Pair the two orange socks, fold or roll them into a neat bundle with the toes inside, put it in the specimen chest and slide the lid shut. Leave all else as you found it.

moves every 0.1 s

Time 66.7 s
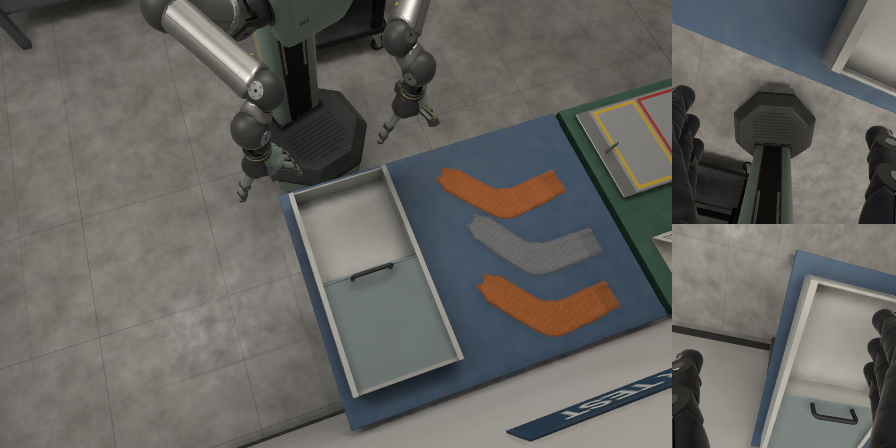C571 R458740361501600500581499559126t500425645i523574647m500574647r477574647e414668423 L544758411500600500419500441126t500576645i523426647m500426647r477426647e553678488

R500499502 L500499502
R500497502 L500498502
R500493502e503495498 L500493502e499496498
R500486502e503488498 L500487502e499489498
R501480502e503482498 L500481502e499483498
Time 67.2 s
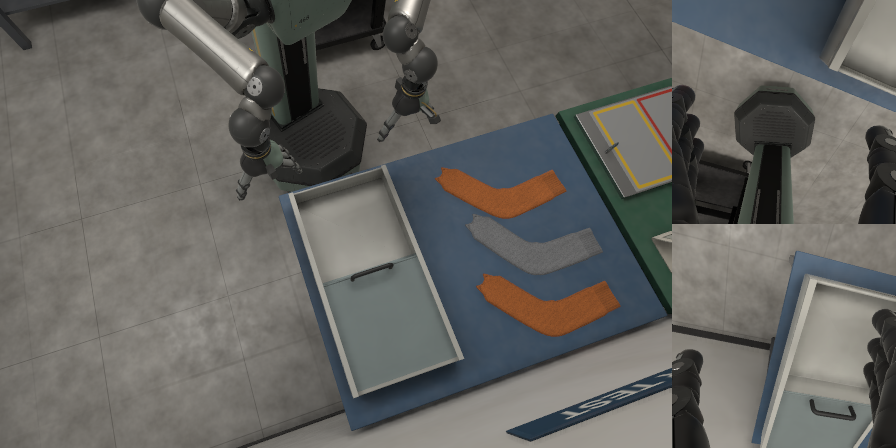C571 R458736361501600501581499559126t500425645i523574647m500574647r477574647e414665423 L544754411500600500419500441126t500576645i523426647m500426647r477426647e553675488

R500476502e504479499 L500477502e497480498
R500472501e506477500 L500472501e495478498
R500475501e505479499 L500475502e497480498
R501478502e503480498 L500478502e499481498
R501478502e503480498 L501478502e498481498
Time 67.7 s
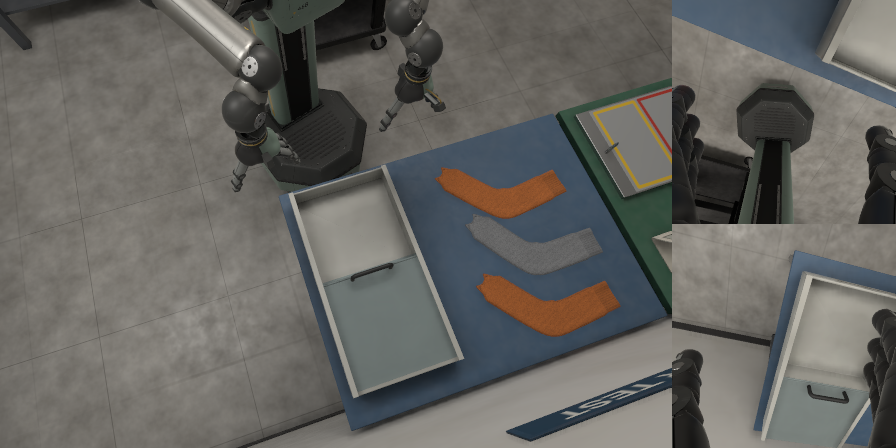C571 R458723361501600500581499559126t500425645i523574647m500574647r477574647e414653424 L544741411500600500419500441126t500576645i523426647m500426647r477426647e553663488

R500478502e503480498 L500479501e498481498
R500479502e503481498 L500480502e499482498
R500479502e503480498 L500480502e499482498
R500479502e503480498 L500479502e499481498
R500478502e503480499 L500478502e498480498
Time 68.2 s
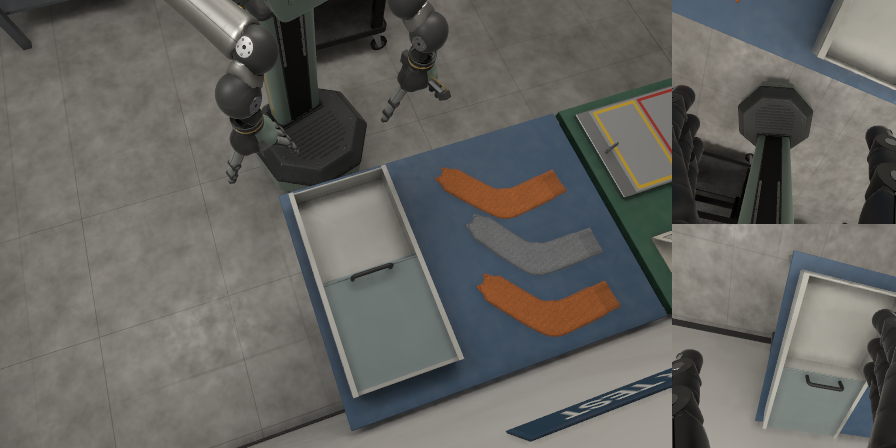C571 R458711361501600500581499559126t500425645i523574647m500574647r477574647e414642424 L544729411500600500419500441126t500576645i523426647m500426647r477426647e553652488

R500478502e503480499 L500478502e498481498
R500479502e503481498 L500479502e499482498
R501479502e503481498 L500480502e499482497
R501480502e503481498 L501480502e499481498
R500482502e501482497 L501483502e500483497
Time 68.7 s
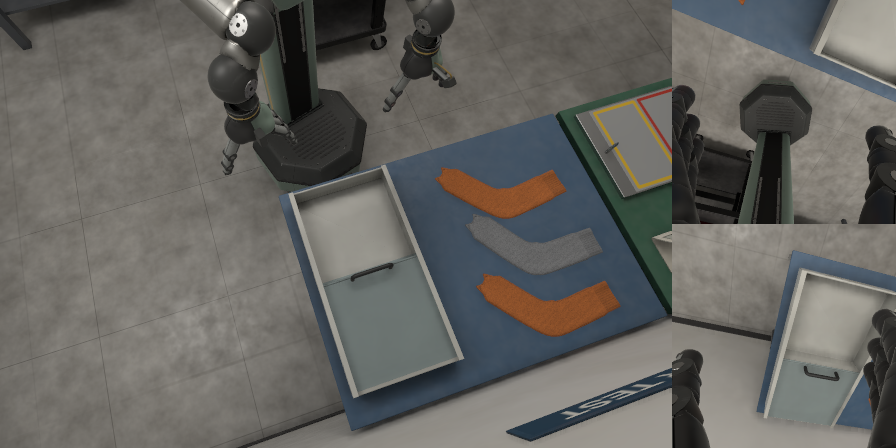C571 R458701361501600500581499559126t500425645i523574647m500574647r477574647e414630424 L544718411500600500419500441126t500576645i523426647m500426647r477426647e553641488

R500487502e500486496 L500487502e501487497
R500494502e501493497 Le500494497
hold
hold
hold
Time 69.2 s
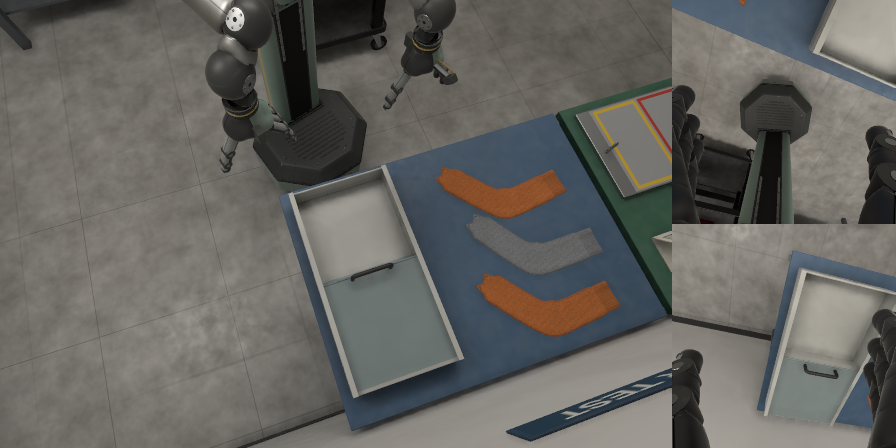C571 R458699361501600501581499559126t500425645i523574647m500574647r477574647e413626423 L544717411500600500419500441126t500576645i523426647m500426647r477426647e553637488

hold
hold
B502502499
B507506497
B514511494
B520516491
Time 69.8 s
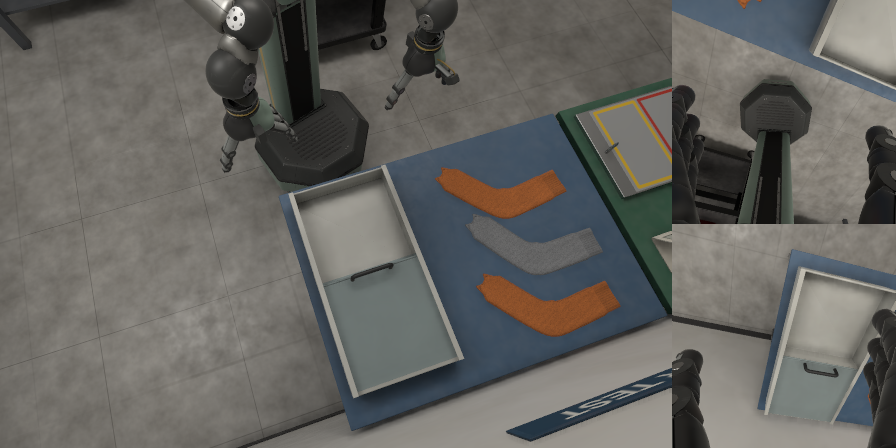C571 R459698361501600500581499558126t500425645i523574647m500574647r477574647e416626423 L545716410501600500419500442126t500576645i523426647m500426647r477426647e557637486

B526521489
R503499501 B532525487
B536529485
L499498502 B541533482
B545536480
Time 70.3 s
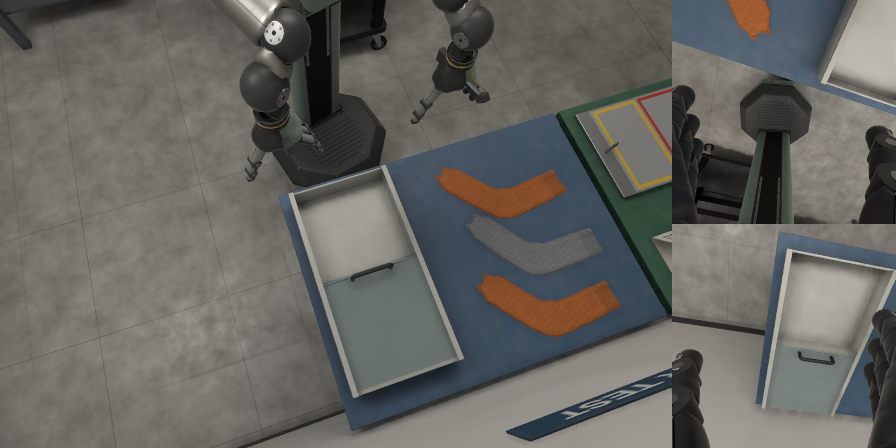C571 R473698355501600500584499554126t500425645i523574647m500574647r477574647e433626419 L562716399500600500416500446126t500576645i523426647m500426647r477426647e576637475

B549538479
B551540478
B553542477
B555543477
B556543477
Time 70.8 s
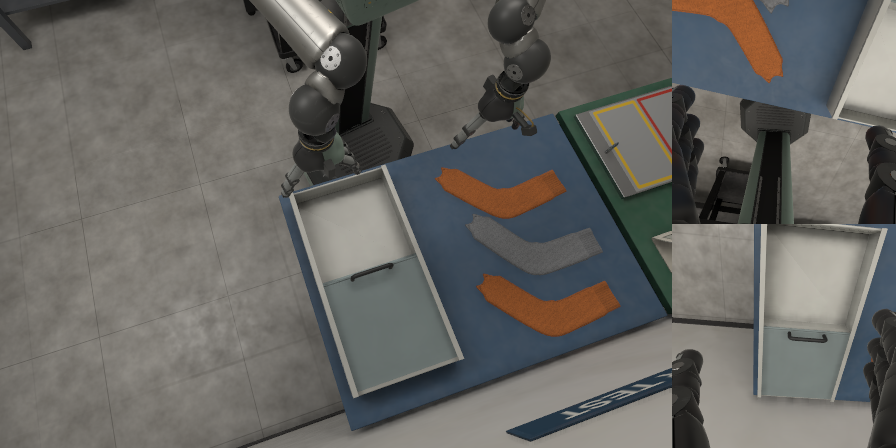C571 R493698344501600500588499547126t500425645i523574647m500574647r477574647e458626412 L585716381500600500412500453126t500576645i523426647m500426647r477426647e606637456

B556544476
B554543476
B553542477
B551540479
B548538480
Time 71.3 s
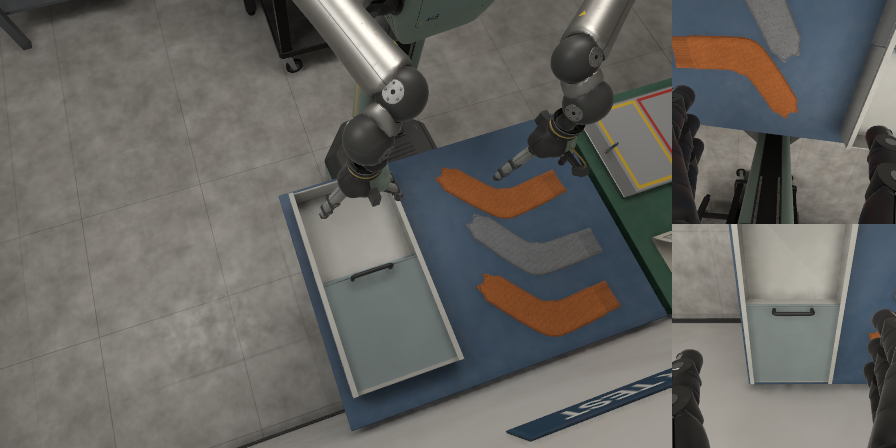C571 R513698331501600500592499539126t500425645i523574647m500574647r477574647e484626402 L608716360500600500408500461126t500576645i523426647m500426647r477426647e635636433

B545536481
B540532482
B536528484
B532525486
B526520489
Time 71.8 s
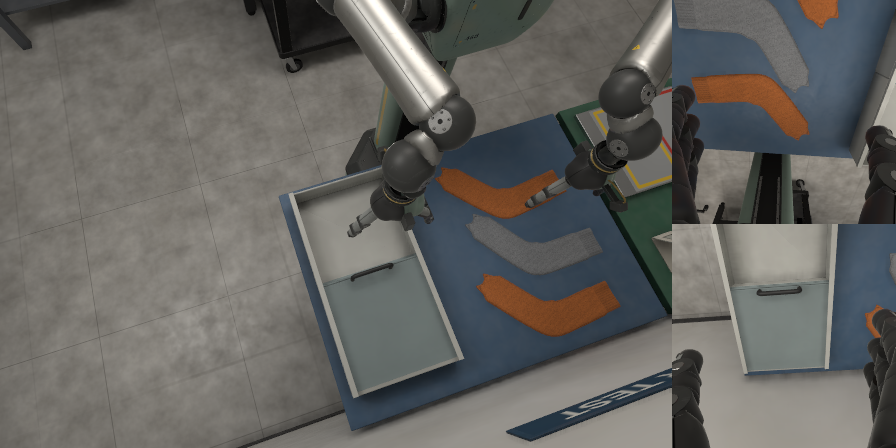C571 R526698321501600500595499533126t500425645i523574647m500574647r477574647e501626394 L623716344500600500405500467126t500576645i523426647m500426647r477426647e654636414

B520516492
B514511494
B507506497
hold
hold
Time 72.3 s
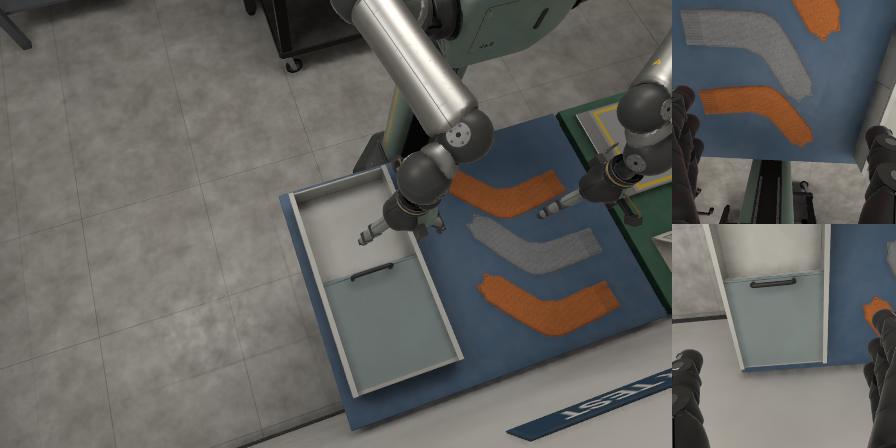C571 R530698318501600500595499531126t500425645i523574647m500574647r477574647e507626391 L627716338500600500405500469126t500576645i523426647m500426647r477426647e660636408

hold
hold
hold
hold
hold
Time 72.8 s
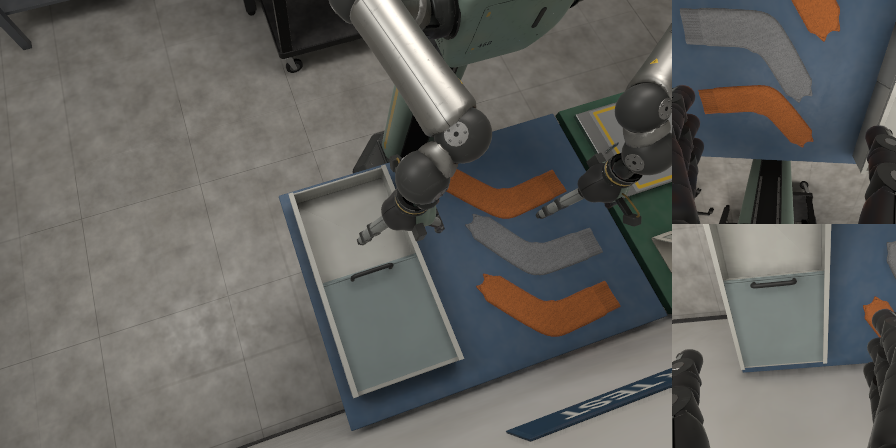C571 R530698318501600500595499531126t500425645i523574647m500574647r477574647e507626390 L627716338500600500405500469126t500576645i523426647m500426647r477426647e660637408

hold
hold
hold
L505497505496500499500
L509494508491500497500
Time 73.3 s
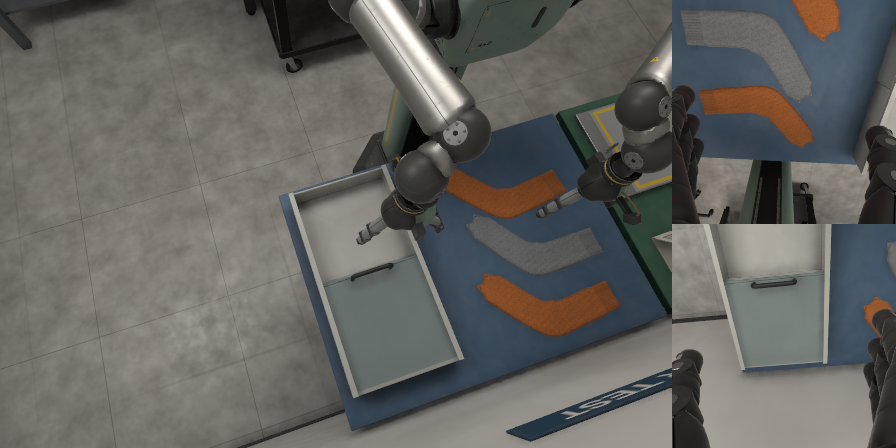C571 R530698318501600500595499531126t500425645i523574647m500574647r477574647e507626391 L627716339501600498405500469126t500576645i523426647m500426647r477426647e662636409

L514489513485500495500
L517486517480500494500
L518485519478500494500
L518486519478500493500
L517486517478500493500
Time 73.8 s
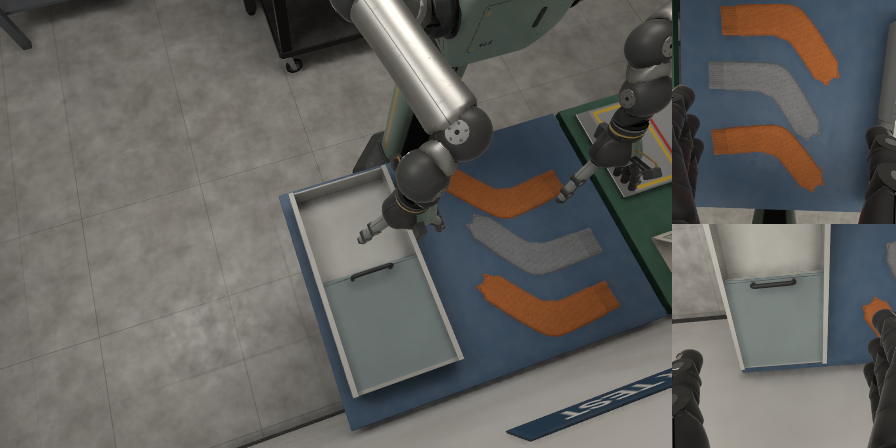C571 R530698318501600500595499531126t500425645i523574647m500574647r477574647e507626391 L635710345511594467405500469126t500576645i523426647m500426647r477426647e680627424

L516487516479500494500
L515489513483500495500
L512492511487500496500
L506496507493500497500
L502498503
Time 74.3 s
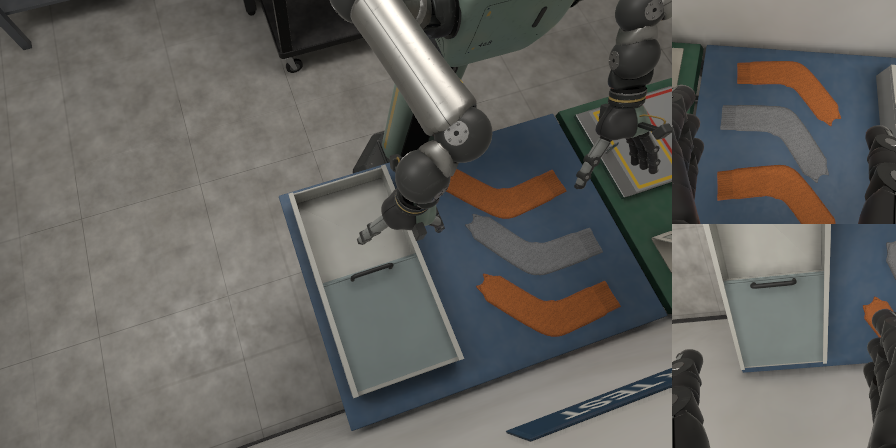C571 R530698318501600500595499531126t500425645i523574647m500574647r477574647e507626390 L643704351519576438405500469126t500576645i523426647m500426647r477426647e687623433

hold
hold
hold
hold
L501499503
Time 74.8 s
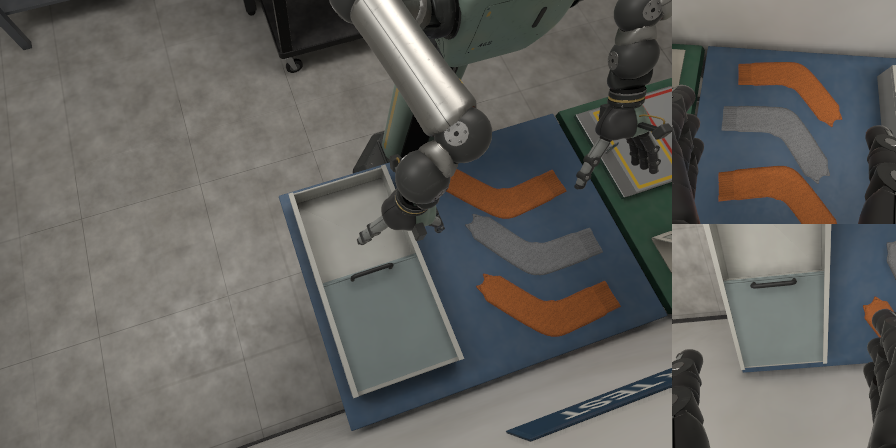C571 R530698318501600500595499531126t500425645i523574647m500574647r477574647e507626390 L643704351520576439405500469126t500576645i523426647m500426647r477426647e686623433

L502499504
hold
hold
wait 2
R499499503500501500500
R495498504500503499500
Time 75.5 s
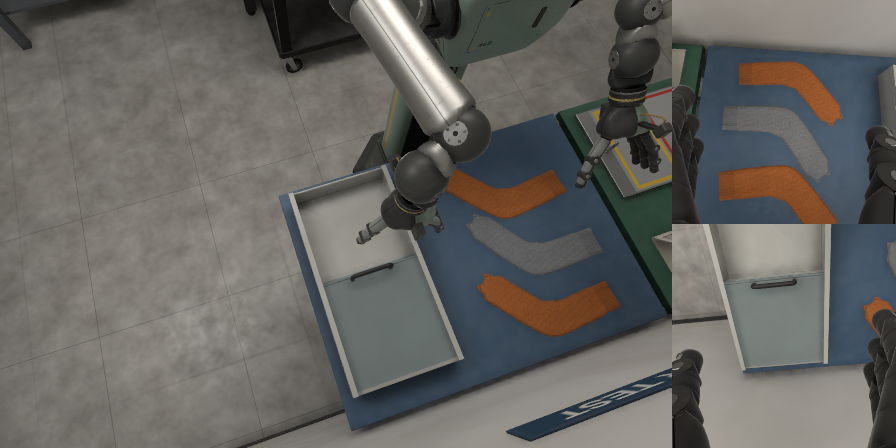C571 R529698318501600500595499530126t500425645i523574647m500574647r477574647e507626391 L643704352520576439405500469126t500576645i523426647m500426647r477426647e687623434

R491498505500505498500
R488499507500506497500e491501505
R484499509501507496500e489501507
R482499510501509495500e486502508
R480501512502511494500e483504510
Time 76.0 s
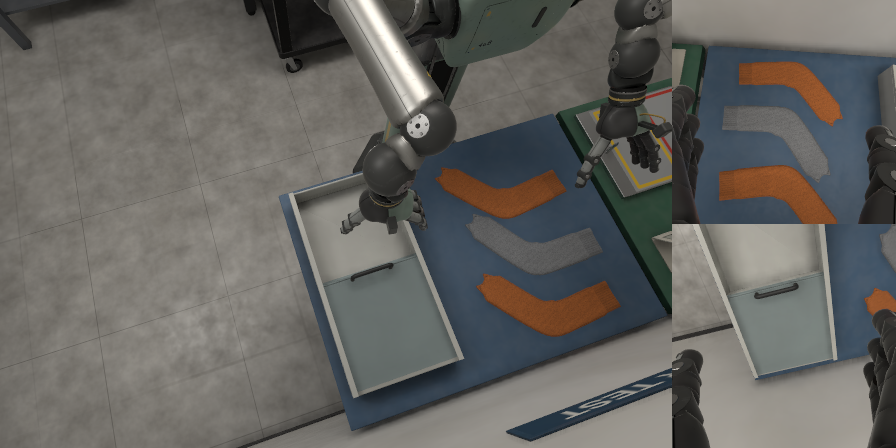C571 R521698322509600501598491516126t500425645i523574647m500574647r477574647e500627395 L643704352520576439405500469126t500576645i523426647m500426647r477426647e687623434

R479503514502512493500e480505512
R478504516503513492500e478507513
R478506518504514491500e476510514
R479509519504514490500e474512514
R481512521505514489500e473515515
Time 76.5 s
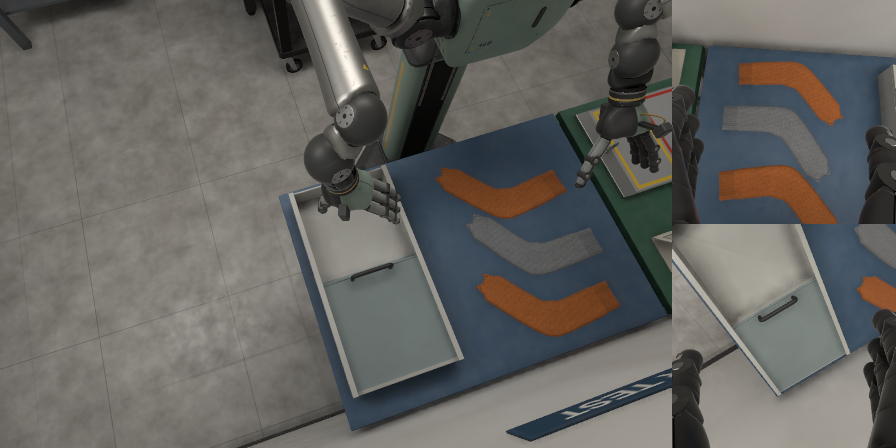C571 R509702330527596503596474490126t500425645i523574647m500574647r477574647e486632404 L643704352520576439405500469126t500576645i523426647m500426647r477426647e687623434

R485515523507515487500e472518515
R489518524509515485500e472522515
R494521524510514485500e473526514
R499523524511513484500e473530512
R506524523512512483500e474533511
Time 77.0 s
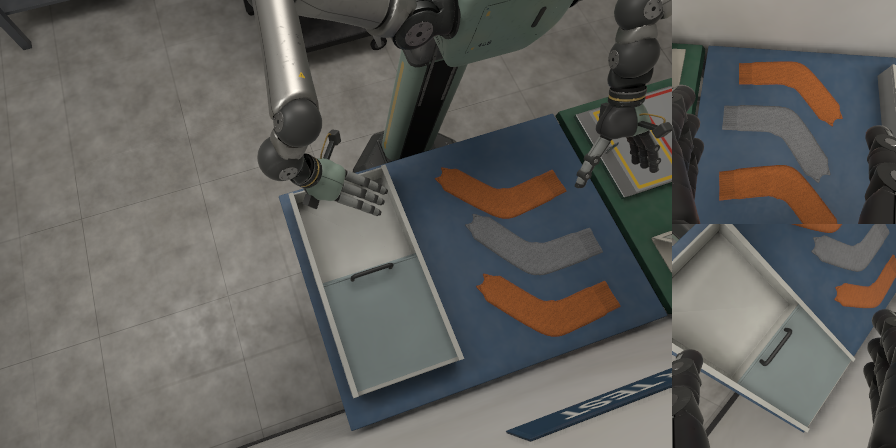C571 R506712341552585509581455462126t500425645i523574647m500574647r477574647e470645413 L643704352520577439405500469126t500576645i523426647m500426647r477426647e687624434

R511525522513511483500e476537508
R511526518512510486500e480537506
R508527512510509491500e485534503
R507529507509509494500
R510530504509509495500
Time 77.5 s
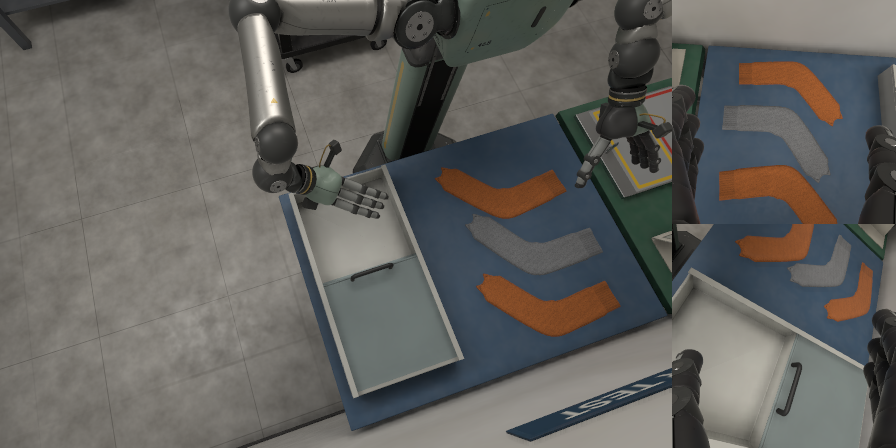C571 R511729348573567513558450436126t500425645i523574647m500574647r477574647e459665417 L643704352520577439405500469126t500576645i523426647m500426647r477426647e687624434

R515529502510508496500e493536493
R521529502510506497500e495538489
R527528501509504497500e498536487
R533526500510503498500e502534482
R537524499510501499500e506532477
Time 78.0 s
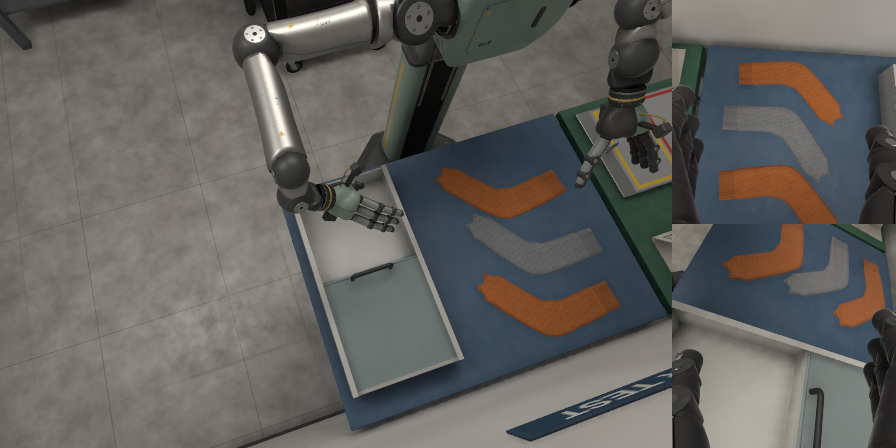C571 R523743348577561518550459424126t500425645i523574647m500574647r477574647e457684411 L643704352520577439405500469126t500576645i523426647m500426647r477426647e687624434

R540521499509500500500e509530476
R543518500508499502500e511527474
R544514500507498503500e513518471
R545511500506497505500e517514468
R547510501506496507500e521510464
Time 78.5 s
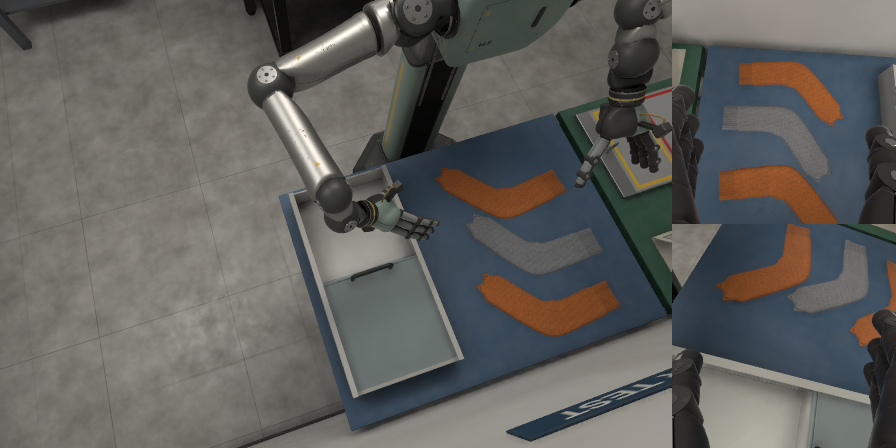C571 R548753348573561531555475420126t500425645i523574647m500574647r477574647e463696397 L643704352520576439405500469126t500576645i523426647m500426647r477426647e687623434

R543507501505496508500e523504467
R539504501503497509500e522500469
R535503502501497510500e522496470
R532502502500497511500e524492470
R528500501499497512500e526487473
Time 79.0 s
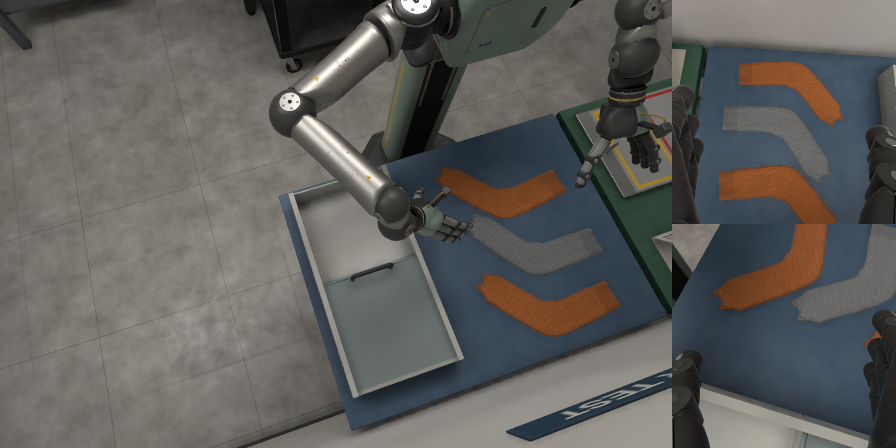C571 R567756348558572538563490423126t500425645i523574647m500574647r477574647e476696380 L643704352520576439405500469126t500576645i523426647m500426647r477426647e687623434

R524499500497497512500e524483474
R520498498496498513500e525481477
R516498497495499514500e524477479
R512497496495500513500e523476483
R508495495494501513500e521473487
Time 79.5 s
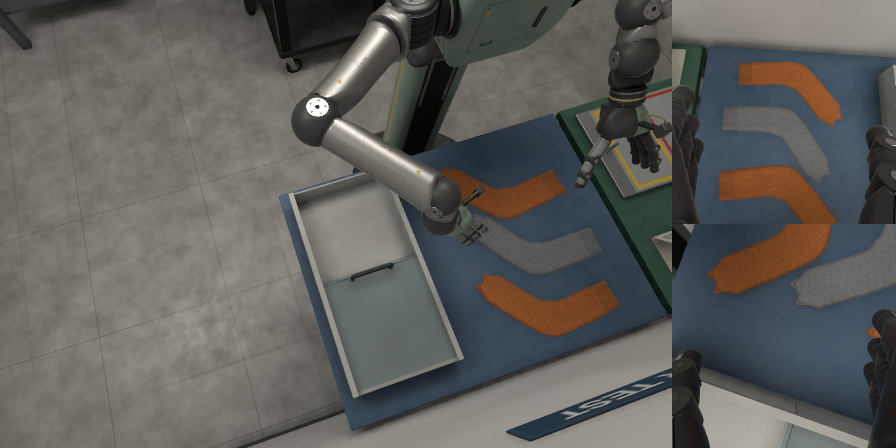C571 R576755346538587533566500425126t500425645i523574647m500574647r477574647e489684369 L643704352520576439405500469126t500576645i523426647m500426647r477426647e687623434

R505495493493502513500e522473489
R502494492492502512500e521473492
R500493492492502511500e520475494
R498493491492502511500e520476495
R497492490492503511500e518475497
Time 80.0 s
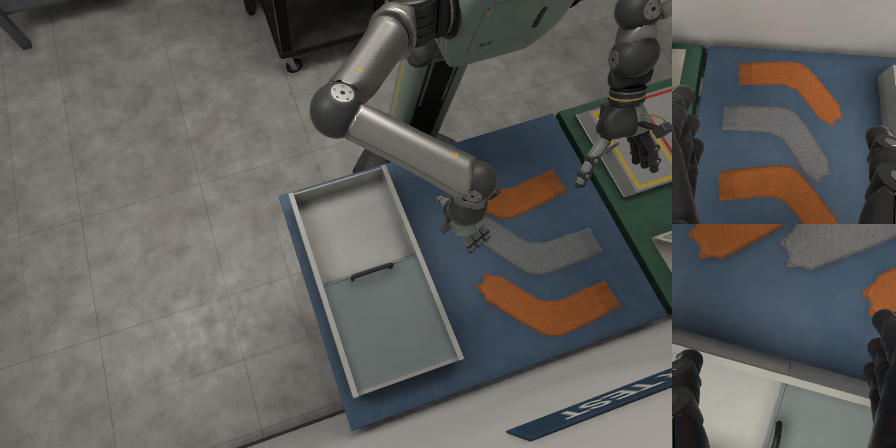C571 R575753341520596520563503422126t500425645i523574647m500574647r477574647e499670365 L643704352520576439405500469126t500576645i523426647m500426647r477426647e687623434

R496491490493503509500e517479498
R495491491493503508500e515480500
R494491492493503508500e513481501
R494491492494502507500e512485500
R495492493494502506500e510486501
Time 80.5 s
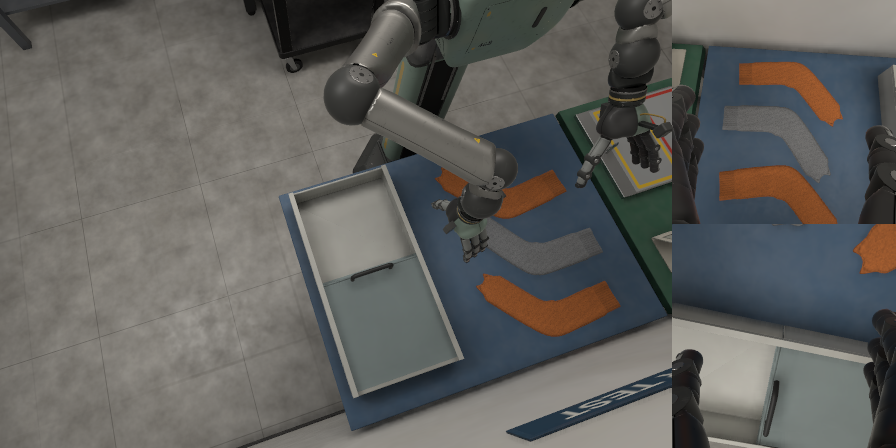C571 R572749334505600506557502418126t500425645i523574647m500574647r477574647e505659366 L643704352520576439405500469126t500576645i523426647m500426647r477426647e687623434

R496494495495502504500e509489501
R497494496496501503500e507491501
R498495497497501502500e506494500
R499497499498501502500e505496500
hold
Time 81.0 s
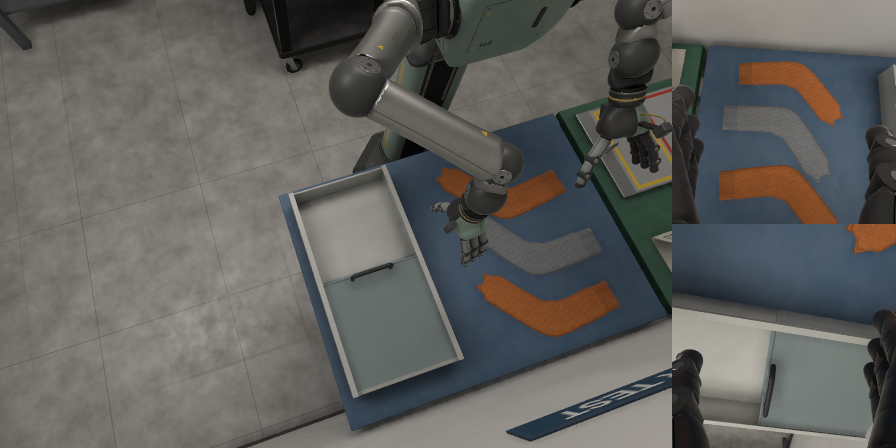C571 R570747332500600500555500417126t500425645i523574647m500574647r477574647e508655367 L643704352520577439405500469126t500576645i523426647m500426647r477426647e687623434

R500499502
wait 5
R501498502
hold
hold
R501499502
Li500497499r500497499
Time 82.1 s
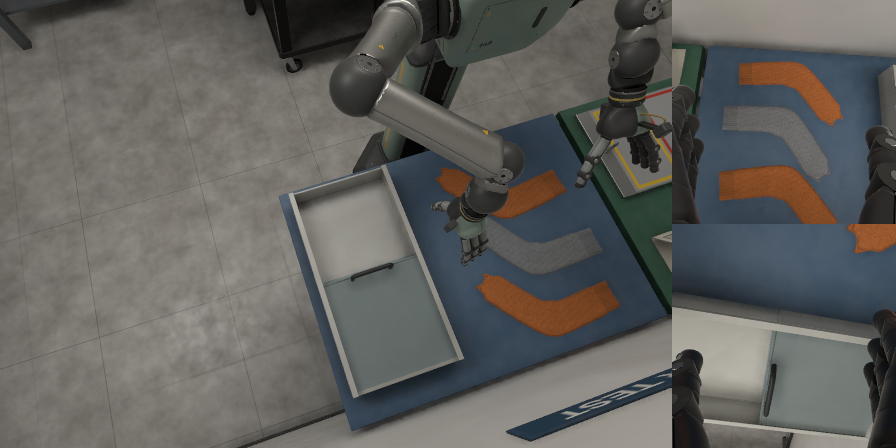C571 R570746332500600500555500417126t500425645i523574647m500574647r477574647e508655367 L643704352520576439405500469126t500576645i523426647m500426647r477426647e687623434

Li500489495r500489495
Li500482491r500482491
Li500481489r500481489
Li500485490r500485490
Li500489491r500489492
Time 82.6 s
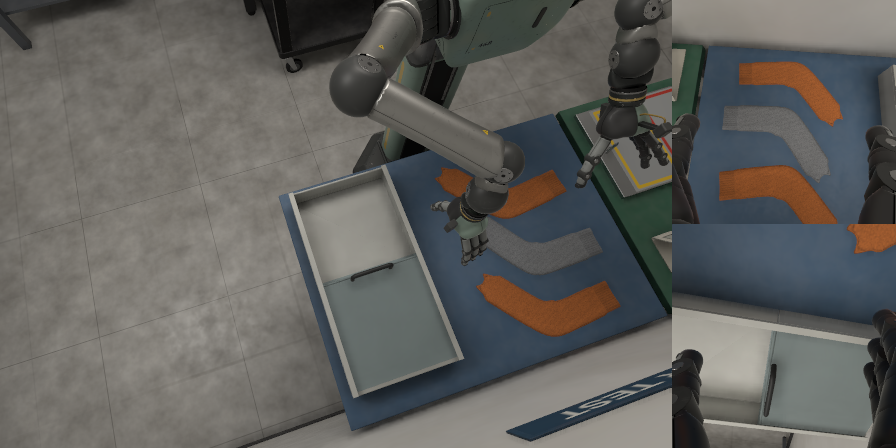C571 R570746332500600500555500417126t500425645i523574647m500574647r477574647e508655367 L643704352520576439405500469126t500576645i523404635m500426647r477404635e687623434

Li500491493r500491493
hold
hold
Ri500503499r500503499
Ri500512495r500512495
Ri500518491r500518491
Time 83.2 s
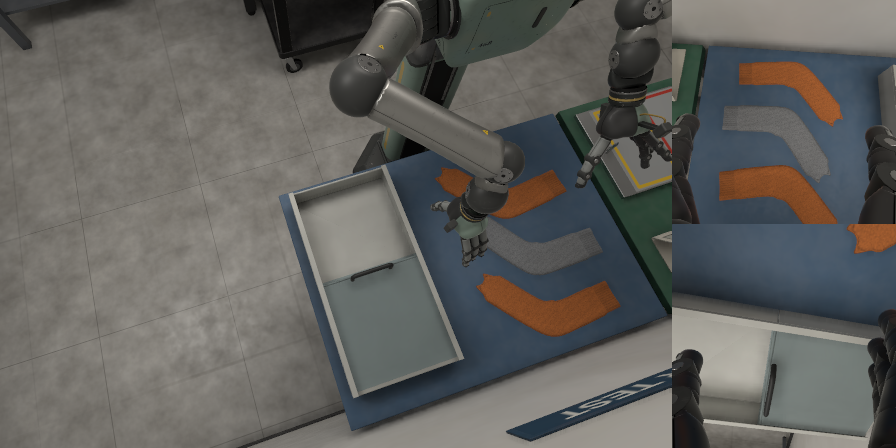C571 R570746332500600500555500417126t500425645i523580644m500574647r477580644e508655367 L643704352520576439405500469126t500576645i523397629m500426647r477398630e687623434

Ri500518490r500518490
Ri500518487r500518487
Ri500513490r500513490
Ri500507494r500507494
Ri500504496r500504496
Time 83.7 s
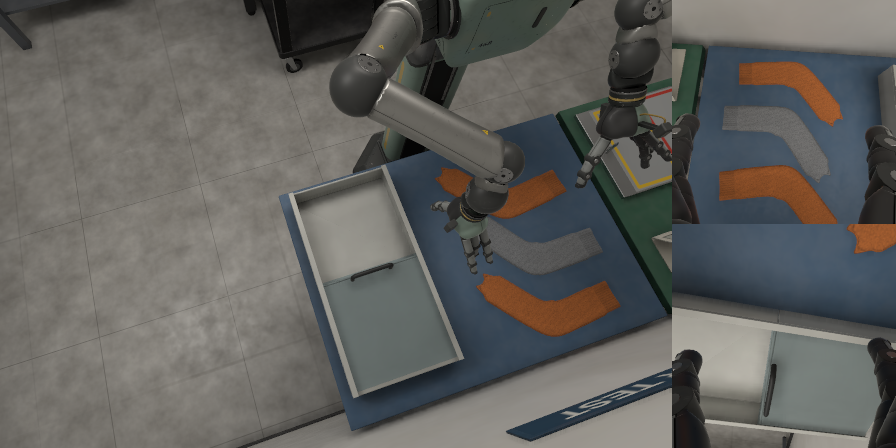C571 R570746332500600500555500417126t500424645i523601631m500574647r477601631e508655367 L643704352520576439405500469126t500576645i523397629m500426647r477398630e687623434

Rt500501500 Lt500499500m500501500
R502501500t500504500m500496500 L503504499t500496500m500504500
R505504499500499500500t500508500m500493500 L507510496501499501500t500493500m500508500
R510510496500497500500t500510500m500490500 L513521489502499501500t500490500m500510500e506511488
R515516492500495500500t500511500m500490500 L519531482503499502500t500489500m500510500e509517483
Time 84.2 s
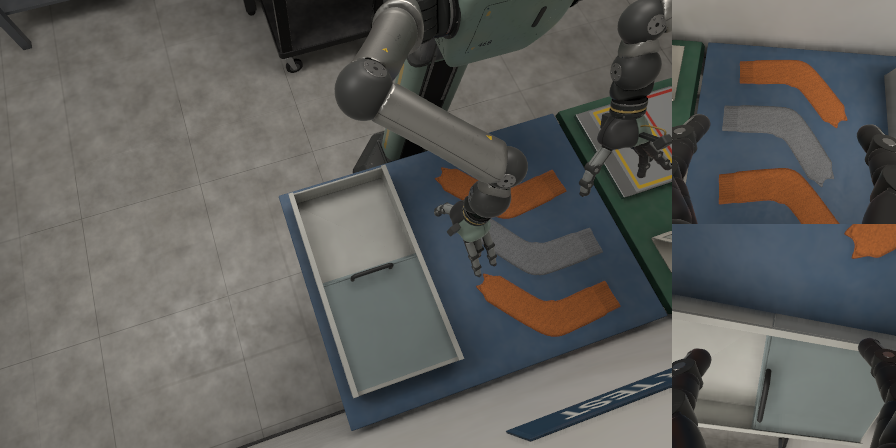C571 R572749331500600500557500418117t500431645i523603629m500567647r477603629e510656365 L646709349520578440405500469117t500569645i523397629m500434647r477398630e688626431

R519521490500494500500t500509500m500489500 L524540479504499502500t500491500m500510500e513524479
R521523489500494500500t500508500m500489500 L527545477505499502500t500492500m500511500e514528478
R522524489500494500500t500506499m500489499 L528547476505499502500t500494500m500511500
R522523489499493500500t500506499m500489499 L527545476504499502500t500494500m500511500
R522523490499493500500t500506500m500489500 L527546476504499502500t500494499m500511500
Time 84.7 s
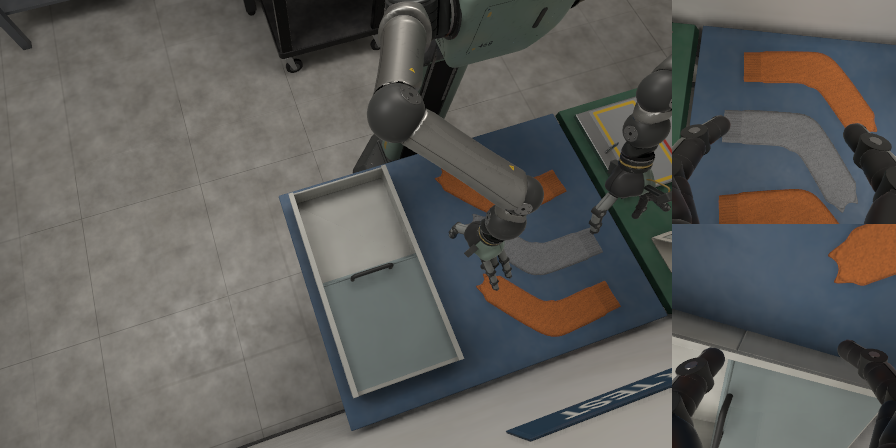C571 R585763324500600500567501426087t500444645i523603629m500548646r477603629e524662359 L662736334518584449406499466088t500557646i523397629m500451647r477398630e695641420

R521523490500494500500t500507500m500489500 L527546476504499502500t500493499m500511500e513542478
R521524489500494499500t500508500m500489500 L528547475505499502500t500492499m500511500e511545478
R521524488499493499500t500509500m500488500 L527547474505498502500t500491500m500512500e510549480
R521523489499493500500t500509500m500488500 L526546475504498502500t500491500m500512500
R521523490499494500500t500509500m500488500e529526494 L526546476504499502500t500491500m500512500
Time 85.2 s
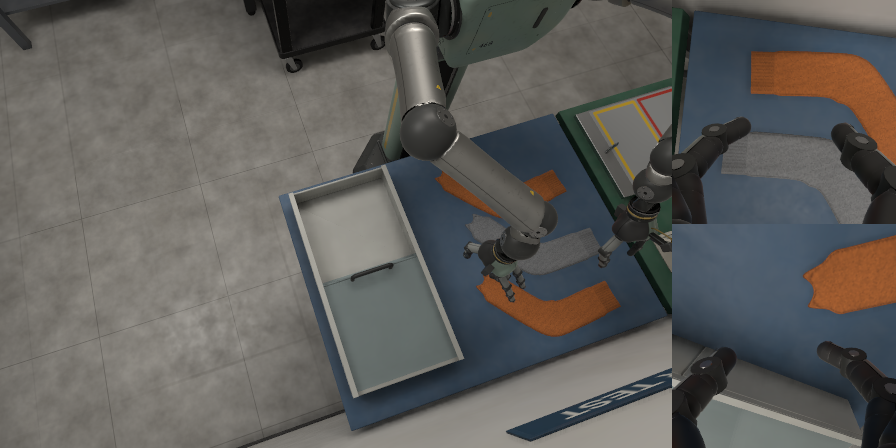C571 R597776317499600501576501435061t500454645i523603629m500532647r477603629e539670355 L677762320516589458407499463061t500546645i523397629m500468647r477398630e700664409

R521523490499494499500t500509500m500488500 L526545475504499502500t500491500m500506500e494545482
R520524489500493499500t500509500m500495500 L526546475505499502500t500491500m500506500e489549481
R520523488500493500500t500510500m500495500 L526546476505499502500t500490500e480545480
R519521489499494500500t500511500e532527502 L524542477504499501500t500489500
R515517493499496500500t500512500e524524501 L519532482502499501500t500488500
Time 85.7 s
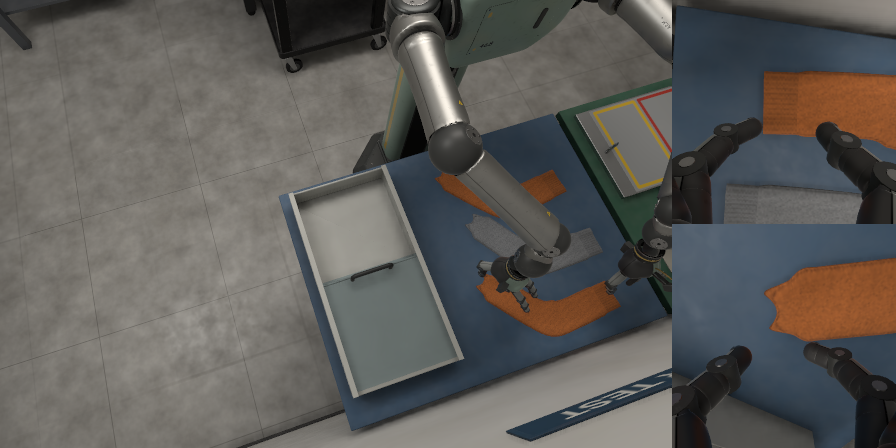C571 R608789310500600501583500444039t500467645i523603629m500523646r477603629e554683354 L691787307513594468408500462040t500533645i523397629m500475647r477398630e692686399

R510511496499497500500t500503500m500498500e519518502 L512521487501499501500t500495499i500501501m500509498r500501500
R505505499t500510497i500498502m500484495r500498502e513510502 L506510494t500499500i500501500m500501500r500499499
Rt500503499i500500501m500500501r500500501 L500502499t500498500r500499499
Rt500505500m500503501 Lt500497500i500499499r500496496
Lt500496500i500496496m500498500r500497497
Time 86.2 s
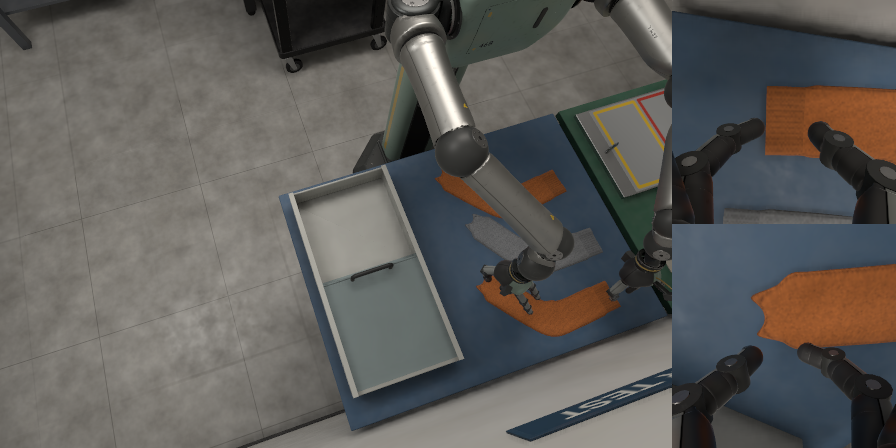C571 R610791310500600500584500446028t500474645i523603629m500520647r477603629e559687355 L693792304513594468408499461033t500528645i523400632m500477647r477399631e687693396

Li500496496
Lr500498498
R499499501t500501500 Li500496497
R498500501 L498498502
Li500497497
R498499501
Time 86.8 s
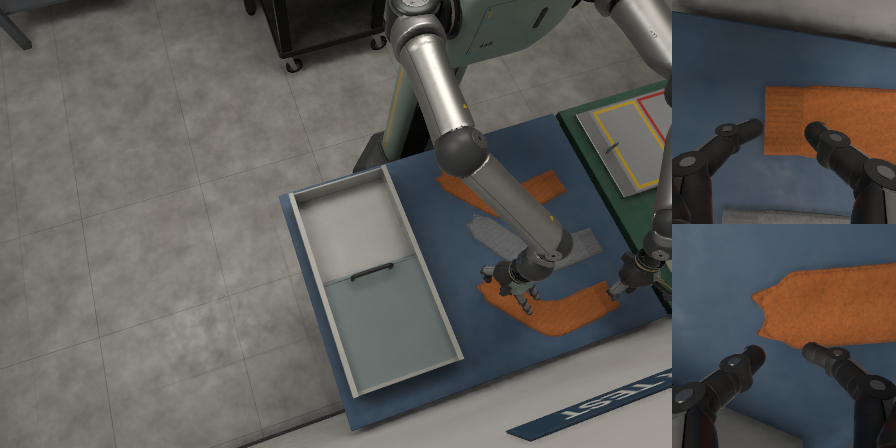C571 R610792309500600500584500446028t500476645i523602629m500522647r477602629e558687355 L693792304513594468408499461032t500526645i523397629m500476647r477400632e687693396

hold
hold
R501506502 L500506502
R502513503 L500513502501499500500
R503516503 L500516502e487522498
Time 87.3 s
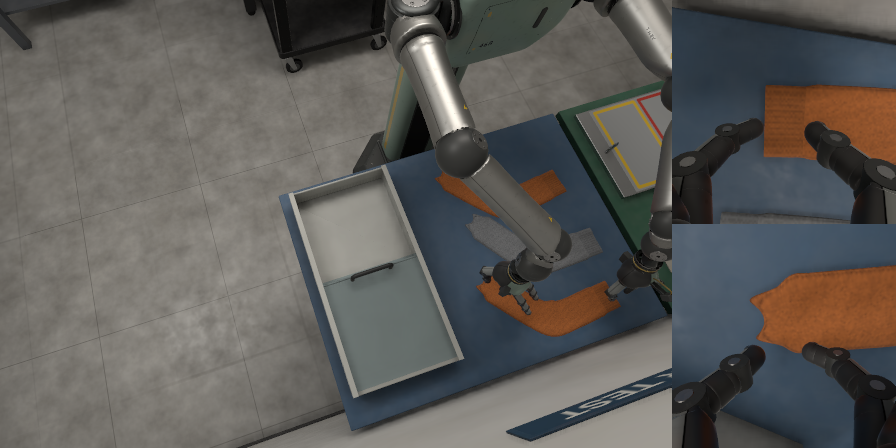C571 R610795310500600500584500446028t500476645i523602629m500522647r477602629e559689355 L693795304513594469408500460032t500526645i523397629m500476647r477400632e685696396

R503516502 L499516503e490521498
R502516503 L500516503500499500500
R502515503 L500514502
R502515503 L499513503
R502512502 L499511503
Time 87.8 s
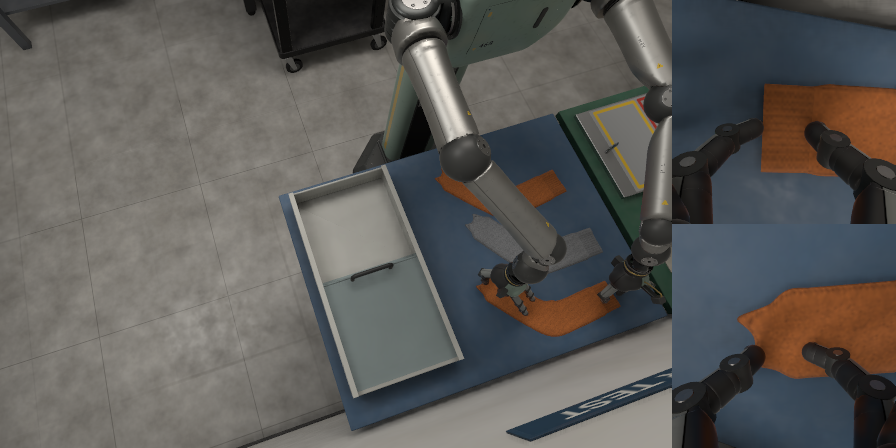C571 R612804310500600500584500446028t500476645i523602629m500522647r477602629e563696356 L693803304513594469409500459032t500526645i523397629m500476647r477400632e681704395

R500506502 L500506503
R500501502 L500501503
L499498503500499500500
hold
L499499502
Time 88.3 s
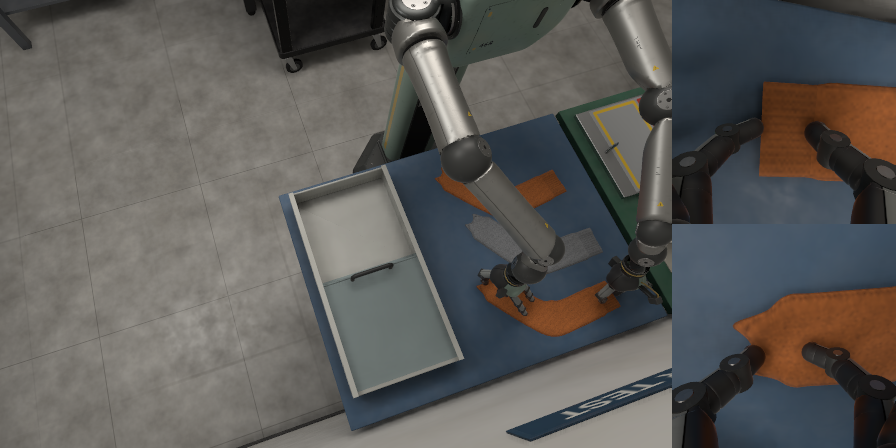C571 R613805310500600500584500446028t500476645i523602629m500522647r477602629e564697356 L693805304514594470409500459032t500526645i523397629m500476647r477400632e680705395

hold
hold
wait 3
L500498504
Rm500501500
hold
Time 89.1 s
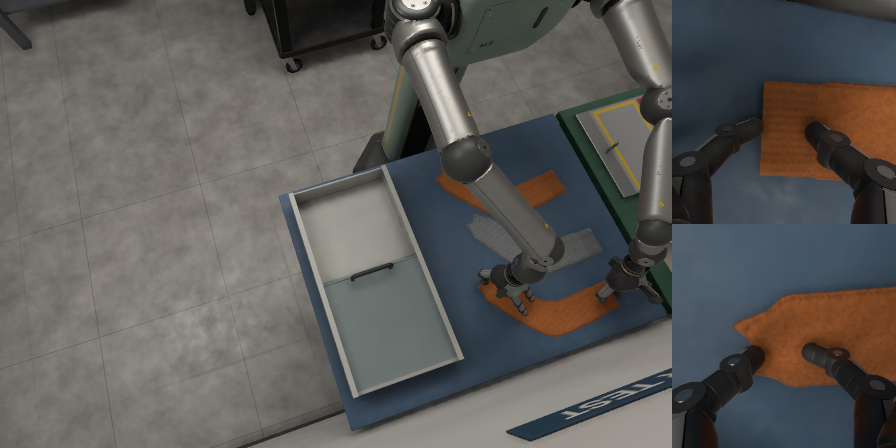C571 R613805310500600500584500446028t500476645i523602629m500522647r477602629e564697356 L693805304514594470409500459032t500526645i523397629m500476647r477400632e681705395

hold
R499500502 L499500502
R499501502 L499501502
R499502502 L499501503
R499502502 L500501503
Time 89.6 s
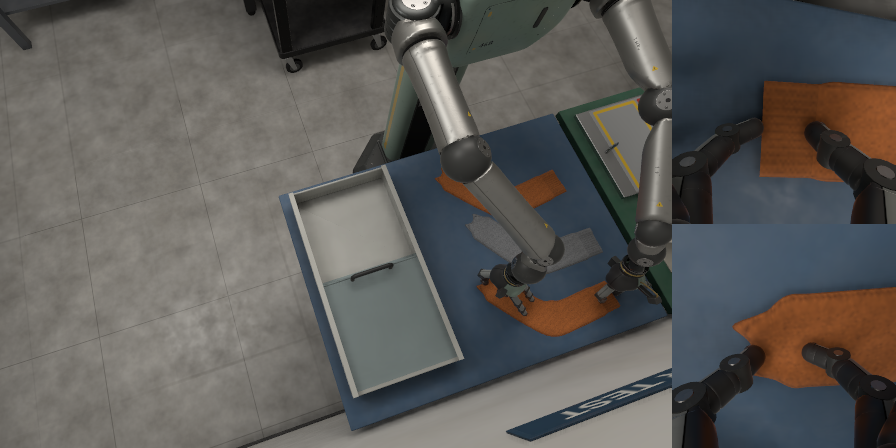C571 R613806310500600500584500446028t500476645i523602629m500522646r477602629e564698356 L693806304514594469409500459032t500526645i523397629m500476647r477400632e680705395

hold
hold
R499502501t500504500m500498501 L499501502t500497500m500503500
R500502501t500505500m500496501 L498501502t500495500m500505500
R500501501t500505500 L497500502
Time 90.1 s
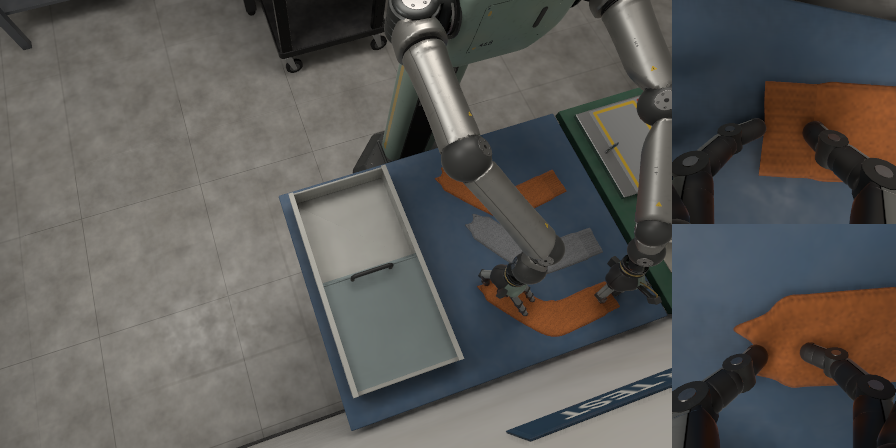C571 R613806310500600500584500446023t500479645i523602629m500519646r477602629e564698357 L693806304513594469409499459027t500523645i523397629m500479647r477400632e680706395

R500502501t500505500m500496500 L498501502t500495500m500505500
R500502501t500505500m500495500 L498501502t500495500m500505500
Rt500505500 L498501502t500495500m500505500
R499501501t500505500m500496500 L498501502t500495500m500505500
R500501500t500505500m500496501 L498501502500500499500t500495500m500505500
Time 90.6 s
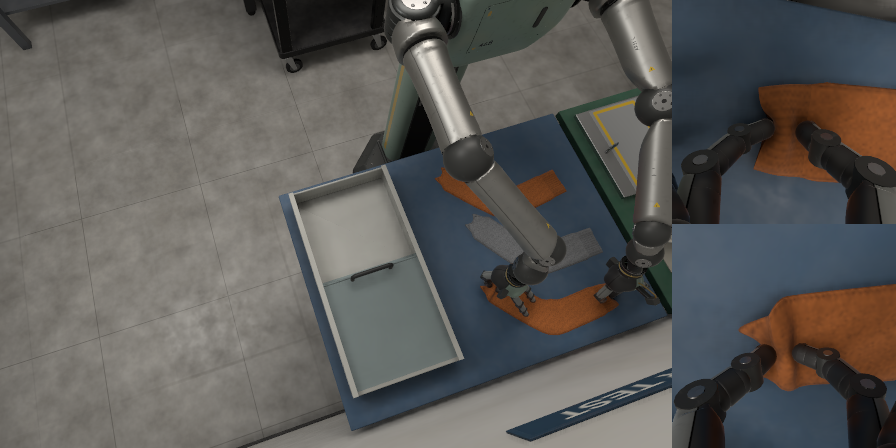C571 R614806310500600500584500446011t500485645i523602629m500514646r477602629e565698357 L692806303513594469409499459015t500518645i523397629m500486647r477400632e679706395

Rt500505500 Lt500495500m500505500
R500501501t500505500m500496501 L499501502t500495500m500505500
R500502501t500505500m500496500 L499501502t500495500m500505500
R500502501t500505500m500495500 L498501502t500495500m500505500
R500502501t500505500 Lt500495500m500506500
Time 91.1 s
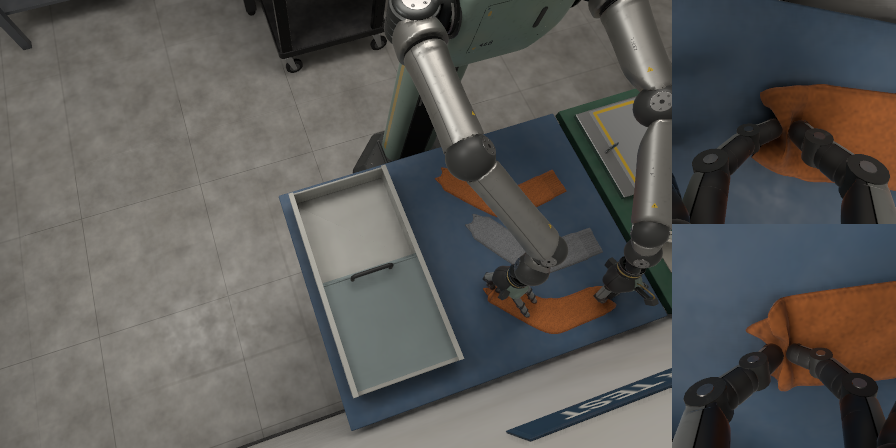C571 R615806309500600500584500446001t500490645i523602629m500509647r477602629e567699357 L691806303514594469409500459003t500512645i523397629m500492647r477400632e678706395

R500502501t500503500m500498500 L499501502t500495500m500506500
R501502500t500512494i500498502m500483492r500498502 L498501502t500495500m500506499
R501500500t500524486i500495504m500466479r500495504 L497499502t500494500m500507499
R500489501t500532479i500494505m500456466r500494505 L498488502t500492497i500501501m500513494r500498498
R500474501i500494505r500494505 L499474503t500481490i500505504m500531482r500501500
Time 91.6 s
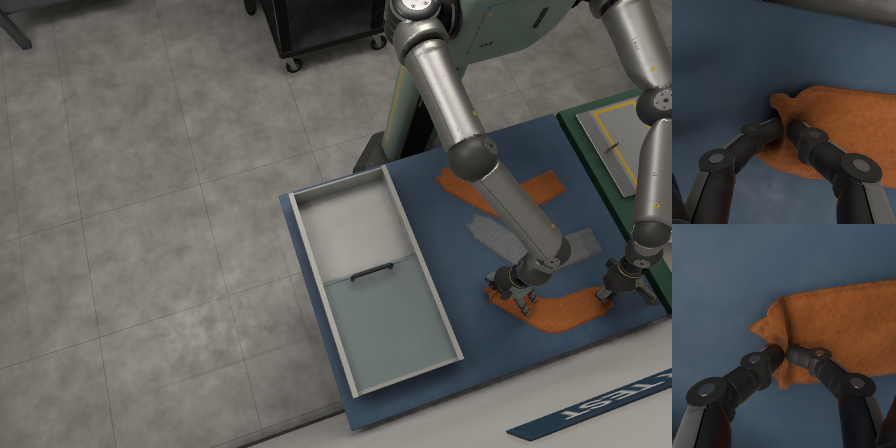C571 R615803309500600500584500446000t500491645i523598633m500508646r477598633e567698358 L691803303514594469409500459000t500510646i523398629m500493648r477401632e678705394

R499459501i500494505m500457467r500494505 L500459506501500500500t500471482i500506505m500543468r500504503
R499453502i500494505r500494505 L500452510502500501500t500476486i500506505m500537476r500506505
R499455502i500493505r500493505 L501454519505500503500t500481490i500506505m500529483r500506504
R499461502501501500500 L502461528509500504500t500478488i500506505m500533479r500504503
R499468501 L503468531511500505500t500475486i500507505m500537475
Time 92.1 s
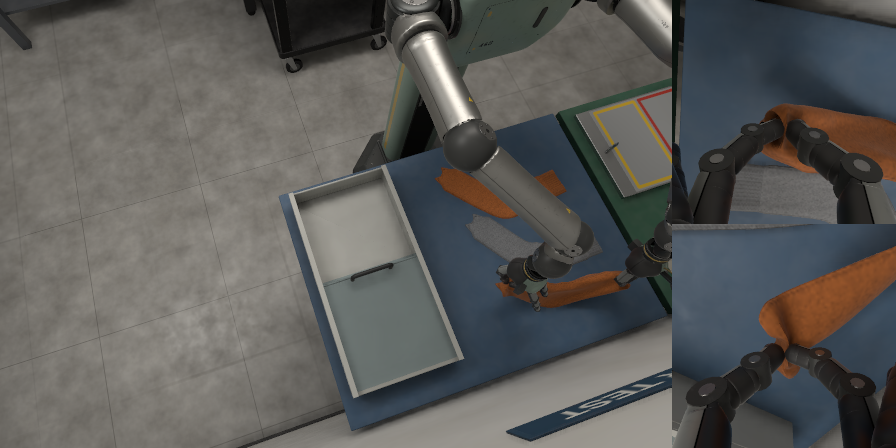C571 R615780309500600500584500445000t500491645i523589640m500508646r477589640e562684356 L691780312510597478409500459000t500510646i523406636m500494648r477410639e690686398

R499476501i500497502r500497502 L503476529510500505500t500473484i500507504m500541471r500504502
R499487501 L502486518506500503500t500470481i500507504m500544466r500501501
R499495502 L500495508t500468479i500507504m500547462
Lt500469480i500507504m500544465r500503501
Lt500474485i500507504m500539473r500502501
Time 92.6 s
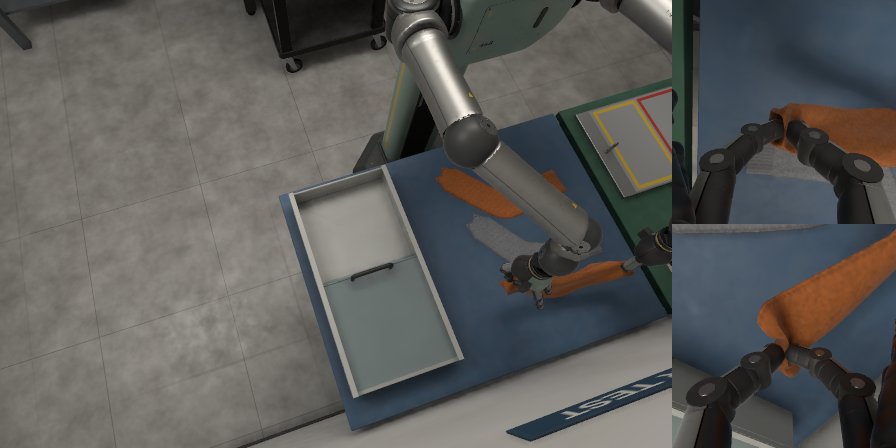C571 R615776309500600500584500445000t500491645i523587641m500508646r477587641e561680356 L692776318506599485409499459000t500510646i523417643m500494648r477414641e693681400

Lt500477487i500506503m500535477r500502501
Lt500482491i500505502m500527485r500505502
Lr500504502
Lr500504502
R498499503 L498498503r500504502
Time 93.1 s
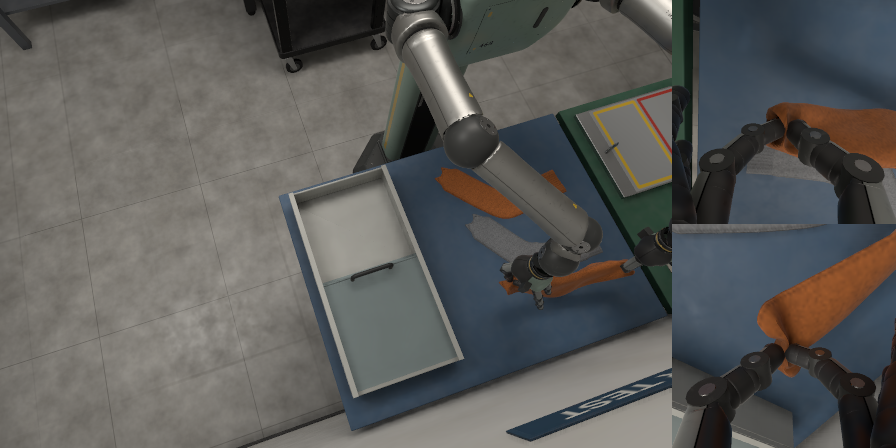C571 R615776309500600500584500445000t500491645i523587641m500508646r477587641e561680356 L692776318506599485409500459000t500511646i523423645m500494648r477418643e693681400

R494496514 L494496512501500500500
R489493527500499500500e474490496 L489492522502499501500
R485490537e468485497 L484490531503499501500
R483491543 L482489535503499501500r500501500
R482493546 L482493537503499501500
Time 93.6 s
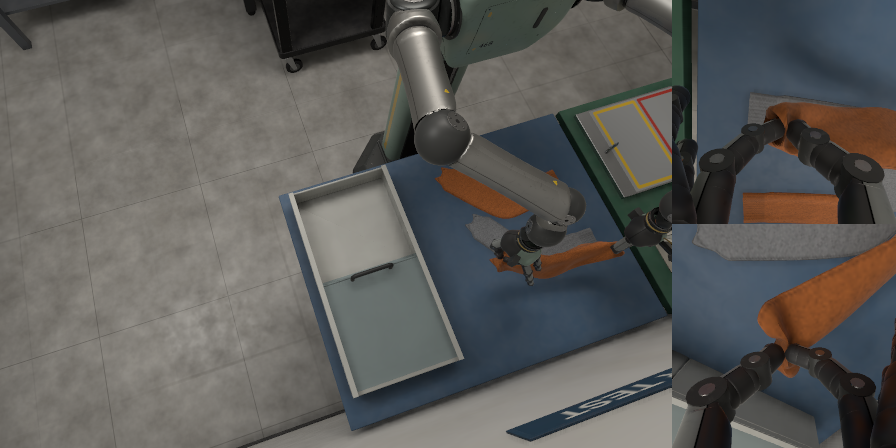C571 R608772326500600500584500446000t500491645i523587641m500508646r477587641e546674354 L685772332505599489410500457000t500511646i523423645m500494648r477422645e701676406

R482496545501499500500 L482496536503500502500t500479489i500499500m500531481r500501500
R483499545 L481499536504500502500t500480490i500501500m500530482r500501500
R483501545e478499501 L481500535504499502500i500501500m500529483
R482502546500499500500e482498502 L482501536504499502500t500478488i500501500m500533479
R482503546 L481501537503499502500t500475486i500499500m500537475
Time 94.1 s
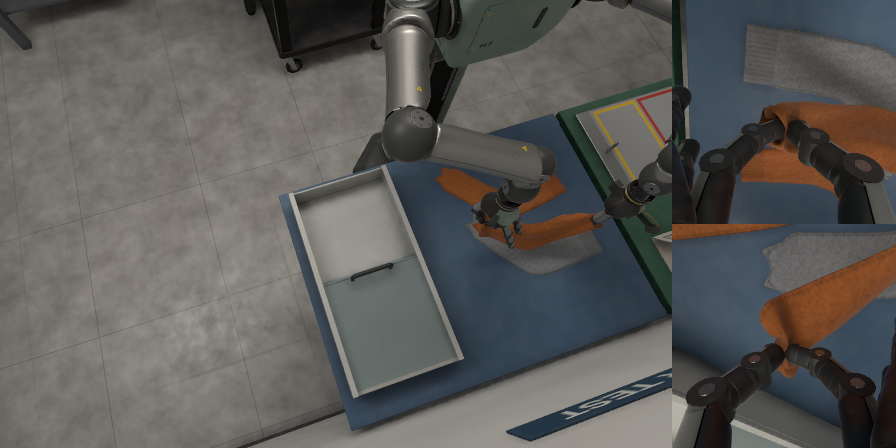C571 R599772348500600499585500447000t500491645i523587641m500508646r477587641e531673355 L676772349502600494410500457000t500511646i523424645m500494648r477423645e709675413

R483503546 L482502536503499501500t500472484m500540471r500499500e506495507
R484503544501499500500 L483503535504500501500t500477488i500501501m500534479r500501501e503491505
R485502538 L484502530503500502500t500482491m500527485
R488502531 L487501525503499502500i500501500m500526485r500501500
R494501517 L493501514
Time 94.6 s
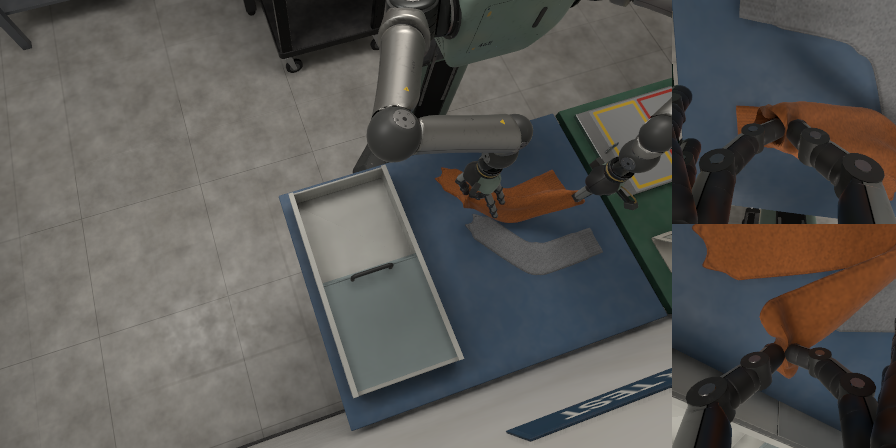C571 R591774370500600500586499448000t500491645i523587641m500508646r477587641e525674355 L666773367500600500411500455000t500511646i523424646m500494648r477424646e713673417

R498500506 L498500505i500499499r500499499
hold
hold
Li500499500
L499499501
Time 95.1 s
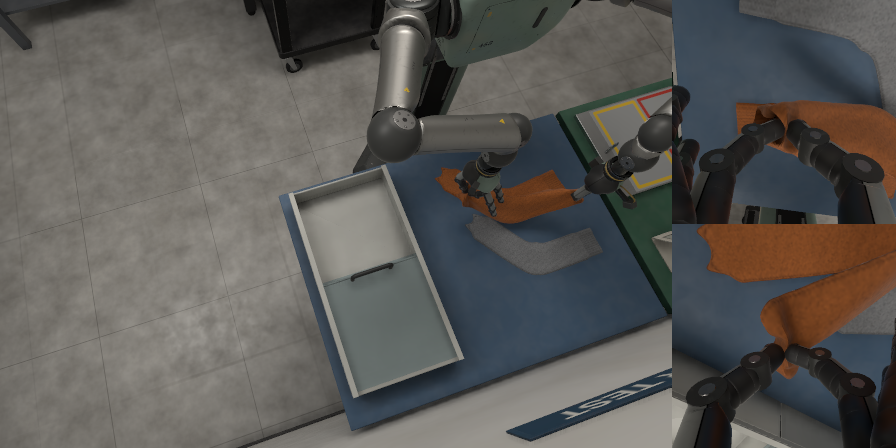C571 R590774370500600500586500448000t500491645i523587641m500508646r477587641e524674355 L666773367500600500411500455000t500511646i523423645m500494648r477423645e713673417

L499500500
hold
hold
L500499501
hold
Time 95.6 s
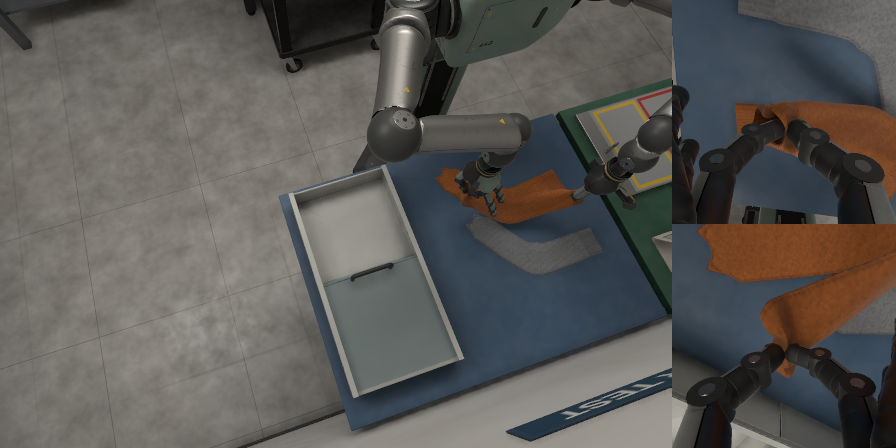C571 R590774370500600500586500448000t500491645i523587641m500508646r477587641e524674355 L666773367500600500411500455000t500511646i523422645m500494648r477423645e713673417

hold
hold
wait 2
R500508508 L500508507
R500517515 L500516515
R501523519 L501522520
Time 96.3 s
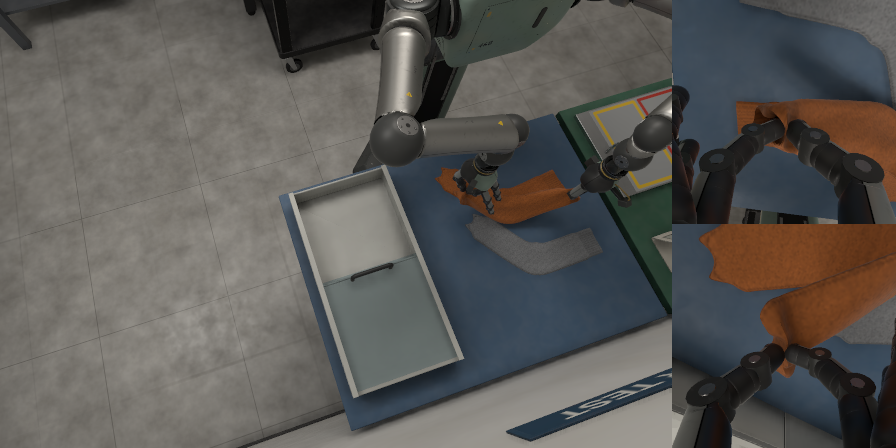C571 R590779374500600500586500448000t500491645i523587641m500508646r477587641e526677355 L666778371500600500411500455000t500511646i523422645m500494648r477423645e714675417

R502524521e515515496 L501524521
R501526522 L501526522
R500526521 L501526522
R500526522 L501526522
R501526522 L500526521
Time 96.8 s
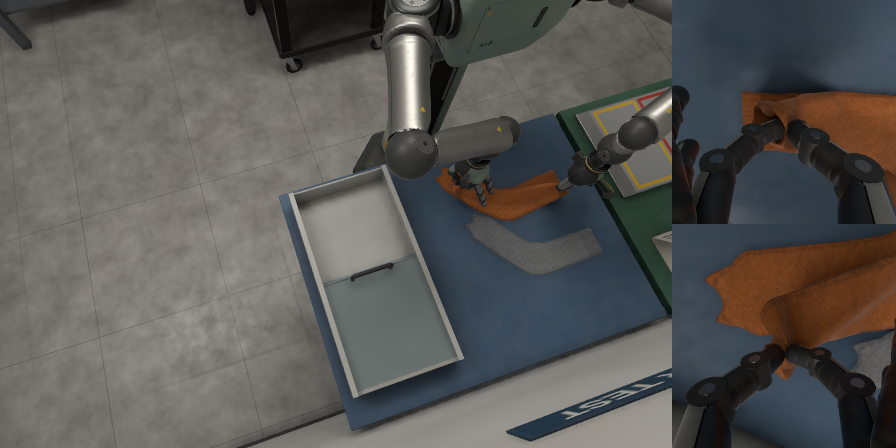C571 R591794386500600500586500448000t500491645i523587641m500508646r477587641e534687353 L667793382500600500411500455000t500511646i523422645m500494648r477423645e718684420

R501525522 L500526522
R501525521 L501525521
R500520517 L501519517e502510502
R500514512 L500513512
R499506507 L499506506
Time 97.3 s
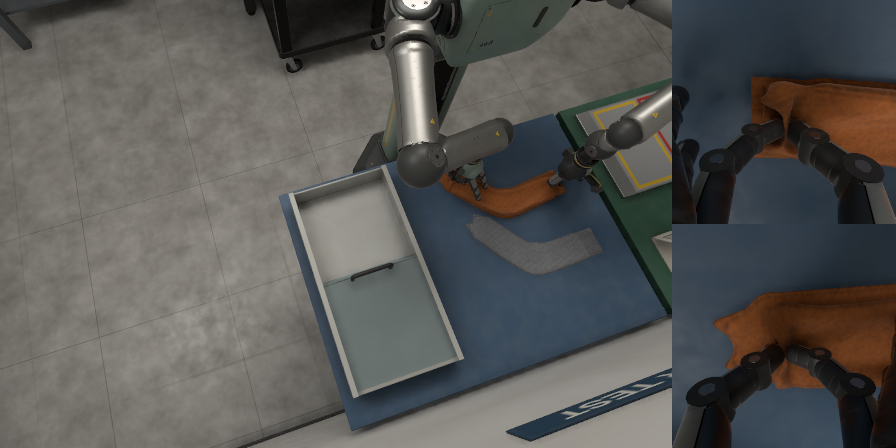C571 R592805394500600500586500448000t500491645i523587641m500508646r477587641e541699353 L668804390500600500411500455000t500511646i523422645m500494648r477423645e720691422

R499501503
L499499501
hold
hold
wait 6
R498497501t500530480i500501499m500458468r500501499 L503499502t500483492m500526486r500499500
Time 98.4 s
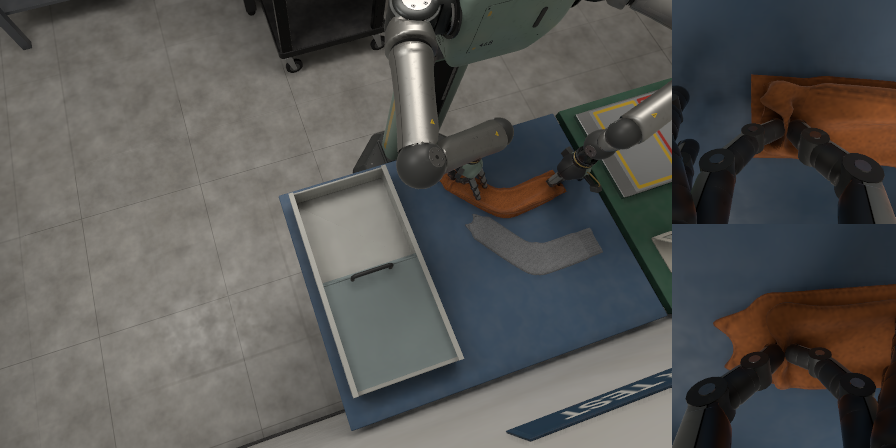C571 R592805394500600500586500448000t500491645i523587641m500508646r477587641e541699353 L667804390500600500411500455000t500511646i523422645m500494648r477423645e720691423

R497495502t500518488i500504497m500471481r500504497e501493500 L506499504t500491495i500493497m500515491r500493497
R499493502499501500500t500492498i500508494m500502497r500508494e501492498 L508499505t500508499i500484491m500493498r500484491
R502492501499502499500t500473500i500510493m500526501r500510493 L508498505t500519499i500481489m500478499r500481489
R502494501499502499500t500469500i500511492m500531501r500511492 L507495505t500522499i500485490m500475499r500484490
R500499502499502499500i500509492m500528502r500509492 L505492504t500518500i500489491r500488491
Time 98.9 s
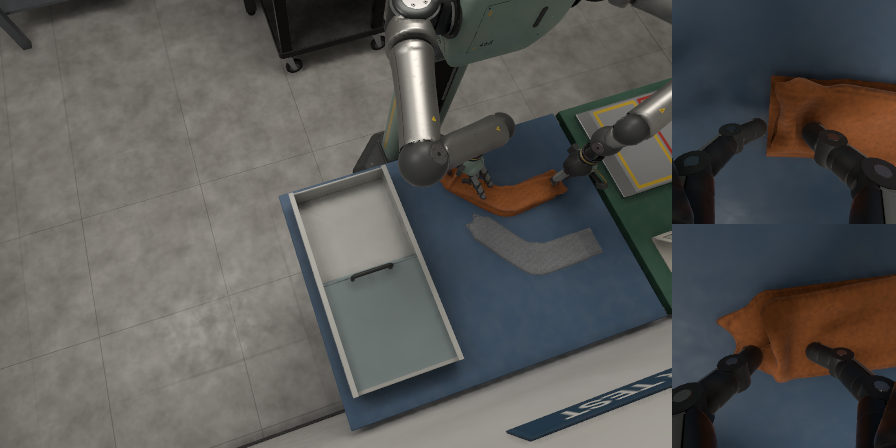C571 R592802395501600499584498446043t500469645i523599633m500530647r477599633e542696353 L672803393500600500411500455034t500526645i523403634m500475646r477402633e723690427

R500503502t500486500m500513500 L502487502t500509500i500493494m500491500
R499507501t500495500i500504497m500504500r500504497 L499481500t500503500
R499509501t500499500i500502498r500502498 L498478500
R499509501i500504496r500504496 L498479500r500498498
R499507501i500502498r500502498 L497484500
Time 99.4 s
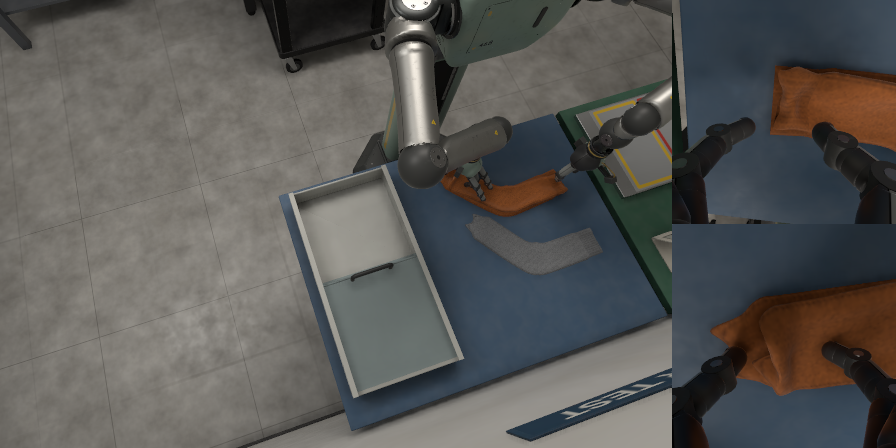C571 R592806395502600499584498445058t500461645i523602630m500537646r477602630e542700353 L672793393500600500411500455044t500532645i523398629m500470647r477399631e724685429

R499505501 L498489500r500498498
L498494500r500497497
Rm500500501
hold
hold
R499502500t500502500m500499501 L508493502499501501500
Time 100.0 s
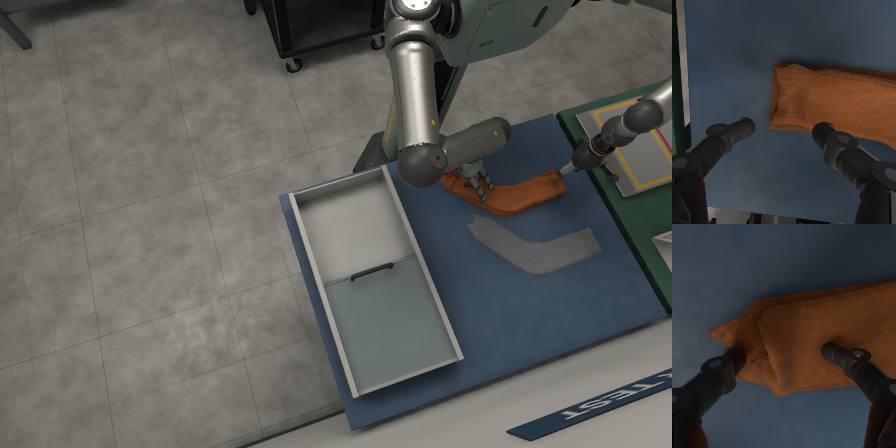C571 R592806395502600498584497445058t500461645i523603629m500537646r477603629e542700353 L671791392500600500411500455044t500532645i523398629m500470647r477399631e724683429

R500501500t500505500m500495500 L518487503498501504500
R502501499 L527481505497501506500
R502501499t500505500m500495500 L532478505497501507500
R501501500t500505500m500496501 L534477505496501507500e517494550
R501501499t500505500m500496501 L533477505497501507500
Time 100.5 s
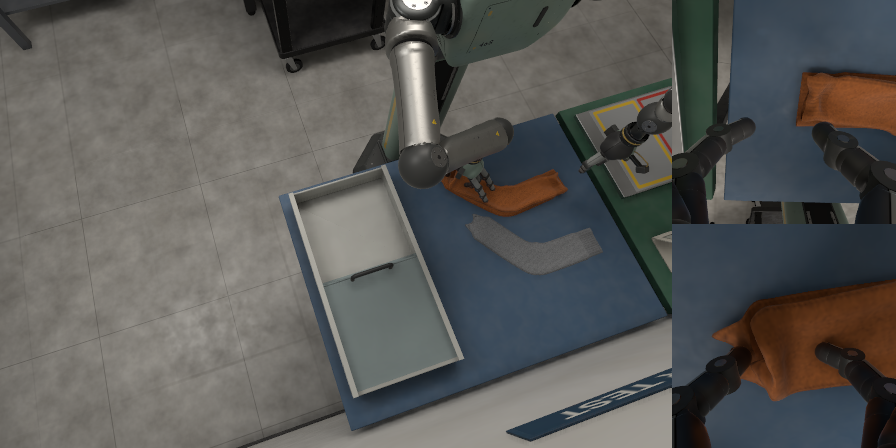C571 R594806394502600498584497445048t500466645i523603629m500531646r477603629e542700353 L686781394489599495410488457044t500532645i523398629m500470647r477399631e734681452

R501501499t500505500m500496501 L532476504497501507500
R501502499t500505500m500496501 L533477505497501507500
R502502499t500505500m500496500 L533477505497501507500
R502502499t500505500m500496501 L530479504497501507500
R501502499t500505500m500496501 L522484503498501505500
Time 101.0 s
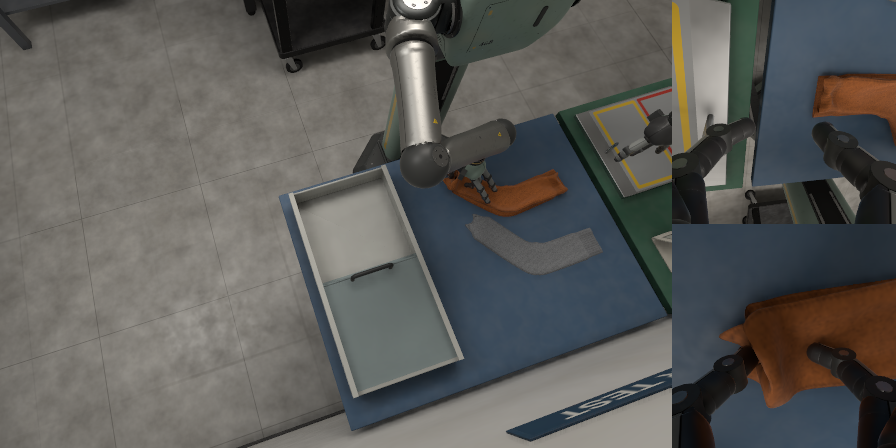C571 R595806393502600498584497445036t500472645i523603629m500525646r477603629e543700353 L704769397475596489412473460044t500532645i523398629m500470647r477399631e738683475

R501501499t500505500m500497501 L513490502498500502500
R501502499t500505500m500496501 L505495501499500501500
R501502499t500505500m500496501
R501502499t500505500m500496501
R501502499t500505500m500496501
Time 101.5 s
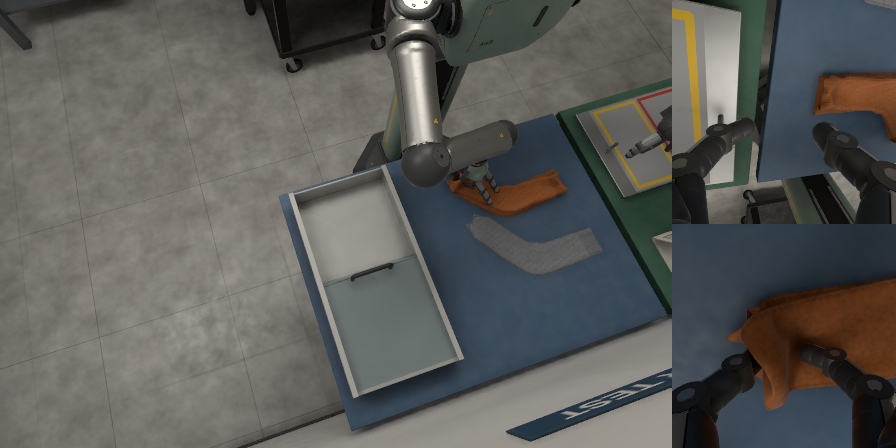C571 R596806392502600498584497445023t500478645i523603629m500518646r477603629e544700353 L708767397472595488413470461044t500532645i523398629m500470647r477399631e738683478

R501502500t500505500m500496501
R501502500t500505500m500496501
Rt500505500m500496501
Rt500505500m500497501
R498502501t500505500m500496501
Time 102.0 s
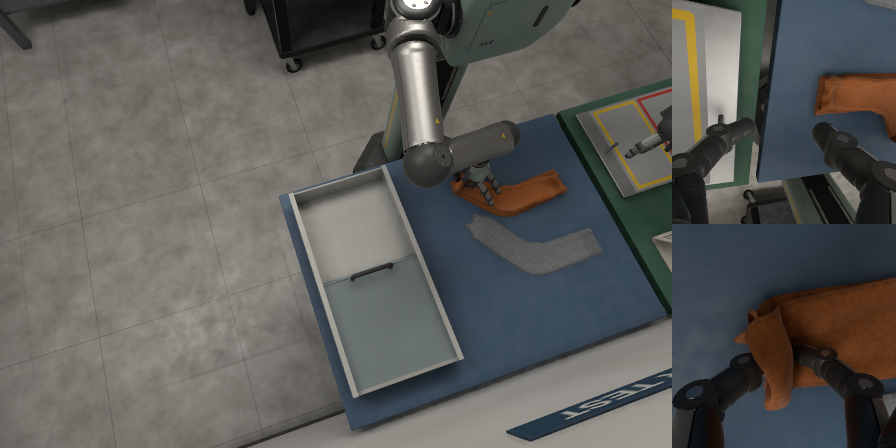C571 R598806392502600498584497445010t500484645i523603629m500512646r477603629e544700353 L708767397472595488413470461044t500532645i523398629m500470647r477399631e738683478

Rt500505500m500496501
Rt500505500m500499501
Rt500505500m500501500
Rt500506500 L498499500
Rt500507499m500501500 L498499499
Rt500506497i500499501m500493497r500499501
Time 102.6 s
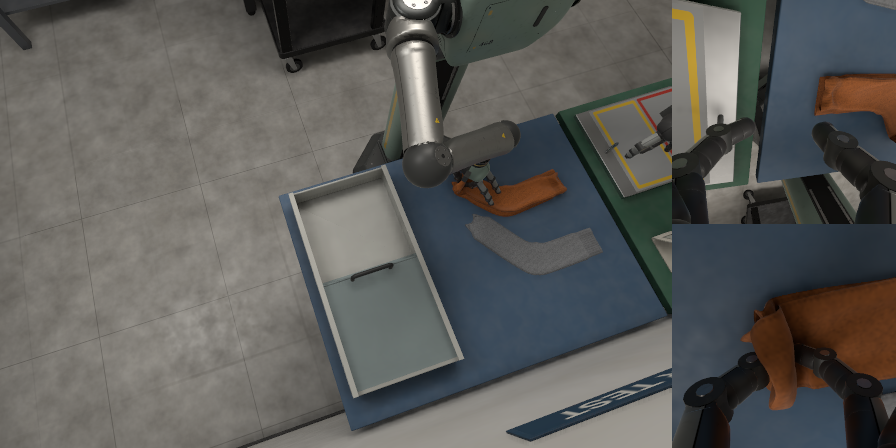C571 R597806392502600499584498445005t500489646i523603629m500512646r477603629e544700353 L708767397473595488413470461044t500532645i523398629m500470647r477399631e738683478

Rt500517491i500495504m500475488r500495504
Rt500527483i500494505m500461475r500494505
Rt500530481i500494505m500457470r500494505
Ri500494505r500494505
Ri500494505r500494505
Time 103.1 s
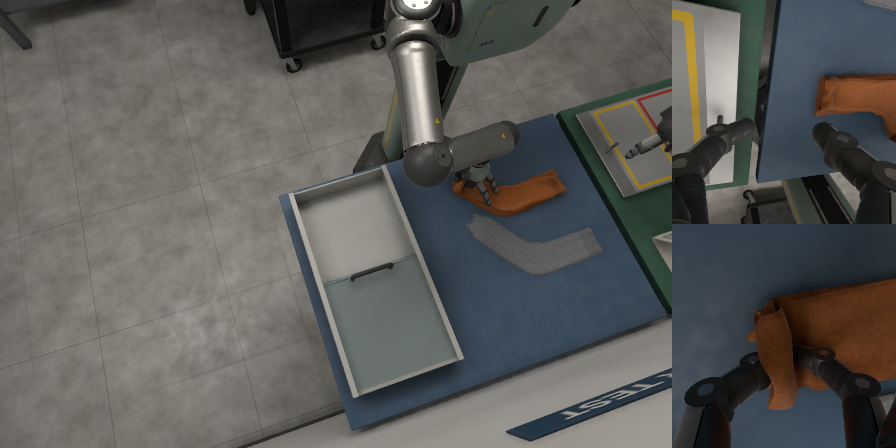C571 R597806392502600499584498445002t500491645i523596634m500510645r477596634e544700353 L708767397472595488413470461044t500532645i523398629m500470647r477399631e738683478

R501496500500499500500i500493505m500459471r500493505
R506484497500497500500i500493504r500493504
R515471494500493500500i500493504r500493504e510476499
R524464491500489500500i500493504r500493504e516469500
R531463488500485501500i500493504r500493504e520470502
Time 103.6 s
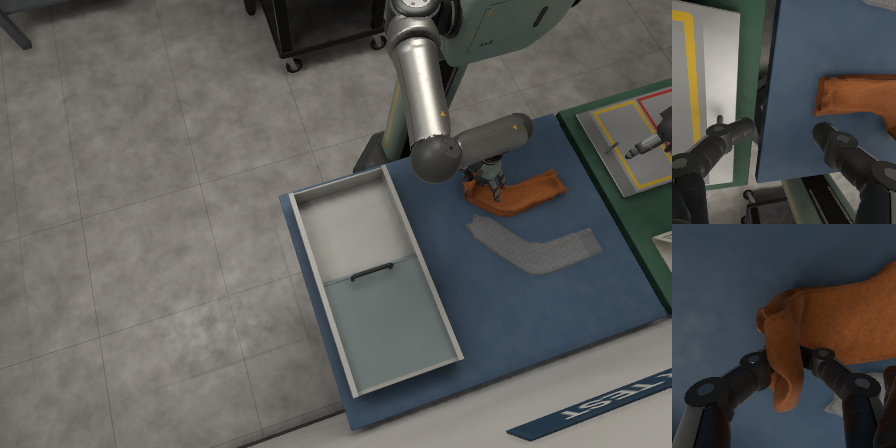C571 R604795389502600499589498454001t500491645i523586641m500510645r477586641e548691353 L708767397473595488413470461044t500532645i523398629m500470647r477399631e738683478

R536468485500483501500i500493504r500493504e523474504 Le500499498
R540474486500481500500e527478506
R544480487500479500500
R546489491500477501500
R548495494500476500500i500499500r500499500
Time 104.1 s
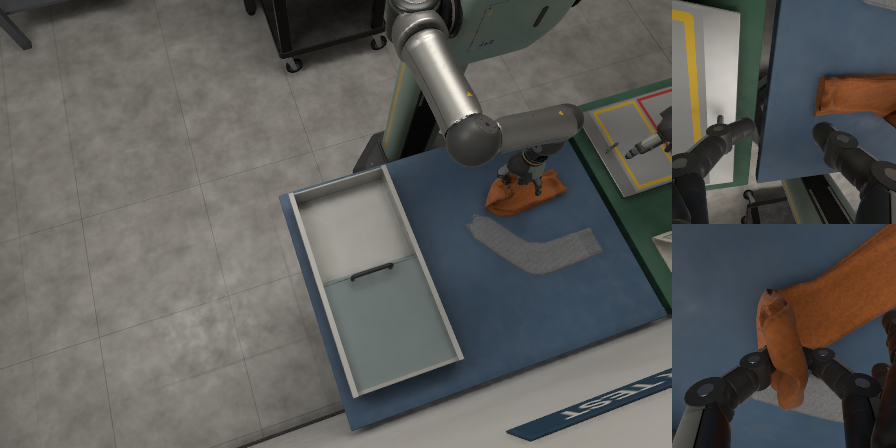C571 R627783382500600500600500490001t500491645i523580645m500510645r477580645e565680357 L708767397473595488413470461044t500532645i523398629m500470647r477399631e738683478

R549503498500476500500
R546513502500477500500i500499500r500499500
R543522505500478500500i500499500r500499500e543511521
R536530506500481499500e540515523
R528533506500485499500e532521520
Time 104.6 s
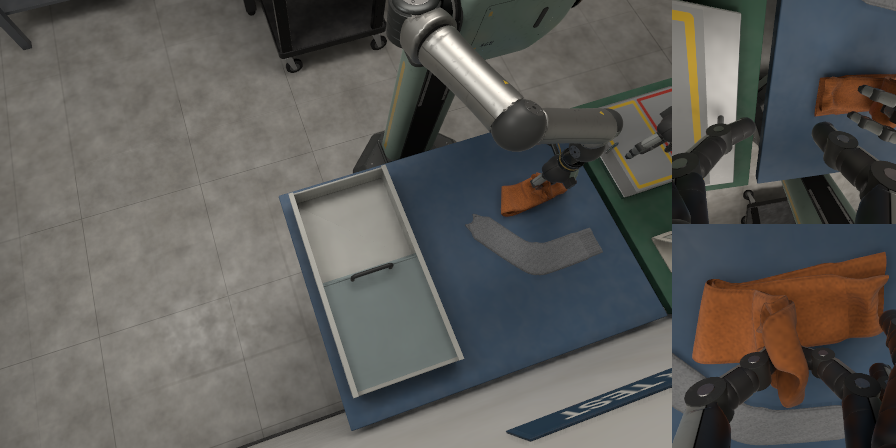C571 R651792383499600501595500531001t500491645i523578645m500510645r477578645e588685368 L708767397473595488413470461044t500532645i523398629m500470647r477399631e738683478

R518529504499490499500
R508520503499495499500 L498499501
R501509501
hold
hold
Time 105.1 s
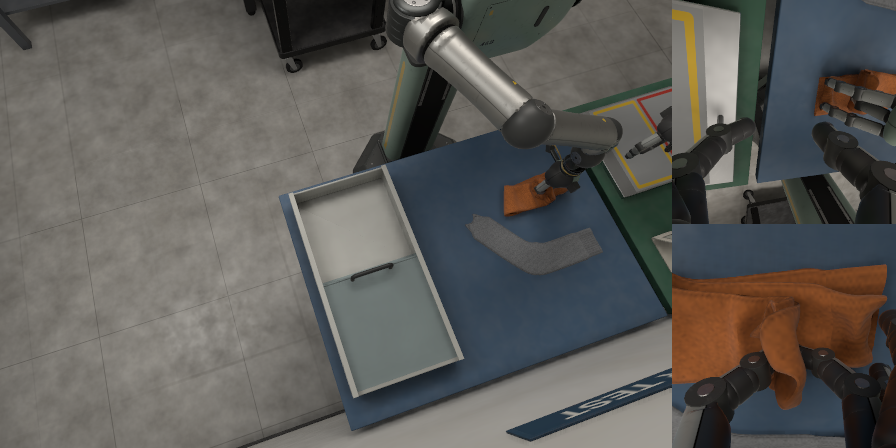C571 R657801384500600500592500540001t500491645i523578645m500510645r477578645e594691372 L708767397473595488413470461044t500532645i523398629m500470647r477399631e738683478

R499499501
R500499502t500526483i500502499m500462474r500502499
R502498502500499500500t500511492i500510495m500480489r500510495
R502496502t500489499i500515492m500506500r500515492
R502493502t500480500i500519488m500518501r500519488
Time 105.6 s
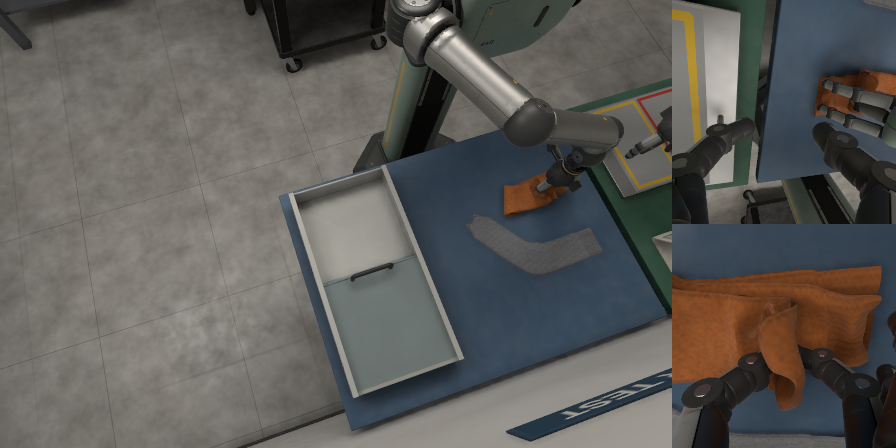C571 R658801385500600500591500541003t500489644i523585641m500509645r477585641e595691372 L708767397472595488413470461044t500532645i523398629m500470647r477399631e738683478

R499484501t500478501i500516489m500522502r500516489
R495470499t500484501i500511492m500517502r500511492
R484464493500497499500t500493500i500506495m500506501r500506495 L495500499500500499500
R465467484501491499500e465470479 L487502497501500498500
R448474476501487498500e450471474 L476505493501500497500
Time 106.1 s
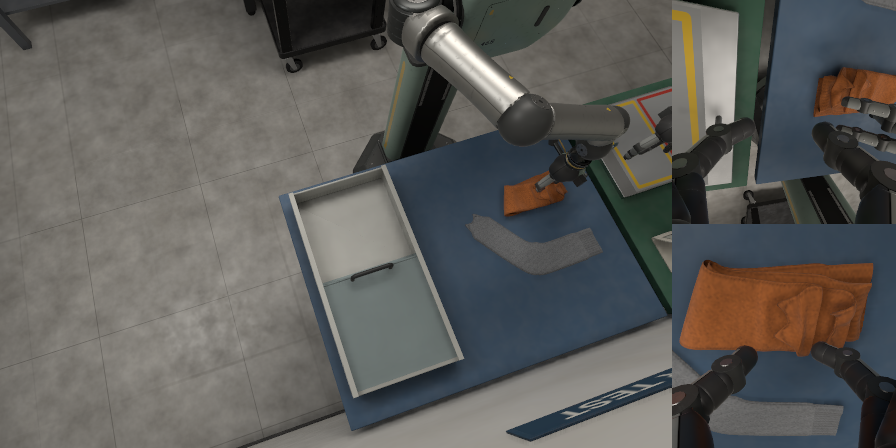C571 R651787382501600500589499546042t500470645i523601631m500529647r477601631e586680367 L706767396474596488413471461044t500532645i523398629m500470647r477399631e738682476

R439483473501484498500i500503497r500503497e443478475 L463508488502500496500
R438489473501483498500e440483479 L455511485502500495500
R439491473501483498500i500504496r500504496e440484485 L452513484502500495500
R439491473501483498500i500504496r500504496e438485490 L451513484502500495500
R439491474501483498500e437487495 L450513484502500495500
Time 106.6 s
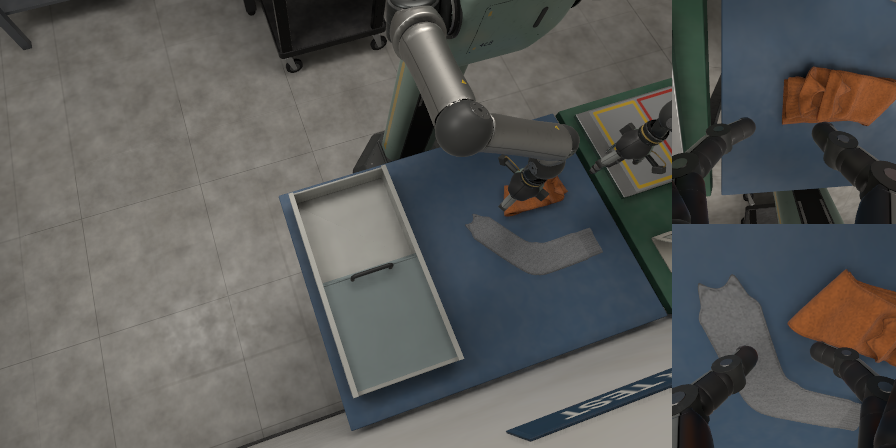C571 R619780366505600502570495572041t500470645i523600632m500528647r477600632e551669356 L683774388482598492410480460044t500532645i523398629m500470647r477399631e734678452

R439490474500483498500e437488500 L449513483502500494500
R439490474500484498500e439490505 L449513483502500494500
R446492476500485498500e444498507 L450513483502500495500
R457494482500488498500e453506507 L450513484502500495500
R471496488500492499500e469506506 L451513484502500495500
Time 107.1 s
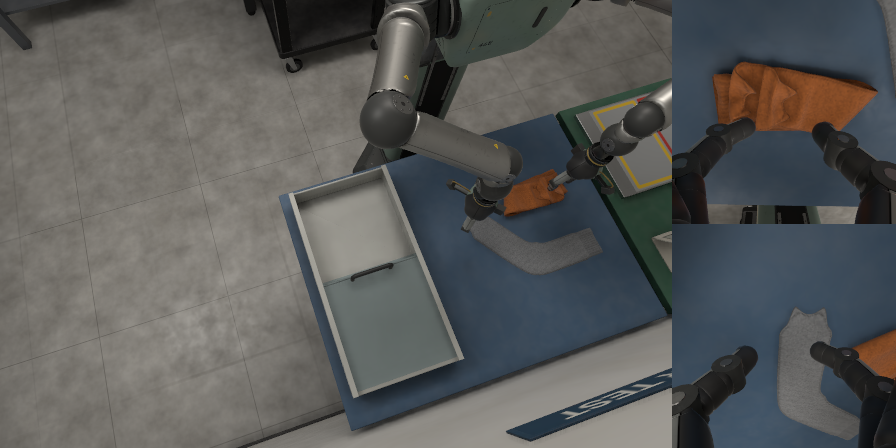C571 R591776353509600504548492587041t500470645i523600632m500528647r477600632e519667359 L659781379491600497409491459044t500532645i523398629m500470647r477399631e715678419

R487497495e489502503 L453513484501500495500
Re500501500 L459512486501500496500
L469509490501500497500
L480505494501500498500
L492502498500500499500
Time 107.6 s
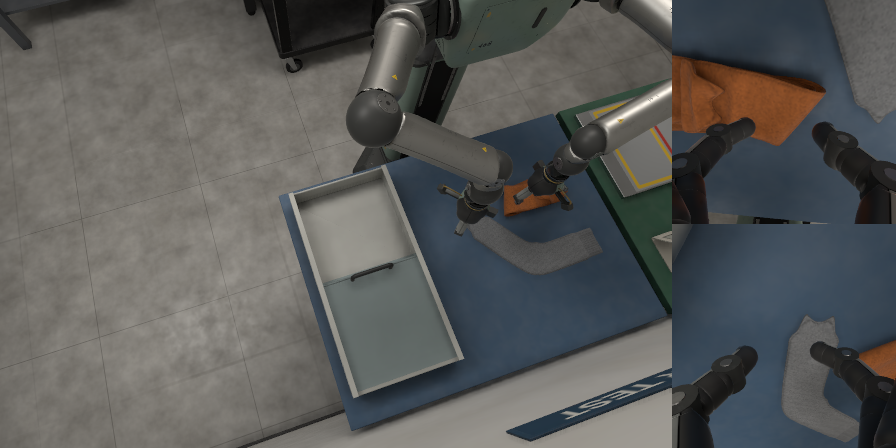C571 R586775351509599505543492590041t500470645i523600632m500528647r477600632e515667359 L636788371500600500409500459044t500532645i523398629m500470647r477399631e694681401

L499500501
L501499502
hold
hold
hold
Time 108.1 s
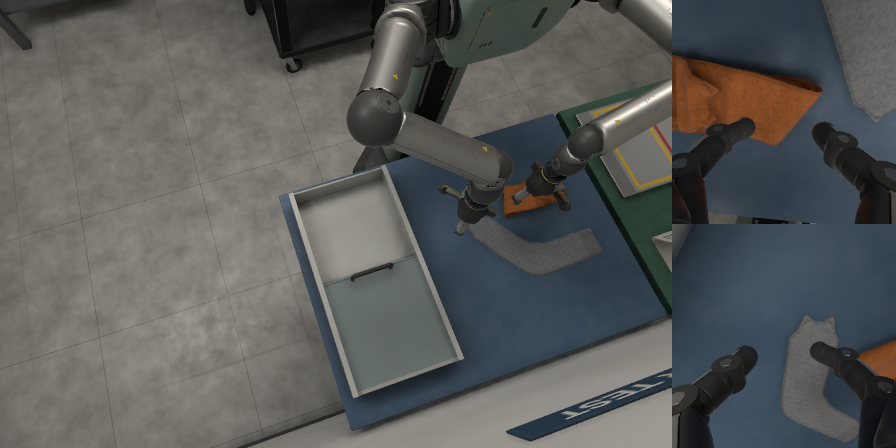C571 R586775351509599505544492590041t500470645i523600632m500528647r477600632e515667359 L636788371500600500409500459044t500532645i523398629m500470647r477399631e694682401

R501499501 L502499501
hold
R501499501
hold
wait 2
Rt500495502i500501499m500505501r500501499
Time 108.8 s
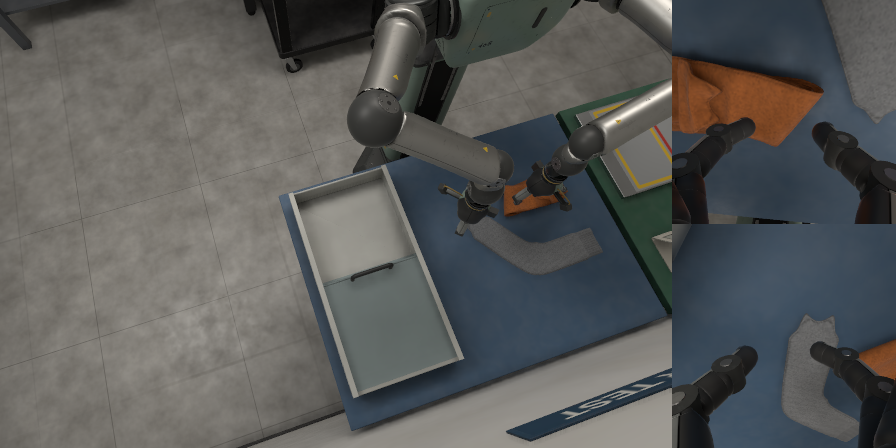C571 R586775351509599505544492590041t500470645i523600632m500528647r477600632e515667359 L636788371500600500409500459044t500532645i523398629m500470647r477399631e694682401

Rt500480504i500493505m500518503r500493505
Rt500465503i500482511m500535502r500482511
Rt500461499i500477513m500538499r500477513
Rm500526497
Rm500516497r500490504
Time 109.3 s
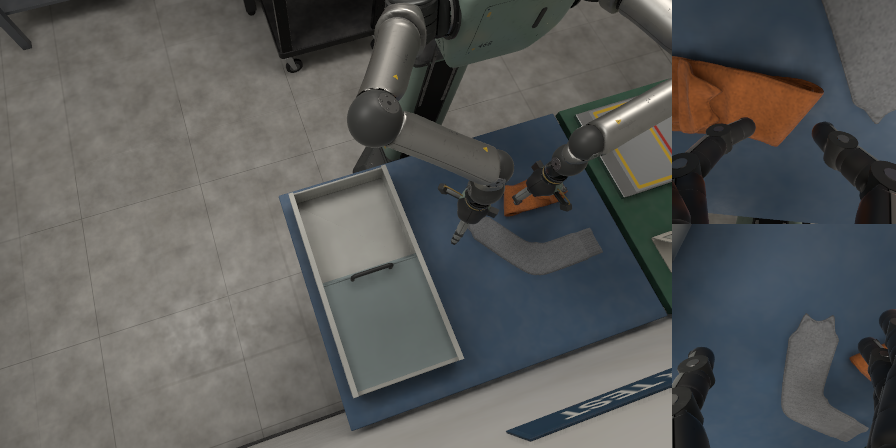C571 R586775351509599505544492590120t500431647i523577646m500568648r477577646e515667359 L636788371500600500409500459044t500532645i523398629m500470647r477399631e694682401

Rt500491497m500507498
hold
Ri500499500 L500501502
L497509506500501500500
L494519511500502500500
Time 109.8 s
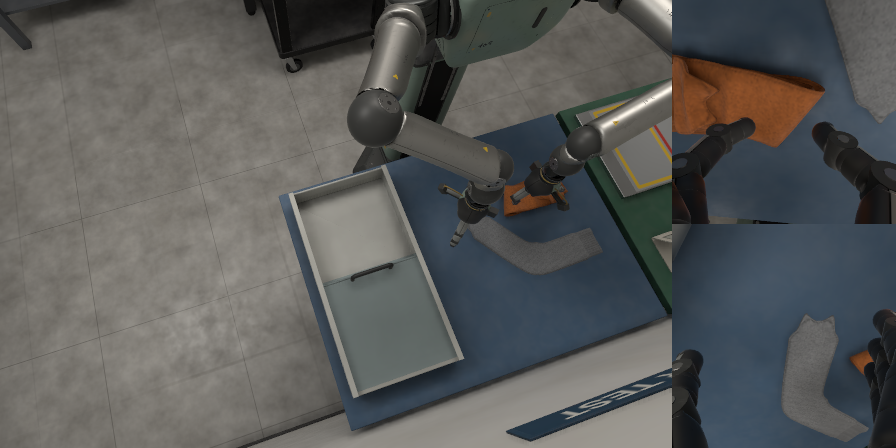C571 R586775351509599505544492590126t500425645i523574647m500574647r477574647e515667359 L635789372500600500408500460044t500532645i523398629m500470647r477399631e694683400

L492524513500502500500
L493524511500502500500
L495521507
L498519504
L500517503
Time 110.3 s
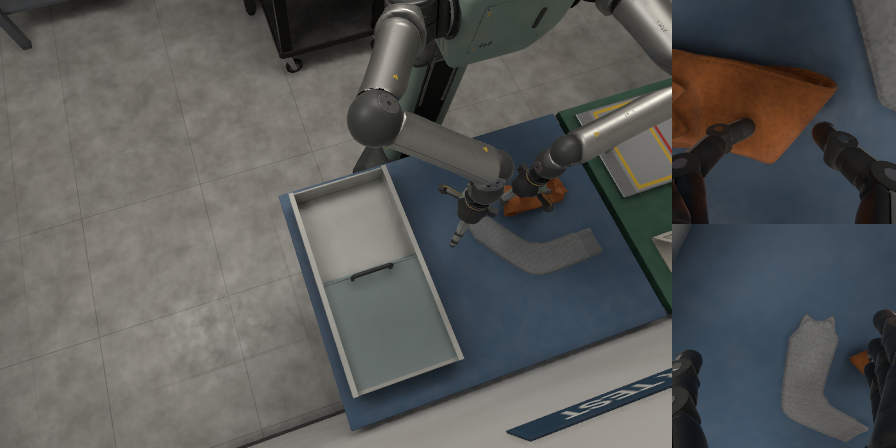C571 R586775351509599505544492590126t500424645i523574646m500574647r477574647e515667359 L632803376500600500407500462044t500532645i523398629m500470647r477399631e691691398

L500514502
L500508501
hold
hold
hold
Lm500500501
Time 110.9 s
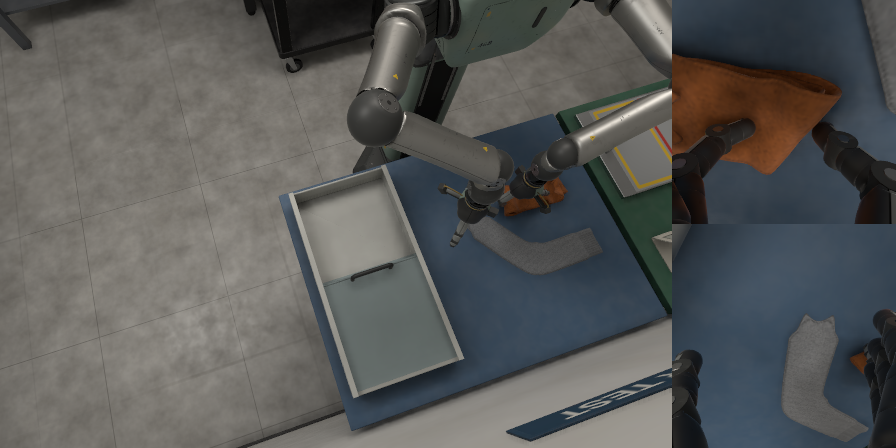C571 R586775351509599505544492590126t500424645i523574646m500574647r477574647e516667359 L632805376501600500407501462044t500532645i523398629m500470646r477399631e690694398

L501502502t500497500m500502501r500498498
L502501502t500495500m500504501
L502501502
L502501502t500495500m500504501
L502501502t500495500m500504501
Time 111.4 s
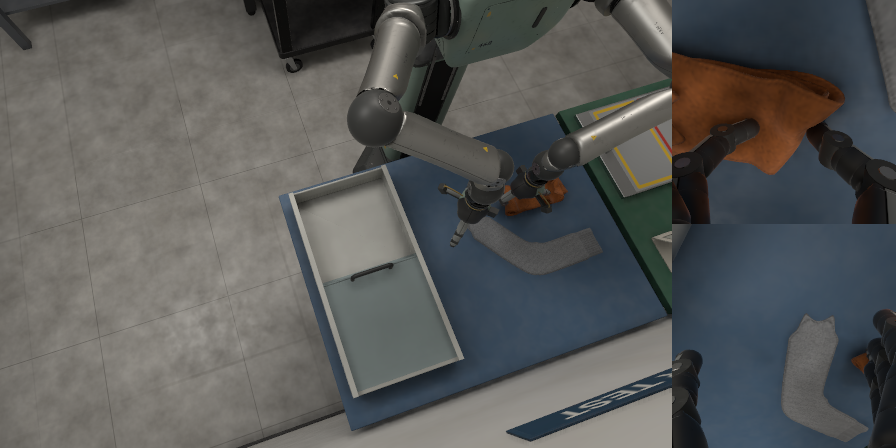C571 R586775351509599505544492590126t500424645i523574646m500574647r477574647e516667359 L633805376501600500407501462036t500527645i523398629m500473646r477400632e691693398

L502501502t500495500
L502501502t500495500m500504500
L502502502t500495500m500504500
L503502502t500495500m500504500
L503501502t500495500
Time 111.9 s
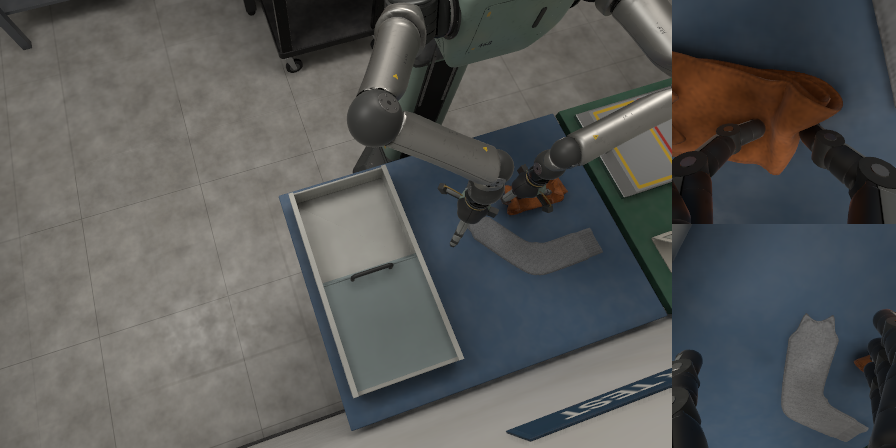C571 R586775351509599505544492590126t500424645i523574646m500574647r477574647e515667359 L634805377500600500407501462024t500520645i523398629m500478646r477400632e692693399

L503501502t500495500m500503501
L502501502t500495500m500503501
L502501502t500495500m500503501
L502501502t500495500m500503501
L502501502t500495500m500503501
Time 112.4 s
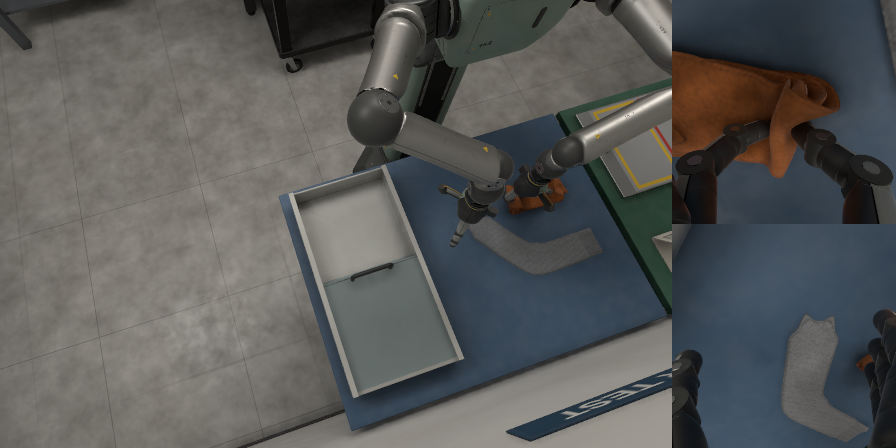C571 R586775351509599505544492590126t500424645i523574646m500574647r477574647e515667359 L635805377500600500407500462014t500515645i523398629m500483646r477400632e693693399

L502501502t500495500m500503501
L502501502t500495500m500504501
L503502502t500494500
R502500502499499500500 L505496503t500494499m500504500
R507500504499497500500 L508484504t500495499m500499500
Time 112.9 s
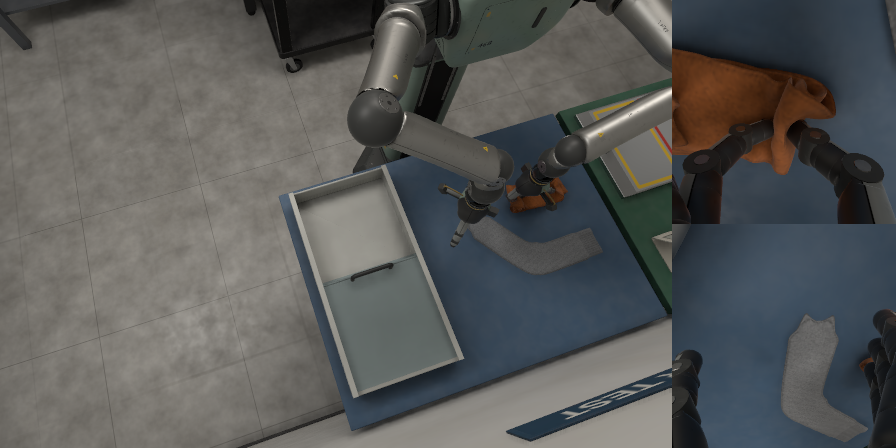C571 R587775351509599504543492590126t500424645i523574646m500574647r477574647e516667359 L637803378500600500407500462006t500510646i523398629m500486647r477400632e694693400

R514500508499494500500 L513473506t500487494i500502502m500516493r500499499
R522501512499490500500 L520466509t500478487i500506505m500532482r500501501e520475514
R529502516499487499500 L526466512t500470480m500544470r500504504e525473519
R533503518499486499500 L532472514i500506505r500506505
R535503519498485499500 L537482516i500506505m500542471r500507505
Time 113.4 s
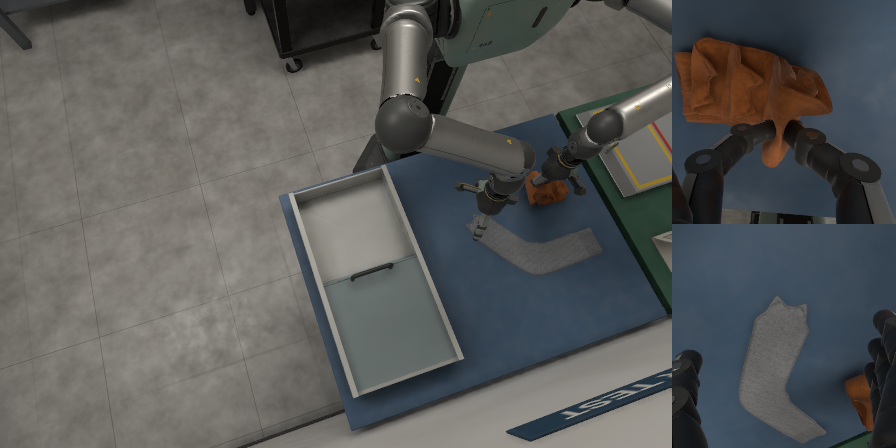C571 R601777358509599504522494597126t500424645i523574646m500574647r477574647e528667357 L650788383500600500407500462001t500507645i523404635m500488645r477405636e706680409

R537503519498484499500 L540494517i500507505r500507505
R535503519498484499500e539500499 L539506516i500507505
R531503517499486499500 L534518515r500505503
R524502514499489499500 L526525512i500505503
R516501510499492499500 L516525508r500504502
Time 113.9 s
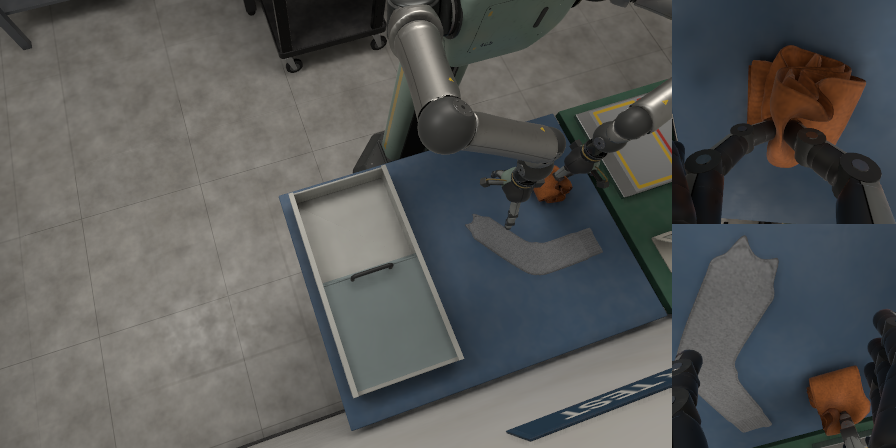C571 R618778367509599504496496600126t500424645i523574646m500574647r477574647e546668356 L669795391500600500407500462001t500507645i523412641m500488645r477413641e720683424

R509501505499495500500 L508519504r500504502
Li500503502r500504502
L499501501i500503502r500504502
R498499501 L498499501r500504502
Li500501500r500504502
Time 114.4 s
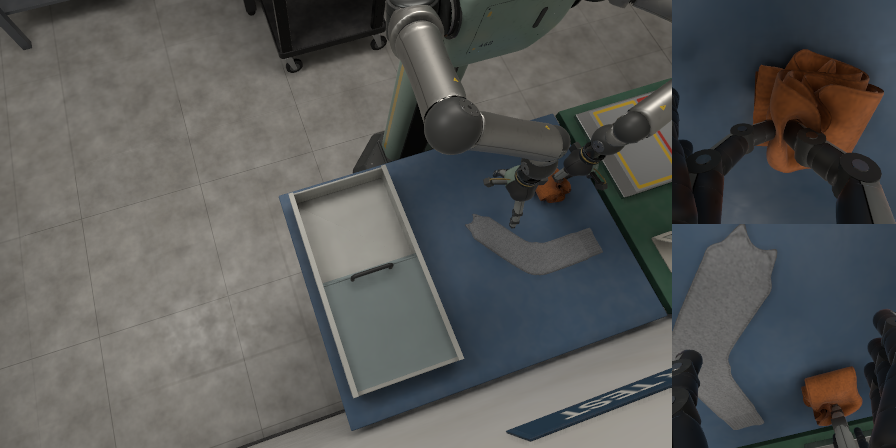C571 R619779368509600504493497600126t500424645i523574646m500574647r477574647e550668356 L670799391500600500407500462001t500507645i523416643m500488645r477418643e721686425

Li500499499
Li500499499r500503501
L498500501i500502501
R498499501
L498499501
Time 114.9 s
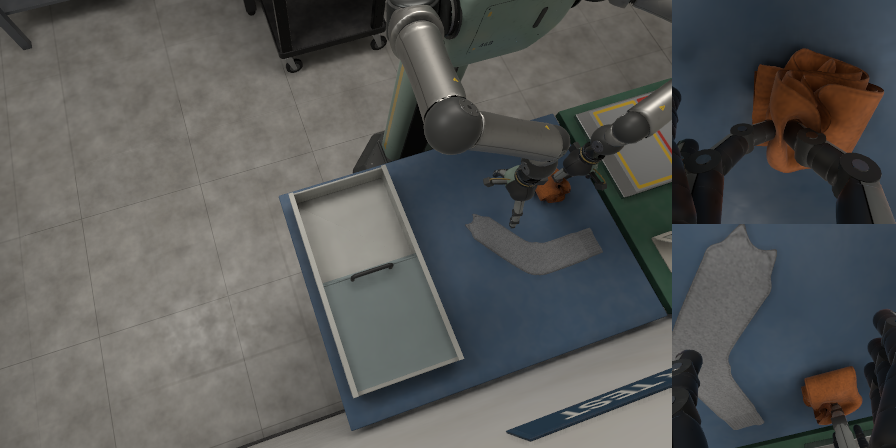C571 R619779368509600504494497600126t500424645i523574646m500574647r477574647e549668356 L670799391500600500407500462001t500507645i523418644m500488645r477422645e721687424

Li500502501
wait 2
Li500501500
hold
Li500501500
Li500502501
L501499501t500479486i500497499m500534479r500495498
L503499502t500499496i500487492m500512494r500485492
L504499503t500517500i500486492m500491500r500484491
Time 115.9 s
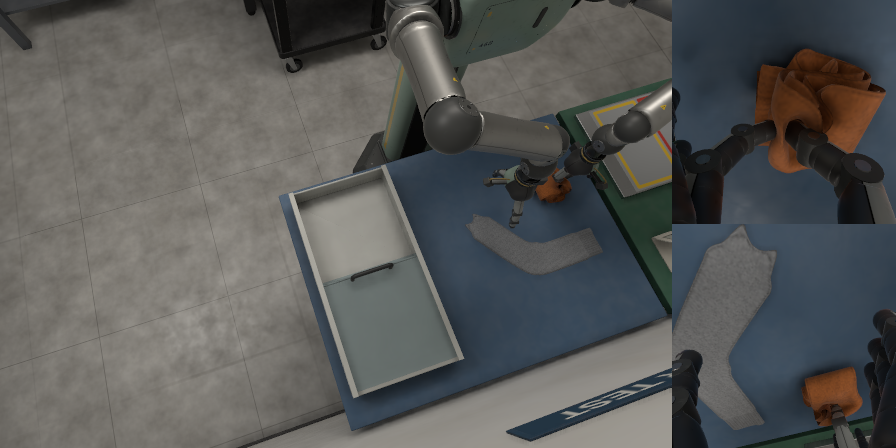C571 R619779368509600504494497600126t500424645i523574646m500574647r477574647e549668356 L671799392500600500407500462003t500510644i523414641m500489645r477414641e722686425

L505498503t500520500i500487491m500485501r500487491
L505498503t500521501i500487491m500482502r500488491
L504497503t500513501i500490492m500489502r500490492
R506501503500498499500 L506487504t500505501m500496501e508501512
R516502507500496499500 L511473504t500500501i500498498m500501500
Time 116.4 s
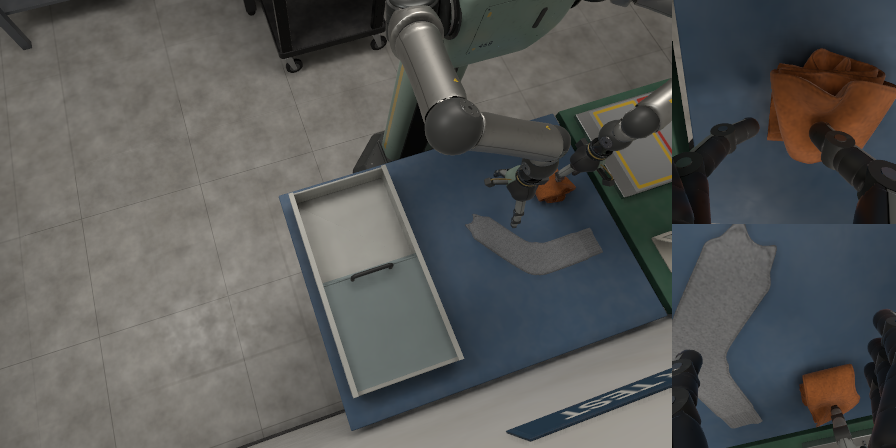C571 R621779368510599504492497600126t500424645i523574646m500574647r477574647e550668356 L674795393500600500407500462039t500529645i523400632m500473647r477398630e725686429

R526503511499494500500 L522464506499500503500t500499500i500496497m500501500
R533504514499493500500 L534460507497500507500i500497497
R537505515499492500500e539505508 L545463508496500510500
R537505515499492499500e537504510 L549469507495500512500
R535505515499492499500 L551472506495500513500
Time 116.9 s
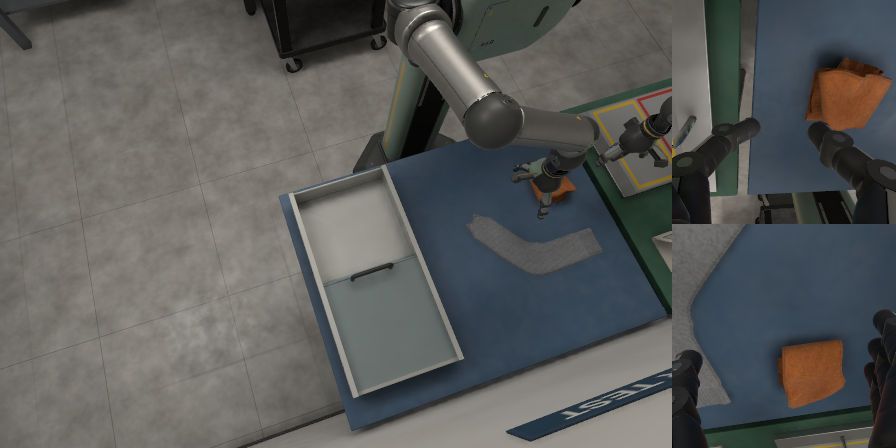C571 R640782376509600504478498597126t500424645i523574646m500574647r477574647e568671360 L696776397483598493409482463037t500528645i523398629m500474647r477398629e737681461

R534506514499492499500 L550474506495500513500
R534505513499492499500 L543477504496500511500
R534505514499492499500 L533482503497500508500
R529504511499493499500 L518489502498500505500
R521502509499495499500 L506495501
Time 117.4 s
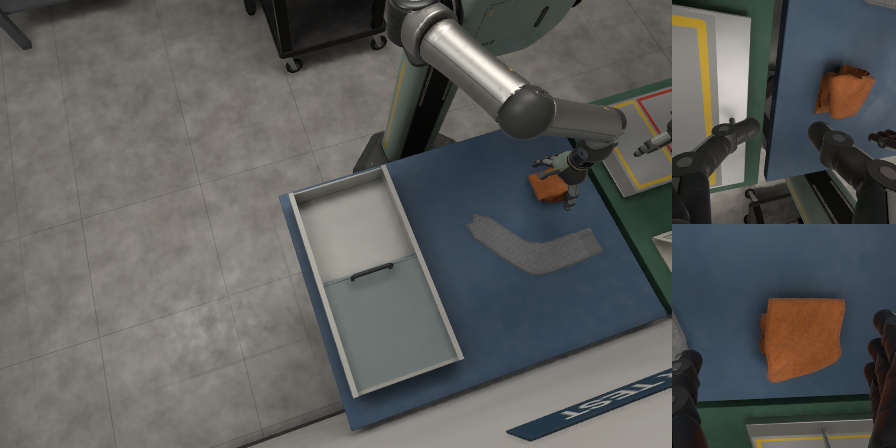C571 R658785383509600504464500593126t500424645i523574646m500574647r477574647e586675368 L714767398467594487413465465037t500528645i523397629m500474647r477398629e738685481

R511501506
R503500503500499499500
hold
R498499500500500500500 L498499501
hold
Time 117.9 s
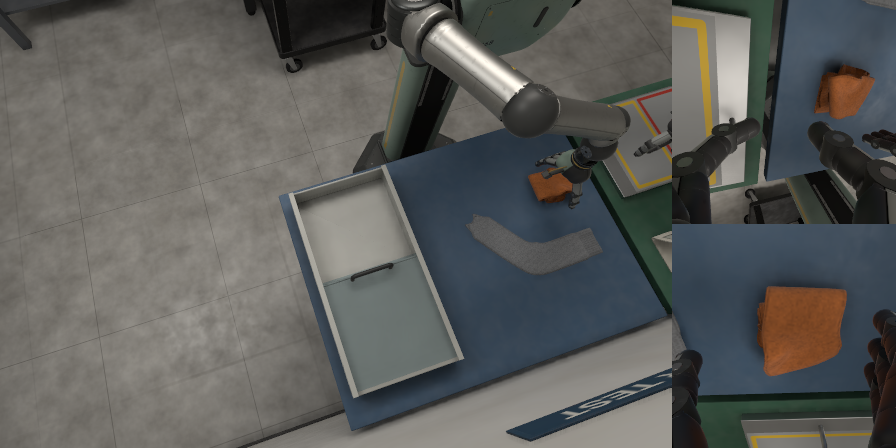C571 R660785383509599504463500593126t500424645i523574646m500574647r477574647e588676369 L714767398468594487413465465037t500528645i523398629m500474647r477398629e738685481

R499500501
R503507507499500502500
R507518514498501504500e523520514
R509525516498501505500e523534513
R507528514498501505500e521536512
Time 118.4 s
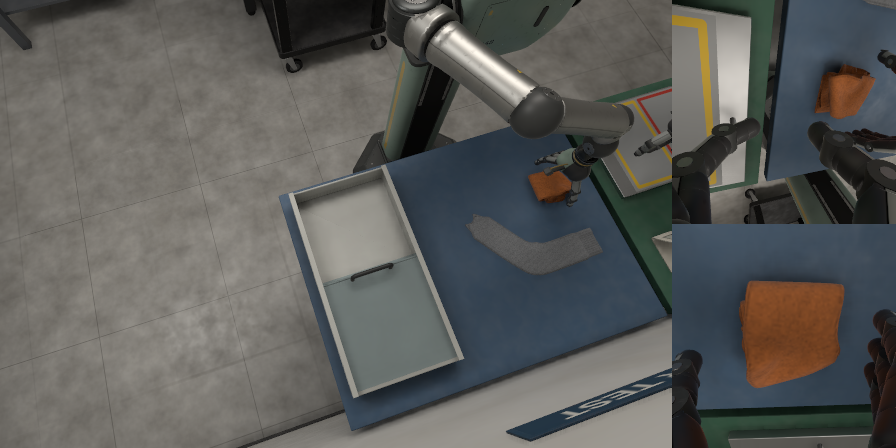C571 R663794389503600502464499593126t500424645i523574646m500574647r477574647e595684373 L714767398468594487413465464037t500528645i523397629m500474647r477398629e738685481

R503528509e514532511
R499527504499500501500e507530506
R498522501e503523504
R498519501e503521504
R499512501e502515503
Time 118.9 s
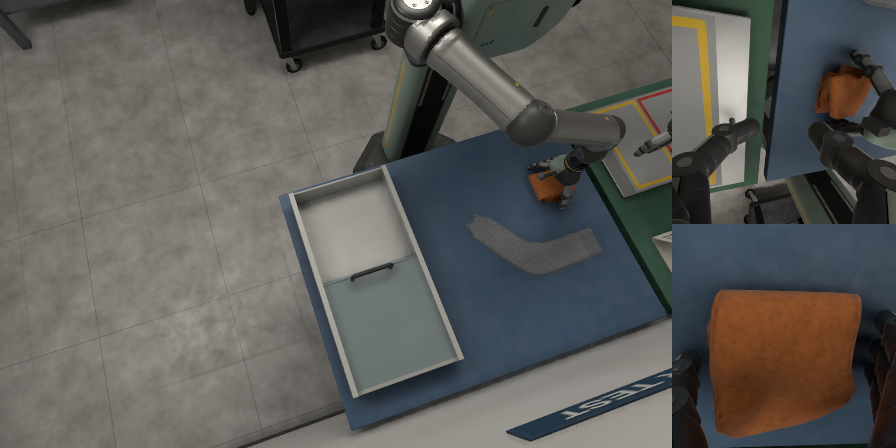C571 R664806390501600501464500593126t500424645i523574646m500574647r477574647e599698377 L714767398468594487413465465037t500528645i523398629m500474647r477398629e738685481

hold
hold
hold
Rt500504500i500496500m500497500r500497500
Rt500507500i500493500m500493500r500493500
Rt500511500i500490500m500490500r500490500
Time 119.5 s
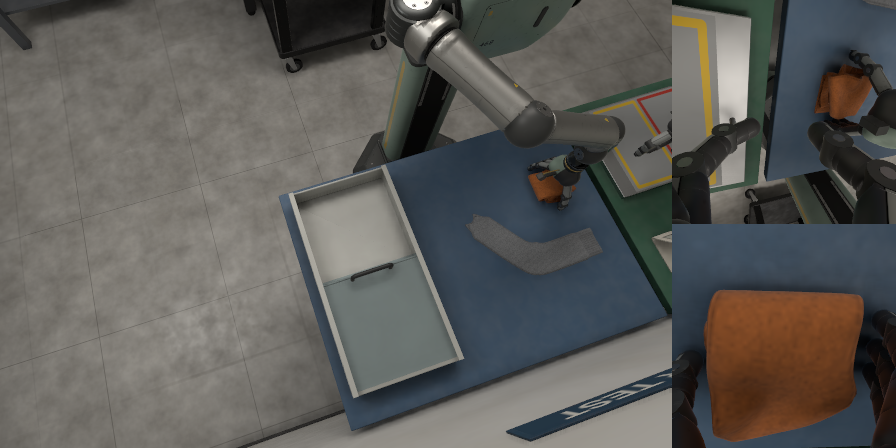C571 R664807390501600501464500593126t500426644i523571646m500571646r477571646e599699377 L714767398468594487413465465037t500528645i523398629m500474647r477398629e738685480

Rt500513501i500488501m500488501r500488501
Rt500513501i500487501m500487501r500488500
Rt500511501i500486501m500487501r500487500
Rt500509501i500486501m500487500r500487500
Rt500509501i500486501m500487501r500488501
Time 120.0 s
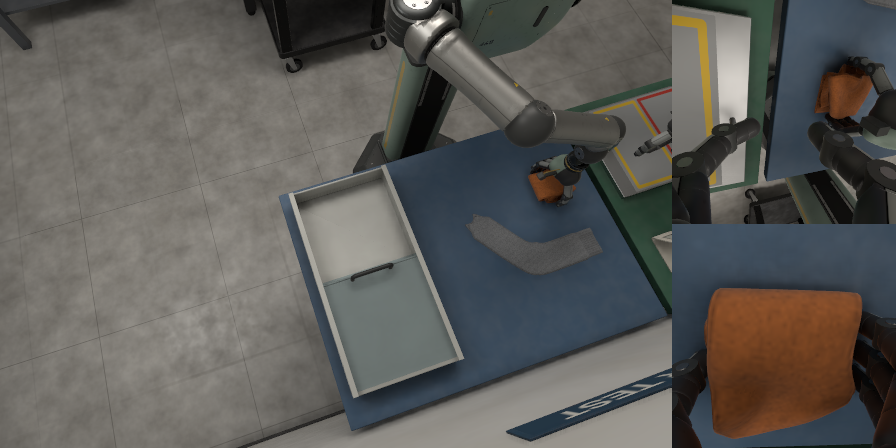C571 R664806390501600501464500593101t500437644i523558646m500556646r477554646e599699377 L714767398468594487413465465037t500528645i523398629m500474647r477398629e738685480

Rt500509501i500486501m500487501r500488501
Rt500509500i500486500m500487500r500488500
Rt500510500i500487500m500488500r500488500
Rt500510500i500487500m500488500r500488500
Rt500511500i500487500m500488500r500488500
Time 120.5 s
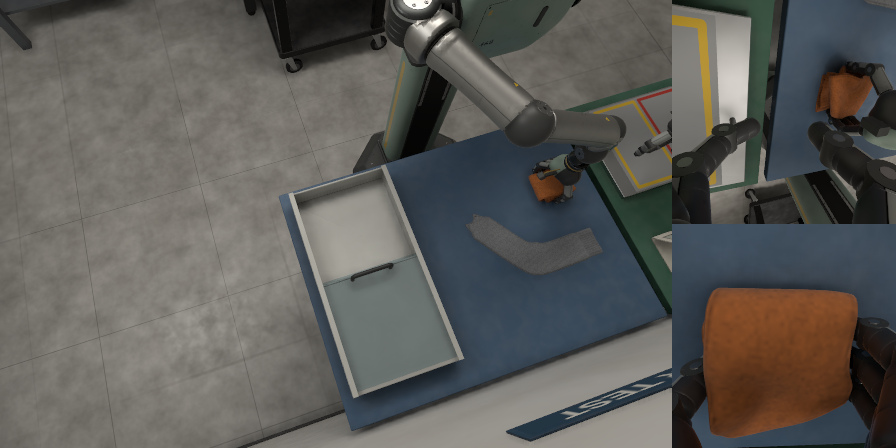C571 R664806391501600502464499593079t500446645i523543646m500543646r477541647e599699377 L714767398468594487413465465037t500528645i523397629m500474647r477398629e738685480

Rt500511500i500487500m500488500r500488500
Rt500512500i500488500m500488500r500488500
Rt500512500i500488500m500488500r500488500
Rt500511500i500488500m500488500r500488500
Rt500512500i500489500m500488500r500488500
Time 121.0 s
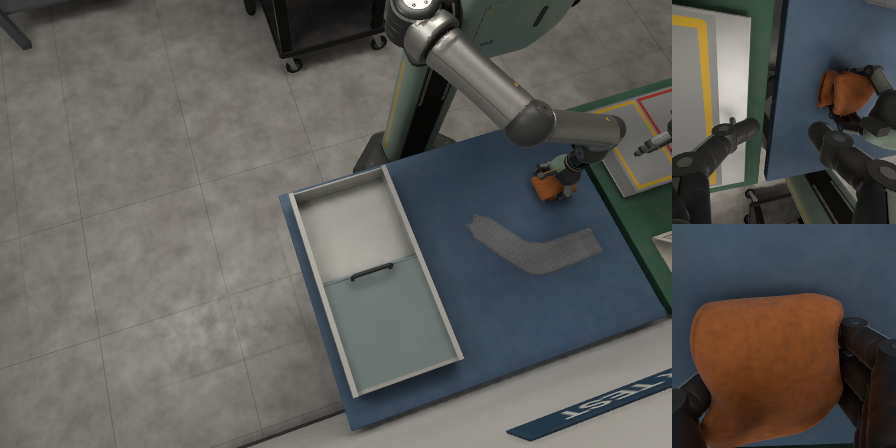C571 R664806391501600501464499593052t500459645i523529646m500528646r477525647e599699377 L714767398468594487413465465037t500528645i523397629m500474647r477398629e738685480

Rt500512500i500489500m500489500r500488500
Rt500512500i500489500m500489500r500495500
Rt500512500i500489500m500494500r500495500
Rt500512500i500496500m500496500r500496500
Rt500512500i500496500m500496500
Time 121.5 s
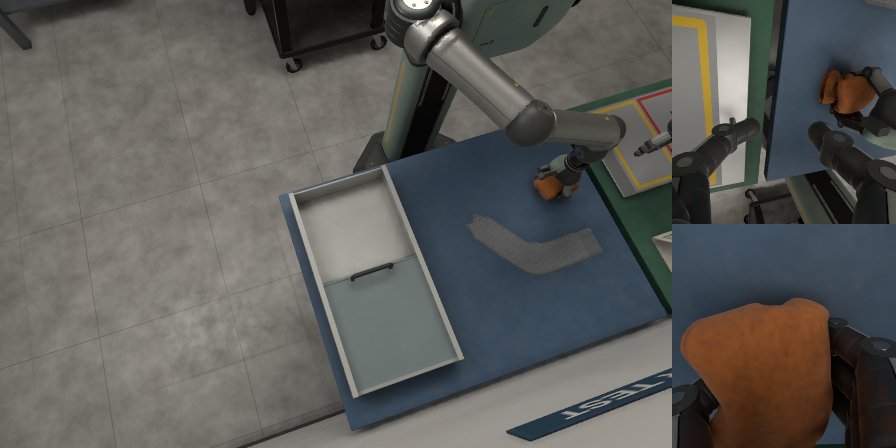C571 R664806390502600500464500593030t500470645i523518646m500518646r477516647e599699377 L714767398468594487413465465037t500528645i523398629m500474647r477398629e738685480

Rt500512500i500496500
Rt500513499
Rt500505499i500499500r500498500
Rt500517494i500493498m500491497r500490497
Rt500527488i500486495m500485495r500484494
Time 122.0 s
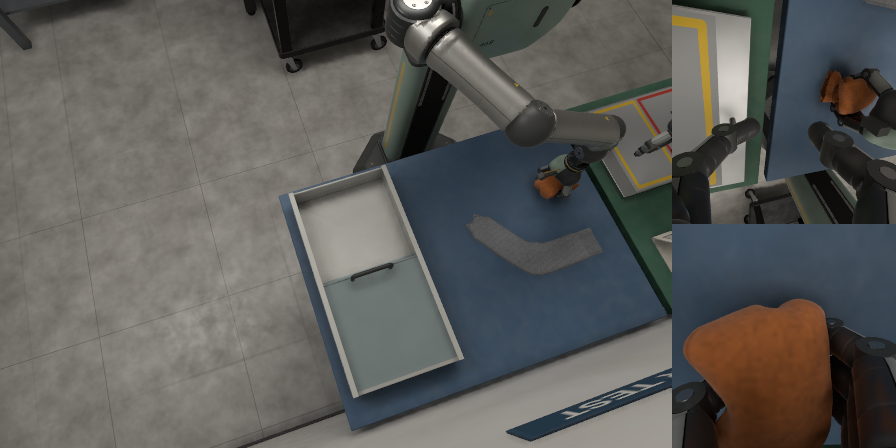C571 R664806390502600500464501593020t500477645i523515646m500515646r477513646e599699377 L714767398468594487413465465037t500528645i523398629m500474647r477398629e738685480

R497502502t500531485i500484494m500482493r500482493
R498498499i500486495m500484494
R498492500t500522489
R498483500t500520490i500491497m500484495r500492497
R498473501t500518492m500485495r500493498
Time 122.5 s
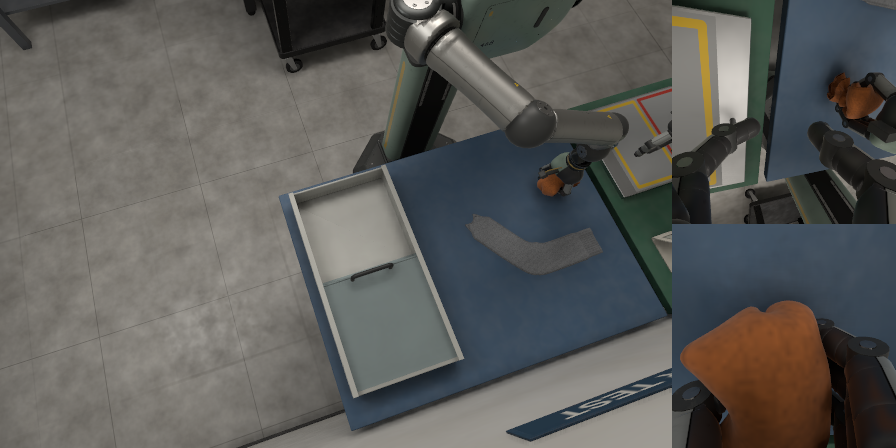C571 R664802390502600501464500593009t500486642i523508644m500512646r477503644e598697376 L714767398468594487413465464037t500528645i523398629m500474647r477398629e738685481

R497465500t500516493i500493497m500486495r500494498
R494460499t500515494i500493498m500487496r500495498
R489459497500500499500t500513495i500494498m500488496r500496498
R484462496501500498500t500511496i500496499m500490497r500497499
R481467495501500498500t500509497m500491497r500498500
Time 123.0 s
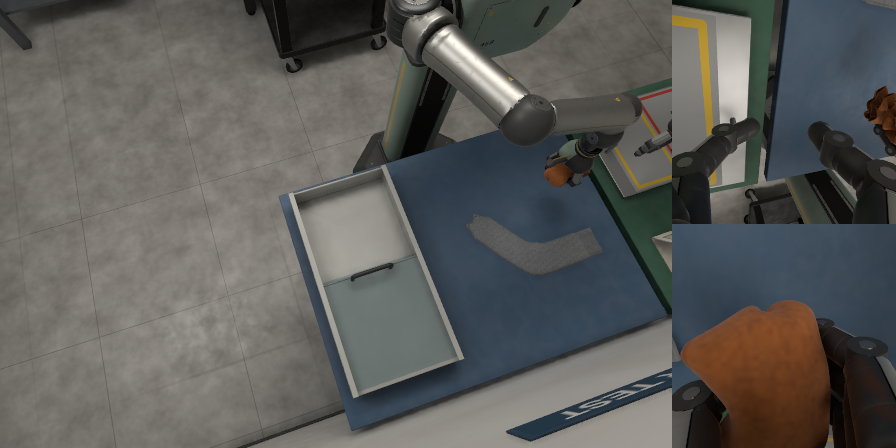C571 R659781388504600501464500593010t500484643i523508645m500512647r477503644e590685370 L714767398468594487413465465037t500528645i523397629m500474647r477398629e738685481

R483476495501500499500t500507498i500497499m500492498r500499500
R490487498t500505499i500498500m500493498r500499500
R497496501500500500500t500503499i500499500m500494498r500501500
Rt500502500i500499500m500495499
Rt500501500i500499500
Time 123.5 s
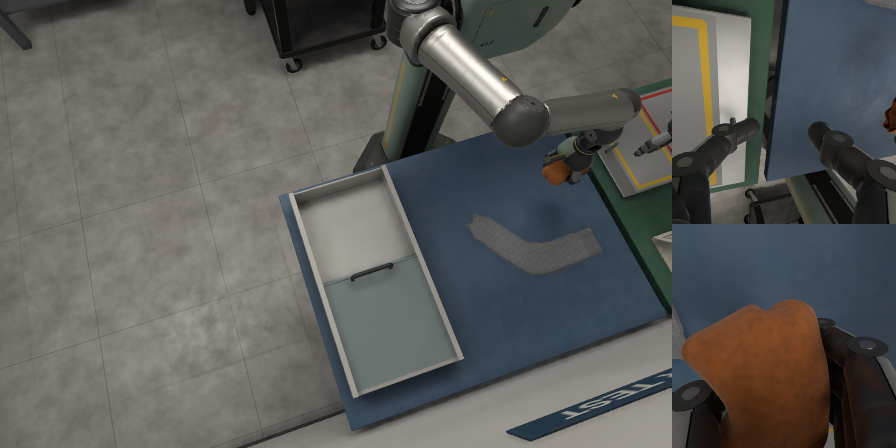C571 R656777388505600502464500593012t500482644i523510646m500512647r477506646e585681366 L714767398468594487413465465037t500528645i523398629m500474647r477398629e738685481

Rt500501500m500496499r500500501
Rt500501500
Ri500499500
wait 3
Rt500501500
hold
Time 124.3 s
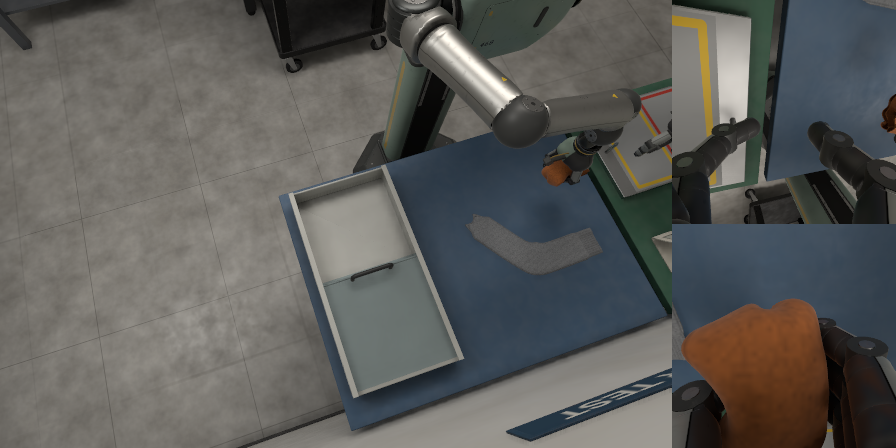C571 R656777387504600502464500593014t500480645i523511647m500511647r477506647e585681366 L714767398468594487413465464037t500528645i523397629m500474647r477398629e738685481

R494499500
R479497498500501499500
R463496495
R448494493501501499500e454494479
R438493492501501499500e444492479
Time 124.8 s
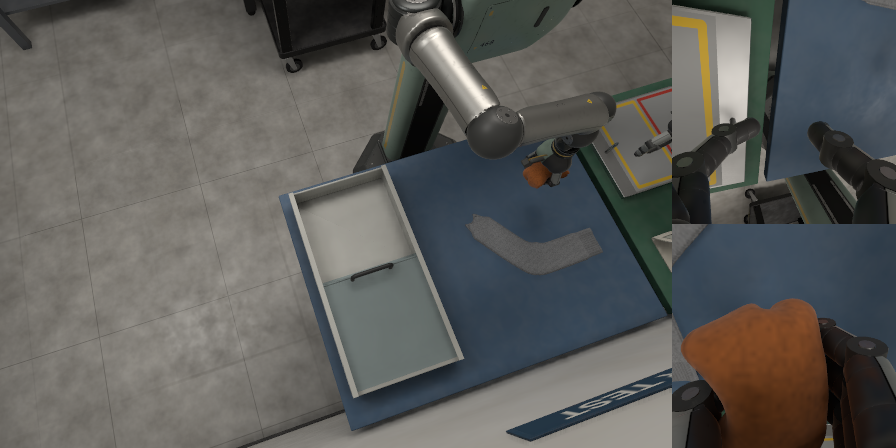C571 R638775385506600502465500594014t500480645i523510647m500511647r477506647e572679360 L714767398468594487413465465037t500528645i523397629m500474647r477398629e738685481

R436493492501501499500e440493483
R436494493501501499500
R436493493501501499500
R436493492501501499500
R435494491
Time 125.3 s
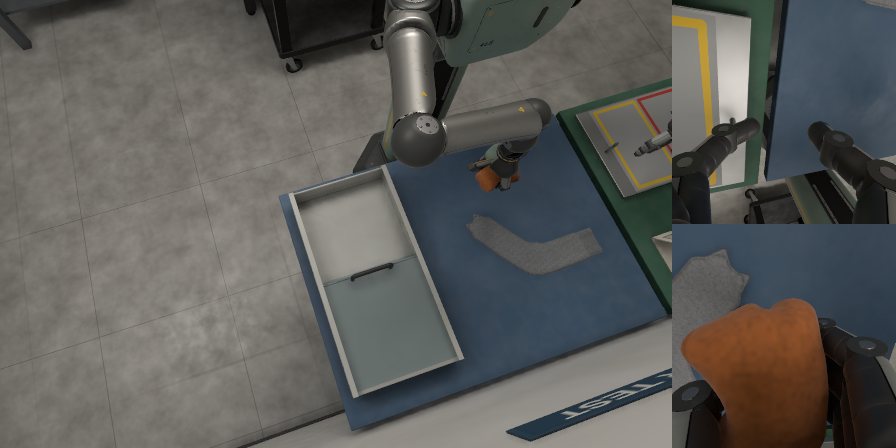C571 R603772380509600503467500594014t500480645i523510647m500511647r477506647e535677354 L714767398468594487413465465037t500528645i523398629m500474647r477398629e738685481

R435495489501501500500e428498511
R437496487e431497518
R437498484500501500500m500497499
R438500482
R439501480
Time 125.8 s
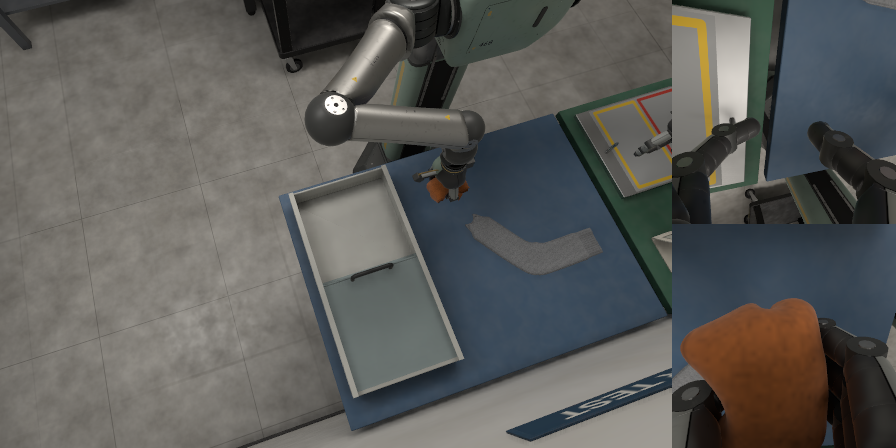C571 R569771370510599503468500595014t500480645i523510647m500511647r477506647e495678365 L714767398468594487413465465037t500528645i523398629m500474647r477398629e738685481

R439502478
R440502477
R440503477e460510540
R440503477e467509538
R441503477500500501500
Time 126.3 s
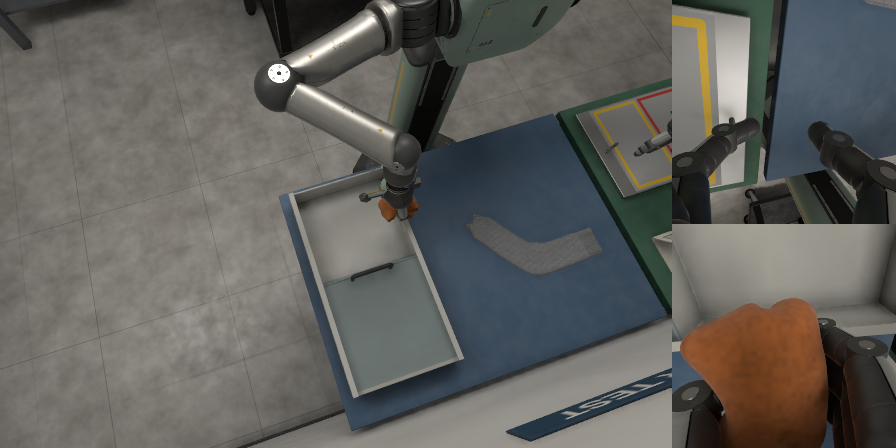C571 R537772357510599503469500595014t500480645i523510647m500511647r477506647e469685388 L713767398468594487413465465037t500528645i523398629m500474647r477398629e738685481

R444507479
R451515481
R460523485
R472532491
R482539495
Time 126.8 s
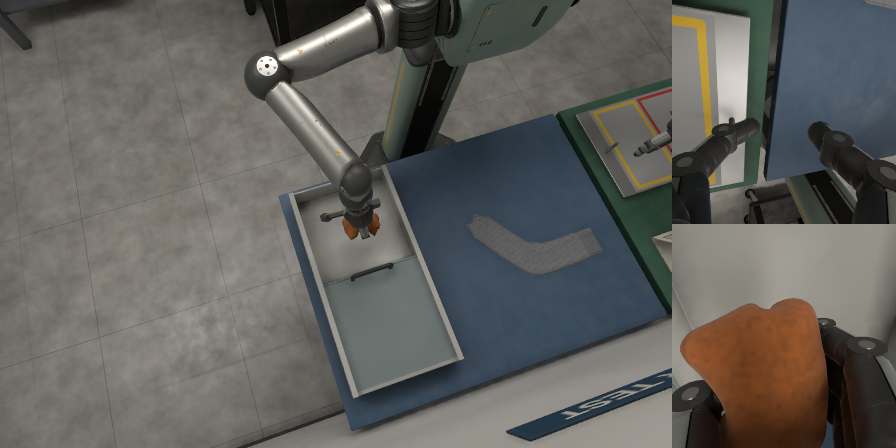C571 R515785348510599504469499595014t500480645i523510647m500511647r477506647e462690398 L713767398468594487413465464037t500528645i523398629m500474647r477398629e738685480

R490540497
R494536499
R497527500
R498520501
R499517501
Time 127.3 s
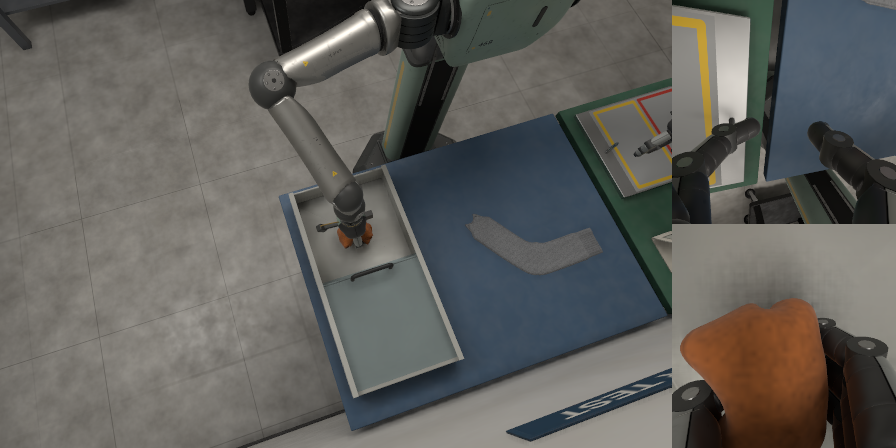C571 R513800347510599504468500595014t500480645i523510647m500511647r477506647e464693395 L713767398468594487413465464037t500528645i523397629m500474647r477398629e738685480

R500515502
R500507501
hold
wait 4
Rt500495501i500507502m500505501r500509502
R500499501t500474504i500524505m500529504r500533505
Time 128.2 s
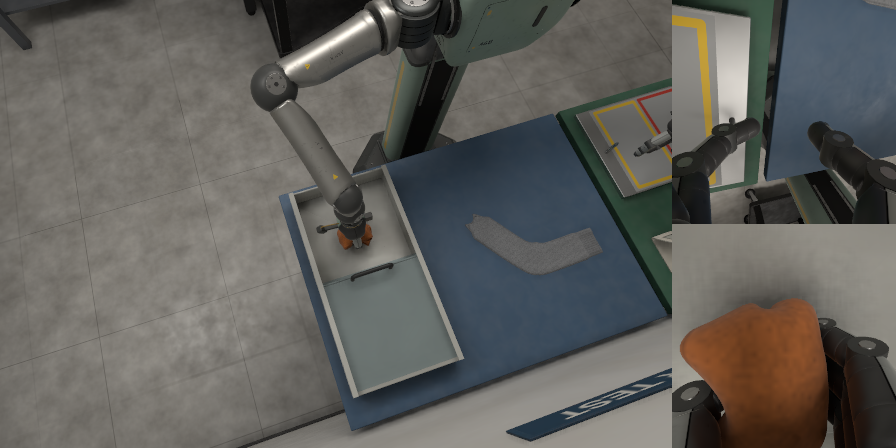C571 R513804347509600503469500595015t500479646i523511647m500512647r477507647e465694394 L713767398468594487413465464037t500528645i523398629m500474647r477398629e738685480

Rt500459502i500542503m500549501r500554502
R499498502t500458499i500551500m500544500r500547500
R499499503t500468496i500551496m500532496r500531496
R499498502t500480496i500542490m500517496r500518495
R500493501t500490497i500514496
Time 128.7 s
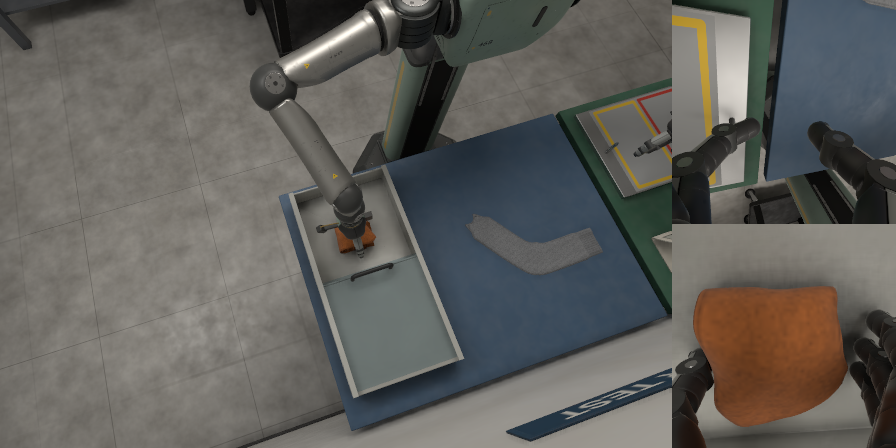C571 R513803347509600503469500595112t500434646i523569647m500563648r477562649e465694394 L713767398468594487413465464037t500528645i523397629m500474647r477398629e738685480

R501483499i500500499
R502473497i500493502r500502499
R502461495t500500499
R502453493
R505452488
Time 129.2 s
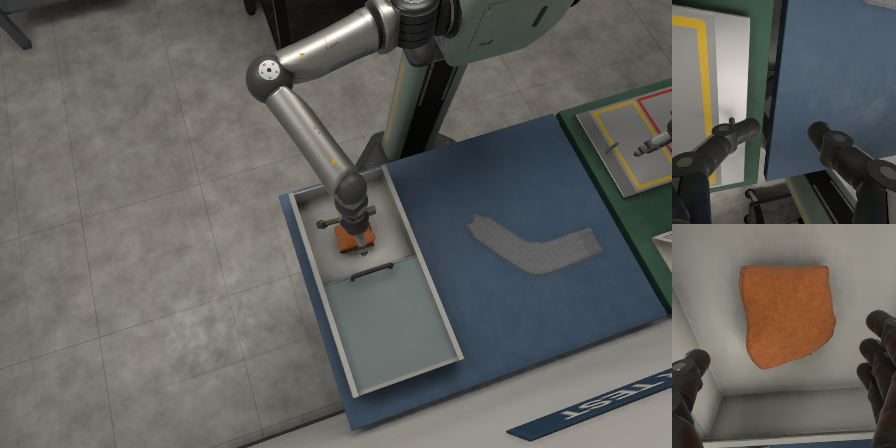C571 R514784344510599503469501595119t500431645i523569646m500567647r477568646e463691397 L713767398468594487413465465037t500528645i523397629m500474647r477398629e738685480

R508455480t500499500
R512465469501500499500
R516475462e522482468
R515484465501500499500e523481470
R511488472e519487477
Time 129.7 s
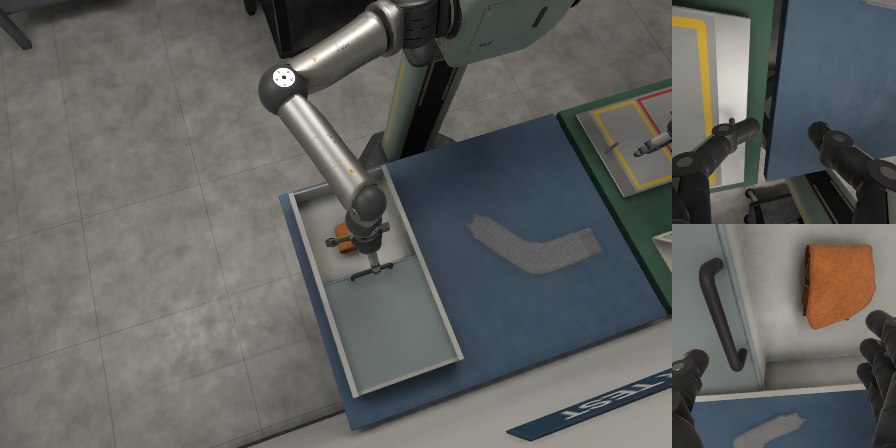C571 R521769327511599504469500595120t500430645i523569646m500567647r477568646e471684385 L714767398468594487413465464037t500528645i523397629m500474647r477398629e738685480

R505494486e513493486
hold
R499499501
hold
hold
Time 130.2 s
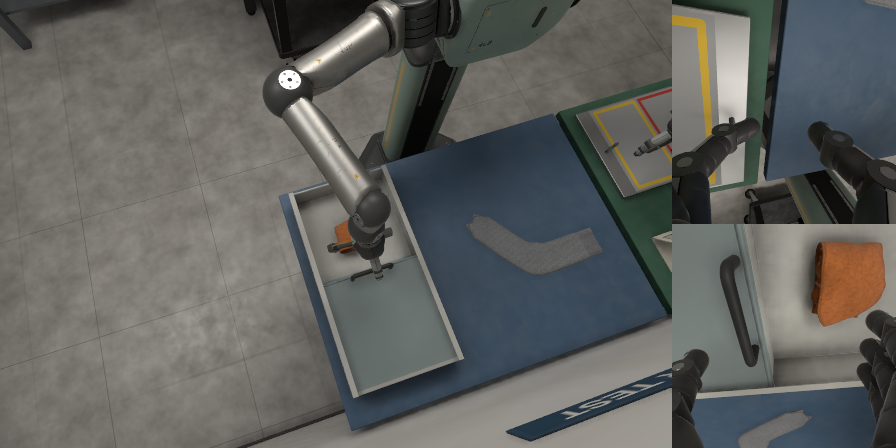C571 R522768325511599504469500595120t500430645i523569646m500567647r477568646e474682382 L713767398468594487413465465037t500528645i523398629m500474647r477398629e738685481

hold
hold
R500500501
hold
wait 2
R500512501
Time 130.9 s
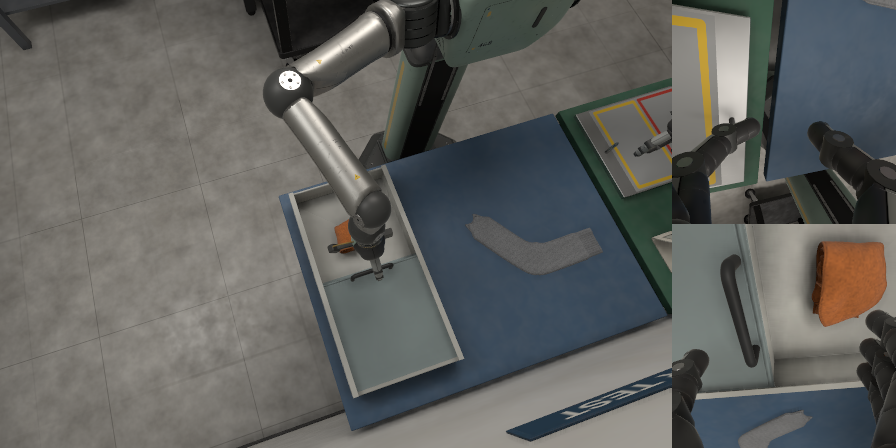C571 R522768325511599504469500595120t500430645i523569646m500567647r477568646e474682382 L713767398468594487413465464037t500528645i523398629m500474647r477398629e738685481

R500525501
R499528502
R498525505
R496518514
R493510521
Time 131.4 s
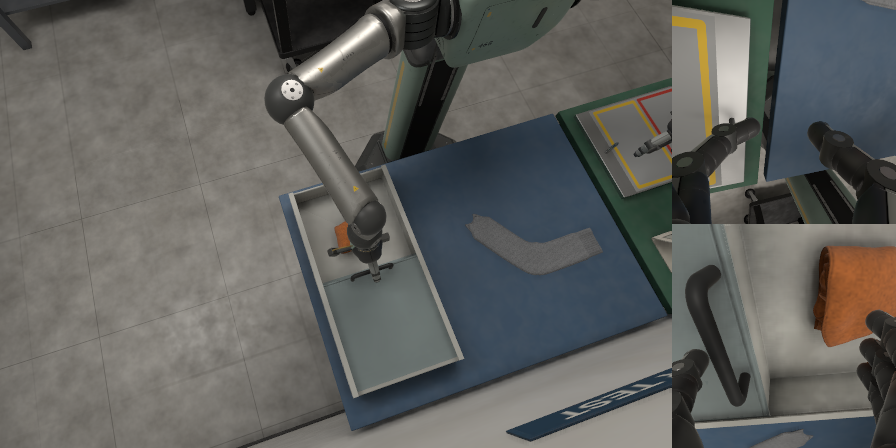C571 R521782327511599504468499595120t500430645i523569646m500567647r477568646e474686382 L713767398468594487413465464037t500528645i523397629m500474647r477398629e738685481

R491503526
R490500530
R490499535
R487499541
R485499546t500501501
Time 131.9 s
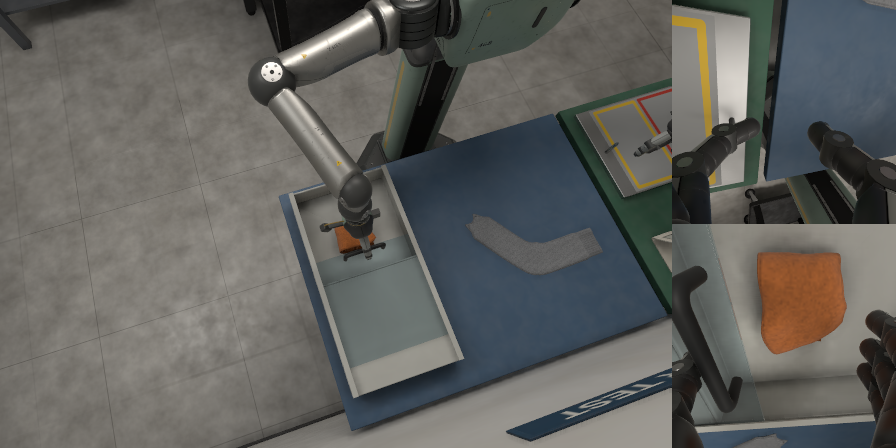C571 R516783344511599504469500595120t500430645i523569646m500567647r477568646e463690397 L713767398468594487413465464037t500528645i523398629m500474647r477398629e738685481

R484499552
R484499553
R484499553t500501500
R484499553e487505554
R484500551e491495551
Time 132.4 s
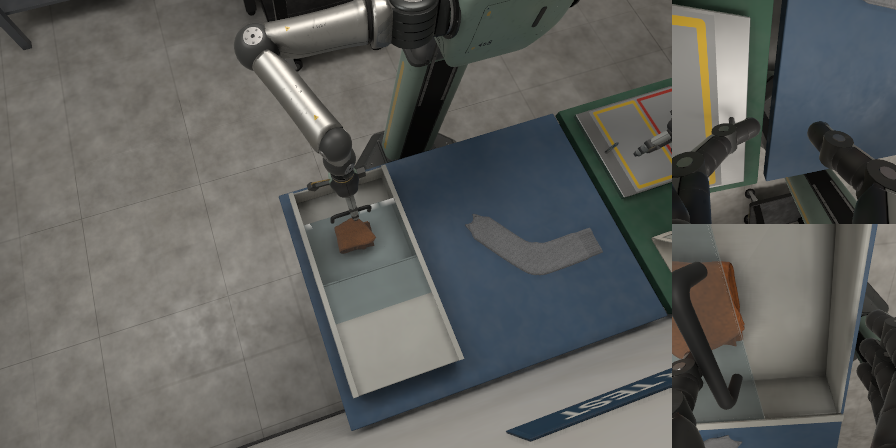C571 R508782369511599503469501595120t500430645i523569646m500567647r477568646e453696425 L713767398468594487413465465037t500528645i523398629m500474647r477398629e738685480

R485499543e495487544 Le500500498
R488499534e497484534
R492499524e500484523
R495499518e500484516
R495499515e501486513
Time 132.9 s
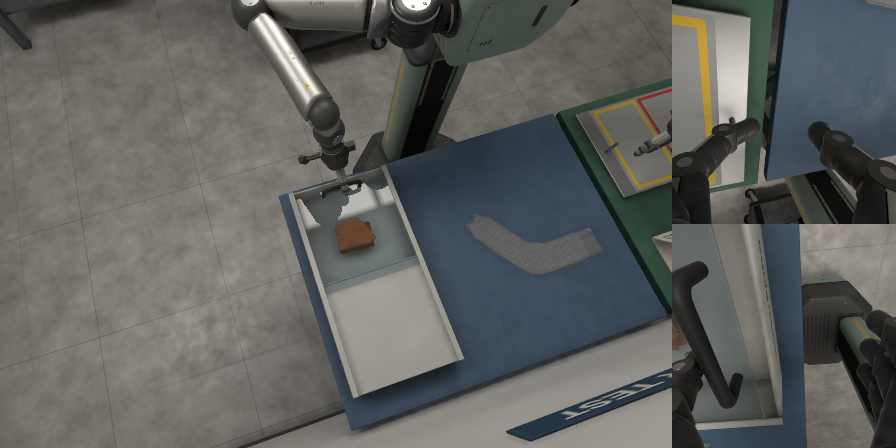C571 R501782389511599504469500595119t500430645i523569646m500567647r477568646e452688443 L713767398468594487413465464037t500528645i523398629m500474647r477398629e738686480

R495500515e501487513
R495500515e502486513 Le500496499
R495499514e502488512
R497499509
hold
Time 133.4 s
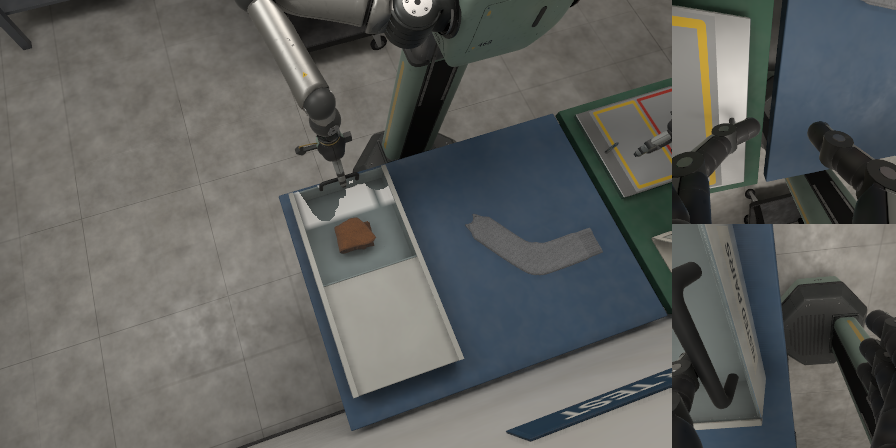C571 R499783395511599504468500595123t500427644i523569646m500567647r477568646e453682449 L714767398468594487413465464037t500528645i523398629m500474647r477398629e738685480

Rt500504501
Rt500505502
R500499502t500506502
R502498495
R503497487t500507502
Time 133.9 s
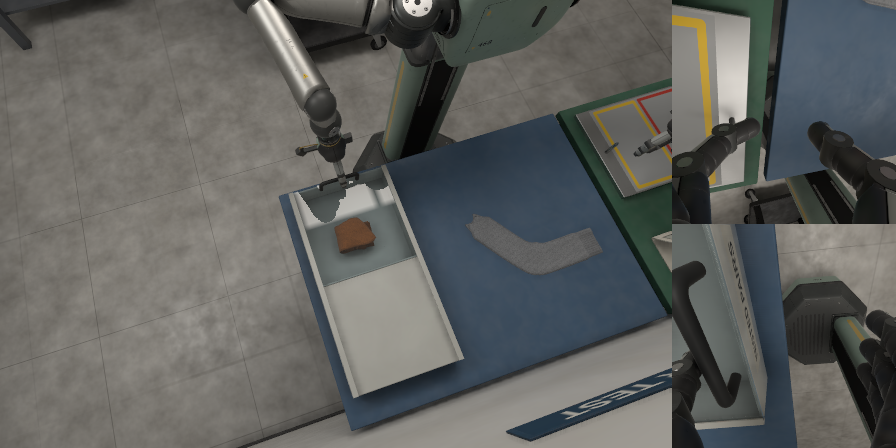C571 R499782395511599504469500595121t500429644i523569646m500567647r477568646e453682447 L713767398468594487413465464037t500528645i523397629m500474647r477398629e738685480

R503494483
R502488482t500501500e500499483
R500479480t500498500e500492485
R498471478e501487485
R496466477e503483484
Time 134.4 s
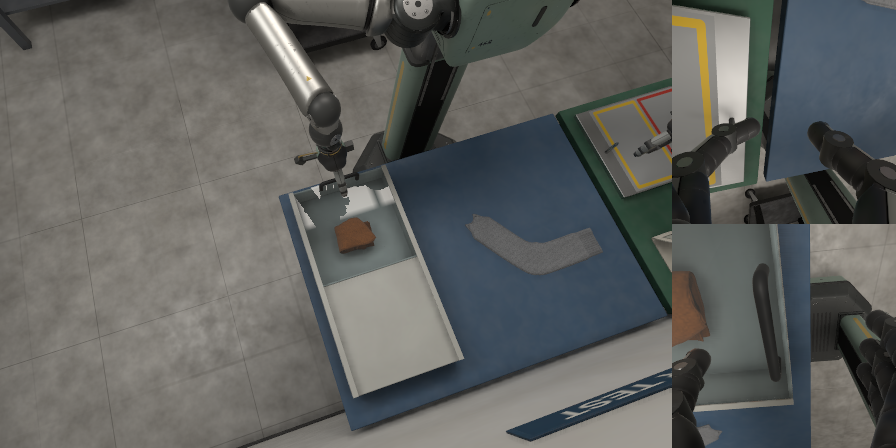C571 R500773384511599504469500595119t500431645i523569646m500567647r477568646e453680439 L713767398468594487413465465037t500528645i523398629m500474647r477398629e738685480

R496464476e503482485
R497465476e502485486
R497467478e503487485
R497476484e503488488
R498485490e502491493
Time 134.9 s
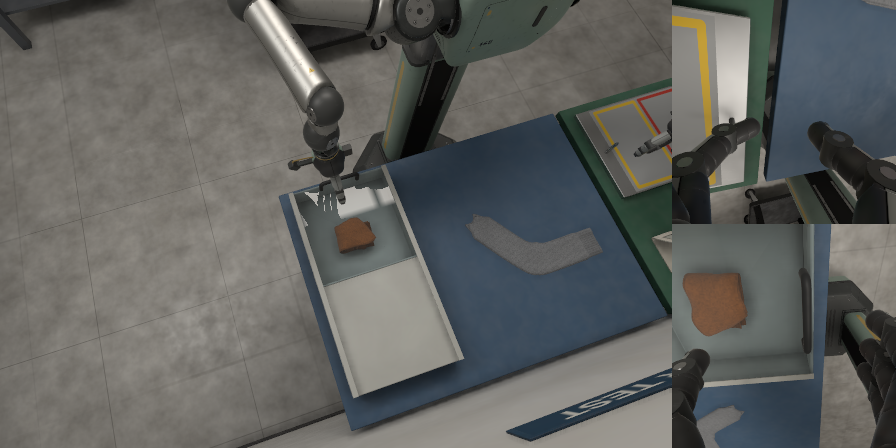C571 R498756371512599504469500595119t500430645i523569646m500567647r477568646e454671432 L713767398468594487413465464037t500528645i523398629m500474647r477398629e738684480

R499493496e502495495
hold
hold
hold
hold
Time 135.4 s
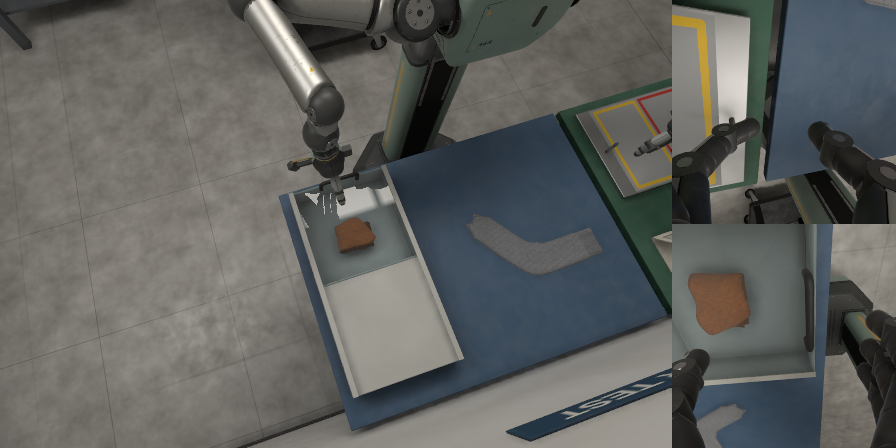C571 R498755370511599504469500595119t500430645i523569646m500567647r477568646e455670431 L713767398468594487413465464037t500528645i523398629m500474647r477398629e738685480

hold
R500499501
hold
hold
hold
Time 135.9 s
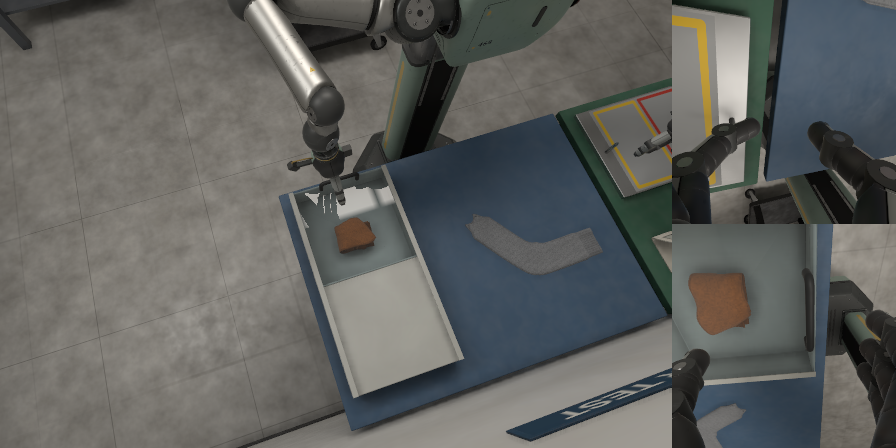C571 R498755370511599504469500595119t500430645i523569646m500567647r477568646e455670431 L713767398468594487413465464037t500528645i523398629m500474647r477398629e738685480

done
